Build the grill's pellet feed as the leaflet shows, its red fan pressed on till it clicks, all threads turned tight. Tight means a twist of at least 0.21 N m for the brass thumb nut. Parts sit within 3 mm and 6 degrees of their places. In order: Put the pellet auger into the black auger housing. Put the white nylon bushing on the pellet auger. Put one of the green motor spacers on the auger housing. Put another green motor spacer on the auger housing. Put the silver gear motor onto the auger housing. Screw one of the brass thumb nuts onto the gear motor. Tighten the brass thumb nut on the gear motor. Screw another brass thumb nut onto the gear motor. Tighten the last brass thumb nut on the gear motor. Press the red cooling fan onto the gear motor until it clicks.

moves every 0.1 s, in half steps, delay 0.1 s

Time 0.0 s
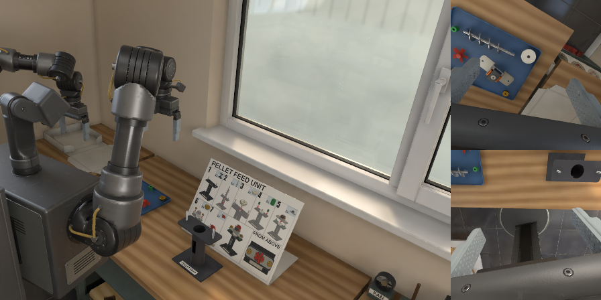C527 R457633536500600500588500452110e456561461 L367667594500600500412500548110e310590568

hold
R500496500 L500496500
R500484500e500484500 L500484500e500484500
R500466500e500466500 L500466500e500466500
R499450498e499452498 L500450500e500452500
R500442497e496452498 L499442498e500448497
R502446499e497454500 L499446498e500450497
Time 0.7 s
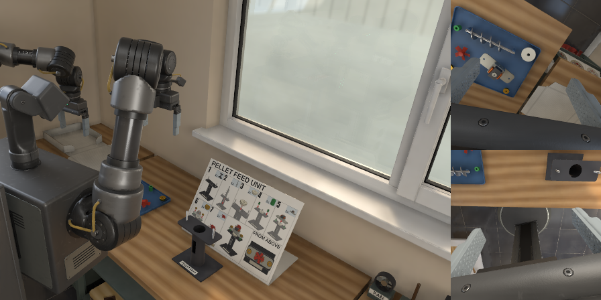C527 R457627536500600500588500452110e456555461 L367661594500600500412500547110e310584568

R500452500e500454500 L500450500e500452497
R500456500e500456500 L500456500e501456502
R500456500e500456500 L501456502e500456500
R500458500e500458500 L502460499e501458502
R500460500e501456502 L502458499e500458500
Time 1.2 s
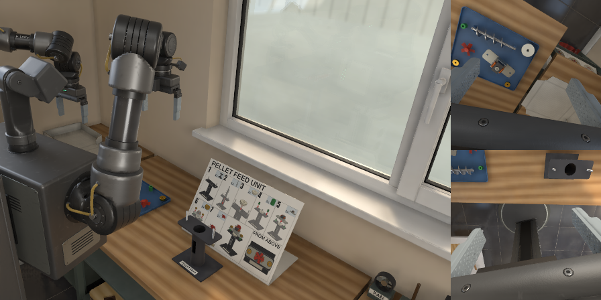C527 R457615536500600500588500452110e455544461 L367649594500600500412500548110e310572568

R500468500e504456502 L499466498e498462504
R500482500e505470503 L500482500e498476504
L500496500
hold
hold
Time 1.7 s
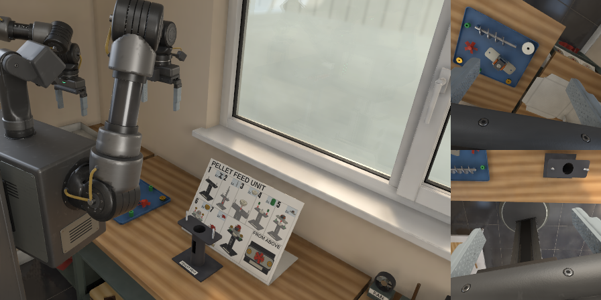C527 R457608536500600500588500452110e456536461 L367643594500600500412500548110e310565568

hold
hold
B500500498
B500500490
B500500477
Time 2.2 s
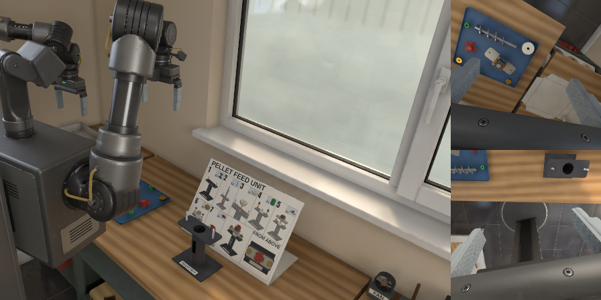C527 R457608535500600500588500452110e456536461 L367642594500600500412500548110e310565568

R503500497 L503500500 B500500462
B500500450
L506498497 B500500439
R503500497 B500500430
B500500424
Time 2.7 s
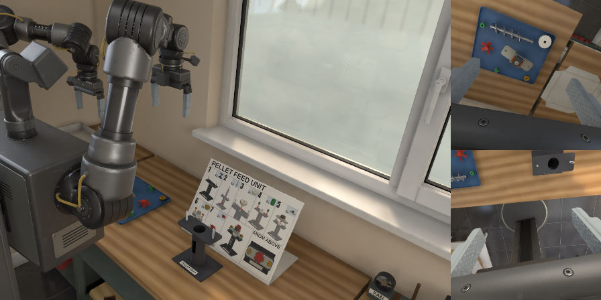C527 R468608524500600500580500441110e457536450 L387643594500600500420500559110e327565577

L501500498 B500500420
B500500421
B500500422
B500500426
B500500434
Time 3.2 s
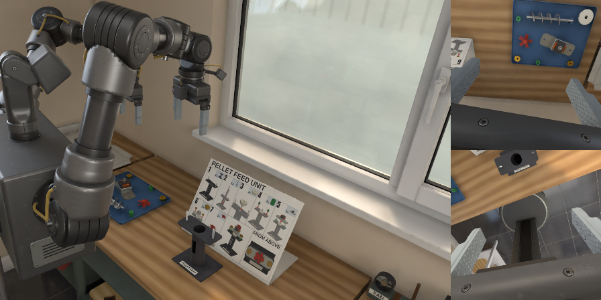C527 R484608496500600500561500421110e453536429 L426643586500600500439500579110e363565586

B500500445
B500500456
L497500503 B500500468
L497500503 B500500482
hold
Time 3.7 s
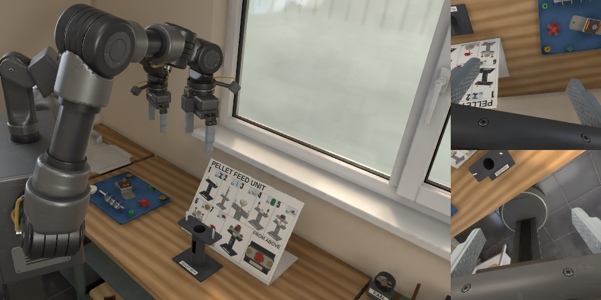C527 R490608476500600500545500411110e447536415 L450642574500600500455500589110e388565586

R499500504 L495500503
hold
hold
hold
L502498499
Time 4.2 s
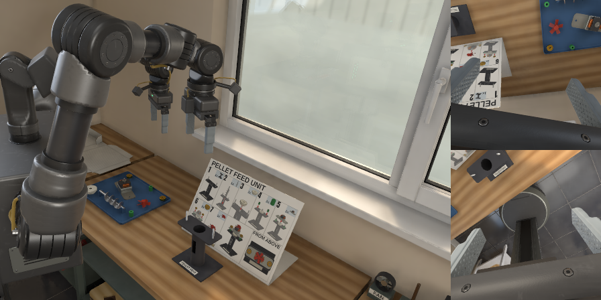C527 R490608475500600500544500410110e447536415 L450643574500600500456500590110e389565587

hold
hold
hold
E508500
E531498
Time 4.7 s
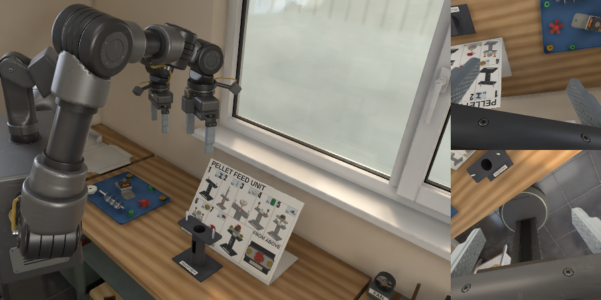C527 R490608475500600500544500410110e447536415 L451642574500600500456500590110e389565586

E565497
E599495
E623494
E631493
E621493
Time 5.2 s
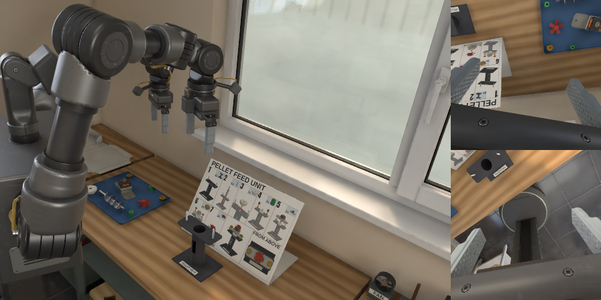C527 R490608475500600500544500410110e447536415 L451642574500600500456500590110e389565586

E595495
E559497
hold
hold
hold
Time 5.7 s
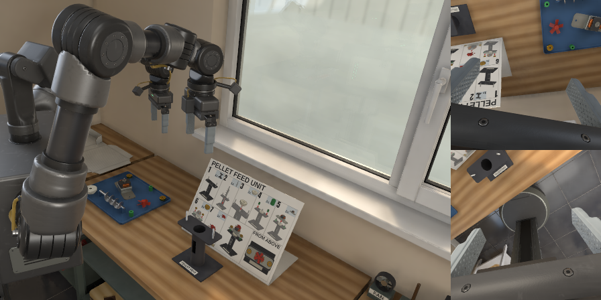C527 R490608475500600500544500410110e447536415 L451642574500600500456500590110e389565586

hold
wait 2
L487520505500508500460
L472544512500516500460
L455570521500526500460
L449584527500530500460
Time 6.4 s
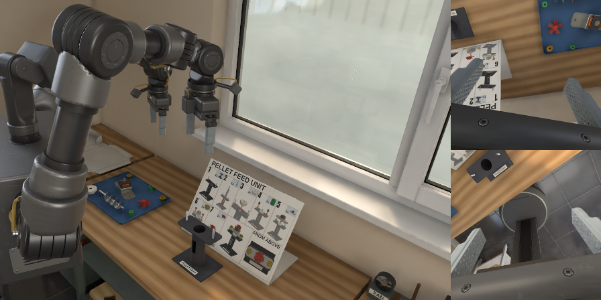C527 R490608474500600500544500410110e447536415 L448646575500600500460500592096e388567589

L442592528500534500460e461550547
L442590528500534500460e461550543
L443590525500536500460e460554541
L443590525500534500500e462570544
L443592525500534500500e460582545
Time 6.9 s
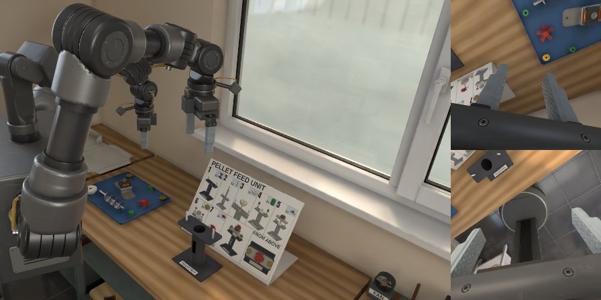C527 R490608475500600500544500410110e447536415 L435668582500600500488500599037e379580600

L442592528500534500500
L442590528500534500500e455582535
L441590526500534500500e452582529
L441588526500534500500e445578524
L438588528500534500500e439582518
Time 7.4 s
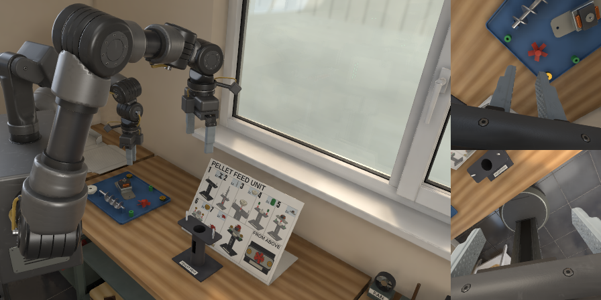C527 R490608475500600500544500410110e447536415 L420692589500600500518500598026e368601610

L435584531502534499500e434580512
L430580534502534499500e426578505
L425574534500534500500e419572497
L422570536500534500500e416566490
L422560536502534499500e413554484
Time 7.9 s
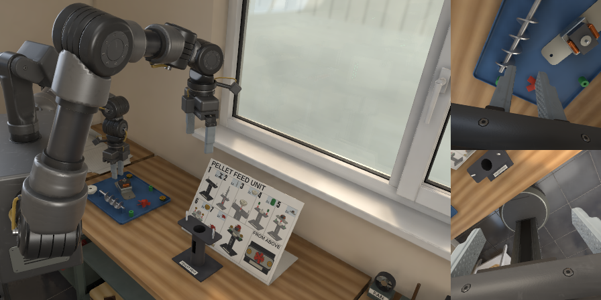C527 R490608475500600500544500410110e447536415 L404713597500600499546501589026e350620612

L424552535502534499500
L441538529502526499500
L458524519500518500500
L480510510
hold
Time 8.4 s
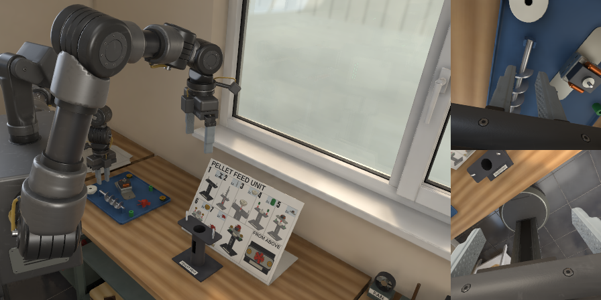C527 R490608475500600500544500410110e447536415 L387724604500600500566500575026e333629608

hold
hold
hold
L500524500
L503550501501502502500
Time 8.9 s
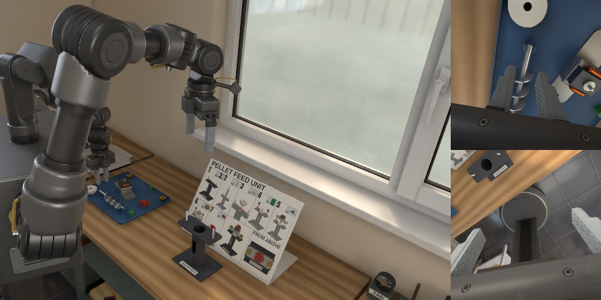C527 R490608475500600500544500410110e446536415 L386725605500600500567500574026e332630608

L500564500501502502500e527510509
L501560502e523516506
L500548500e514516502
L500534500
L499520498
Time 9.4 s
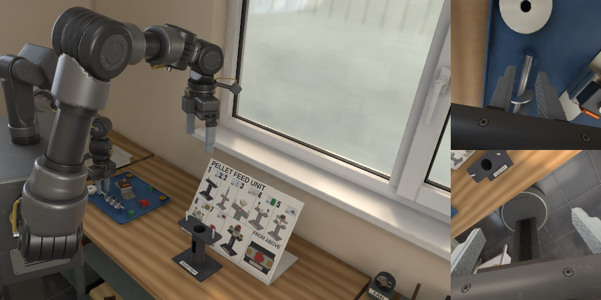C527 R490608475500600500544500410110e446537415 L387738605499600500568500573026e338632610

hold
hold
L500498500502500499474
hold
hold
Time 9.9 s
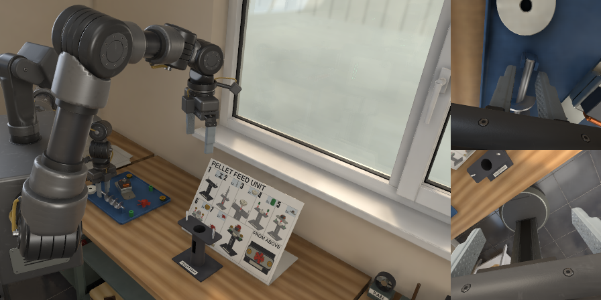C527 R490608475500600500544500410110e446536415 L387741605500600500568500574021e339633610

hold
hold
hold
L501476497500504500500
L506450495501510502500
L524432481505520504500
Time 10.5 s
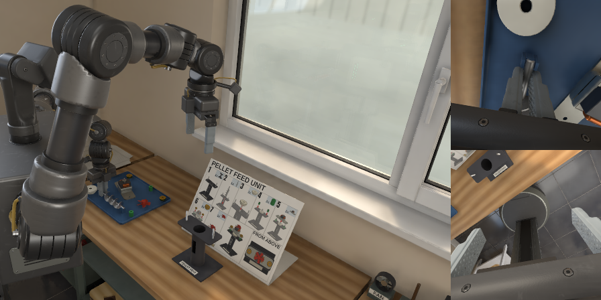C527 R490608475500600500544500410110e446536415 L387739605500600501568499573009e339633610

L545430465509528509500
L569436451512534510500
L581446444512534510500
Re502500499 L585452442512534510500e650470515
L584452441511534508500e666444499
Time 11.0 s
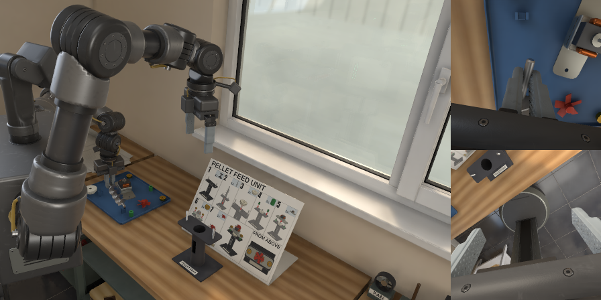C527 R490608475500600500544500410110e446536415 L399724596495599509584499555009e354629613

L584450441513534507500e671434483
L583450439513534507500e671426465
L581452440513532504500e662422447
L584450441513534504500e656418428
L584452441513534504500e637432420
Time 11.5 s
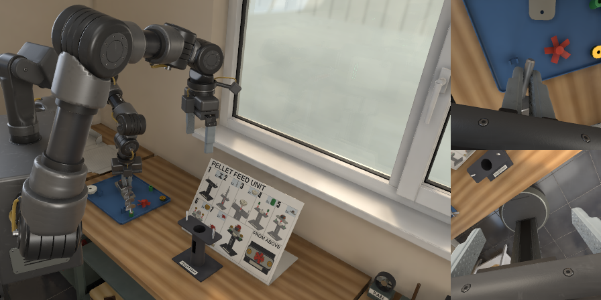C527 R490608475500600500544500410110e447536415 L420712582494597523596500528009e396613607

L585450442513534502500e620428406
L585452442513532500500e605434403
L584452441513532500500e591442398
L586452440513534500500e577438392
L589450441513534500500e565442390
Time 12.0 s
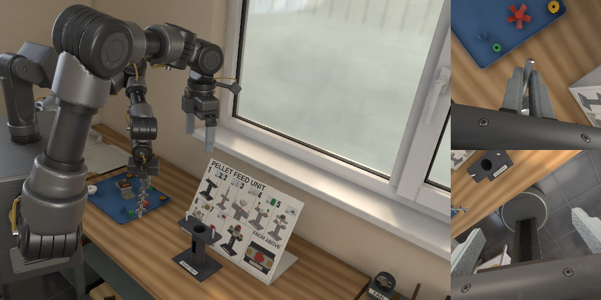C527 R490608475500600500544500410110e447536415 L441700567500593537600500500009e426596584

L589450441514534497500e551452399
L588450439513534495500e540462407
L586450440513534495500e531452398
L589450441513534495500e523452400
L591452441512534494500e518468409
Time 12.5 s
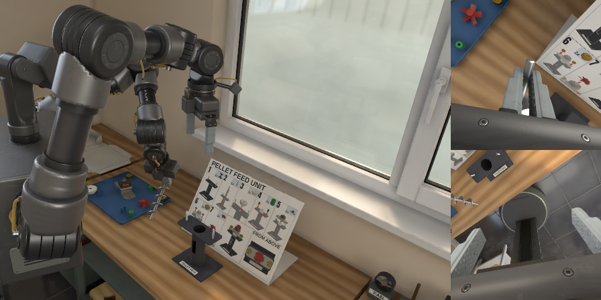C527 R490608475500600500544500410110e447536415 L463688552514588546595500470009e439583558

L594456442512534492500
L599464451513534491500
L604468457513536491500
L607478463513536491500
L610482468512536489500
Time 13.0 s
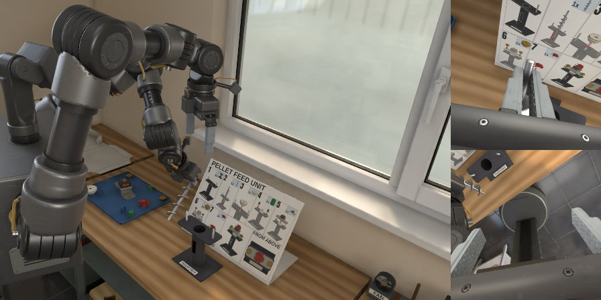C527 R490608475500600500544500410110e447536415 L487678539533580549582500443009e444578540

L609492475510534488500
L605496481510534488500e521538505
L579500491506526490500e517542520
L553502497503516494500e511532521
L525502501501508497500
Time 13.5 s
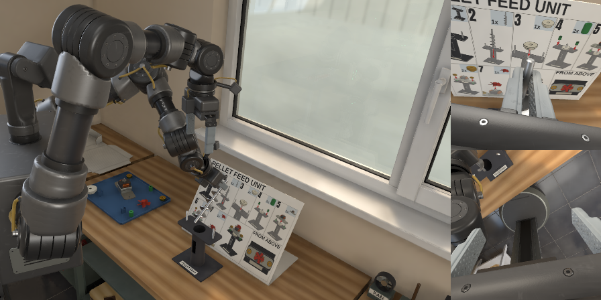C527 R490608475500600500544500410110e447536415 L513676532553572545564501423009e448586537

hold
hold
hold
hold
L495518498500500500504
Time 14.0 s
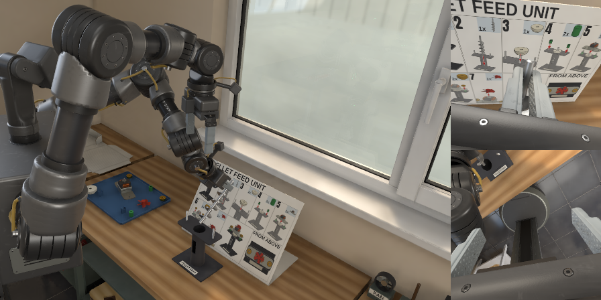C527 R490608475500600500544500410110e447536415 L516676532556571543561500421009e449588539

L487536493
L480542488
L482530487
L485520488
L488510490
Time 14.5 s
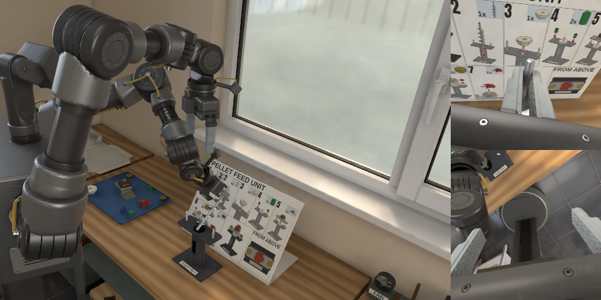C527 R490608475500600500544500410110e447536415 L514683530556571543561500421009e451592537

L489502492497500504500
L488494490493500508500
L483484489488500515500
L476480483483500520500
L471476479482500525500
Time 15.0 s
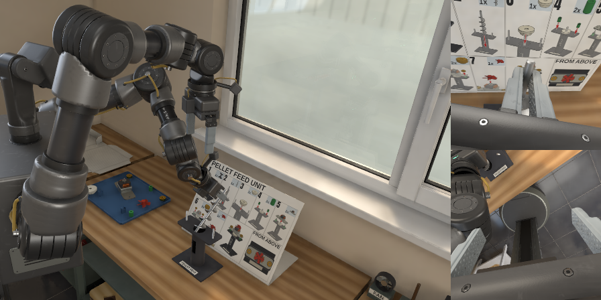C527 R491608475500600500544500410110e447536415 L511683528552575540561500421009e450591538

L469476475478500527500
L467476475477500530500
L467478475477500530500e482478523
L466478473476500528500
L462480470476500528500
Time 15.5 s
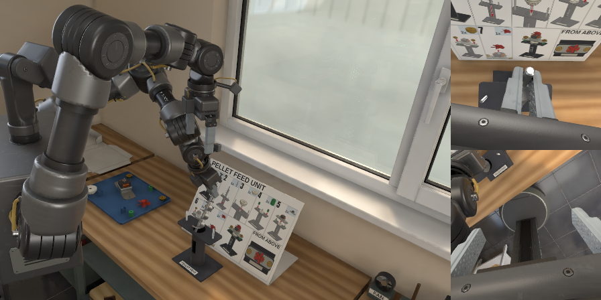C527 R490608475500600500544500410110e447536415 L503678523533591526561500421009e446585545

L461484468477500530500
L462488470477500530500
L462492470477500530500
L463494472478500527500
L467494475482500523500
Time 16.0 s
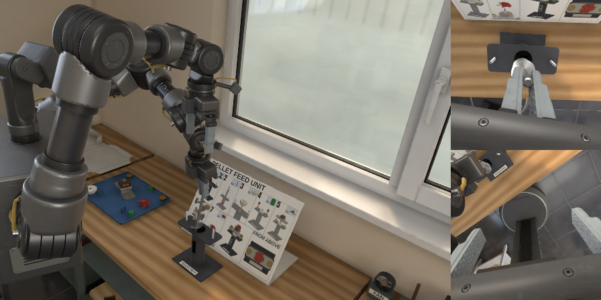C527 R490608475500600500544500410110e447536415 L494674515511599508561500421009e444584549

L475496482488500515500
L485498488
L494498497497500504500
L507498505
L519498515
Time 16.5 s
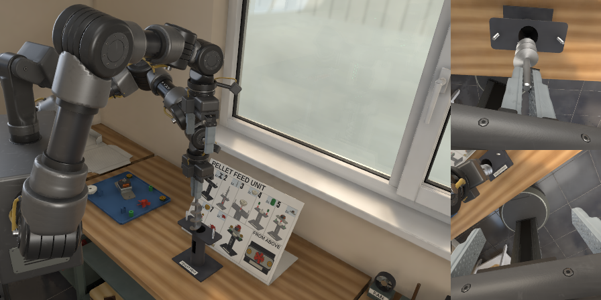C527 R490608475500600500544500410110e447536415 L489674512500600500561500420010e444585551

L519500515
L513500511
hold
hold
L500498500502500499500
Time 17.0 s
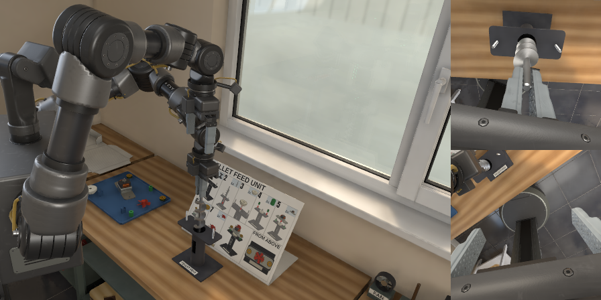C527 R490608475500600500544500410110e447536415 L493674514499600499561500421010e445586550

L500498500
hold
L500504500500500500490
L502512499
L502522499
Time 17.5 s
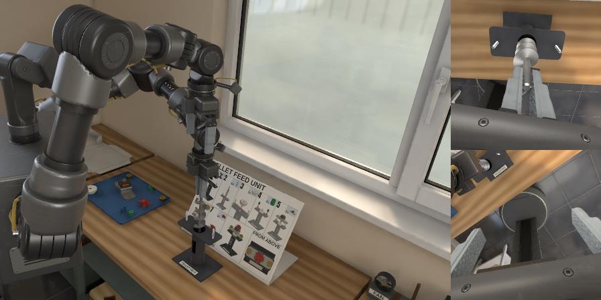C527 R490608475500600500544500410110e447536415 L493674514500600500561500421010e445586550

L501528497
L500536500
L498548501
L498562501e513536504
L500570500e514540502
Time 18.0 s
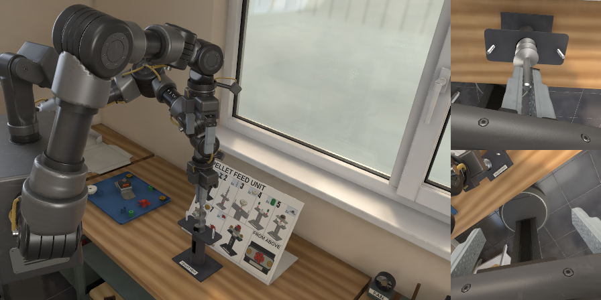C527 R490608475500600500544500410110e447536415 L493682514500600500561500421009e447592551

L500574500
L500576500
L499566498
L497554499
L499536498
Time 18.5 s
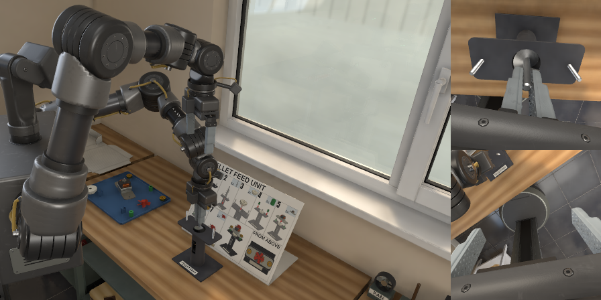C527 R490608475500600500544500410110e447536415 L493701514500600500561500421009e451604551

L500524500
L500512500
hold
L500500500
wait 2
L500502500498500501510
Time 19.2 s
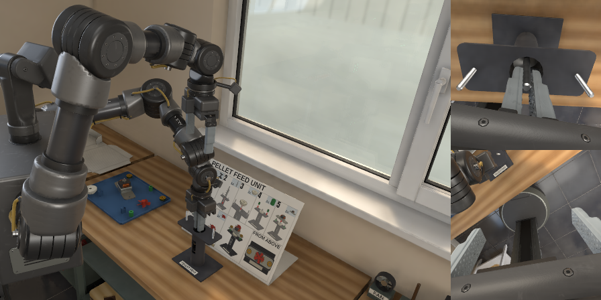C527 R490608475500600500544500410110e447536415 L493707514500600500561500421009e452608550

L500502500498500501508
hold
hold
hold
hold
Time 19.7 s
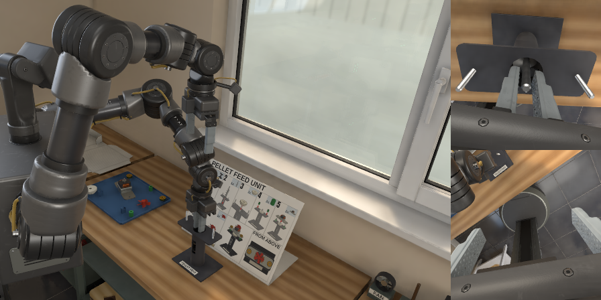C527 R490608475500600500544500410110e447536415 L493707514499600499561500421017e452608551

L498484501
L500456500
L494428505502500499500
L479410516
L455424535e459436546
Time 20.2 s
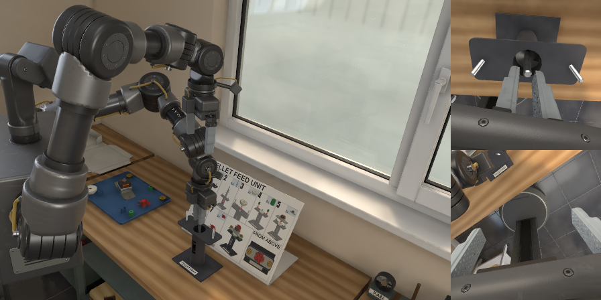C527 R491608475500600500544500410110e447536415 L492697515500600500561500421017e451603551

L432458556e449456571
L415496571e445482589
L409520577e444502592
L409528577e444510588
L410530574e441514582
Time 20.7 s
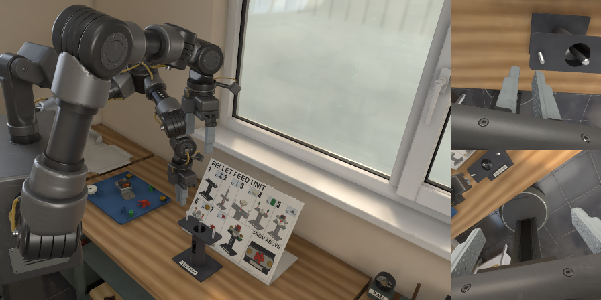C527 R490608475500600500544500410110e447536414 L474692530500600500561500420017e439594569

L412530570e439514577
L410532569e433518575
L411532571500500500540e428520574
L412530573500500500540e422522572
L412530573500500500540e416524568
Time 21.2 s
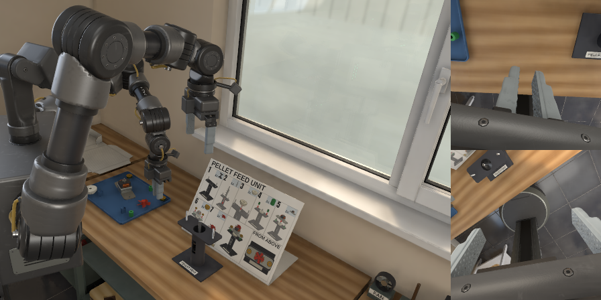C527 R490608475500600500544500410110e447537414 L451700548500600500561500421020e422598589

L411530571501500502540e409532568
L411530571501500502527e399550566
L409530572
L410532574
R498500501 L412530573
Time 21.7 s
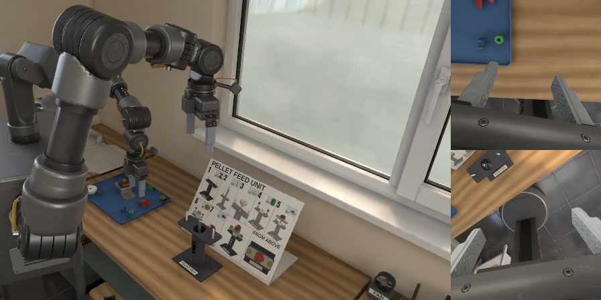C527 R490608475500600500544500410110e447536414 L429707566500600500561500421068e398608606

L413530570
L411530571500500500500
L411530571e355554512
L410530574e358548499
L409532572e366542489
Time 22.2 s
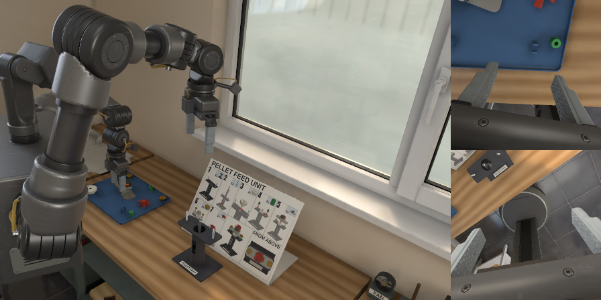C527 R490608475500600500544500410110e447536414 L407715584500600499561499420068e364619613

L413530570e374538480
L411530571e381540470
L413530572
L413530572
L413530570e417518466
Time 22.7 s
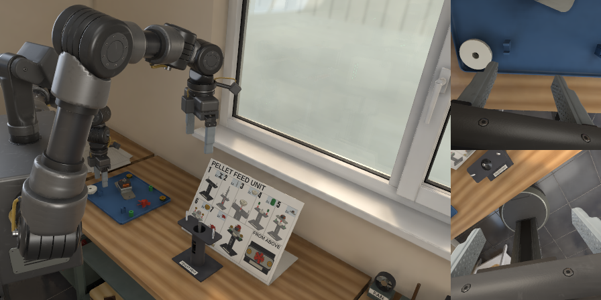C527 R490608475500600500544500410110e447536415 L385723603500600499561499421068e332629608

L427524558e442508471
L448516543e465506480
L474508525e481504490
L491504509
hold
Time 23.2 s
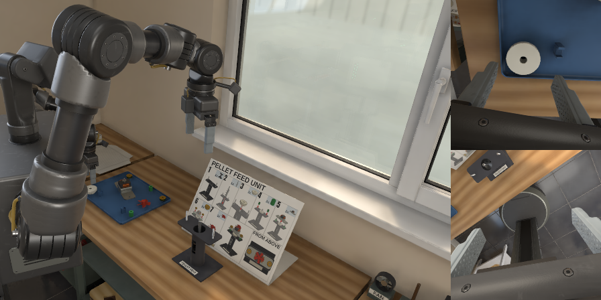C527 R490608475500600500544500410110e447536415 L371728614500600499561499420068e318632601

L500500500
hold
L500502500
L499520503
L499540503
L499550503
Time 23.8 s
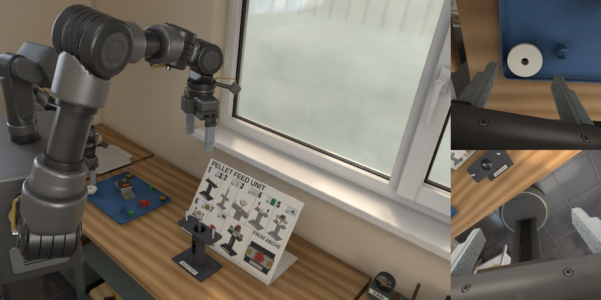C527 R490608475500600500544500410110e447536415 L371730614500600500561500421068e318632602

L498550501
L498540501
L498530501
L500516500
hold
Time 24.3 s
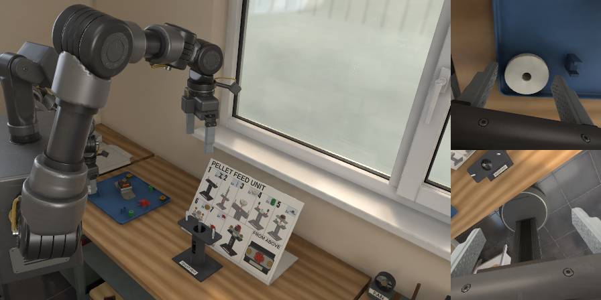C527 R490608475500600500544500410110e447536415 L370741615500600500561500421068e324632604

hold
L499498498500500500460
L499500498500500500460
L500500500500500500460
L500500500500500500460
L502498499500500500490
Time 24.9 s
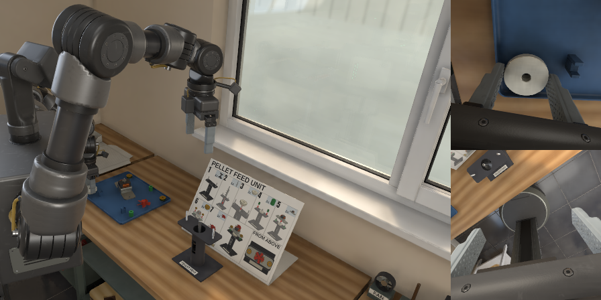C527 R490608475500600500544500410110e447536415 L370741615500600500561500421053e324632605

L502500499500500500490
L500500500500500500490
hold
hold
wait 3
L504472498
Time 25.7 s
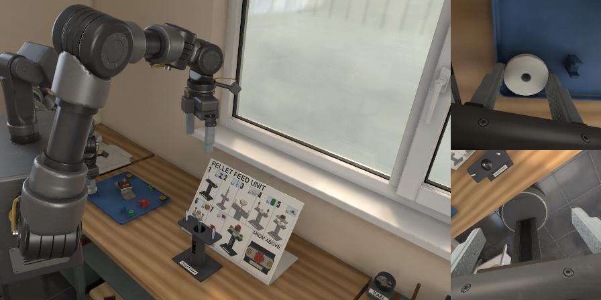C527 R490608475500600500544500410110e447536415 L370741615500600500561500421052e324632605

L510444493502500499500
L531428473
L554432452
L574440439
L583448434
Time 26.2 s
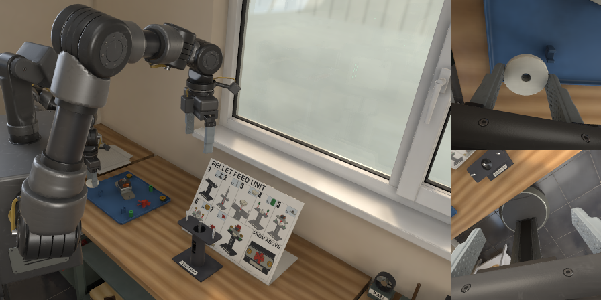C527 R490608475500600500544500410110e447536415 L376729610501600501561500421052e322631604

L585454429
L583454430
L580454429
L580454429
L582454428e620462519
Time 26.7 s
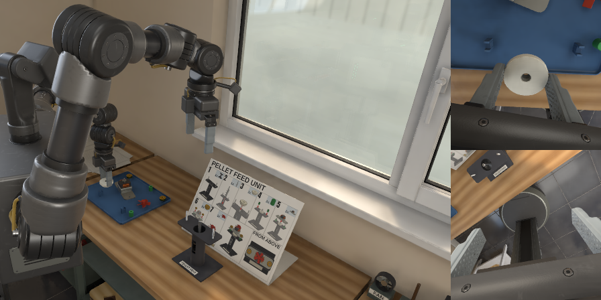C527 R490608475500600500544500410110e447536415 L396717593500600501561500421052e343628611

L583456430498498501500e631446509
L582456433e631442500
L583456430e633438487
L582458428e633434474
L582464428e627442466
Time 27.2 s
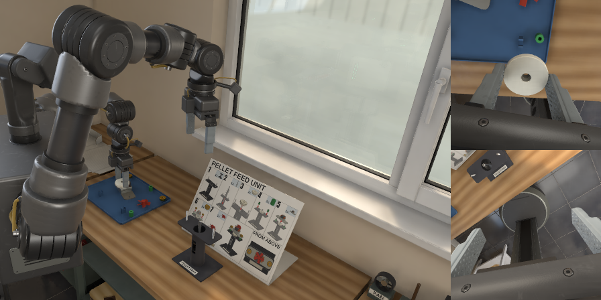C527 R490608475500600500544500410110e447536415 L417706575500600500561500421052e375616613

L584466427
L586470426
L586474426
L587474425
L587476428e595472435
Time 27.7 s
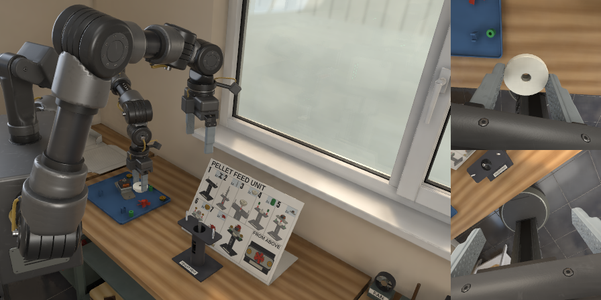C527 R490608475500600500544500410110e447536415 L438698557500600500561500421052e405604602

L586478426
L586480426
L586480426
L588482427
L587484425
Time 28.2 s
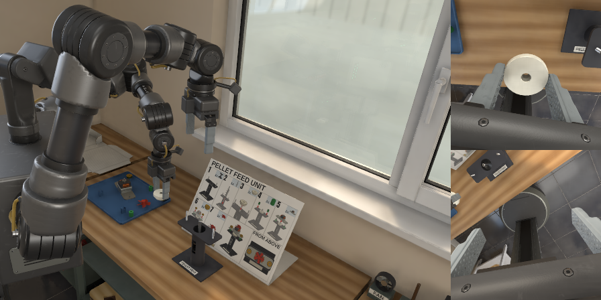C527 R490608475500600500544500410110e447536415 L459692539500600500561500421052e428599585

L587484425e564488415
L586482426
L585482429
L578486433
L561488448
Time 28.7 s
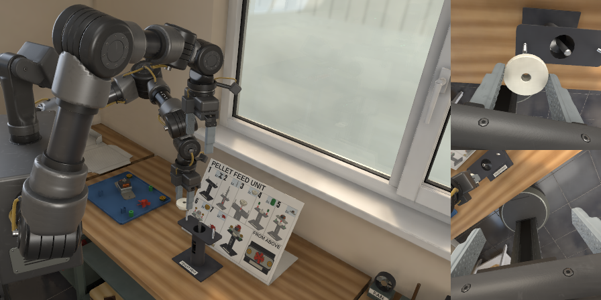C527 R490608475500600500544500410110e447536415 L481688520499600500561500421052e443597563

L541492465
L518496486
L505498497
hold
hold
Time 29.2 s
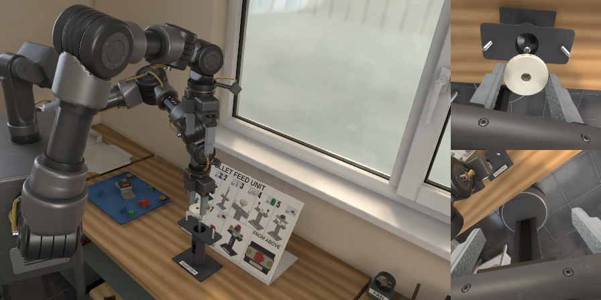C527 R490608475500600500544500410110e447536415 L491686512500600500561500421052e449598553

hold
L507520505
L514538513
L514544513
L510534511
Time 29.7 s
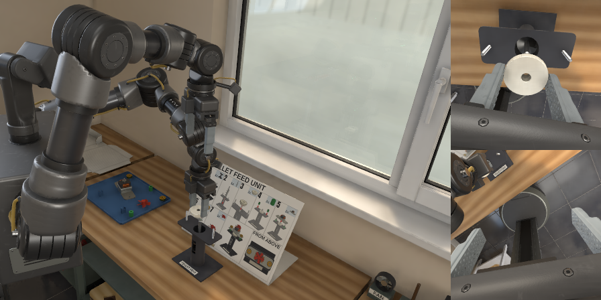C527 R490608475500600500544500410110e447536415 L492690513500600500561500421052e449600553

L505524504
L501522502
L499524498
L499530498
L499534498
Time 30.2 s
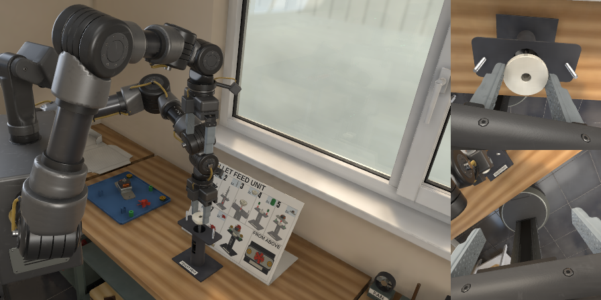C527 R490608475500600500544500410110e447536415 L493697514500600500561500421052e451605553

L497534499
L500530500
L498526501
L500520500
L500516500
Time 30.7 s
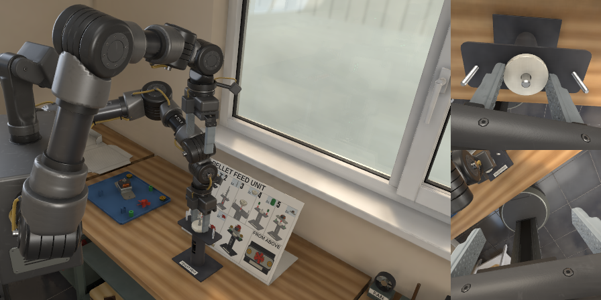C527 R490608475500600500544500410110e447536415 L493705514500600500561500421052e452611553

hold
hold
L500504500500498500512
hold
hold
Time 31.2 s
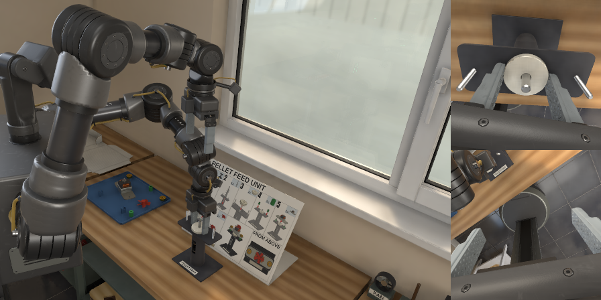C527 R490608475500600500544500410110e447536415 L493707514500600500562500421056e452612553

L500500500
L500494500
L497472499e497474495
L491446500
L466434500
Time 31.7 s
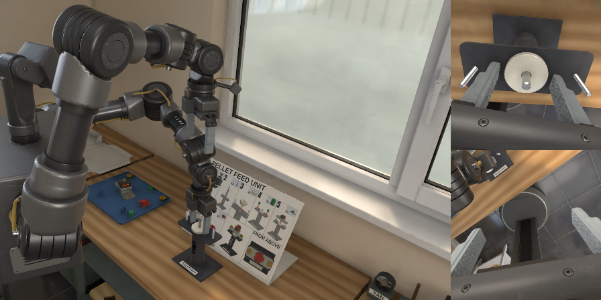C527 R490609475500600500544500410110e447536415 L493704514500600500562500422064e452611553

L437444501
L415480515501502502500
L406514531
L407538551
L413542563500500500462
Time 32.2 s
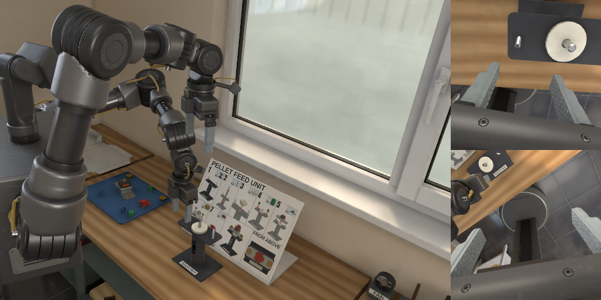C527 R490608475500600500544500410110e447536414 L475698518500600500561500421064e446604563

L420542571
L422542575e448522574
L425540577
L428540578
L429540580
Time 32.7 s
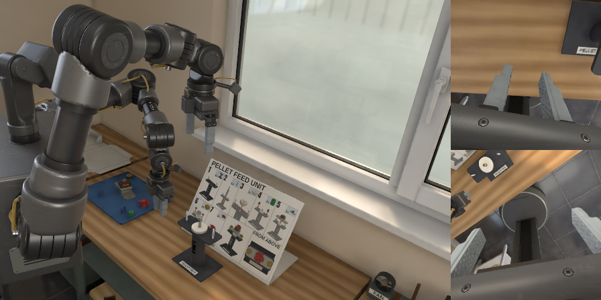C527 R490608475500600500544500410110e447536414 L456708536501600500561500421028e433610582

L430540582
L430540582
L430542582e411532562
L430542582e409526554
L431540579
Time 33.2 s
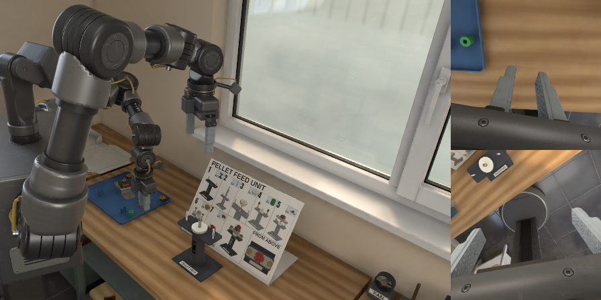C527 R490609475500600500544500410110e447536414 L438719557500600500561500421026e413619600

L432538578
L438536575e391542541
L453528556e414538529
L467518537
L486508516
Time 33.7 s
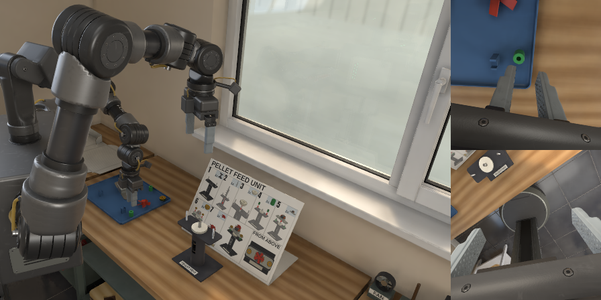C527 R490608475500600500544500410110e447536414 L423728574500600500561500421026e388627611

hold
L502500499501500502500
hold
hold
L500500500500500500508
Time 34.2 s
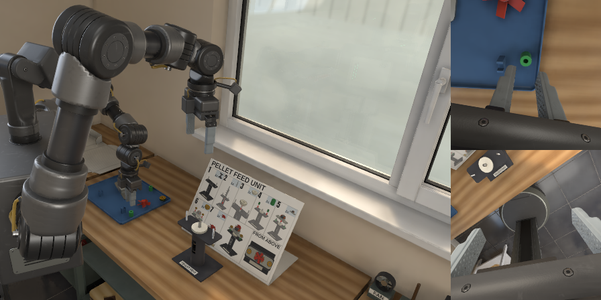C527 R490608475500600500544500410110e447536415 L422728576500600501561501421026e385628612

hold
hold
L500498500
L500500500500506500500
L500500500500516500500
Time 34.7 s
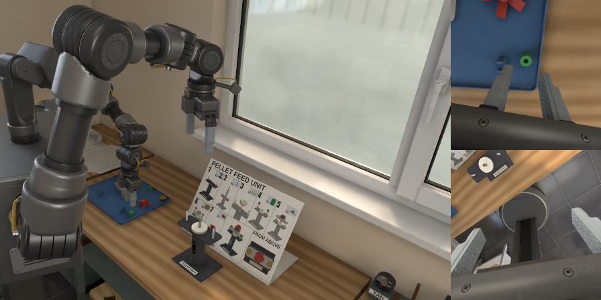C527 R490608475500600500544500410110e447536415 L422728576500600501561501421034e385628612

L500502500500532500500
L501502502500546500500
L501506502500556500500
L501506502500560500500
L500508500500562500500
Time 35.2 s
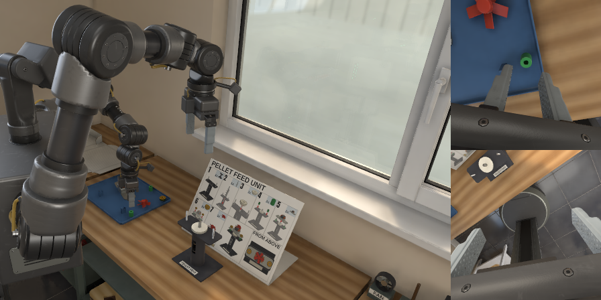C527 R490608475500600500544500410110e447536415 L423729576500600501530501405034e385628612

L500510500500562500500e504500500
L500512500498562501500e503500501
L500512500498562501500e501502502
L500514500500562500500e503504501
L500516500500562500500
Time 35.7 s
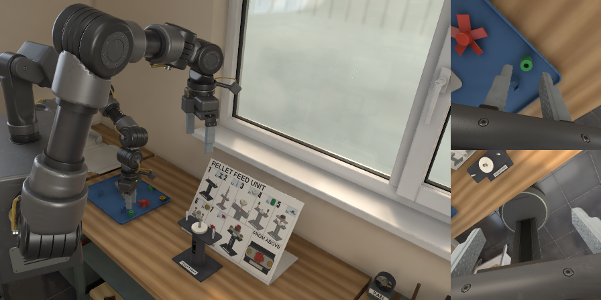C527 R490608475500600500544500410110e447536415 L423732576500600500477500403034e386629611

L500522500500558500500
L500532500500548500500e496534500
L500538500500532500500
L500536500
L500526500499504498466
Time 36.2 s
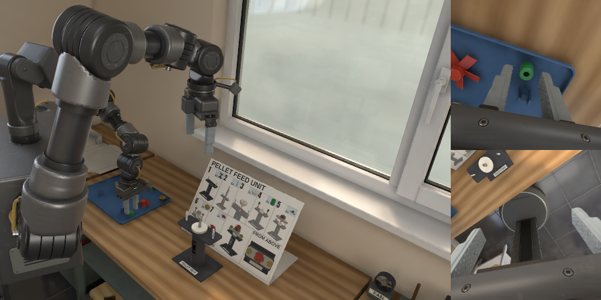C527 R490608475500600500544500410110e447536414 L423739576500600500440500420034e386635611

hold
hold
hold
L500500500
hold
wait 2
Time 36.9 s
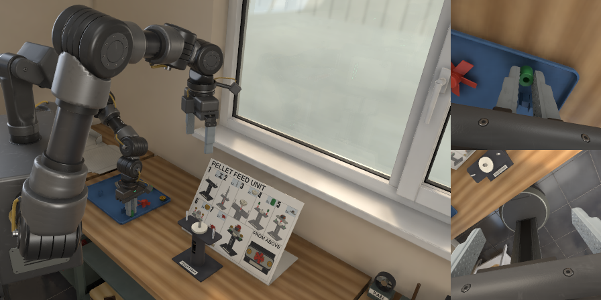C527 R490608475500600500544500410110e447536415 L423742576500600500440500420017e386637611

L503472496
L510444493
L535424480
L556426464
L576432451501500502500
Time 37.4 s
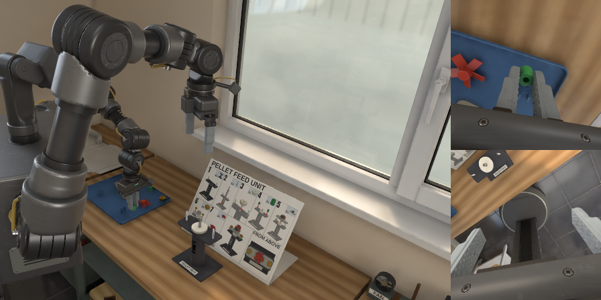C527 R490608475500600500544500410110e447536415 L427731574501600500440500420017e387632611

L587440446
L590444444e598458458
L589444445e592458452
L587444446e584458450
L586446444e577460449
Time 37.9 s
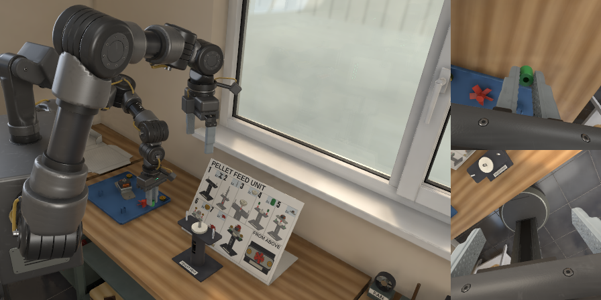C527 R490609475500600500544500410110e447536415 L448716560500600500440500420017e410621602

L588444443e577450440
L589444445e573440433
L588446443e566446432
L586448440e562460429
L581454435
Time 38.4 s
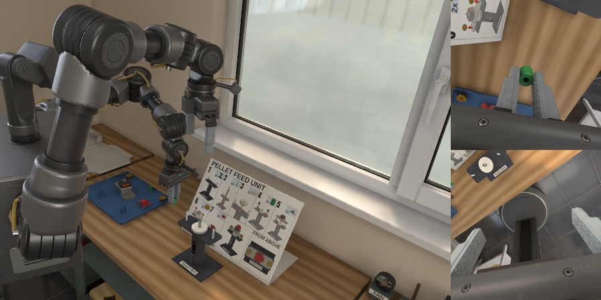C527 R490609475500600500544500410110e447536415 L470702546500600500440500420017e429609587

L580458429
L577464419
L575468414e556466399
L571474411e551470395
L567478409e548482392
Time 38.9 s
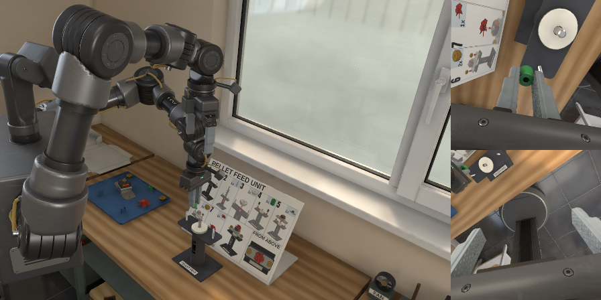C527 R490609475500600500544500410110e447536415 L489693527499600500440500420017e444603566

L561484405
L553488412
L540494430
L524498456
L510500481
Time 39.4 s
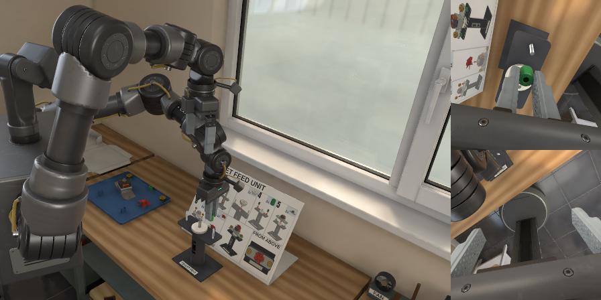C527 R490608475500600500544500410110e447536415 L503690506500600500440500420017e454601541

hold
hold
L500498500
hold
L503506496
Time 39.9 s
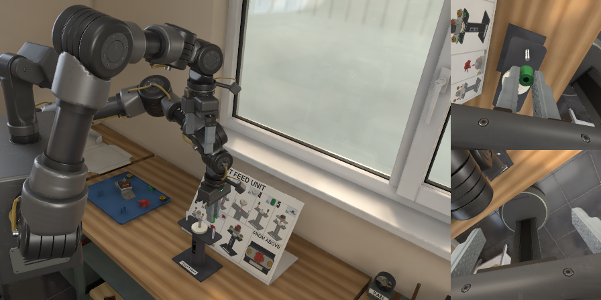C527 R490608475500600500544500410110e447536415 L503689505500600500440500420017e454601538

L508520494
L510528493
L506526495
L503526496
L500530500
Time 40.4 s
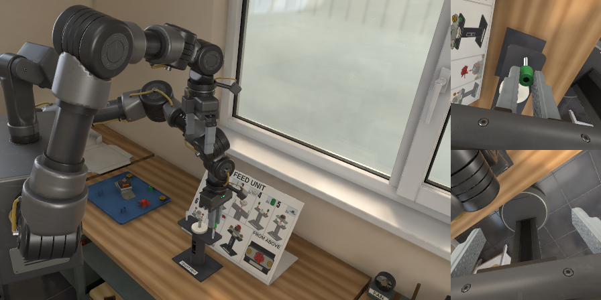C527 R490609475500600500544500410110e447536415 L505694503500600500440500420017e456605536

L500536500
L500542500
L500540500
L500530500
L500516500
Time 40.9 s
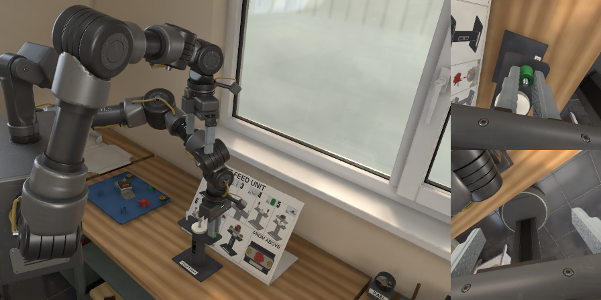C527 R490608475500600500544500410110e447536415 L505704503500600500440500420017e457611535

L500506500
hold
hold
hold
L500502500498500501510
hold
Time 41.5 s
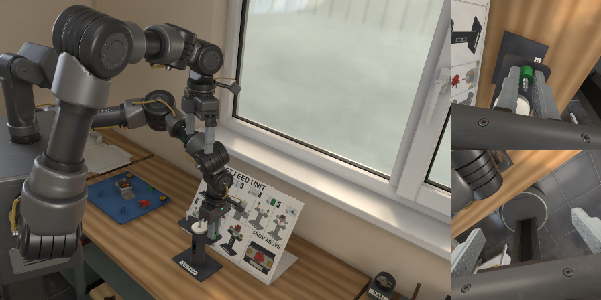C527 R490608475500600500544500410110e447536415 L505705503500600500440500420017e457612535

hold
hold
L498484501
L498458501
L496432509
L486414521
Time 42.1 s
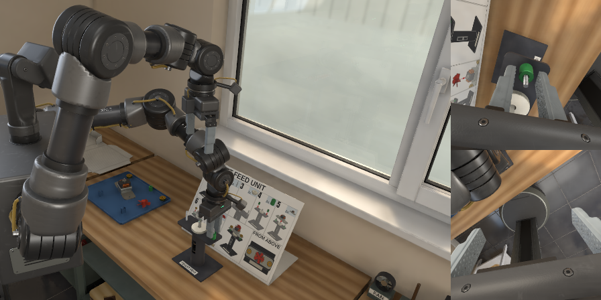C527 R490609475500600500544500410110e447536415 L505702504500600500440499420027e457610536

L472426546
L456462572
L445500594
L443522599
L442532597
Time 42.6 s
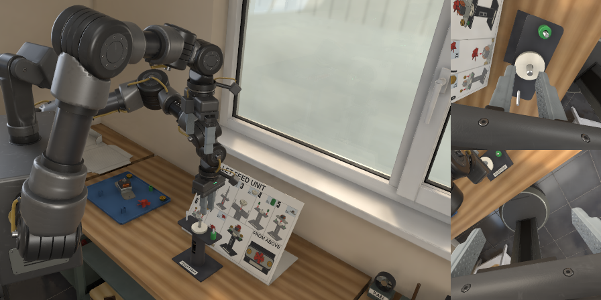C527 R490608475500600500544500410110e447536414 L497689517500600500440500420027e450600552

L443536595e456510588
L443534595
L443534595
L443534595
L443534595
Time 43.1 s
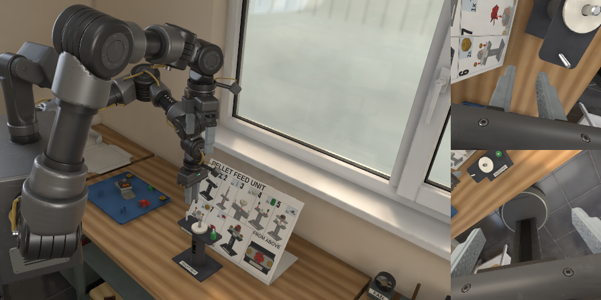C527 R490608475500600500544500410110e447536414 L483697541500600499440500420027e438603575

L443534595
L443536595
L445534594
L445534594e434516555
L443534595e435512548
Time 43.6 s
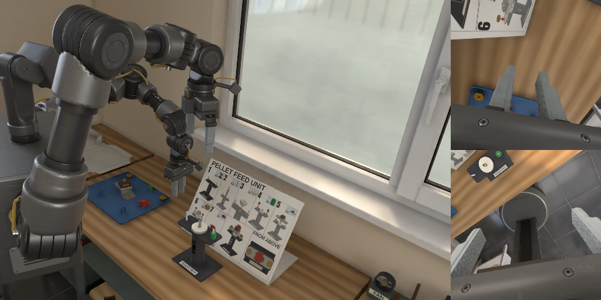C527 R490608475500600500544500410110e447536414 L469706565500600499440499420027e422608592

L443534595
L445532594e429530546
L443532595e425542546
L443534595e429534537
L444536597e431532531
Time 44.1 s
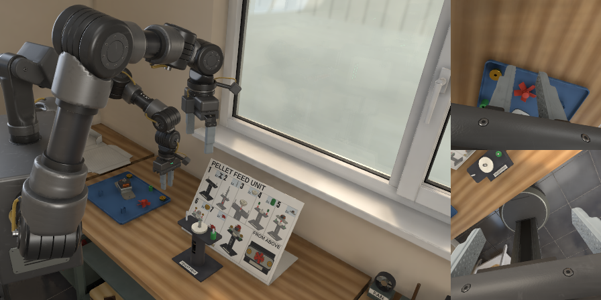C527 R490608475500600500544500410110e447536414 L455715589500600499440499420027e405615604

L445534594e435534527
L445532594e438534523
L444534592e447526516
Re496502502 L447534588e455528512
L458524576e464526509
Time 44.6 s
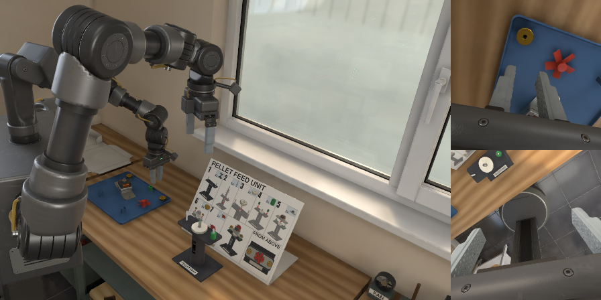C527 R490609475500600500544500410110e447537415 L441724613500600499440499420027e389623611

L468518555
L480512531
hold
hold
hold
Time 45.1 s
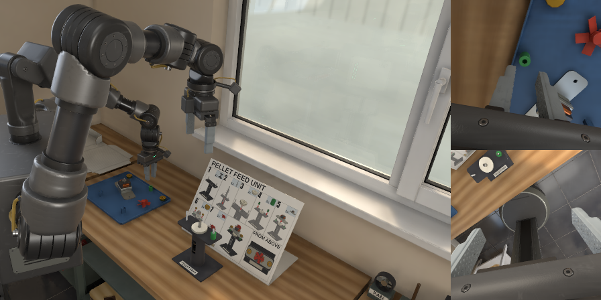C527 R490608475500600500544500410110e446536415 L434728625500600499440499420027e383627612

hold
L501522502
L501542502
L501554502
L503548501
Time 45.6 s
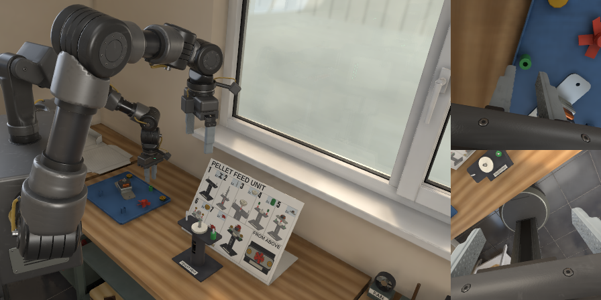C527 R490608475500600500544500410110e446536415 L434732625500600499440499420027e385629612

L500542500
L500530500502500499500
L500516500
hold
hold
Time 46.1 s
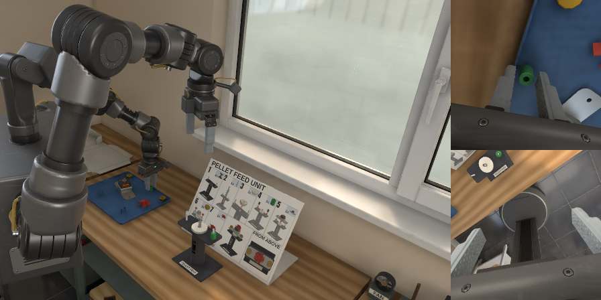C527 R490608475500600500544500410110e446536415 L434741625500600500440500420027e387634611

L499500498500500500473
hold
hold
hold
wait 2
L501472497
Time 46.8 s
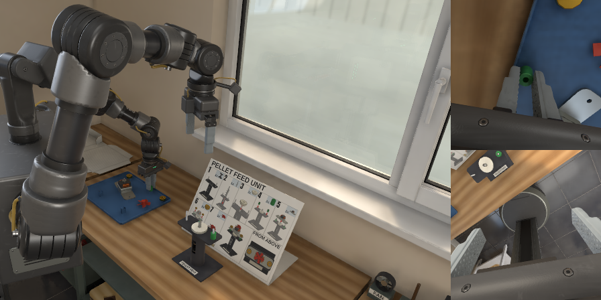C527 R490608475500600500544500410110e446536415 L434741625500600500440500420017e387634611

L504446491500498500500
L518430466
L529434435
L541442414
L544452407500498500500
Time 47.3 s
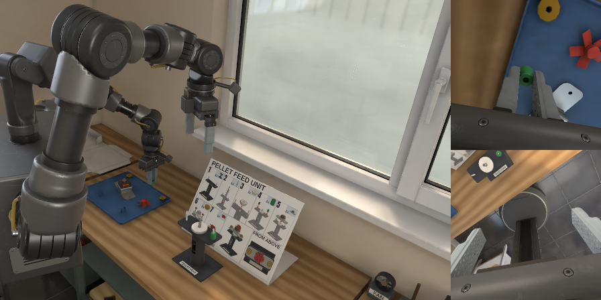C527 R490608475500600500544500410110e446536415 L437730619500600500441500419017e385628612

L545458404
L547458404498498501500e551474485
L544458403
L544458403
L544458403500498500500
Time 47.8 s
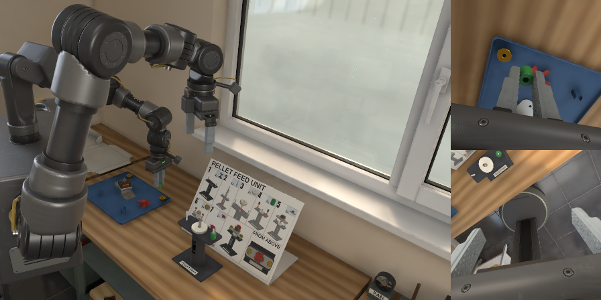C527 R490608475500600500544500410110e446536415 L448718595500600500442500419017e396622609

L546458402
L547460404e569470464
L547458404e574456455
L544458403498498501500e573452449
L544456403e571460445
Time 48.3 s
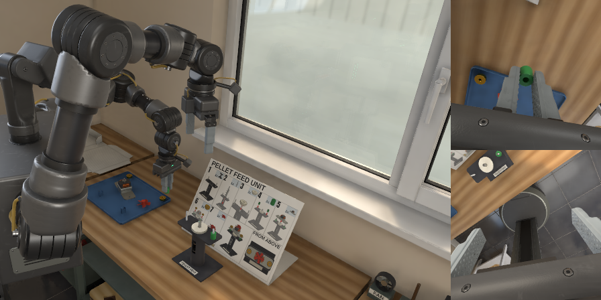C527 R490609475500600500544500410110e446536415 L460708571500600500443500418017e412615600

L544458403500498500500e569466442
L545460404e568452431
L545460404500498500500e565452426
L545458404e559462427
L543458405e553474429
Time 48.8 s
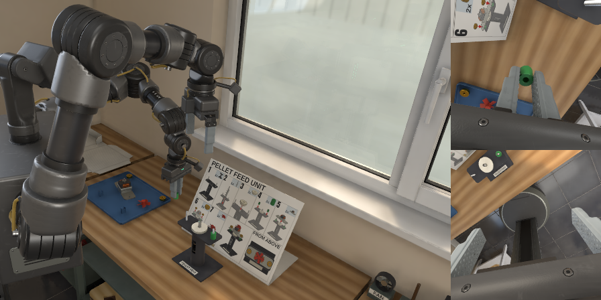C527 R490608475500600500544500410110e446536415 L471697547500600500444500417017e430604584

L541462414e546478433
L532470432e535482446
L520482456499498498500
L510490481
hold
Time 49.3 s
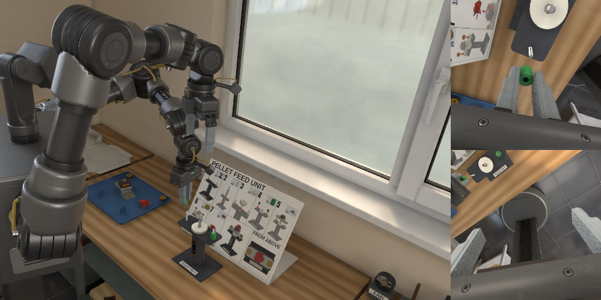C527 R490608475500600500544500410110e446536415 L480689527500600500445500417017e440599569

hold
L498500501
hold
L503508496
L509522491501500502500
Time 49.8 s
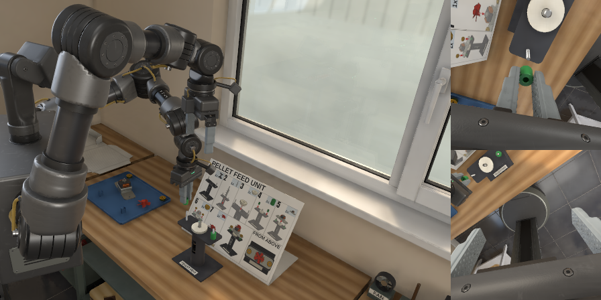C527 R490608475500600500544500410110e446536415 L480689527500600500445500416017e440598569

L511530490
L505528493
L501526497
L499530498
L500536500
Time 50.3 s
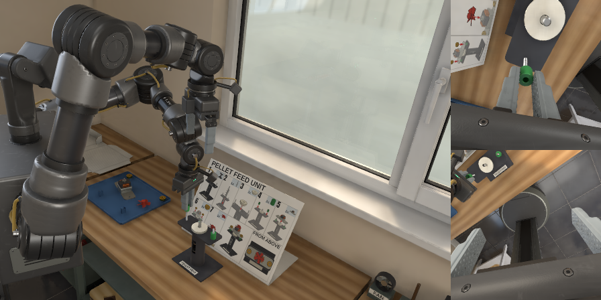C527 R490609475500600500544500410110e446536415 L482695525499600500445500416017e443603567

L500544500
L500542500
L500532500
L500516500
hold
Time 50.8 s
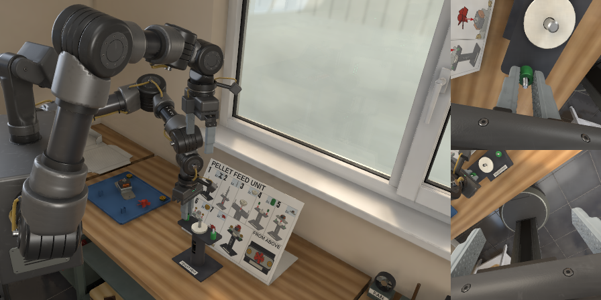C527 R490609475500600500544500410110e446536415 L482704525499600500445500416017e445609567

hold
hold
hold
L500500500500500500500
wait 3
L500500500500500500510
hold
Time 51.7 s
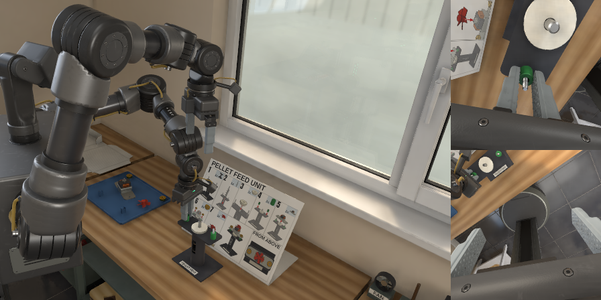C527 R490608475500600500544500410110e446536415 L482705525500600500445500416017e445610567

hold
hold
L500490500
L500466500
L493446508498496501500
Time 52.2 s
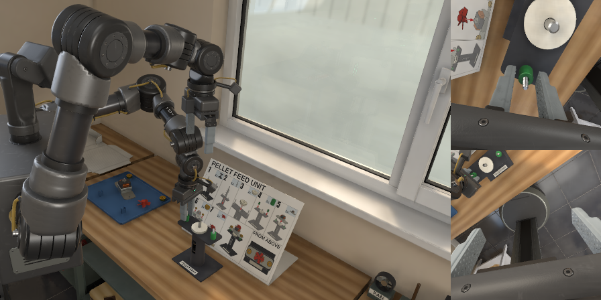C527 R490608475500600500544500410110e446536415 L482703525500600500445500416027e445610567

L477440525500484500500
L459454551500474500500
L445486572500470500500e445482567
L432516587498470501500e436488572
L430530591500472500500e432500573
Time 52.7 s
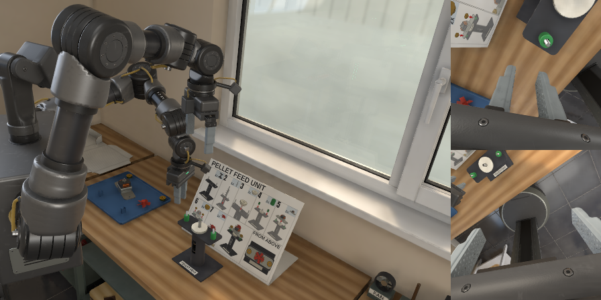C527 R490608475500600500544500410110e447536415 L473694536500600500460500408027e436602576

L431530588500472500500e430514573
L430530586501472502500e425522573
L430530586499474503540e421524568
L429530589500474500540e414524565
L430530591500472500540
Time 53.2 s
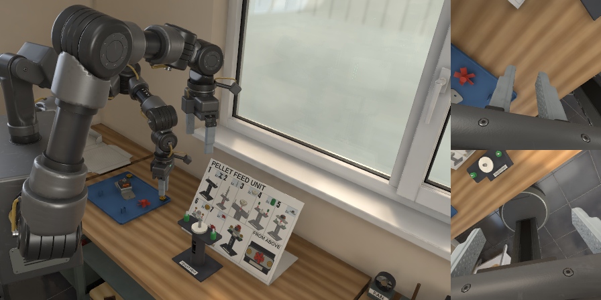C527 R490608475500600500544500410110e446536415 L456702558500600499483499401027e418605594

L429530589500472500540
L431528588500472500528
L430528586501472502500
L431530588501472502500e405522534
L431530588500472500500e404522527
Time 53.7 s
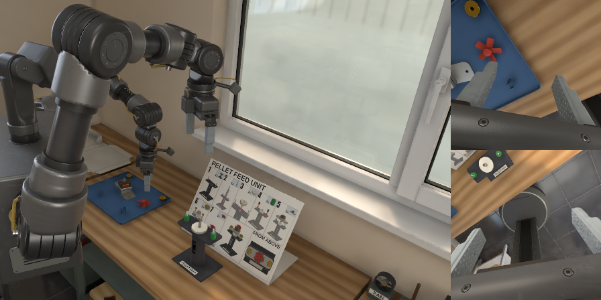C527 R490608475500600500544500410110e447536415 L438709581500600499508499400070e394612608

L431530588502472499500
L432528585500472500500e401538518
L431530588500472500500
L431530588500472500500
L432528587503474501500
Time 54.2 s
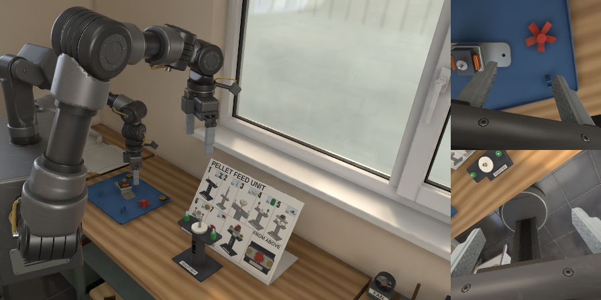C527 R490609475500600500544500410110e446537415 L421717603500600499532499405070e369620613

L433528584503474501500
L440524576500476500500
L456518554500482500500
L475510533502490499500
L489504514503496501500
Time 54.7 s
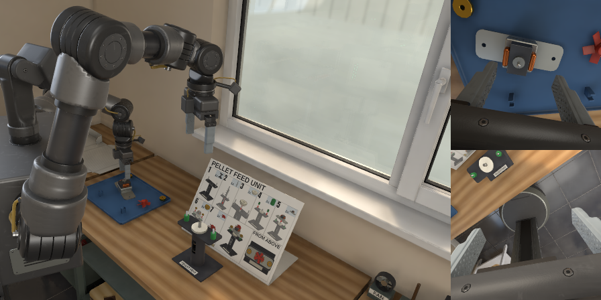C527 R490608475500600500544500410110e446537415 L406723621500600499550499413070e354625613

hold
hold
hold
L500520500
L500542500
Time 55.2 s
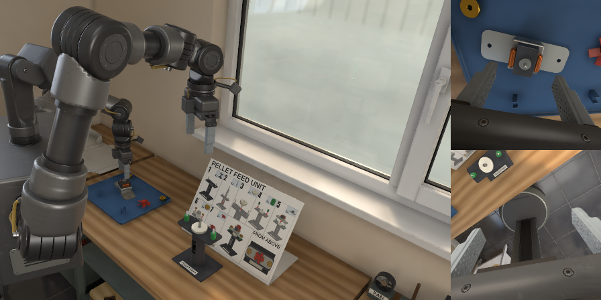C527 R490608475500600500544500410110e446537415 L406723622500600500550500414070e353626613

L500556500500498500500
L500558500
L500554500
L500548500
L500538500e508524498
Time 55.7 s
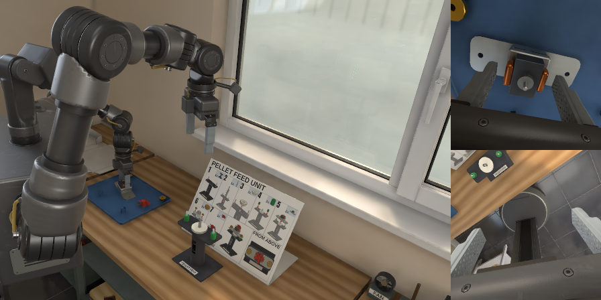C527 R490608475500600500544500410110e446537415 L406737622500600500551500414070e357630614

L500528500e499524498
L498516501
L500506500
hold
L500498500500500500460
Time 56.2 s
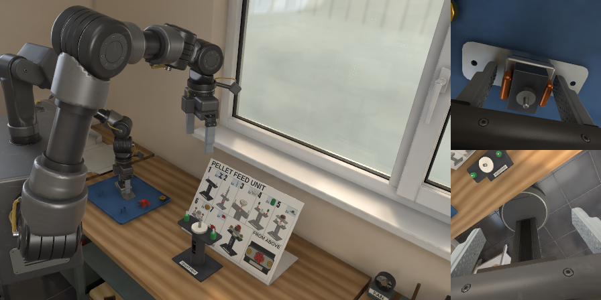C527 R490608475500600500544500410110e446537415 L406742622500600500551500414070e359634613

L500498500500500500460
L502500499500500500460
L502500499500500500460
L500500500500500500490
L500500500500500500490
L500500500500500500490
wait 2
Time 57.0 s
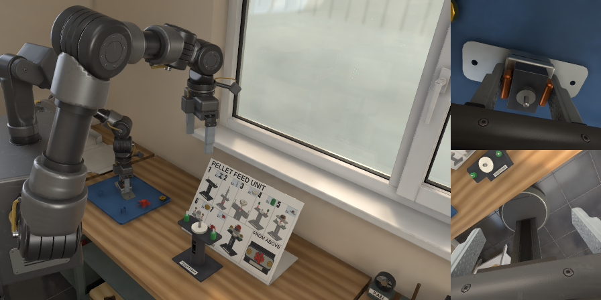C527 R490608475500600500544500410110e446537415 L406742622500600500551500414052e359634613

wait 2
L502474499
L506444495502498499500
L518416479502496499500
L528406458500494500500
L543414439500494500500
L555430428500494500500
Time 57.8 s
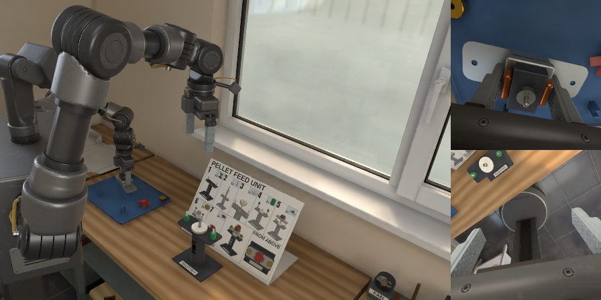C527 R490608475500600500544500410110e446537415 L408728619501600500553500415052e355630613

L566444418498494501500e560474503
L566452414498494501500e572476501
L567454411500494500500e577472501
Re504496498 L565456412500494500500e585468494
L565456412e591456489
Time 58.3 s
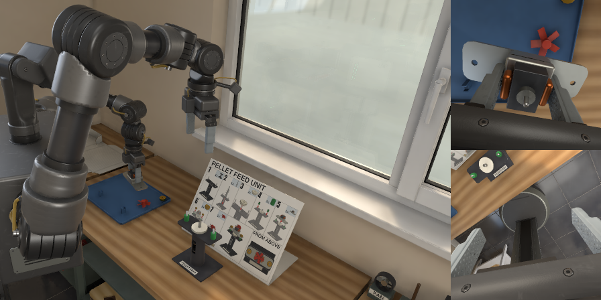C527 R490608475500600500544500410110e447536415 L423715599500600500558500418052e369624614

L563458413498496501500e595458480
L566454414500494500500e597448474
L564456415500494500500e598452467
L566454414500494500500e597452461
L563456413500494500500e592460457
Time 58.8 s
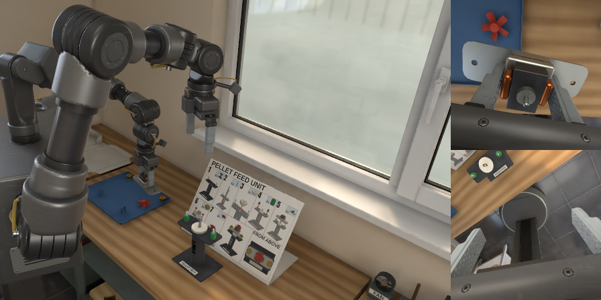C527 R490608475500600500544500410110e447536415 L440704578500600500562500421052e393613609

L563458413500494500500e589450449
L565458412499494498500e587448441
L566462414500494500500e585458438
L567466411500494500500e581472435
L568472410500494500500e581480431
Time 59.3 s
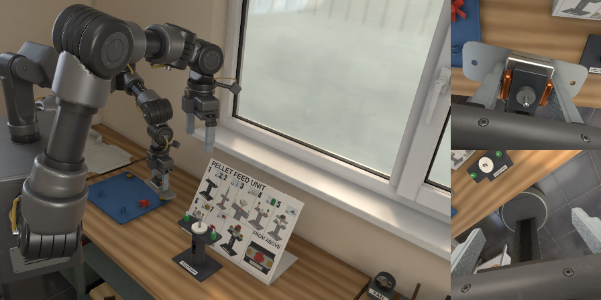C527 R490608475500600500544500410110e447536415 L455695556500600500566500425052e416602595

L568476410499494498500e575484427
L567480409499494498500e573490424
L566484410500494500500e569492419
L567486409500494500500e566494414
L567488409e560496412
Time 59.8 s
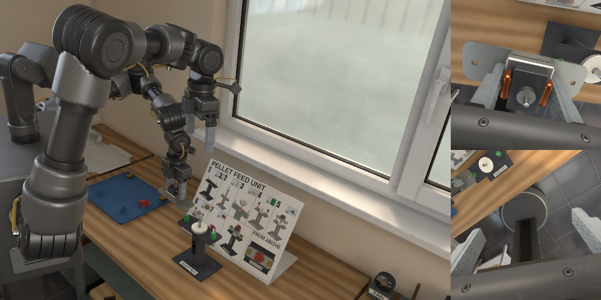C527 R490608475500600500544500410110e447536415 L472690534500600500570500428052e435598576

L565490412499496498500e554500413
L561492419499496498500e547504417
L548494437500496500500e535504432
L531496459e521502453
L513498482e508500480
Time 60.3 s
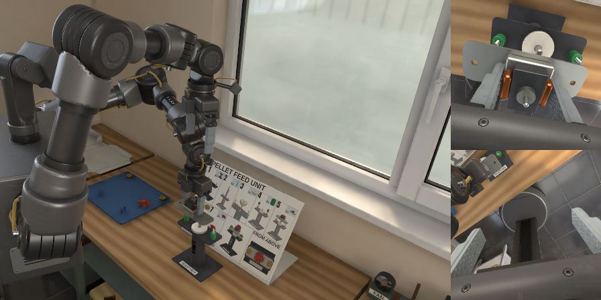C527 R490609475500600500544500410110e447536415 L488688513500600500572500431052e448599555

Le502498495
hold
hold
hold
L508508512500498500500
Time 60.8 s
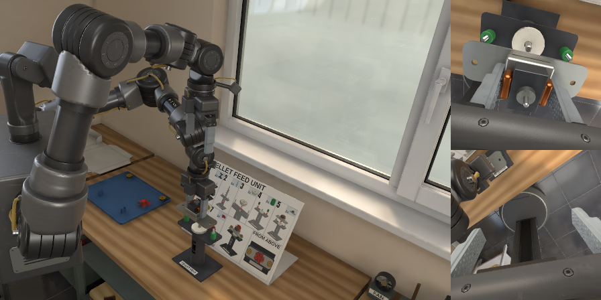C527 R490608475500600500544500410110e447536415 L490688511500600500573500431052e449599552

L518522522
L517526525
L510520515
L503514505
L500514500
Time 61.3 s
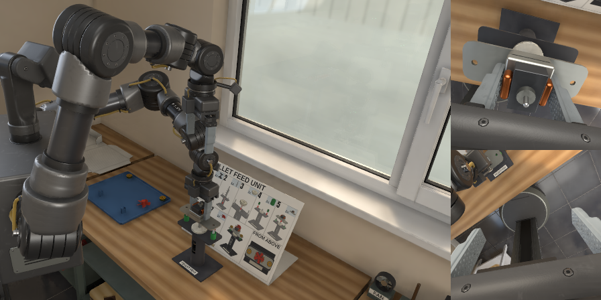C527 R491609475500600500544500410110e447536415 L493693515500600500573500432052e450603553

L499512498
L500512500
L500512500
L500514500
L499512498
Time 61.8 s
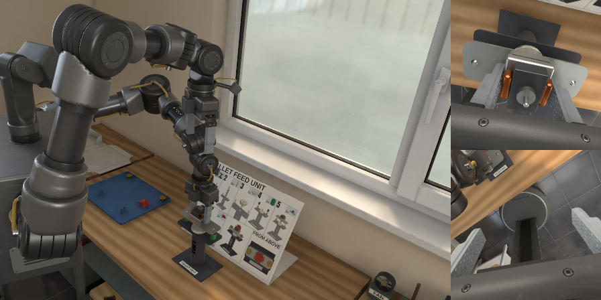C527 R490609475500600500544500410110e447536415 L493697515500600500573500432052e451605553

L497510499499500498500
hold
hold
hold
hold
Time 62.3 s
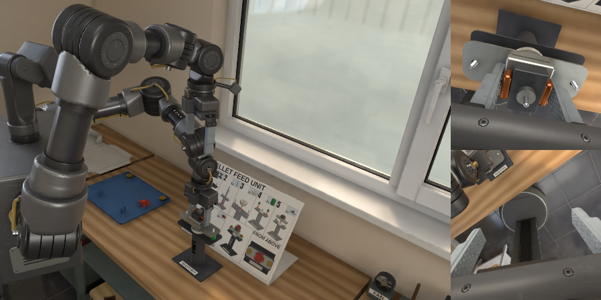C527 R490608475500600500544500410110e447536415 L493700515500600500573500432052e451607553

L500502500500500500512
hold
hold
hold
L500496500
L500472500
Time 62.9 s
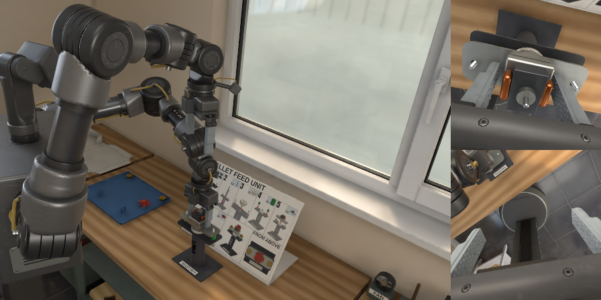C527 R490608475500600500544500410110e447536415 L493700515500600500573500432064e451607553

L498442501500498500500
L494414510500496500500e479436504
L488408524500492500500e467418510
L473442557500490500500e458438540
L460488584500488500500
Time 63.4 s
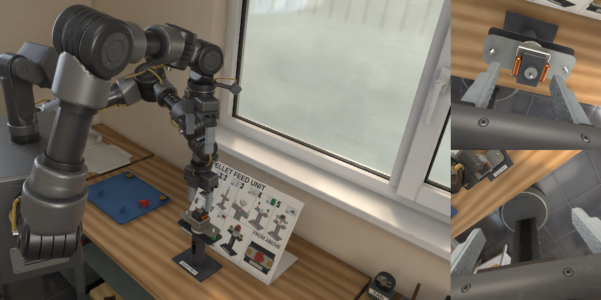C527 R490609475500600500544500410110e447536415 L492683518501600500576499435064e447596555

L453528601499488503500
L454546603499490503471
L456554597500492500500
L454554594500492500500
L454552594500490500500e451530571
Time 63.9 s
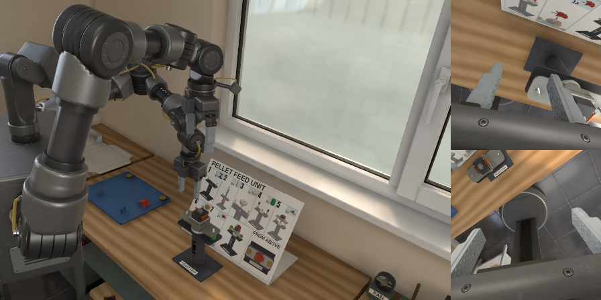C527 R490609475500600500544500410110e447536415 L481691542501600500581499442050e436597574

L454552594500490500500e448528565
L455554596500492500500e446530562
L455554596501492502500
L456554597503492501500
L455552596502490499500
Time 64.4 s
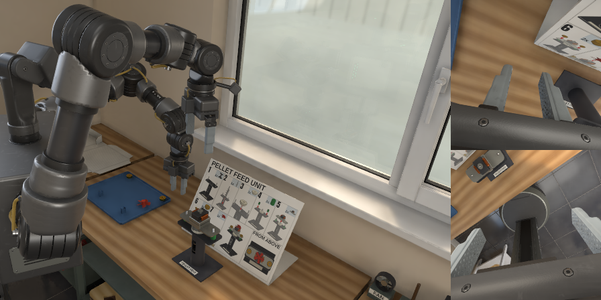C527 R490609475500600500544500410110e447536415 L469705566500600499585500448035e423606591

L454552594500490500500
L456552593500490500500
L453554596500492500500e442546539
L457552595502492499500e441548538
L457552595502492499500e448542529
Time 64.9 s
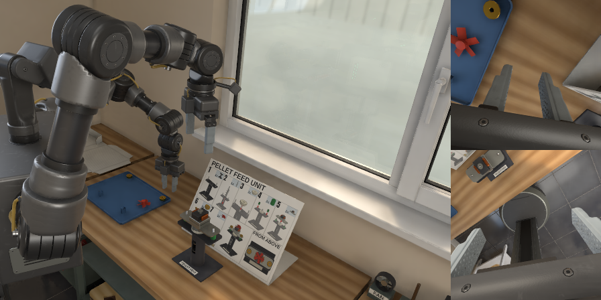C527 R490609475500600500544500410110e447536415 L458718590500600499589500455035e409616602

L461546586500492500500e454542524
L467538567500494500500e464536517
L478522545500494500500e473524514
L490510519e488510506
L497502506e496502505
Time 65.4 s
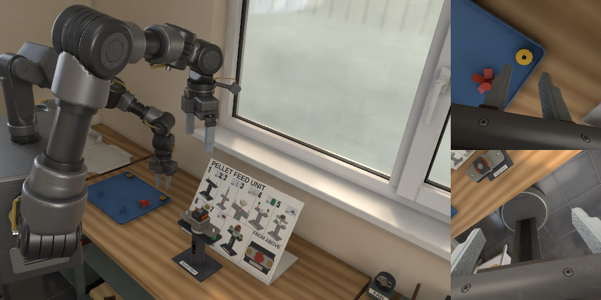C527 R490608475500600500544500410110e447536415 L450728607500600499592500460035e399625608

hold
hold
hold
L500502500500492500500
L500502500502484499500
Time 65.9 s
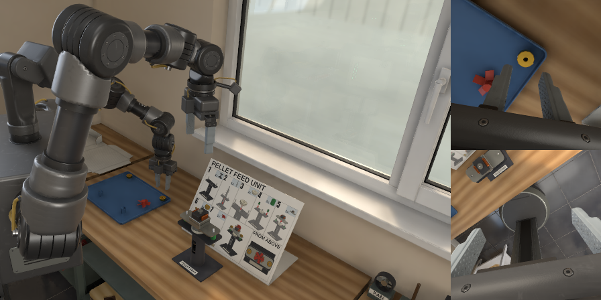C527 R490608475500600500544500410110e447536415 L450728607500600500592500461035e398626608

L500506500502474499500
L500508500500468500500
L500512500500464500500
L500514500500464500500
L500520500500464500500
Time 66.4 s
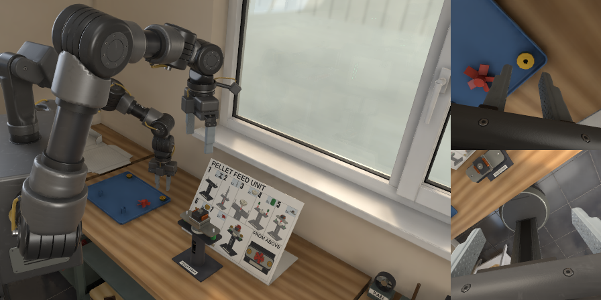C527 R490608475500600500544500410110e447536415 L450730607500600500599500485035e398628608

L499524498500466500500
L502532499500472500500
L500542500500480500500
L500542500500488500500
L499532498
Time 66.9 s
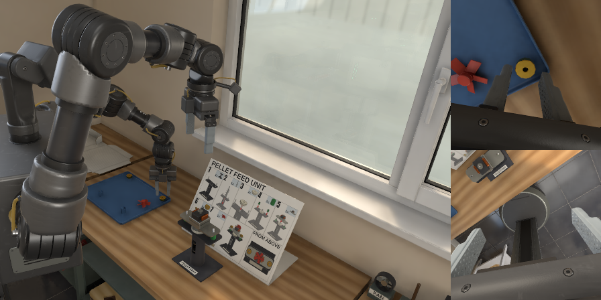C527 R490608475500600500544500410110e447536415 L450738607500600500600500509035e399634607

L500518500
hold
hold
L499498498500500500465
hold
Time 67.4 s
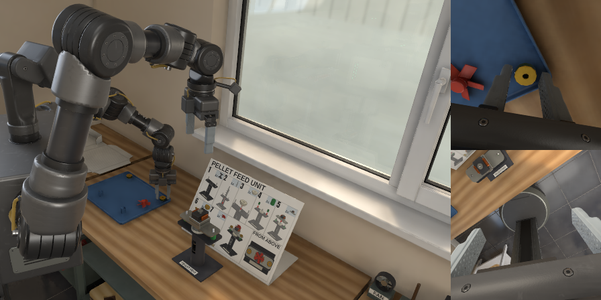C527 R490608475500600500544500410110e447536415 L450741607500600500599500510035e400637607

hold
hold
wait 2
L502472499500496500500
L505444493500490500500e498462505
L517424471502480499500
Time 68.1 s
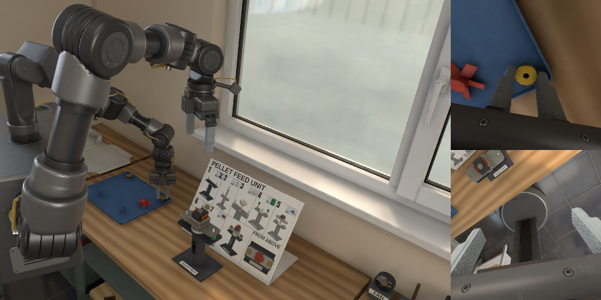C527 R490609475500600500544500410110e447536415 L450740607500600500599500511026e399636607

L528420445501474502500
L541424427501472502500
L546430420498470501500
L547436417498470501500e547468478
L547434417500470500500e558448468
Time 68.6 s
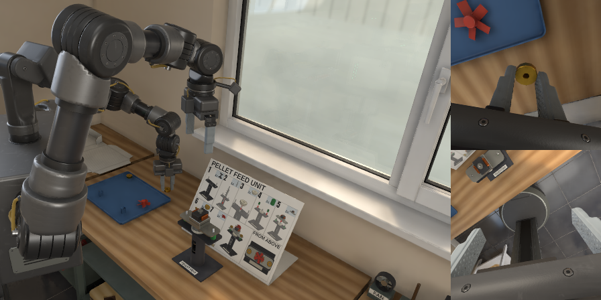C527 R490608475500600500544500410110e447536415 L457721594500600501595500532026e404626606

L547434417500470500500e559446465
L546434415500470500500e559438458
L546434415498470501500e557442454
L545438418499470503500e556440448
L547434417500470500500e555444445
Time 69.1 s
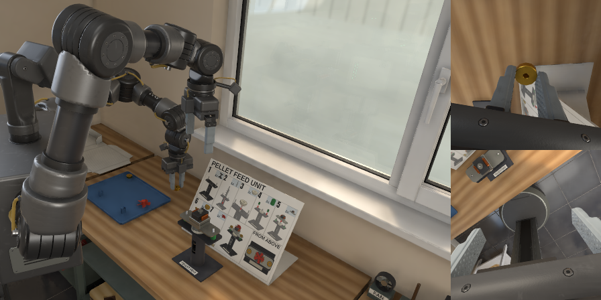C527 R490609475500600500544500410110e447536415 L469705573500600501583500555026e418612596

L545436418500470500500e551448442
L544434416500470500500e548444437
L547436417500472500500e546448433
L548440414500472500500e546456429
L549448412498472501500e546456420
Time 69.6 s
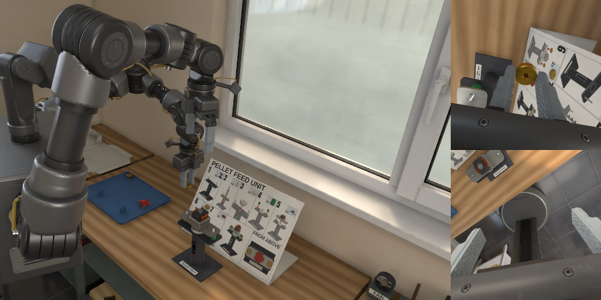C527 R490608475500600500544500410110e447536415 L481688552500600501566499575026e431598581

L551456408500470500500e546462415
L552464405500470500500e548478414
L553480403499468498500e546490411
L555492402499466498500e548496401
L555510402500468500500e546512402
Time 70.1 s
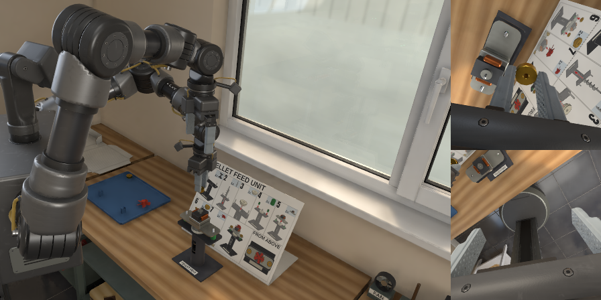C527 R490608475500600500544500410110e447536415 L493678529499600500544500590026e443591559

L553522403500470500500e548528401
L549538412499470498500
L543544426499470498500
L527542452499476498500
L512530480500484500500
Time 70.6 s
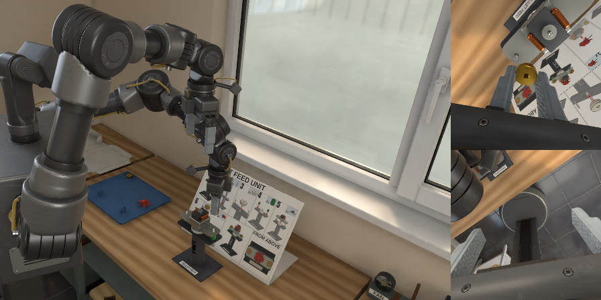C527 R490608475500600500544500410110e447536415 L506685506499600500518500598026e454599536

L503516496
L500506500500496500500
hold
hold
L498500501499496498500
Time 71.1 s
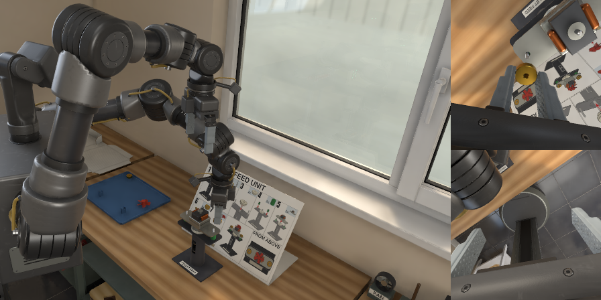C527 R490608475500600500544500410110e447536415 L508689503499600500510500600026e456603532

L496502502501488497500
L493506504500476500500
L491510500500468500500
L491512500500464500500
L491512500500464500500
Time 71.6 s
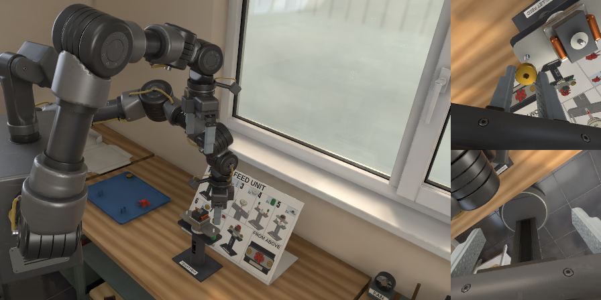C527 R490608475500600500544500410110e447536415 L507690504500600500495500600026e456604534

L492512502500474500500
L494514501500484500500
L497518499
L500520500
L500520500502500499500
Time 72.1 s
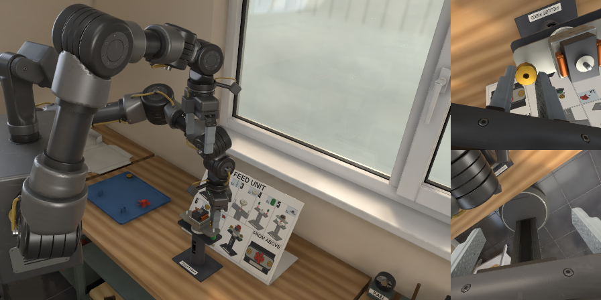C527 R490608475500600500544500410110e447536415 L505694504500600500476500597026e456608537

L500518500502508499500
L500512500500546500500e498490496
L500506500500590500500e496478493
L500504500500614500500
L500504500500620500500
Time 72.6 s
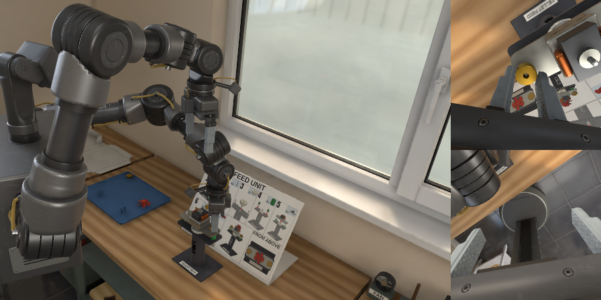C527 R490608475500600500544500410110e447536415 L505697504500600500505500600026e456607536

L500504500500622500500e494468488
L500504500500622500500
L500504500500622500500e498486492
L498504501500622500500e500498500
L498504501500622500500e501504502
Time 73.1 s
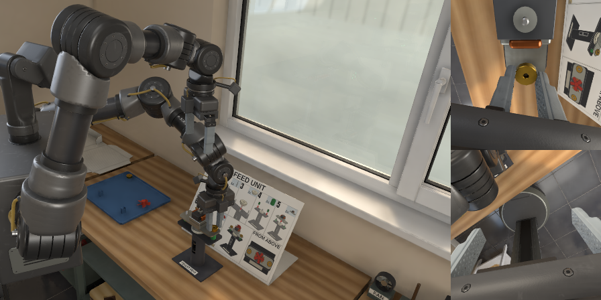C527 R490608475500600500544500410110e447536415 L505697503501600500589500546026e455601533

L498504501500622500500e502504499
L498504501500622500500e502504499
L498504501500622500500e501500497
L498504501500622500500e501502497
L498504501500622500500e502504499
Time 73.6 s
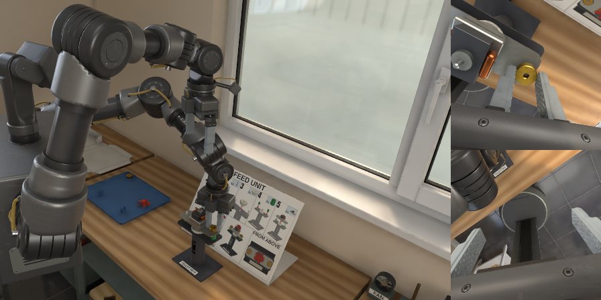C527 R490608475500600500544500410110e447536415 L505697503500600499584500446026e455601533

L498504501500622500500e502504499
L498504501500622500500e501500497
L498504501500622500500e501502497
L498504501500622500500e501506502
L501504502500622500500e501506502
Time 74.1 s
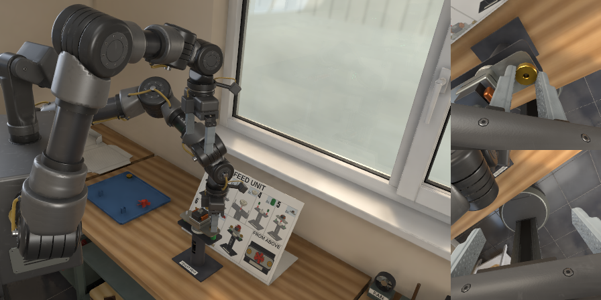C527 R490608475500600500544500410110e447536415 L505697504500600500496500400026e455601533

L501504502500622500500e502502499
L501504502500622500500e501500497
L501504502500622500500e502504499
L500504500500622500500e500502500
L500504500500620500500e501504502
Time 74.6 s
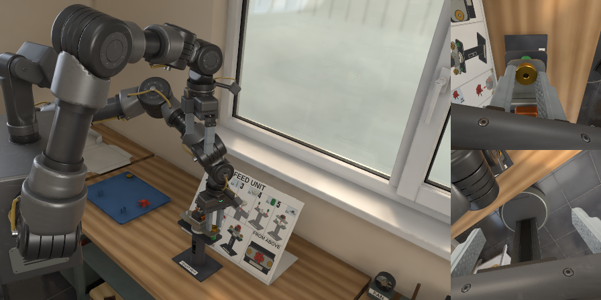C527 R490608475500600500544500410110e447536415 L505697504500600500411500455026e455601533

L500504500500622500500e501500497
L500504500500614500500
L500504500500576500500
hold
hold
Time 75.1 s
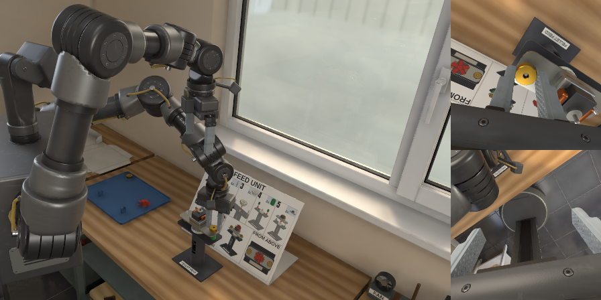C527 R490608475500600500544500410110e447536415 L505697504500600501410500544026e455600532

hold
L500500500
hold
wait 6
L500502500500452500510
L500504500500404500509
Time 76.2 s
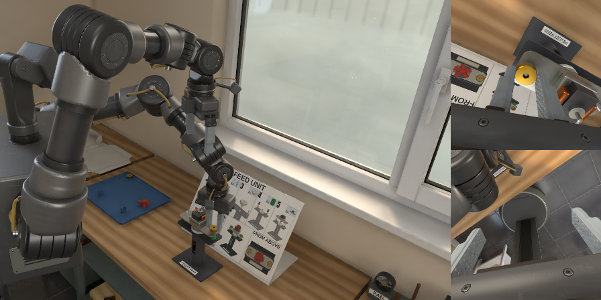C527 R490608475500600500544500410110e447536415 L505697504500600501411500545026e455599532

L500506500500376500500
L500506500500374500500
L498502501500374500500
L500500500500374500500
L500500500500374500500e502518508
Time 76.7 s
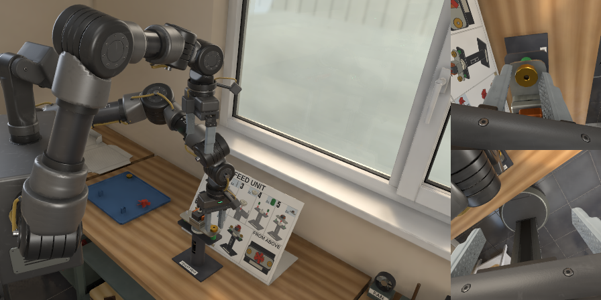C527 R490608475500600500544500410110e447536415 L505698504500600500416500445035e456607535

L500502500500372500500e502512504
L500502500500374500500e501506502
L499502498500376500500e500500500
L499500498500374500500e500500500
L498500501500374500500e501502502
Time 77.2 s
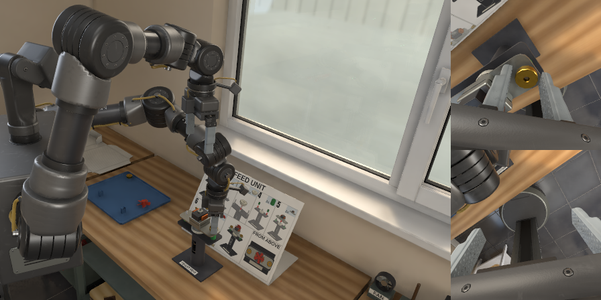C527 R490608475500600500544500410110e447536415 L505698504500600500510500401035e457610536

L498502501500374500500e500504504
L500500500500374500500e500498500
L500500500500374500500e500500500
L500500500500374500500e500500500
L500502500500374500500e500500500
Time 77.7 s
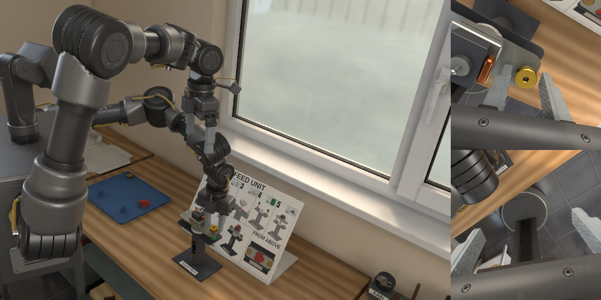C527 R490609475500600500544500410110e447536415 L505698504500600499593500463035e456610537

L500500500500374500500e500500500
L500500500500374500500e501506502
L500500500500374500500e500500500
L500502500500374500500e501500497
L500500500500374500500e501502497
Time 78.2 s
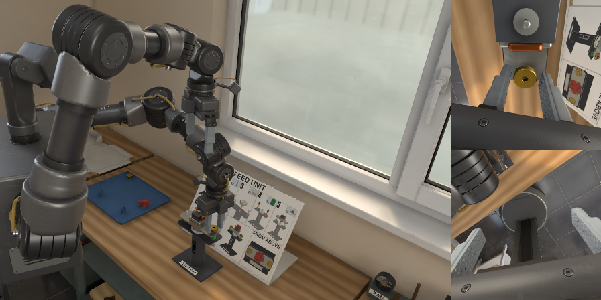C527 R490608475500600500544500410110e447536415 L505699504501600500575500566035e457610537

L499502498500376500500e501502497
L498500501500390500465
L498500501500472500500
L500500500500564500500e497482495
L501500502500618500500
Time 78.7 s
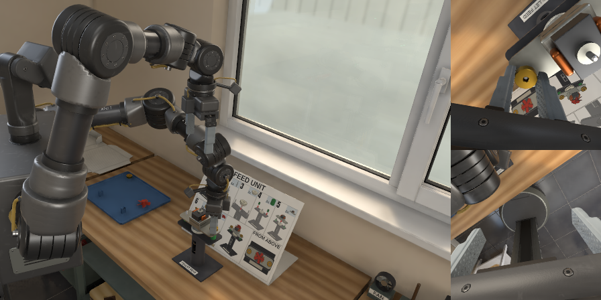C527 R490608475500600500544500410110e447536415 L505699504501600500518500598027e457611537

L501502502500630500500
L501502502500630500500e495468487
L501502502500630500500
L501502502500630500500e497482490
L501500502500628500500e500496496
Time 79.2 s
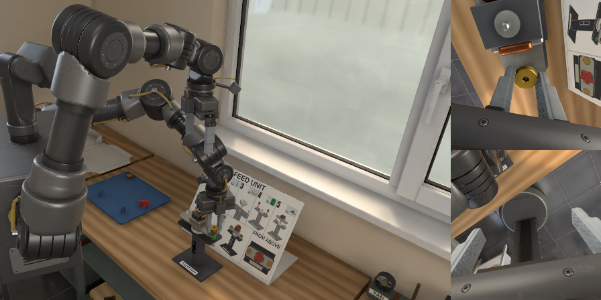C527 R490608475500600500544500410110e447536415 L505699504500600499596500528026e456603534

L501502502500628500500e501502497
L501502502502628499500e501502497
L501502502502628499500e501502497
L501502502500628500500e501500497
L501502502500628500500e500500500
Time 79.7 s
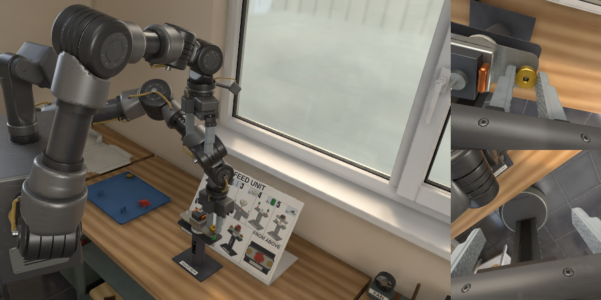C527 R490608475500600500544500410110e447536415 L505699504500600500567500426026e456603533

L501502502500630500500e500502500
L501502502500630500500e500504500
L501502502500630500500e500504500
L501502502500630500500e500500500
L501502502500630500500e500500500
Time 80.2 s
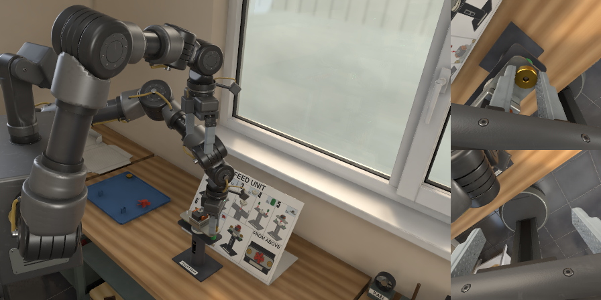C527 R490608475500600500544500410110e447536415 L505699504499600500463500407026e456603533

L501502502500630500500e500500500
L501502502500628500500e498498501
L501502502500628500500e499500503
L501502502500628500500e499500503
L501502502500628500500
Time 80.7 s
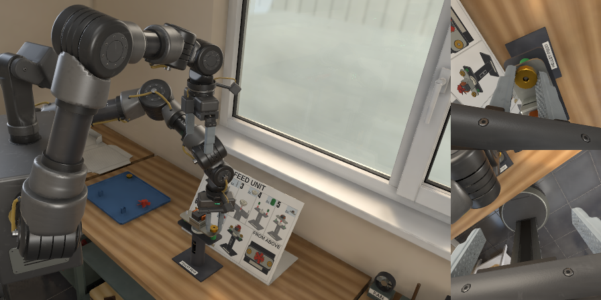C527 R490608475500600500544500410110e447536415 L505699504500600501400500493026e456603533

L501502502500622500500e497484490
L501502502500580500500
L501502502500534500500
hold
hold
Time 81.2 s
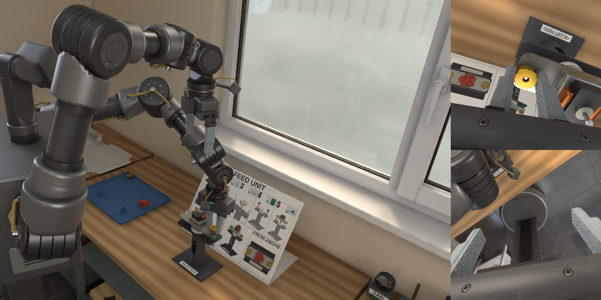C527 R490608475500600500544500410110e447536415 L505699504500600500419500558026e455600532

hold
L500500500500500500500
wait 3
L501500502500450500510
L501500502500400500509
L501500502500372500500
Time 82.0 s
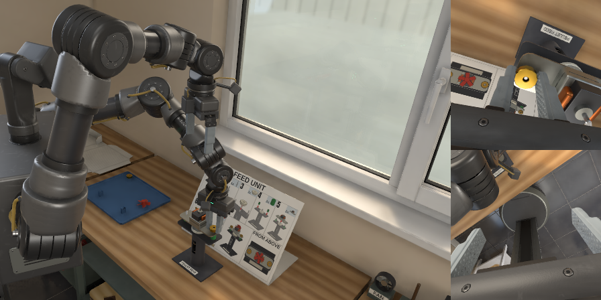C527 R490608475500600500544500410110e447536415 L505699504500600500413500550026e455601532

L500502500500370500500
L497500499500372500500
L497500499500370500500
L500500500500372500500
L500500500500372500500e503512501
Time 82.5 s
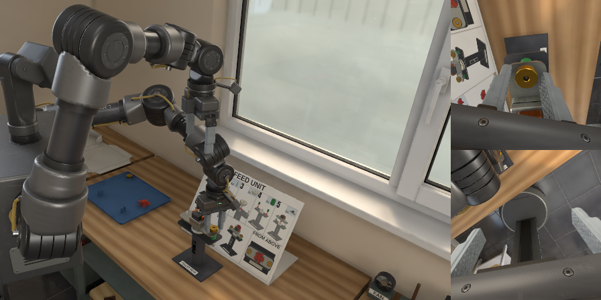C527 R490608475500600500544500410110e447536415 L505699504500600500417500444036e457609536

L500500500500372500500e501500497
L499498498500372500500e499494498
L499500498500372500500e500500500
L500498500500372500500e501504502
L500500500500372500500e499500503
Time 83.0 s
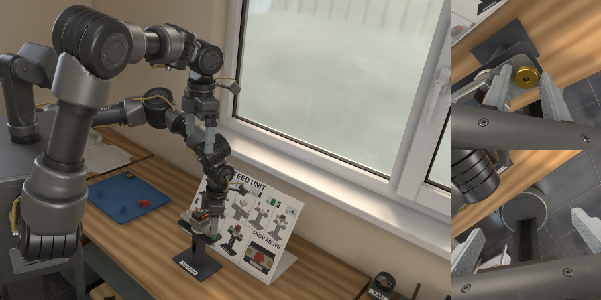C527 R490608475500600500544500410110e447536415 L505699504500600500514500401035e457611537

L500500500500372500500e500500500
L500500500500372500500e500500500
L500498500500370500500e499500503
L498500501500370500500e500498500
L500500500500372500500e498494501
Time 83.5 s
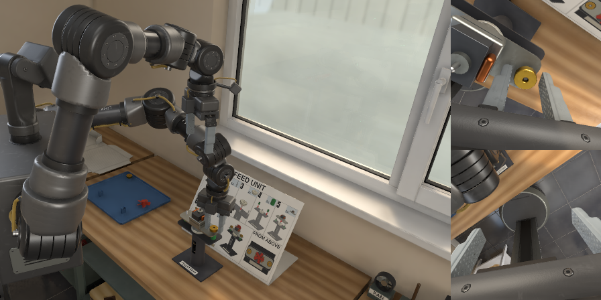C527 R490608475500600500544500410110e447536415 L505699504500600499595500469035e457611537

L500500500500370500500e500500500
L500498500500372500500e500502500
L500500500500370500500e500500500
L500500500500372500500e500500500
L500500500500370500500e500502500
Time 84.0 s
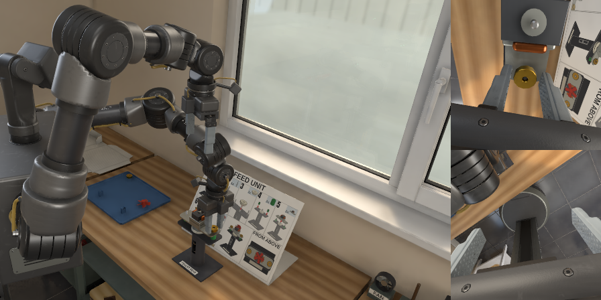C527 R490608475500600500544500410110e447536415 L505699504501600500570500572035e457611537

L500500500500386500465
L500500500500470500500
L499500498500564500500e496480497
L498500501500618500500
L498500501500630500500
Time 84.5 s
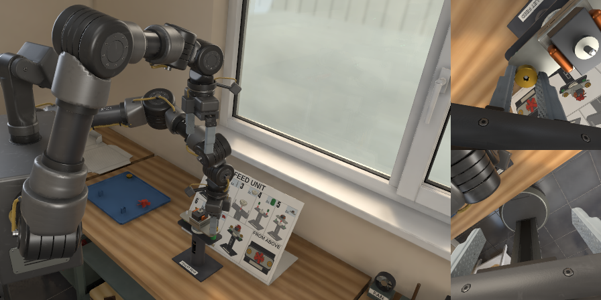C527 R490608475500600500544500410110e447536415 L505699504501600500528500596026e457610537

L499500503500630500500
L499500503500630500500e495466482
L499500503500628500500e496472484
L499500503500630500500e498486492
L499500503502630499500e501500497
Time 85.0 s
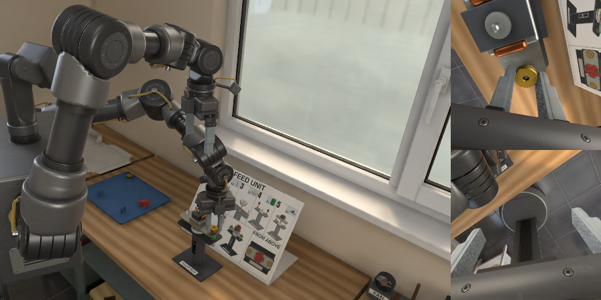C527 R490608475500600500544500410110e447536415 L505699503500600499599500517026e455603534

L499500503502630499500e502504499
L500500504502630499500e501502497
L502500504500628500500e501500497
L502500504500628500500e500498496
L501500502500628500500e501500497
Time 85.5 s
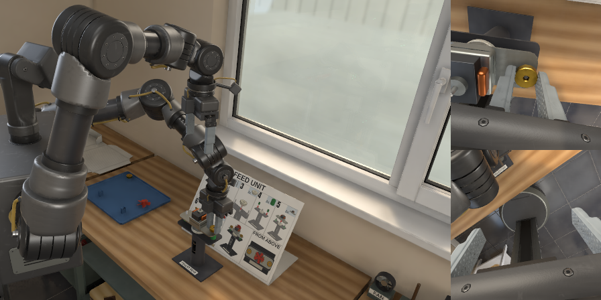C527 R490608475500600500544500410110e447536415 L505699503499600499558500418026e456603533

L501500502500630500500e500502500
L501500502500630500500e500500500
L501500502499630498500e500500500
L501500502500630500500e500500500
L503500501500630500500e500502500
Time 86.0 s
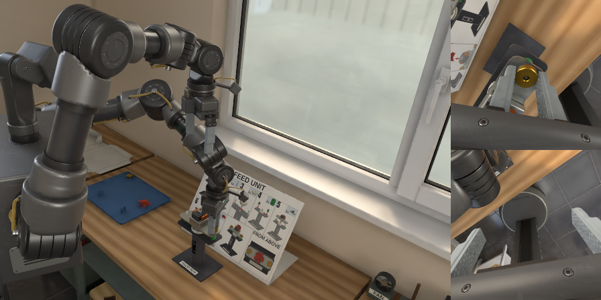C527 R490608475500600500544500410110e447536415 L505699504499600500453500412026e456603533

L503500501500630500500e501504502
L500500500500628500500e500500500
L500500500500630500500e498496501
L500500500500628500500e499494498
L500500500500622500500
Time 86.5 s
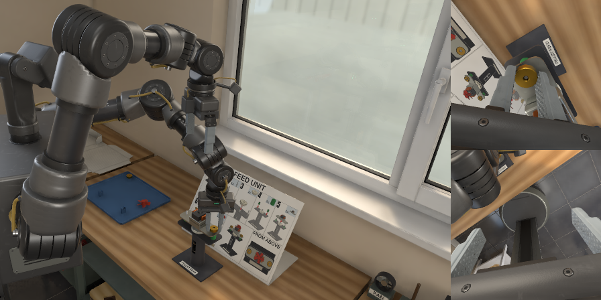C527 R490608475500600500544500410110e447536415 L505699504500600501400500504026e456603533

L500500500500578500500
L500500500500534500500
hold
hold
L500500500500450500510
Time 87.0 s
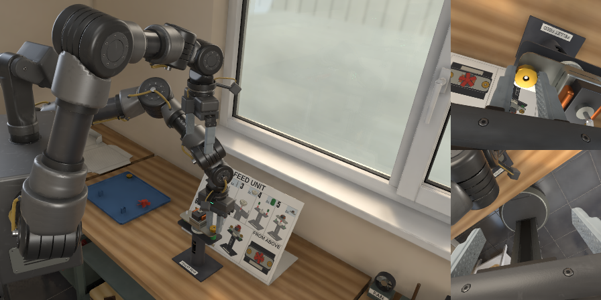C527 R490608475500600500544500410110e447536415 L505699504500600501419500558026e455601532

L500500500500400500509
L500500500500372500500
L500502500500370500500
L497502499500372500500
L497500499500372500500
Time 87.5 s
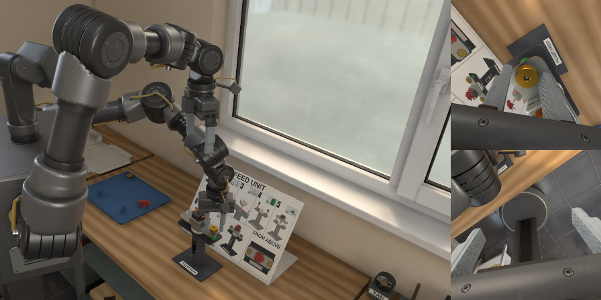C527 R490608475500600500544500410110e447536415 L505699504500600501401500485035e456606534

L500500500500372500500e502520508
L500500500500372500500e500508504
L500500500500372500500e499502503
L499500498500372500500e499500503
L500500500500370500500e500498500
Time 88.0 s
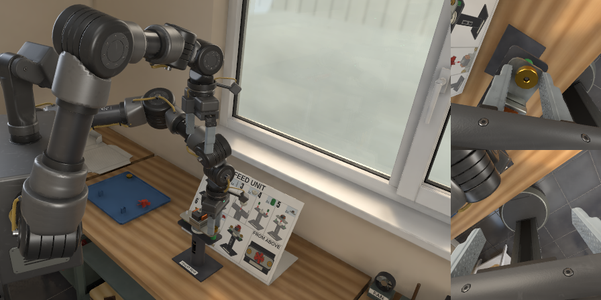C527 R490608475500600500544500410110e447536415 L505699504499600500469500405035e457611536

L500500500500372500500e500496500
L500500500500372500500e499500503
L500500500500370500500e499500503
L500500500500370500500e499500503
L500498500500372500500e501504502
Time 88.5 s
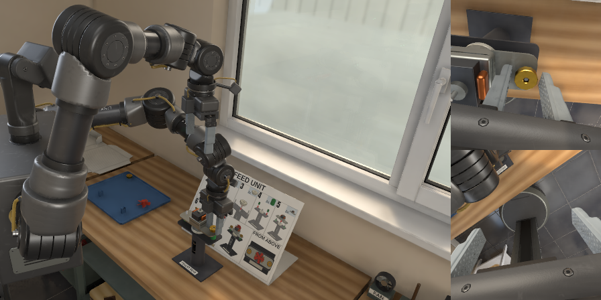C527 R490609475500600500544500410110e447536415 L505700504500600499573500431035e457611537

L500500500500370500500e501504502
L500500500500372500500e500500500
L498502501500372500500e501500497
L500500500500370500500e501500497
L500498500500372500500e501500497
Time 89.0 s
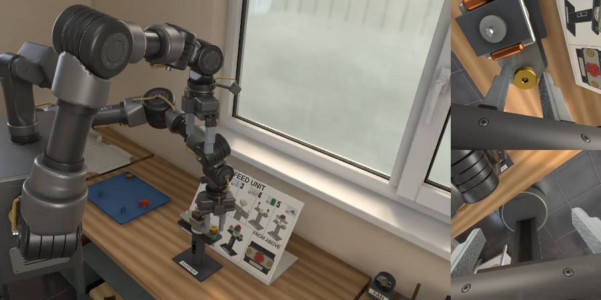C527 R490609475500600500544500410110e447536415 L505700504501600500594500535035e457611537

L500498500500372500500e501500497
L498500501500370500500e501500497
L500500500500386500465e501500497
L500502500500470500500
L499500498500562500500e496476493
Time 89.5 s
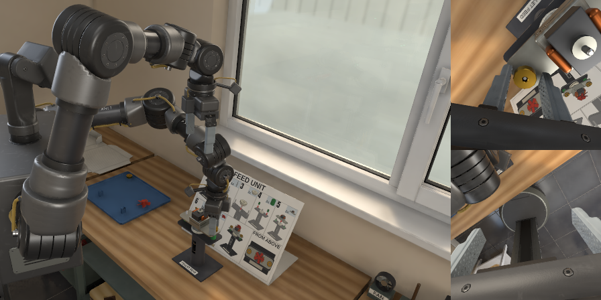C527 R490608475500600500544500410110e447536415 L505699504501600500513499599035e457611537

L498500501500616500500
L498500501500630500500
L499500503500632500500
L499500503500632500500
L499500503500630500500e499490494
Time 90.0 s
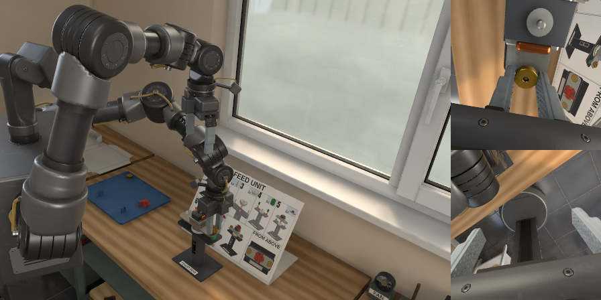C527 R490608475500600500544500410110e447536415 L505700503501600499581500558027e456605535

L499500503500630500500
L499500503502630499500e500496496
L499500503502628499500e502500495
L501500502502628499500e502506499
L501500502500628500500e502506499
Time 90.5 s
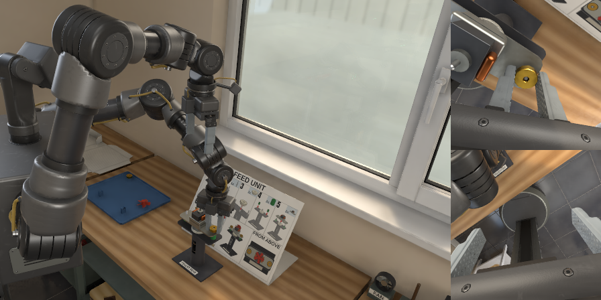C527 R490608475500600500544500410110e447536415 L505700503500600499587500452027e456603533

L501500502500630500500e502504499
L501500502500630500500e502504499
L501500502500628500500
L501500502500630500500e500498496
L501500502500628500500e500502500
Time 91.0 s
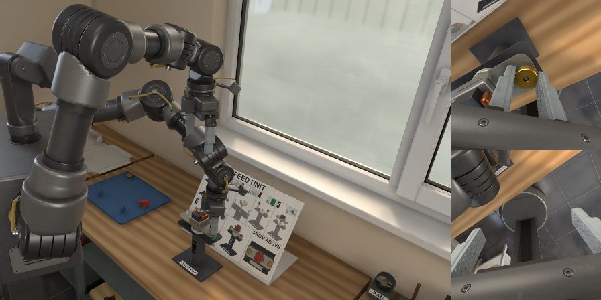C527 R490608475500600500544500410110e447536415 L505700504499600500495500400027e456603533

L501500502500628500500e501504502
L501502502500630500500e500500500
L501502502500630500500e499502503
L500502500500630500500e499502503
L500502500500630500500e498498501
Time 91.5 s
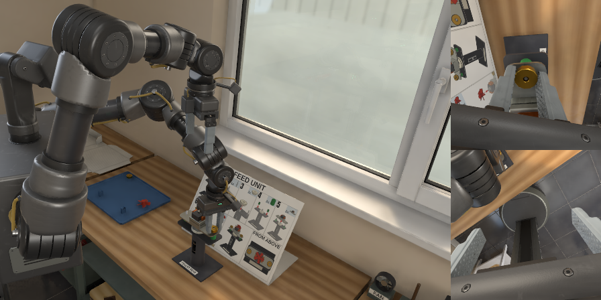C527 R490608475500600500544500410110e447536415 L505700504499600501408500460027e456604533

L500502500500630500500e499494498
L500502500500622500500
L500502500500580500500
hold
L500500500500506500500
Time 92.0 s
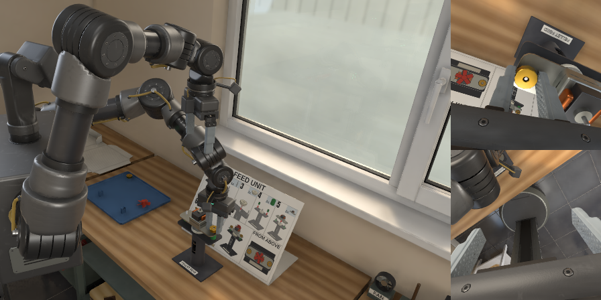C527 R490608475500600500544500410110e447536415 L505700504500600501417500556027e455601532

hold
hold
L500500500500450500510
L500500500500400500508
L500500500500372500500
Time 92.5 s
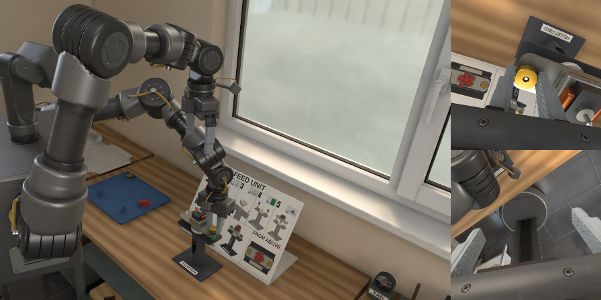C527 R490608475500600500544500410110e447536415 L505700504500600501413500550027e456602532

L498502501500372500500
L498500501500372500500
L500500500500370500500
L500500500500370500500e501520511
L500500500500372500500e500508504
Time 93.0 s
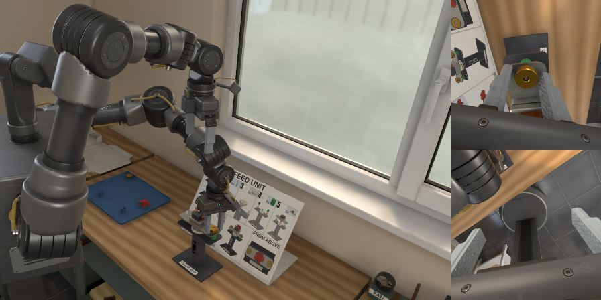C527 R490608475500600500544500410110e447536415 L505700504499600500417500444035e457610536

L500498500502372499500e499500503
L499498498500372500500e501504502
L499500498500372500500e499500503
L500500500500370500500e498494501
L500500500500372500500e500498500
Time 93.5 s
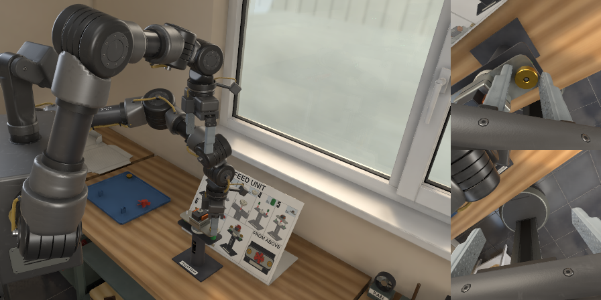C527 R490608475500600500544500410110e447536415 L505700504499600499514500401035e457611537

L500498500500370500500e501504502
L500500500500372500500e499500503
L498500501500370500500e500498500
L498500501500372500500e501504502
L499498498500372500500e501506502
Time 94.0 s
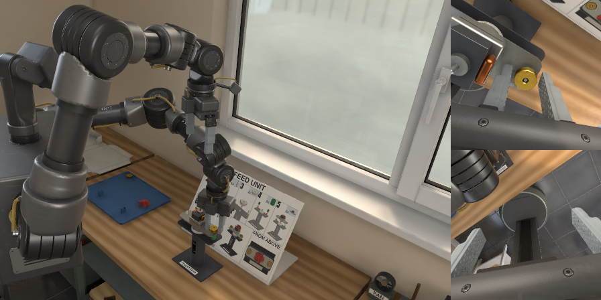C527 R490609475500600500544500410110e447536415 L505700504500600499595500469035e457611537

L500500500500370500500e501500497
L500500500500372500500e500494496
L500500500500372500500e501500497
L500498500500372500500e500500500
L500500500500372500500e499496498
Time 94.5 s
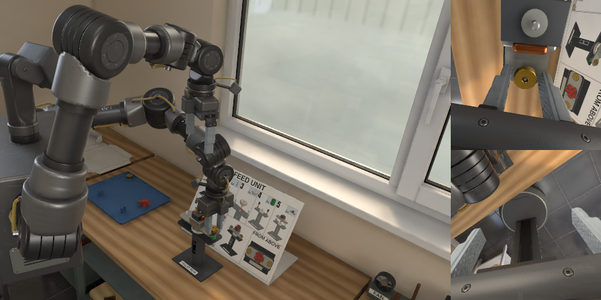C527 R490608475500600500544500410110e447536415 L505700504501600500569500572035e457611537

L500500500500388500465
L500500500500470500500
L500500500500562500500e497480495
L500500500500618500500
L497498499500628500500
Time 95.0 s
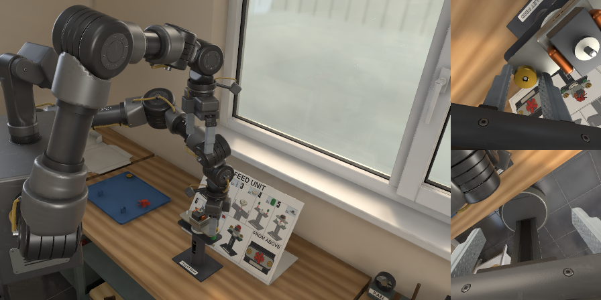C527 R490608475500600500544500410110e447536415 L505700504501600500529500596035e457610537

L497498499500628500500
L500500500500628500500
L500500500500628500500e498486492
L500500500500628500500
L500500500500630500500e500496496
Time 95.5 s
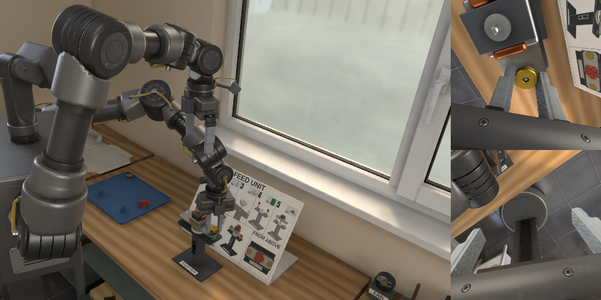C527 R490608475500600500544500410110e447536415 L505700504501600500599499517027e456604534

L500500500500630500500e502504499
L500500500500628500500e503508501
L500500500500630500500e502504499
L498500501500630500500e501500497
L498500501500628500500e501500497
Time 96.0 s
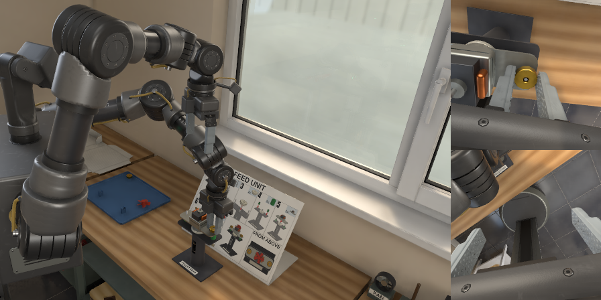C527 R490608475500600500544500410110e447536415 L505700504500600499558500419027e456604534

L498500501500628500500e502500495
L498500501500628500500e501500497
L499500503500628500500e501500497
L499500503500630500500e500500500
L499500503500630500500e500502500
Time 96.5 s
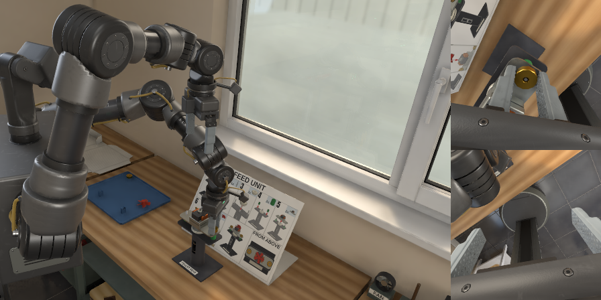C527 R490608475500600500544500410110e447536415 L505700503499600500452500412027e456603533

L499500503500628500500e500500500
L499500503500628500500e500500500
L499500503500628500500e501502502
L501500502500630500500
L501500502500622500500
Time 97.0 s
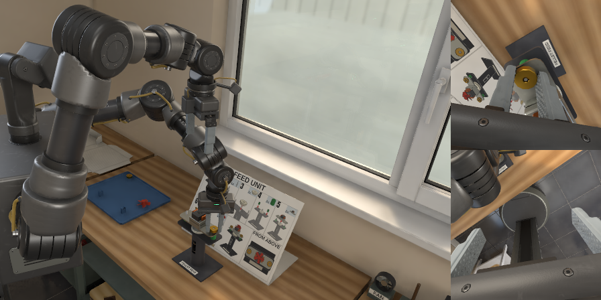C527 R490608475500600500544500410110e447536415 L505700503500600500400500504027e456604533

L501500502500580500500
L501500502500534500500
hold
hold
hold
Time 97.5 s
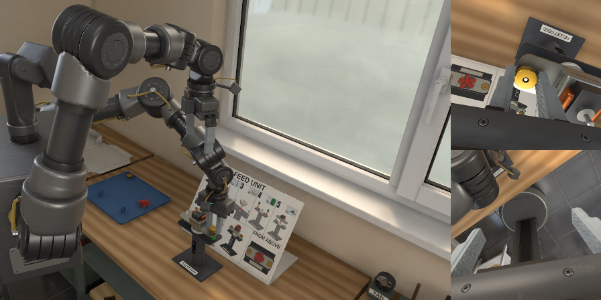C527 R490608475500600500544500410110e447536415 L505700503500600500419500559027e455601531

L501500502500450500510
L501500502502400499508
L501500502500372500500
L500500500500370500500
L498500501500372500500
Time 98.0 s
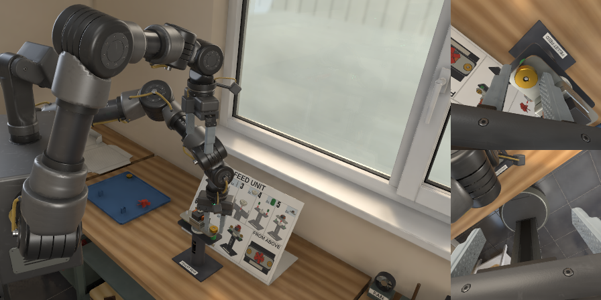C527 R490608475500600500544500410110e447536415 L505700504500600500400500508035e456604533

L497500499500388500465
L500500500500466500500
L502500499500552500500
L502500499502606499500
L502500499500614500500
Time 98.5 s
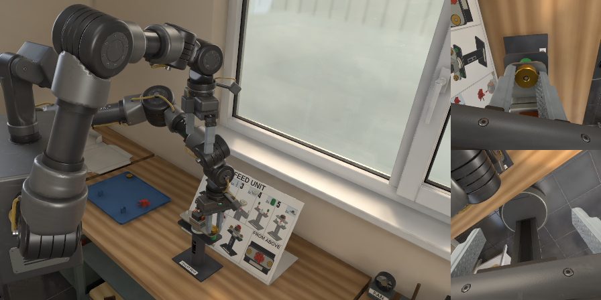C527 R490608475500600500544500410110e447536415 L505700504499600500409499458027e457608535

L502500499500596500500
L500500500500574500500
L500500500500562500500
L500500500500556500500
L499500498500544500500
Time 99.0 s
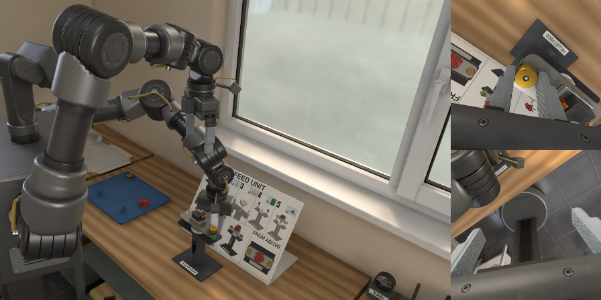C527 R490608475500600500544500410110e447536415 L505700504500600501405500533027e456603532

L500500500500488500500
hold
hold
hold
hold
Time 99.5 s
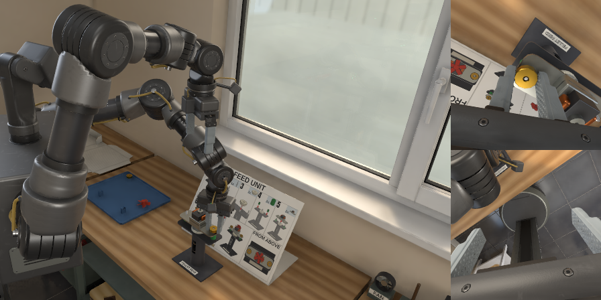C527 R490608475500600500544500410110e447536415 L505700504500600501407500537027e456602532

L500500500500512500500
L500500500500524500500
L500500500500532500500
L500500500500532500500
L500500500500522500500
hold
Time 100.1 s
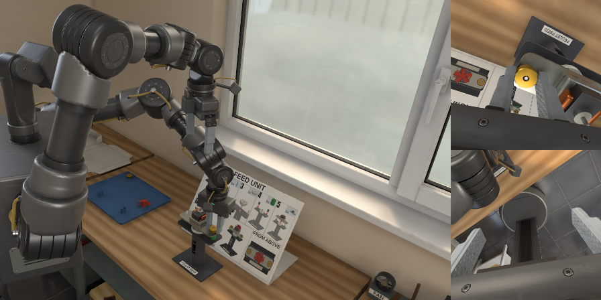C527 R490608475500600500544500410110e447536415 L505700504500600501415500553026e455601531

hold
L500500500500512500500
L500500500500522500500
L500500500500528500500
L498500501500526500500
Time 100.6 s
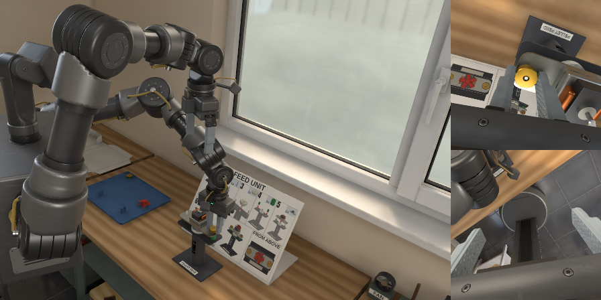C527 R490608475500600500544500410110e447536415 L505700504500600500421500562026e455600531

L498500501500518500500
hold
hold
L498500501500502500510
L498500501500502500509
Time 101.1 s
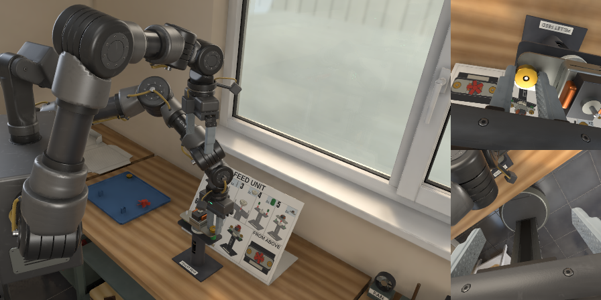C527 R490608475500600500544500410110e447536415 L505700504500600500429500570026e455600531

hold
L500498500
L500494500
L500472500501494502500
L498448501501486502500
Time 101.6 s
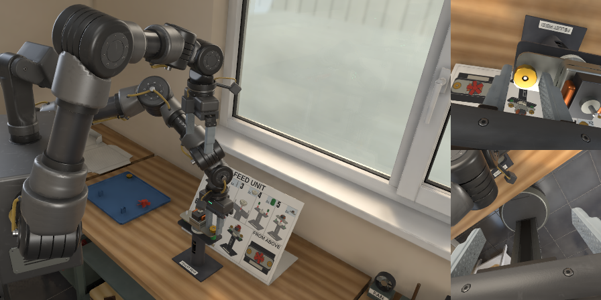C527 R490608475500600500544500410110e447536415 L505700504500600500429500571035e455599531

L492428511498466501500
L482424525498448501500
L468436546500436500500
L456456563500434500500
L444482583500436500500
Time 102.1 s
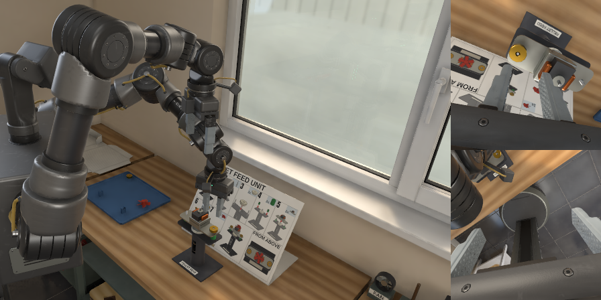C527 R490608475500600500544500410110e447536415 L502684508500600500410500544035e450590537

L435502597500436500500
L430520599500442500500
L427530603501444502500
L428534600499446503500
L428536600498444501507
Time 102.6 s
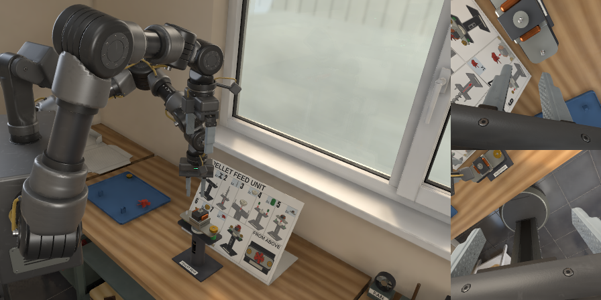C527 R490608475500600500544500410110e447536414 L486685532500600500400500492035e439589564

L429538602500444500500
L429538602500444500500
L431538601501444502500e430524577
L430536599501444502500
L430536599500444500500
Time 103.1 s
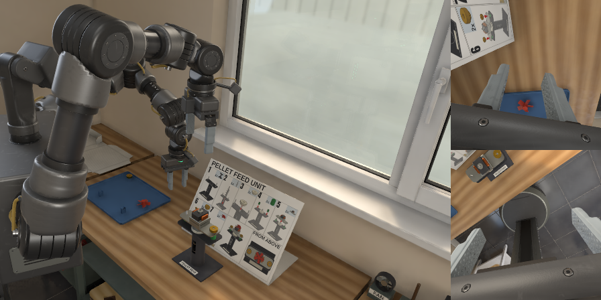C527 R490608475500600500544500410110e447536414 L468694557500600499416499446042e423597588

L430536599500444500500
L431536601500444500500e411548562
L429538602501444502500e408550557
L427538603501444502500
L428536600503444501500
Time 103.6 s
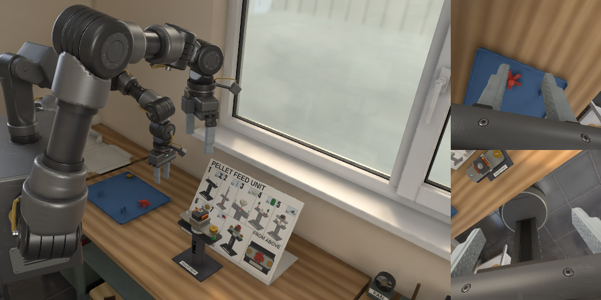C527 R490609475500600500544500410110e447536414 L451704583500600499452499413042e401607604

L430536599502442499500
L430536599500442500500
L429538602500444500500e416542521
L431536601502446499500
L429538602503444501500
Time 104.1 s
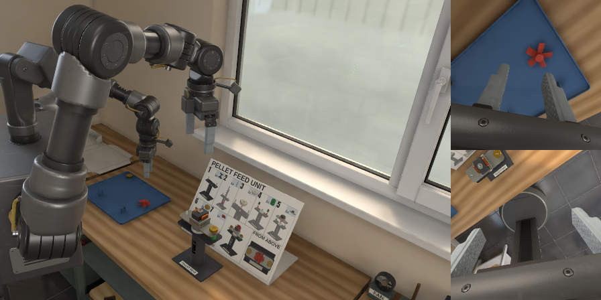C527 R490608475500600500544500410110e447536414 L433713608500600499499499400042e379616612

L431536601501442502500
L431536601500442500500
L431536601502444499500
L433534596502448499500
L440532588502452499500
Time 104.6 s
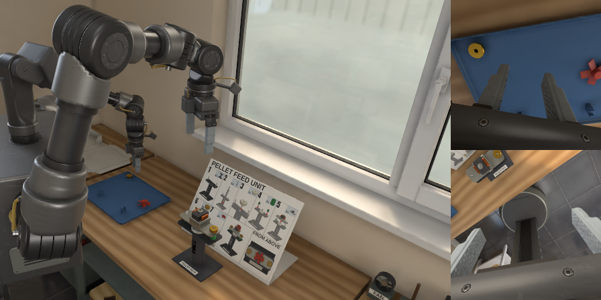C527 R490608475500600500544500410110e447536414 L415722634500600499547499412042e365624614

L455524566503462501500
L472514542501476502500
L490506519
L497500506502498499500
hold
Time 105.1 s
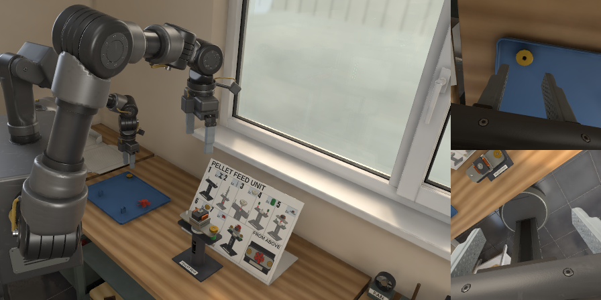C527 R490608475500600500544500410110e447536415 L405728649500600499570499428042e364628614

hold
L502500499500500500500
L502514499500502500500
L500536500500506500500
L498552501501508502500
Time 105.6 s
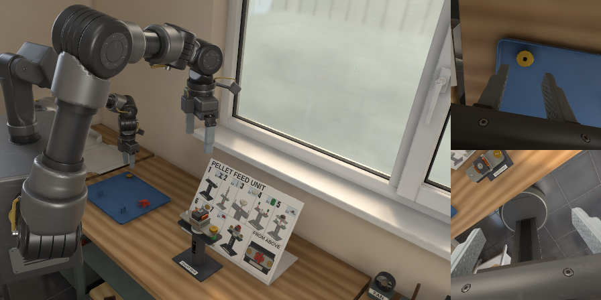C527 R490608475500600500544500410110e447536415 L405728649501600500570499428042e364629614

L499558503501508502500
L501552502
L500542500
L500524500
L502510499
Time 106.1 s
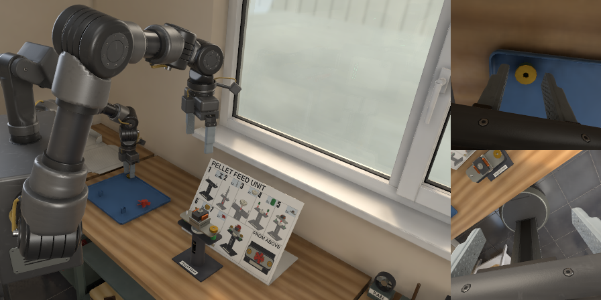C527 R490608475500600500544500410110e447536415 L405741649499600500566500425042e369635613

hold
hold
L500500500500500500460
L500500500500500500460
L500500500500500500460
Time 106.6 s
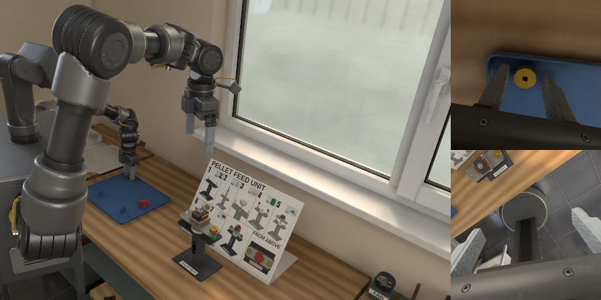C527 R490608475500600500544500410110e447536415 L405743649500600500566500425034e370636613

L499498498500500500473
hold
hold
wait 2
L502474499500494500500
L506448490500484500500
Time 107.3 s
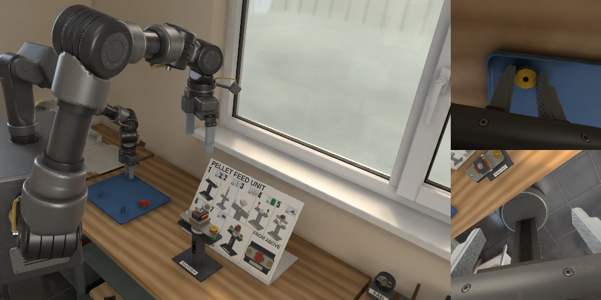C527 R490608475500600500544500410110e447536415 L405743649500600500566500425026e370636613

L525432462500468500500
L543436430500458500500
L559446409500452500500
L563458400498450501500
L567464395498450501500
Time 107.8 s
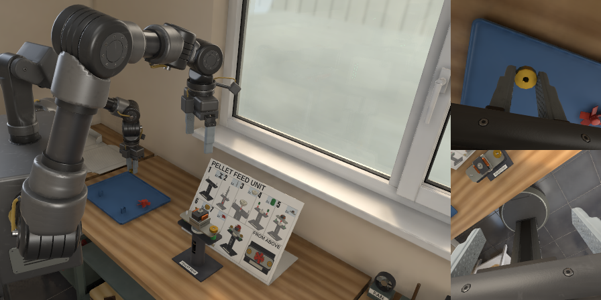C527 R490608475500600500544500410110e447536415 L412729638500600501584500446026e364630614

L567466395498450501500
Re500498500 L567466395499450498500e546486498
L565466396499450498500
L565464396498450501500
L566464396498450501500e577476487
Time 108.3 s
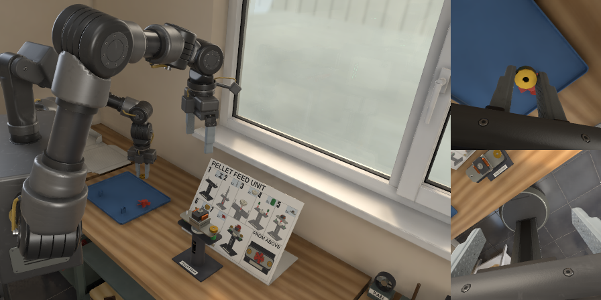C527 R490608475500600500544500410110e447536415 L429720612501600501599499486026e373627613

L567464395498450501500e585462485
L567464395500450500500e594456476
L566464398498450501500e593460472
L564466397498450501500e596458464
L564464397500450500500e595464457
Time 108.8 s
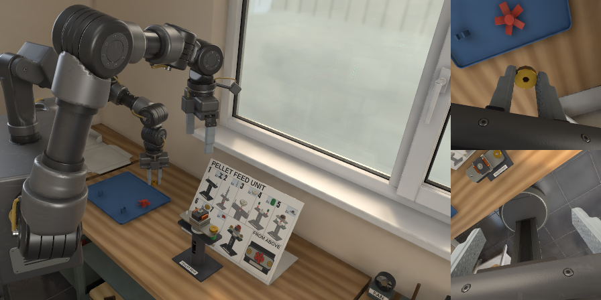C527 R490609475500600500544500410110e447536415 L445711586500600501596500529026e395619609

L564466397500450500500e597462448
L566464396500448500500e597456439
L568462397499450498500e592464434
L566466396499450498500e586470431
L566466396497450499500e581462422
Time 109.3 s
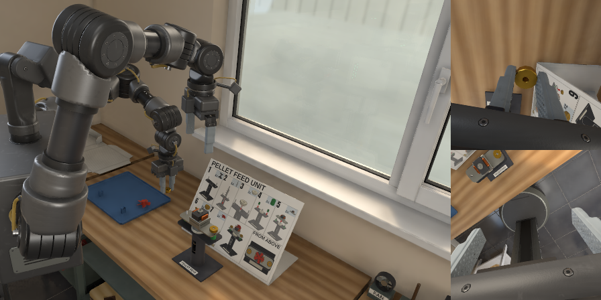C527 R490608475500600500544500410110e447536415 L462702560500600501575499567026e419609595

L565464399500450500500e578464417
L564464402500450500500e570478418
L562466402500452500500e564486419
L557470410499458498500e553472416
L542476433499468498500e537472431
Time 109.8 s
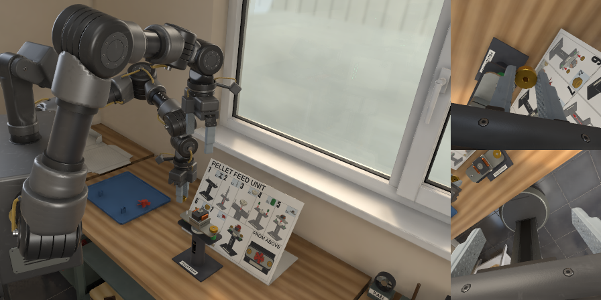C527 R490608475500600500544500410110e447536415 L478694535500600500540500592026e438602575

L526484459499480498500e521482458
L510492481500490500500
hold
hold
L501500502
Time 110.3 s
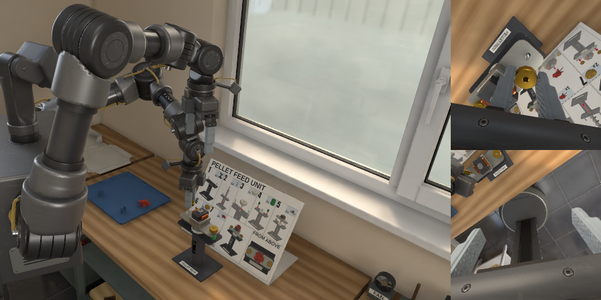C527 R490608475500600500544500410110e447536415 L484690525500600501524499597026e443598564

hold
L498500501500496500500
L496502502500492500500
L494506501500482500500
L492510502500474500500
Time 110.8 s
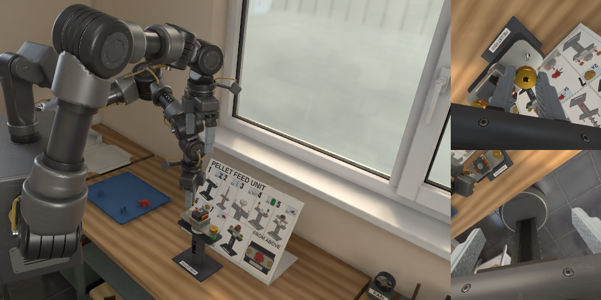C527 R490608475500600500544500410110e447536415 L484690525500600501522499598026e443599565

L490512503500468500500
L492514502498466501500
L493514499498472501500
L494514501499482498500
L496516500
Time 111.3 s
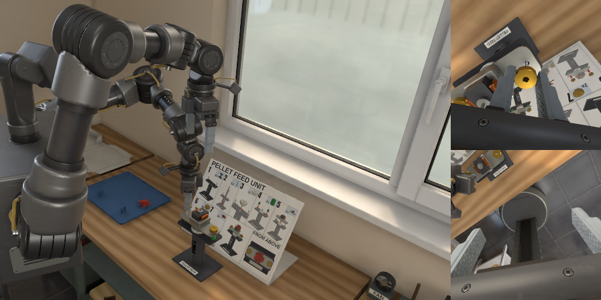C527 R490608475500600500544500410110e447536415 L482693525500600500497500600026e443602567

L498518501500498500500
L500520500
L500520500
L500516500500524500500
L500508500500568500500e501488493
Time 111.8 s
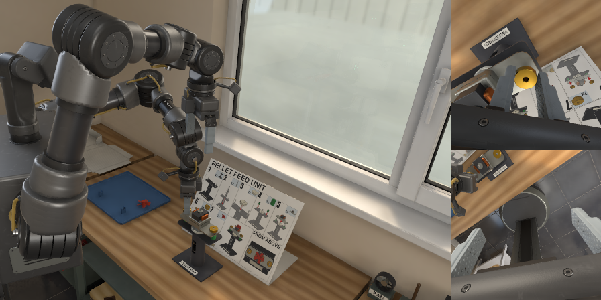C527 R490608475500600500544500410110e447536415 L481698525500600500493500600026e444606568

L500504500500604500500e498476492
L500504500500620500500
L501504502500622500500
L501504502500622500500e501480488
L501504502500622500500
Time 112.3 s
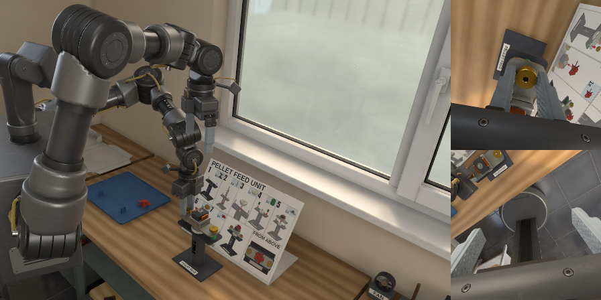C527 R490608475500600500544500410110e447536415 L481699526500600500568500574026e444602566

L501504502500622500500e501476484
L501504502500622500500
L501504502500622500500
L501504502500622500500e502478478
L500504500500622500500
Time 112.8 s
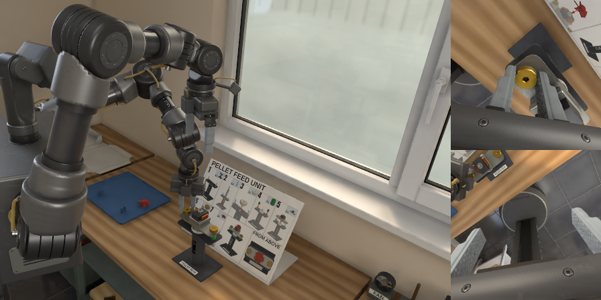C527 R490608475500600500544500410110e447536415 L482699526500600500598500479026e444596562

L500504500500622500500e502490487
L500504500500622500500
L500504500500624500500e503502496
L500504500500622500500e502504499
L500504500500622500500
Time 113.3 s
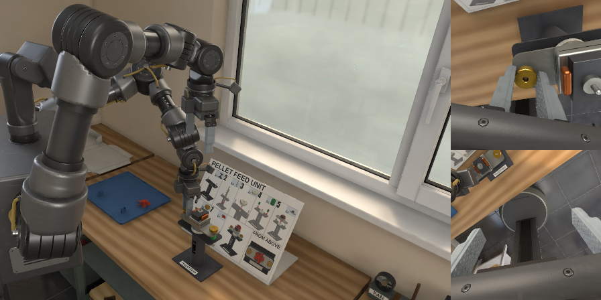C527 R490608475500600500544500410110e447536415 L482699525500600500530500405026e444592559

L500504500500620500500e502504499
L500504500500624500500
L500504500500622500500e501510506
L500504500500624500500
L500504500500622500500e500506504
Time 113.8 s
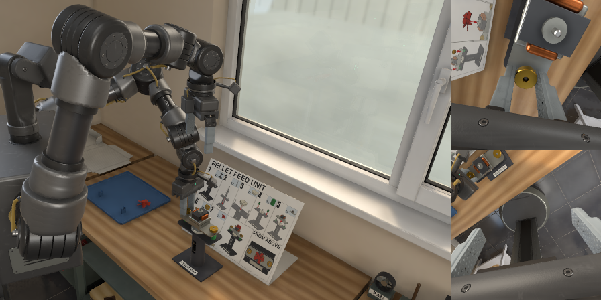C527 R490608475500600500544500410110e447536415 L482699525500600500432500426026e444593559

L500504500500622500500
L500504500500622500500e501502502
L500504500500620500500e500504504
L500504500500620500500
L500504500500598500500
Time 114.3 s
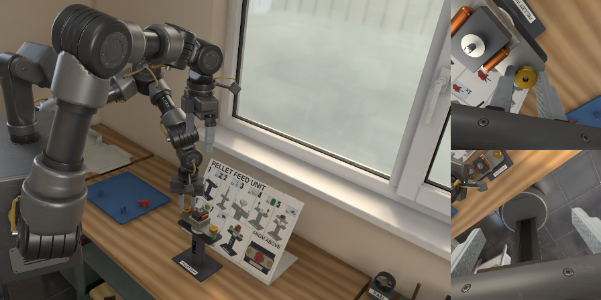C527 R490608475500600500544500410110e447536415 L482699525500600500402500521026e444593559

L500504500500552500500
L500504500500518500500
hold
hold
L500500500
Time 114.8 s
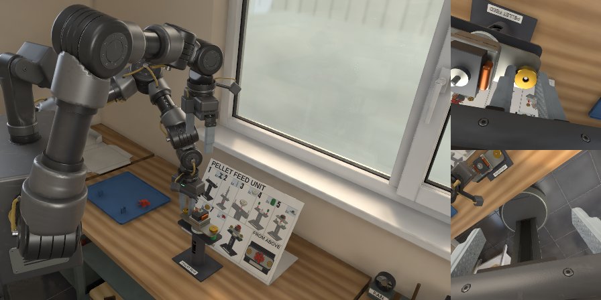C527 R490608475500600500544500410110e447536415 L482699525500600500421500561026e444591558

hold
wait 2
L500502500500450500510
L500504500500400500509
L500504500500374500500
L500504500500372500500
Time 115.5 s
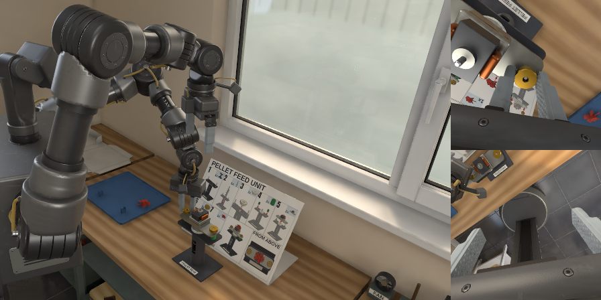C527 R490608475500600500544500410110e447536415 L482699525500600500403500523034e444593560

L500500500500370500500e499522516
L500500500500372500500
L500500500500372500500
L500500500500372500500
L500500500502374499500
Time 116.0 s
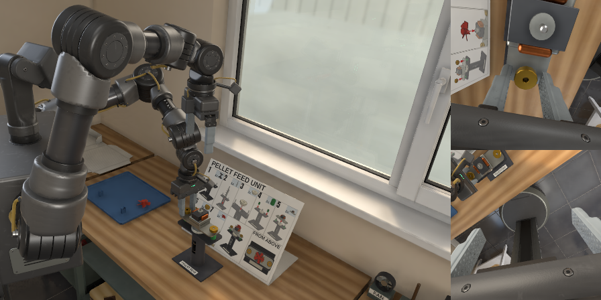C527 R490608475500600500544500410110e447536415 L482699525500600500436500423035e444600564

L500500500502372499500e502520508
L500500500500370500500
L500500500500370500500
L500500500500372500500e500510504
L499500498500372500500e501498497
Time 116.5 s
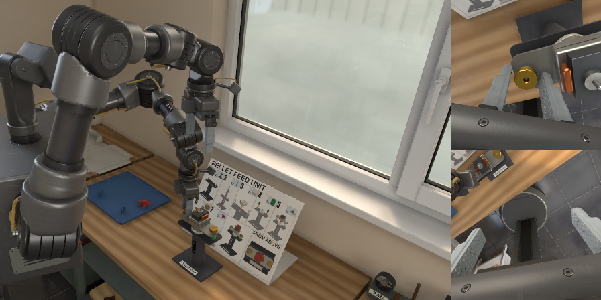C527 R490608475500600500544500410110e447536415 L482699525500600500541500409035e444606567

L499498498500372500500
L497500499500372500500e500500500
L500500500500374500500e500498500
L500500500500372500500e501498497
L500500500500372500500e501500497
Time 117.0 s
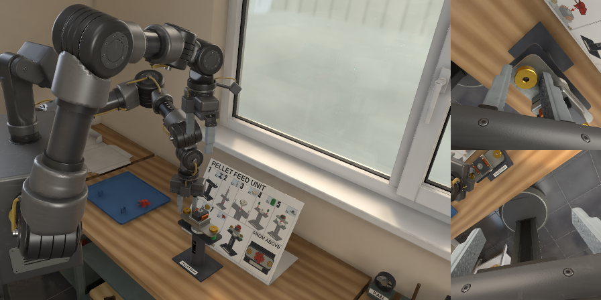C527 R490608475500600500544500410110e447536415 L482699525500600500600500495035e444606567

L500500500500372500500
L500498500500374500500e500498500
L498500501500374500500e500498500
L500498500500370500500
L499500498498388501465
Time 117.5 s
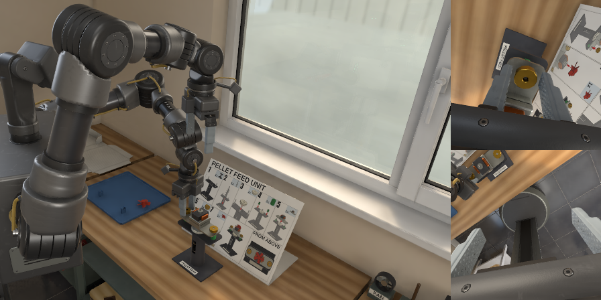C527 R490608475500600500544500410110e447536415 L482699525500600500548500587035e444606567

L500500500498470501500e500502500
L501502502500564500500
L500500500500618500500
L500500500500628500500
L500500500500628500500e500472487
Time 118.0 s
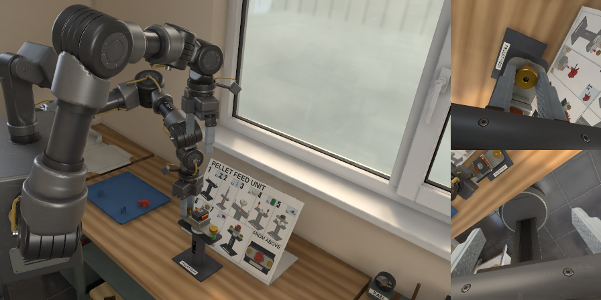C527 R490608475500600500544500410110e447536415 L482699525500600499564501577026e444606567

L500500500500630500500
L500500500500628500500
L500500500500630500500
L500500500500630500500e500470482
L500500500500628500500
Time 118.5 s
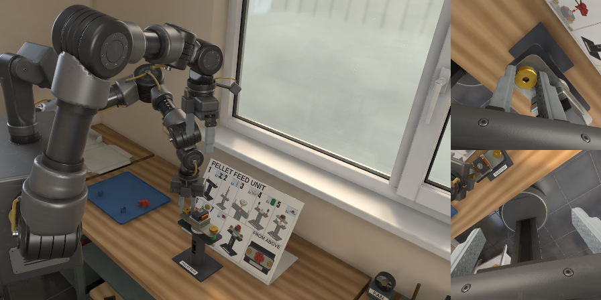C527 R490608475500600500544500410110e447536415 L482699525499600500597501476026e444600564

L500500500500628500500
L500500500500630500500
L500500500500628500500e500476482
L500500500500628500500e500486491
L500500500500630500500
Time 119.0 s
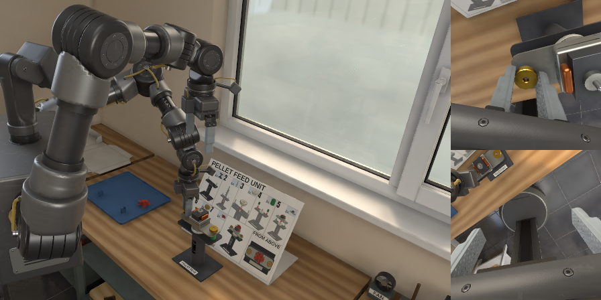C527 R490608475500600500544500410110e447536415 L482699525500600500521500402026e444594560

L500500500500628500500e499502503
L500500500500630500500
L500500500500628500500e499502503
L500500500500630500500
L500500500500630500500e498502505
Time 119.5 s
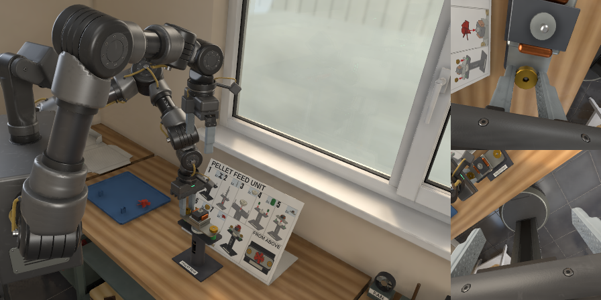C527 R490608475500600500544500410110e447536415 L482699525500600501421501438026e444593559

L500500500500628500500e499502503
L500500500498628501500e499506507
L500500500500630500500e501504502
L499500498500622500500
L499500498500580500500
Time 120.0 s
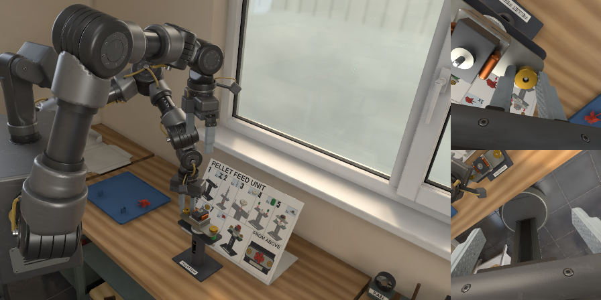C527 R490608475500600500544500410110e447536415 L482699525501600500410501544026e444593560

L499500498500534500500
hold
hold
L500500500500450500510
L500500500500400500509
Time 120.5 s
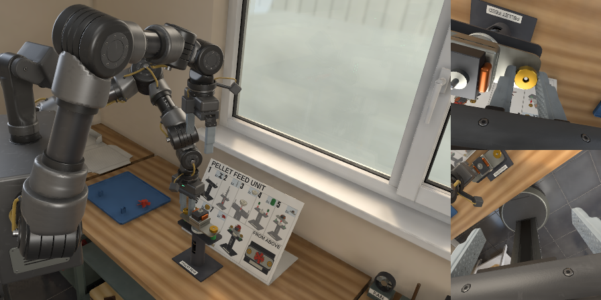C527 R490608475500600500544500410110e447536415 L482699525501600500422501563026e444592559

L500500500500374500500
L500500500500370500500
L500500500500372500500e500520513
L500500500500372500500
L500500500500372500500
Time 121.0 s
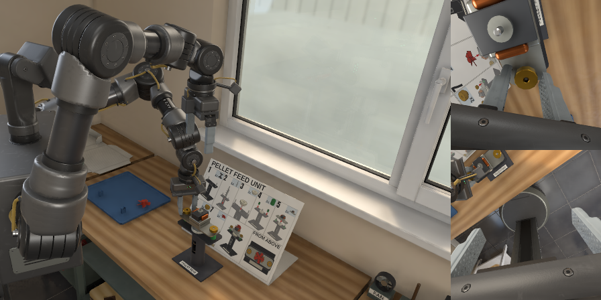C527 R490608475500600500544500410110e447536415 L482699525500600500408500461035e444598563

L499500498500372500500
L500500500500370500500
L498500501500370500500e499520512
L498500501500370500500
L499498498500372500500
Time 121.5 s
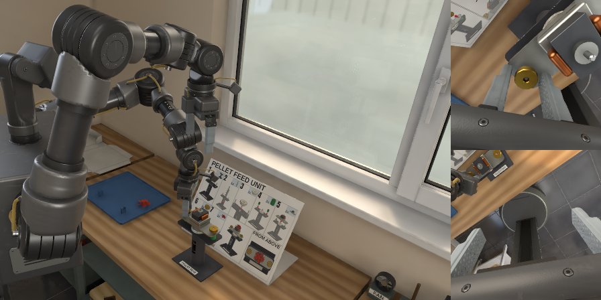C527 R490608475500600500544500410110e447536415 L481699526500600500495500400035e444604566

L500500500500372500500e501506502
L500500500500370500500
L500498500502372499500e502504499
L499500498501370502500e501496497
L500500500500372500500
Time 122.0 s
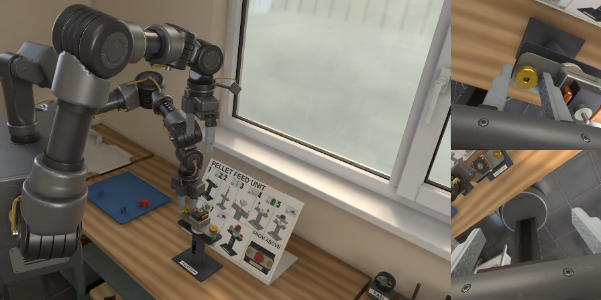C527 R490608475500600500544500410110e447536415 L481699525500600500588500452035e444607568

L500500500500370500500e499494498
L500500500500372500500e498496501
L500498500500370500500
L499500498500372500500e500500500
L500500500500372500500
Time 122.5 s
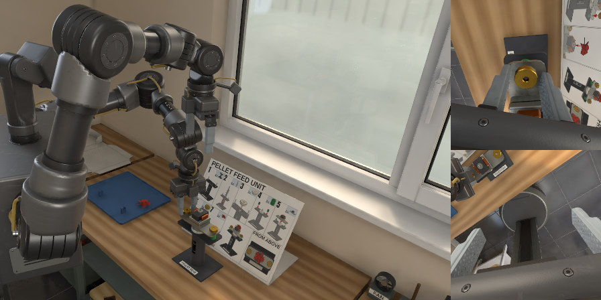C527 R490608475500600500544500410110e447536415 L481699525500600500581500558035e444607568

L500498500500372500500e499502503
L498500501498386501465e498496501
L500500500500470500500
L500500500500562500500e501476488
L500500500500618500500
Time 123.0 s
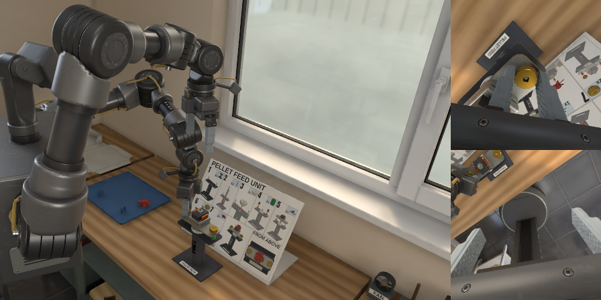C527 R490608475500600500544500410110e447536415 L482699525500600500525500597027e444606567

L500500500500630500500
L500500500500630500500e501474484
L500500500500630500500
L500500500500628500500
L500500500500628500500e500474482
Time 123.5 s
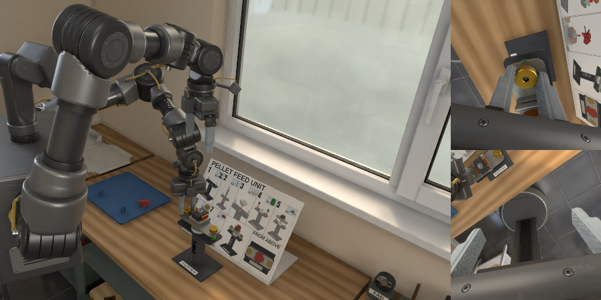C527 R490608475500600500544500410110e447536415 L482699525500600500598500520027e444599564

L500500500500630500500
L500500500500630500500
L500500500500630500500
L500500500500628500500e500488491
L500500500500628500500
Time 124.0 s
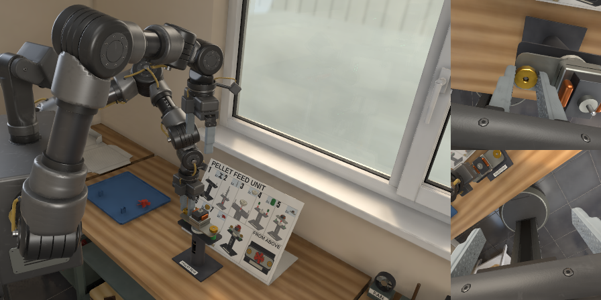C527 R490608475500600500544500410110e447536415 L482699525499600500561500421027e444594560

L500500500500628500500e500500500
L500500500500630500500
L500500500500628500500e500504504
L500500500500628500500
L500500500500630500500e499506507
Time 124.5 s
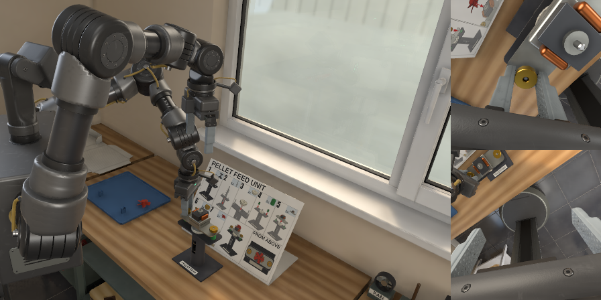C527 R490608475500600500544500410110e447536415 L482699525500600500456500410027e444593559

L500500500500630500500
L500500500500630500500e499502503
L500500500500628500500
L500500500500630500500e500504504
L500500500500630500500
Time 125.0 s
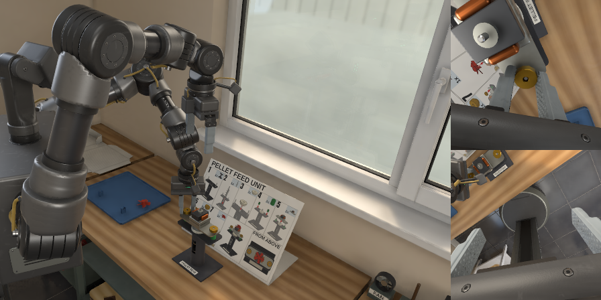C527 R490608475500600500544500410110e447536415 L482699525500600500400500500027e444593559

L500500500500622500500
L500500500500578500500
L500500500500534500500
hold
hold
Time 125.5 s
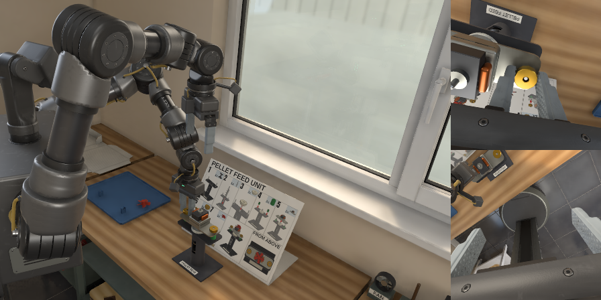C527 R490608475500600500544500410110e447536415 L482699525501600500423500564027e444591558

hold
L500500500500450500510
L500500500500400500508
L500500500500374500500
L500502500500372500500
L500500500500372500500
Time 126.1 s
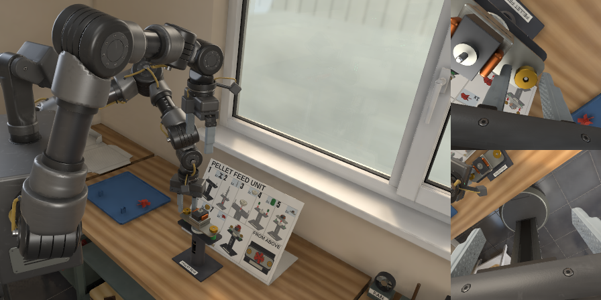C527 R490608475500600500544500410110e447536415 L482699525500600500401500515035e444594561

L500500500500372500500
L500500500500370500500
L497500499500370500500
L500500500500372500500e499520512
L500500500500372500500
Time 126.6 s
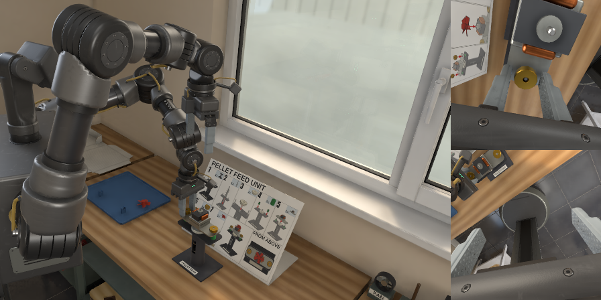C527 R490608475500600500544500410110e447536415 L482699525500600500443500418035e444602565

L500500500500372500500
L497500499500370500500
L500500500502370499500e501506502
L500500500501372502500e501496497
L500498500500372500500
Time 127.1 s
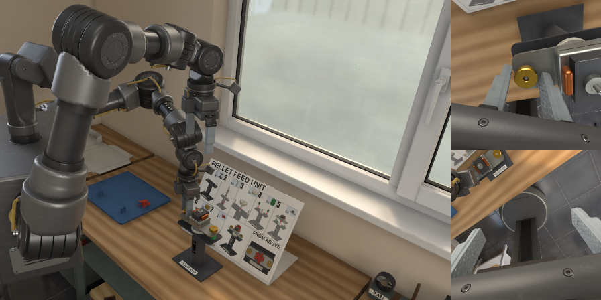C527 R490608475500600500544500410110e447536415 L481700525500600500549500413035e444607567

L499500498500370500500e500500500
L500502500500370500500
L500500500500370500500e502496495
L498500501500370500500e501500497
L500498500500372500500e500500500
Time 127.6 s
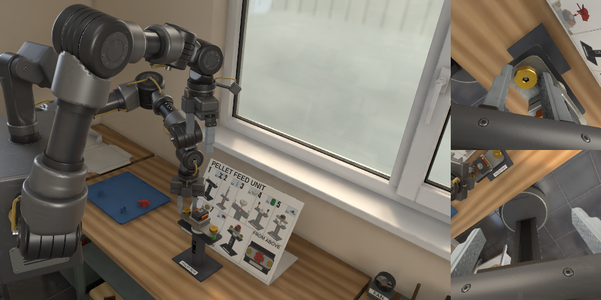C527 R490609475500600500544500410110e447536415 L482700525500600500600500506035e444607568

L500500500500372500500e500498500
L500500500500370500500e500500500
L500500500500372500500
L499500498498388501465e500502500
L500500500500470500500e499480494
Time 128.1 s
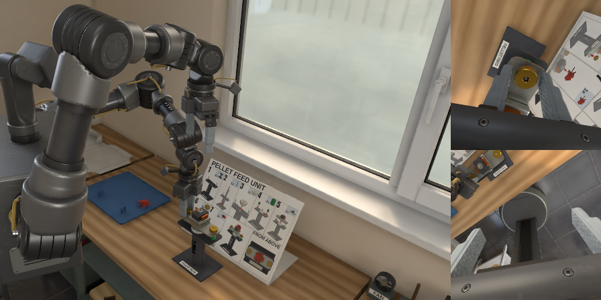C527 R490609475500600500544500410110e447536415 L482699525500600500539500592035e444607568

L500498500500562500500
L499500498500616500500e499474489
L499500498500630500500
L499500498500630500500
L500500500500630500500e501474484
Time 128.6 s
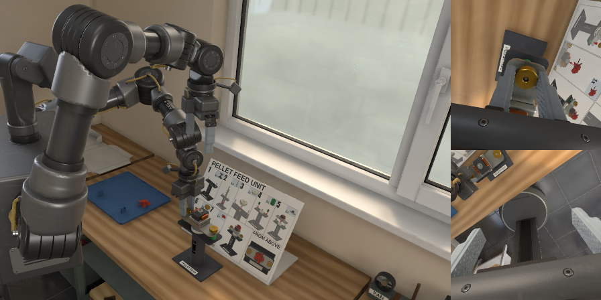C527 R490608475500600500544500410110e447536415 L482700525500600500572500569027e444602565

L500500500500630500500
L500500500500630500500
L500500500500630500500e501472479
L500500500500630500500
L500500500500630500500
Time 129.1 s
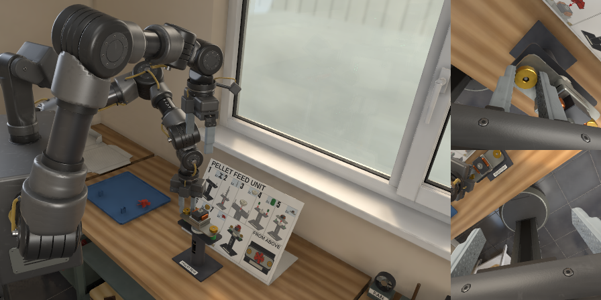C527 R490608475500600500544500410110e447536415 L482700525500600500594500465027e444596562

L500500500500630500500e501494493
L500500500500628500500
L500500500500628500500e499502503
L500500500500628500500
L500500500500628500500e501504502
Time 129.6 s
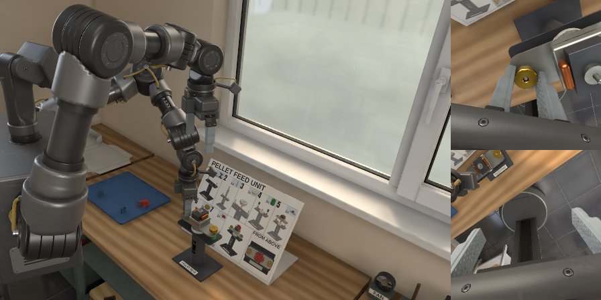C527 R490608475500600500544500410110e447536415 L482700525500600500509500400027e444593559

L500500500500630500500
L500500500500630500500e500504504
L500500500500630500500
L500500500500628500500e500506504
L499500498500630500500
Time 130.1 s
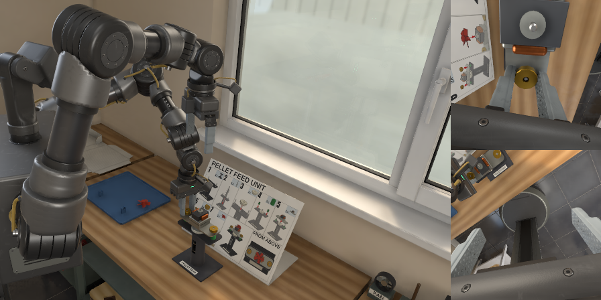C527 R490608475500600500544500410110e447536415 L482700526500600500415500448027e444593559

L499500498500630500500e499502503
L499500498500628500500e500500500
L499500498500620500500
L499500498500582500500
hold
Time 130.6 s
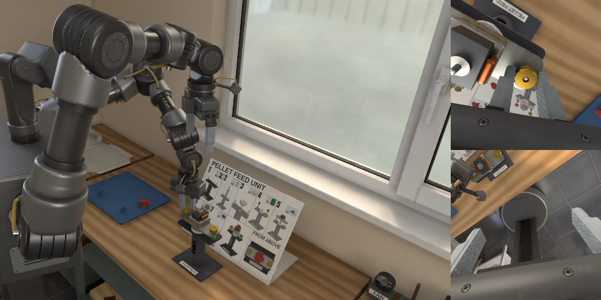C527 R490608475500600500544500410110e447536415 L482700526500600500415500552027e444593559

hold
hold
L499500498500450500510
L499500498500400500508
L499500498500372500500
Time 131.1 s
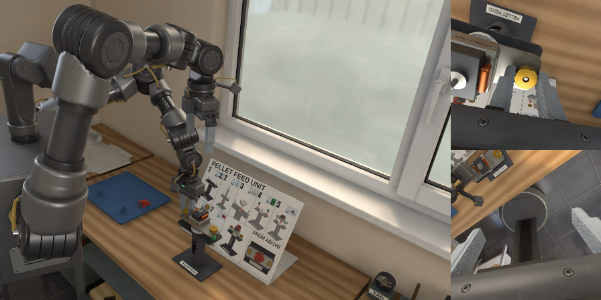C527 R490608475500600500544500410110e447536415 L482700526500600500418500557027e444592559

L500500500500368500500
L501500502499370498500e499522516
L500500500499370498500
L500500500500372500500
L500500500500372500500
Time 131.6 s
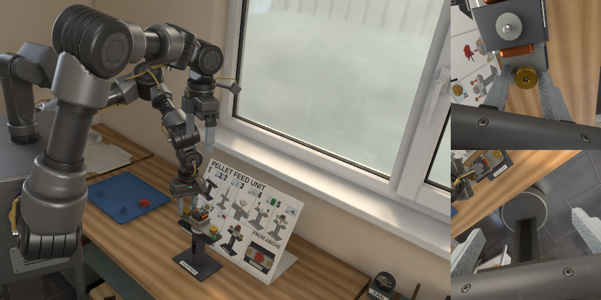C527 R490608475500600500544500410110e447536415 L482700525501600500413501451035e444599563

L500500500500372500500
L499500498500370500500
L500498500500372500500e500518509
L500498500500370500500
L500500500500370500500e500510504
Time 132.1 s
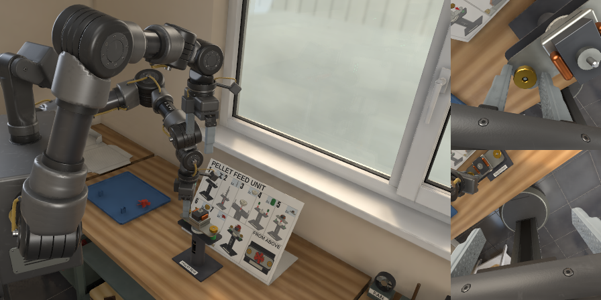C527 R490608475500600500544500410110e447536415 L482700525500600500505500400035e444605567

L499502498500370500500e500500500
L500500500500372500500
L500498500501370502500e501498497
L498500501501372502500e500500500
L500498500500372500500e500500500
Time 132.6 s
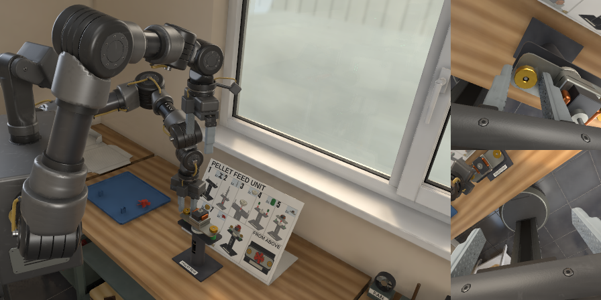C527 R490608475500600500544500410110e447536415 L482700525500600500593500462035e444607567

L499500498500372500500e500500500
L500500500500370500500
L500500500500370500500e500500500
L500500500500372500500e500498500
L500498500500370500500
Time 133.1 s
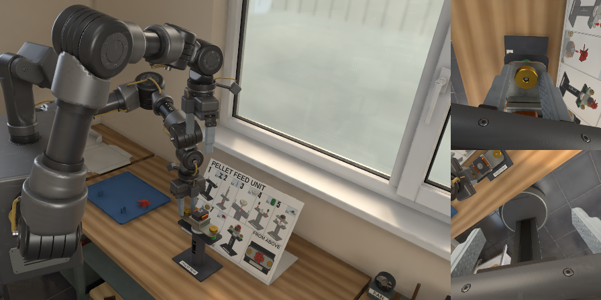C527 R490608475500600500544500410110e447536415 L482700525500600500575500566035e444608568

L499498498500388500465e499504503
L500500500500470500500
L500500500500562500500
L500500500500618500500e499474489
L499500498500630500500
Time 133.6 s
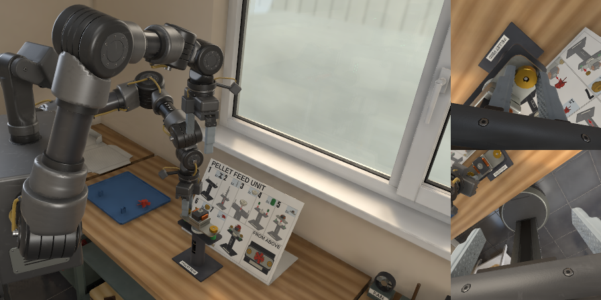C527 R490608475500600500544500410110e447536415 L482699525500600500535500594027e444607567

L499500498500630500500
L500500500500628500500e500474487
L500500500500628500500
L500500500500630500500
L500500500500630500500e502474481
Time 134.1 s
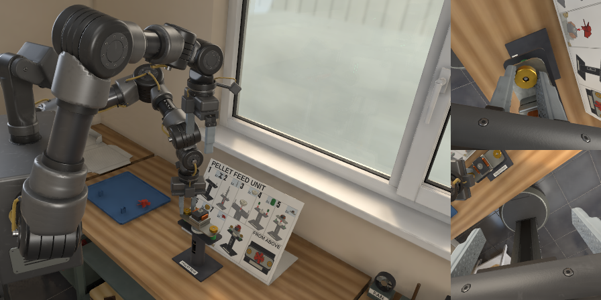C527 R490608475500600500544500410110e447536415 L482699525500600500600500510026e444600564

L500500500500630500500
L500500500500630500500
L500500500500630500500
L500500500500628500500e500488491
L500500500500628500500
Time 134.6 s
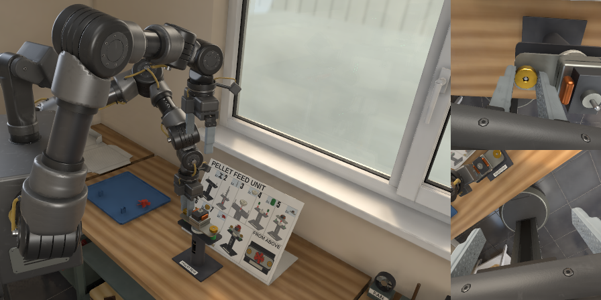C527 R490608475500600500544500410110e447536415 L482700525500600500551500414026e444594560

L500500500500628500500e500502500
L500500500500630500500
L500500500500628500500e499502503
L500500500500630500500
L500500500500628500500e500504504
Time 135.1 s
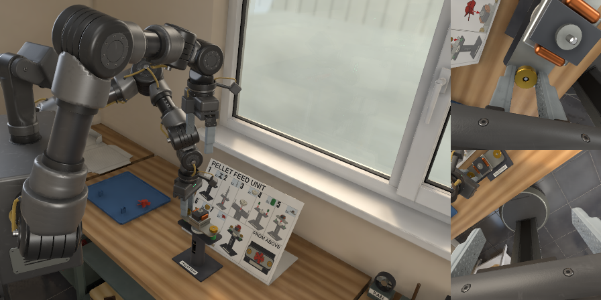C527 R490608475500600500544500410110e447536415 L482700526500600500445500416026e444593559

L500500500500628500500
L500500500500628500500e499506507
L499500498500630500500
L499500498500630500500
L499500498500622500500
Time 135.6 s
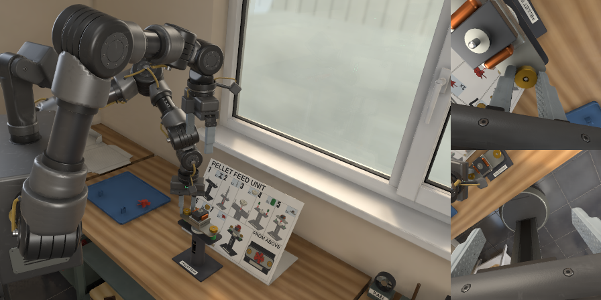C527 R490608475500600500544500410110e447536415 L482700526500600500401500512026e444593559

L499500498500580500500
hold
L499500498500506500500
hold
hold
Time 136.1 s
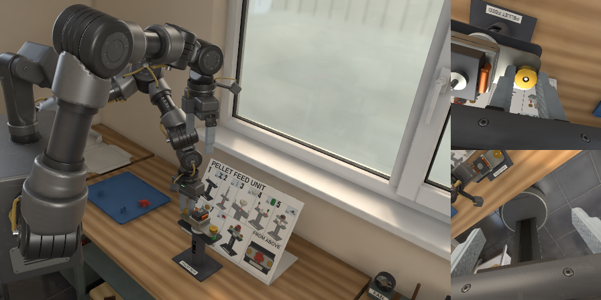C527 R490608475500600500544500410110e447536415 L482700526501600500423500564026e444590557

L499500498500514500500
L499500498500526500500
L499500498500532500500
L499500498500534500500
L499500498500534500500
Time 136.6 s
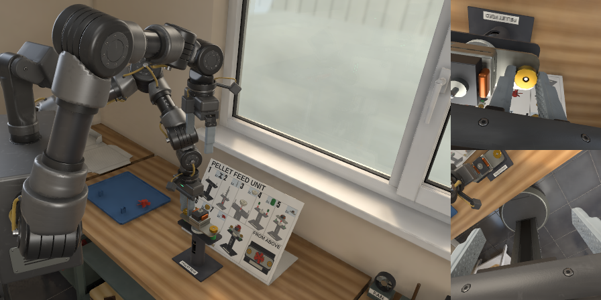C527 R490608475500600500544500410110e447536415 L482700525501600500435500576026e444590556

L499500498500532500500
L499500498500522500500
hold
hold
L500500500498502501510
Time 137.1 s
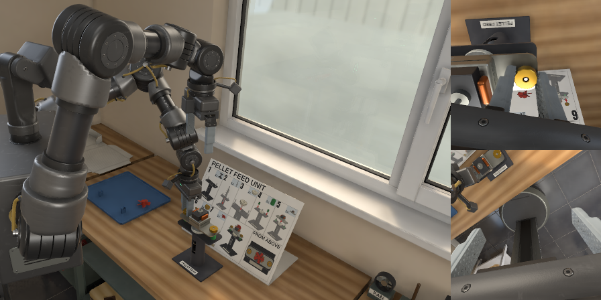C527 R490608475500600500544500410110e447536415 L482700525501600500449500586027e444589556

L500500500498502501508
hold
hold
L500496500
L498476501500496500500
L497452504500490500500
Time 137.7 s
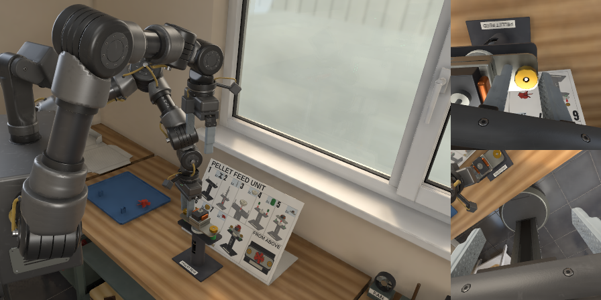C527 R490608475500600500544500410110e447536415 L482700525500600499450501586035e444589556

L489444514500478500500
L479452529500468500500
L463478551501462502500
L452506568500462500500
L445532580500464500500e459532586
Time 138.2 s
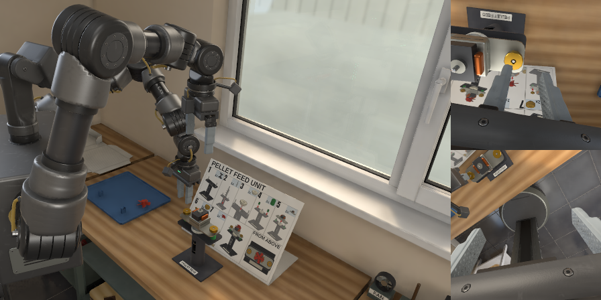C527 R490608475500600500544500410110e447536415 L478689531500600500433500575035e437582562

L442544584500466500497e456552597
L440550583499466503500e452568599
L440550583501466502500e445566594
L440552583500464500500e439566586
L441552582500464500500e433566580
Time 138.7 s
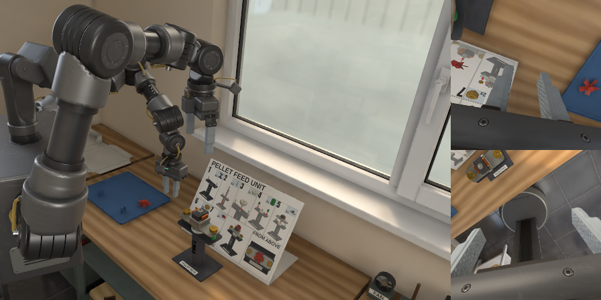C527 R490608475500600500544500410110e447536415 L464699551500600499414500551032e425594585

L441550582500466500500e430562570
L441550582500466500500e422568567
L440550581502466499500e419564560
L440552581503466501500e418566551
L441552582501466502500e418556542
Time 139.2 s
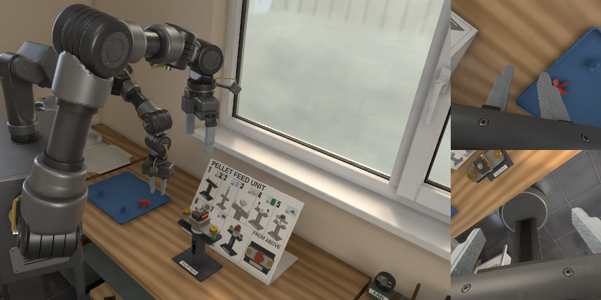C527 R490608475500600500544500410110e447536414 L449712572500600499403501523032e406611603

L441550582500466500500
L442548580500466500500
L448546574500468500500
L460534557500476500500e443534516
Re498498501 L474522536502484499500e462528509
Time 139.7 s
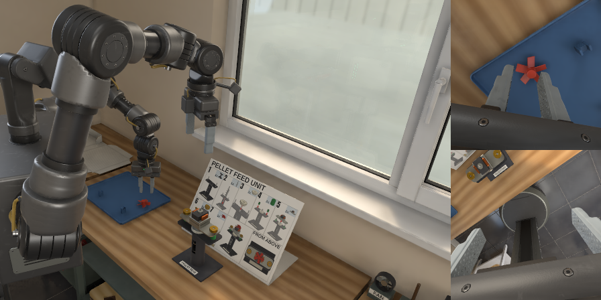C527 R490608475500600500544500410110e447536415 L434725592500600499400500493032e387622611

L488510515
L496504505
hold
hold
hold
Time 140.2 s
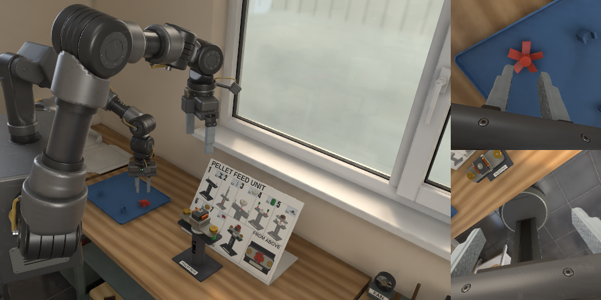C527 R490608475500600500544500410110e446536415 L431728597500600500401500486032e381626612

L501518502500490500500
L501536502501482502500
L500548500501480502500
L502550499500486500500
L500546500500492500500
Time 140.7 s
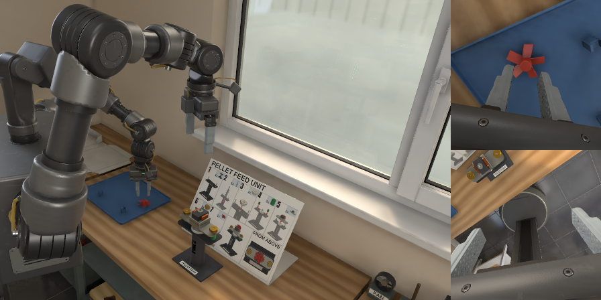C527 R490608475500600500544500410110e446536415 L431734597500600500403500477032e384629612

L501538502
L500520500
hold
hold
L500500500500500500468
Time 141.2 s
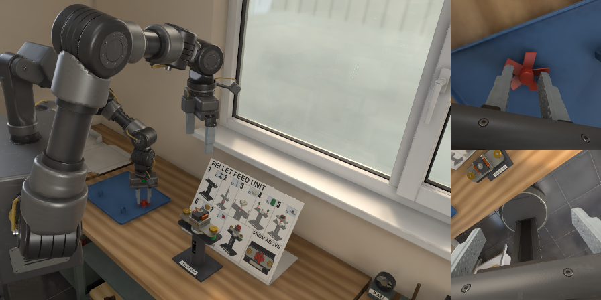C527 R490608475500600500544500410110e446536415 L431741597499600500404499474032e386634611

L500500500
hold
hold
hold
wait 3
L503472496500498500500
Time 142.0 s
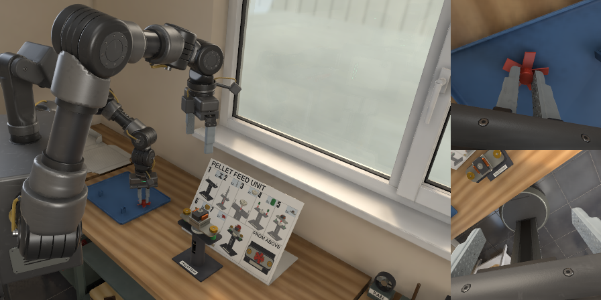C527 R490608475500600500544500410110e446536415 L431741597499600500404499474017e386634611

L508442489499494498500
L524422467499490498500
L540424443500486500500
L558428425501484502500
L563438418501484502500e578460477
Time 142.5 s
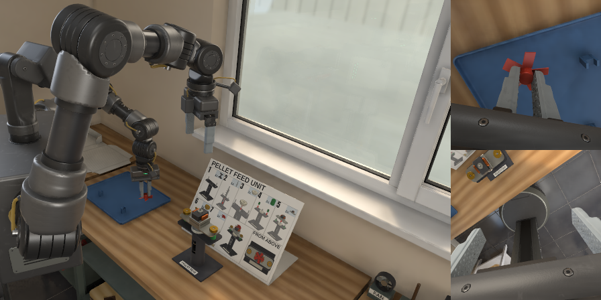C527 R490608475500600500544500410110e446536415 L435728591501600500405501468017e387627611

L564442415499486503500
L561442414500486500500
L560442415500484500500
L561442414500484500500
L562442416498484501500e579448448
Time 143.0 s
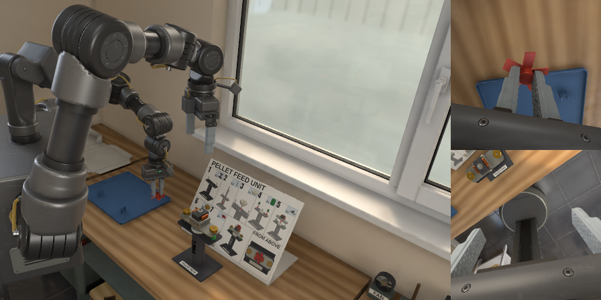C527 R490608475500600500544500410110e446536415 L451713571500600500411500455017e407619604

L562442416500486500500e577436440
L564440415500486500500e574442434
L561442414500484500500e567454434
L560442417499484498500e561444426
L560442417499486498500e556444421
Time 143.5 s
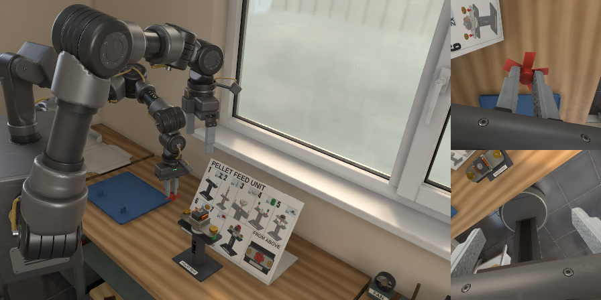C527 R490608475500600500544500410110e446536415 L466698549500600500418500443017e426606588

L562442416500486500500e553454420
L562442416500484500500e551466420
L560444417500484500500e545466418
L557448423499486498500e534454414
L543458439499490498500e525460426
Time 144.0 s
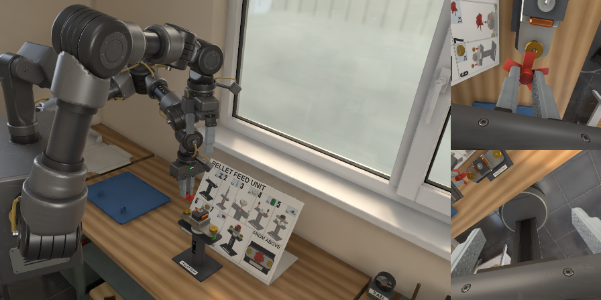C527 R490608475500600500544500410110e446536415 L482684528500600500426500433017e439594568

L529470460499494498500
L513486482500496500500
hold
hold
hold
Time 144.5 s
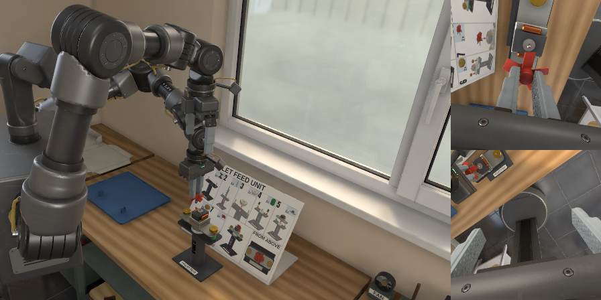C527 R490608475500600500544500410110e446536415 L488677519500600500430500429017e443589557

hold
L515510485
L526522473500502500500
L526528473
L519524484
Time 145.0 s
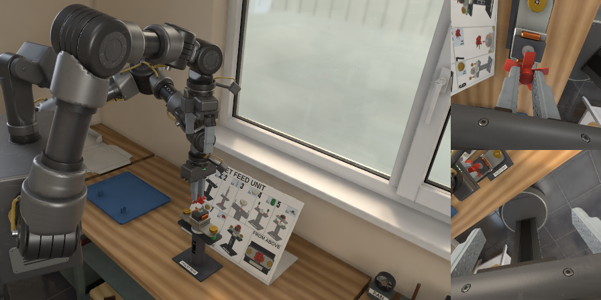C527 R490608475500600500544500410110e446536415 L491680517500600500430500429017e445591554

L508522494
L500522500
L496520502
L498520501
L500520500
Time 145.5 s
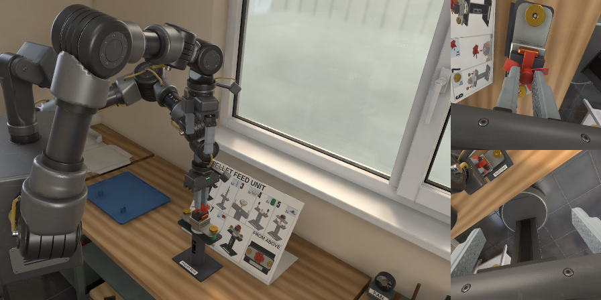C527 R490608475500600500544500410110e446536415 L493685515500600500429500429017e448595552

L500520500
L500522500
hold
hold
L498514501
L498508501
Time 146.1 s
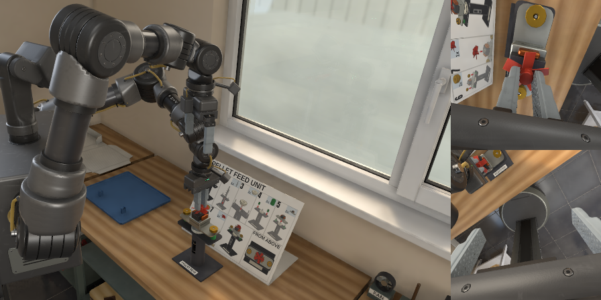C527 R490608475500600500544500410110e446536415 L493686515501600500429501429017e448595552

L498504501
L498502501
L498500501
L498498501
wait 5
L498498501500500500511
hold
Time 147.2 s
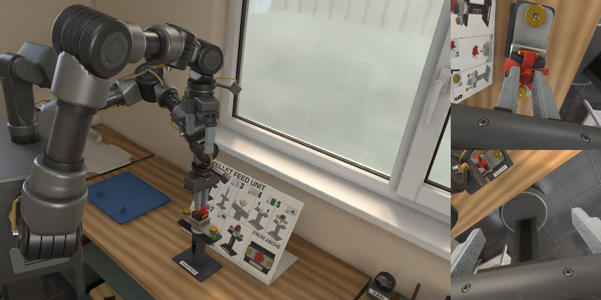C527 R490608475500600500544500410110e446536415 L493686515501600500429500429017e448595552

hold
hold
L501488497501502502540
L501466497500502500540
L500438500500500500540
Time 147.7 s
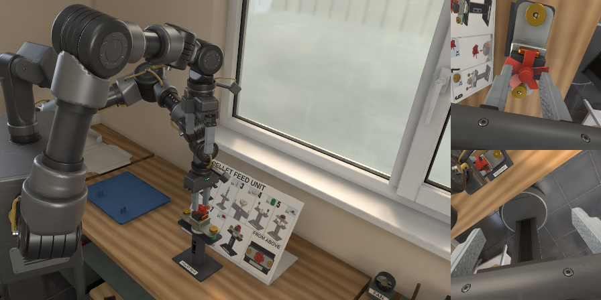C527 R490608475500600500544500410110e446536415 L493685515500600500429500429041e448595552

L498414501500500500540
L500404500500500500540e472430481
L499404498498500501539e468424474
L499420498e472438476
L500444500
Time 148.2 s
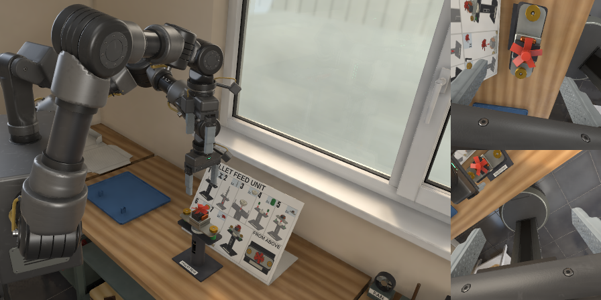C527 R490608475500600500544500410110e446536415 L493665515500600500429500430100e442580549

L500470500
hold
hold
hold
hold
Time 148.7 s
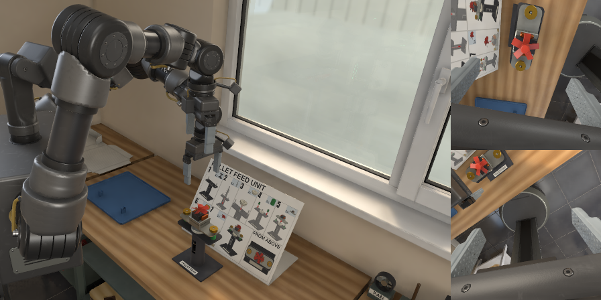C527 R490608475500600500544500410110e446536415 L493657515500600499429499430110e439575546

hold
hold
hold
hold
hold
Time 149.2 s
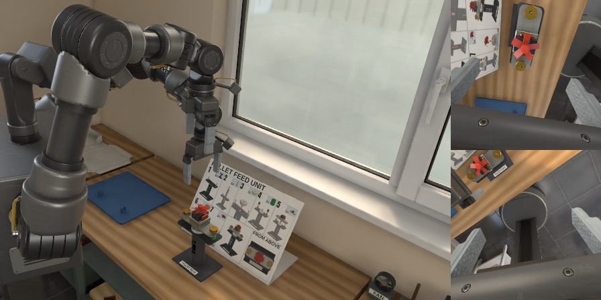C527 R490608475500600500544500410110e446536415 L493657515500600499429499430110e439575546

hold
hold
hold
hold
hold
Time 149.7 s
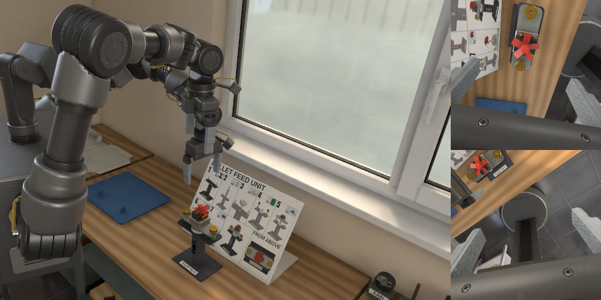C527 R490608475500600500544500410110e446536415 L493657515500600499429499430110e439575546

done
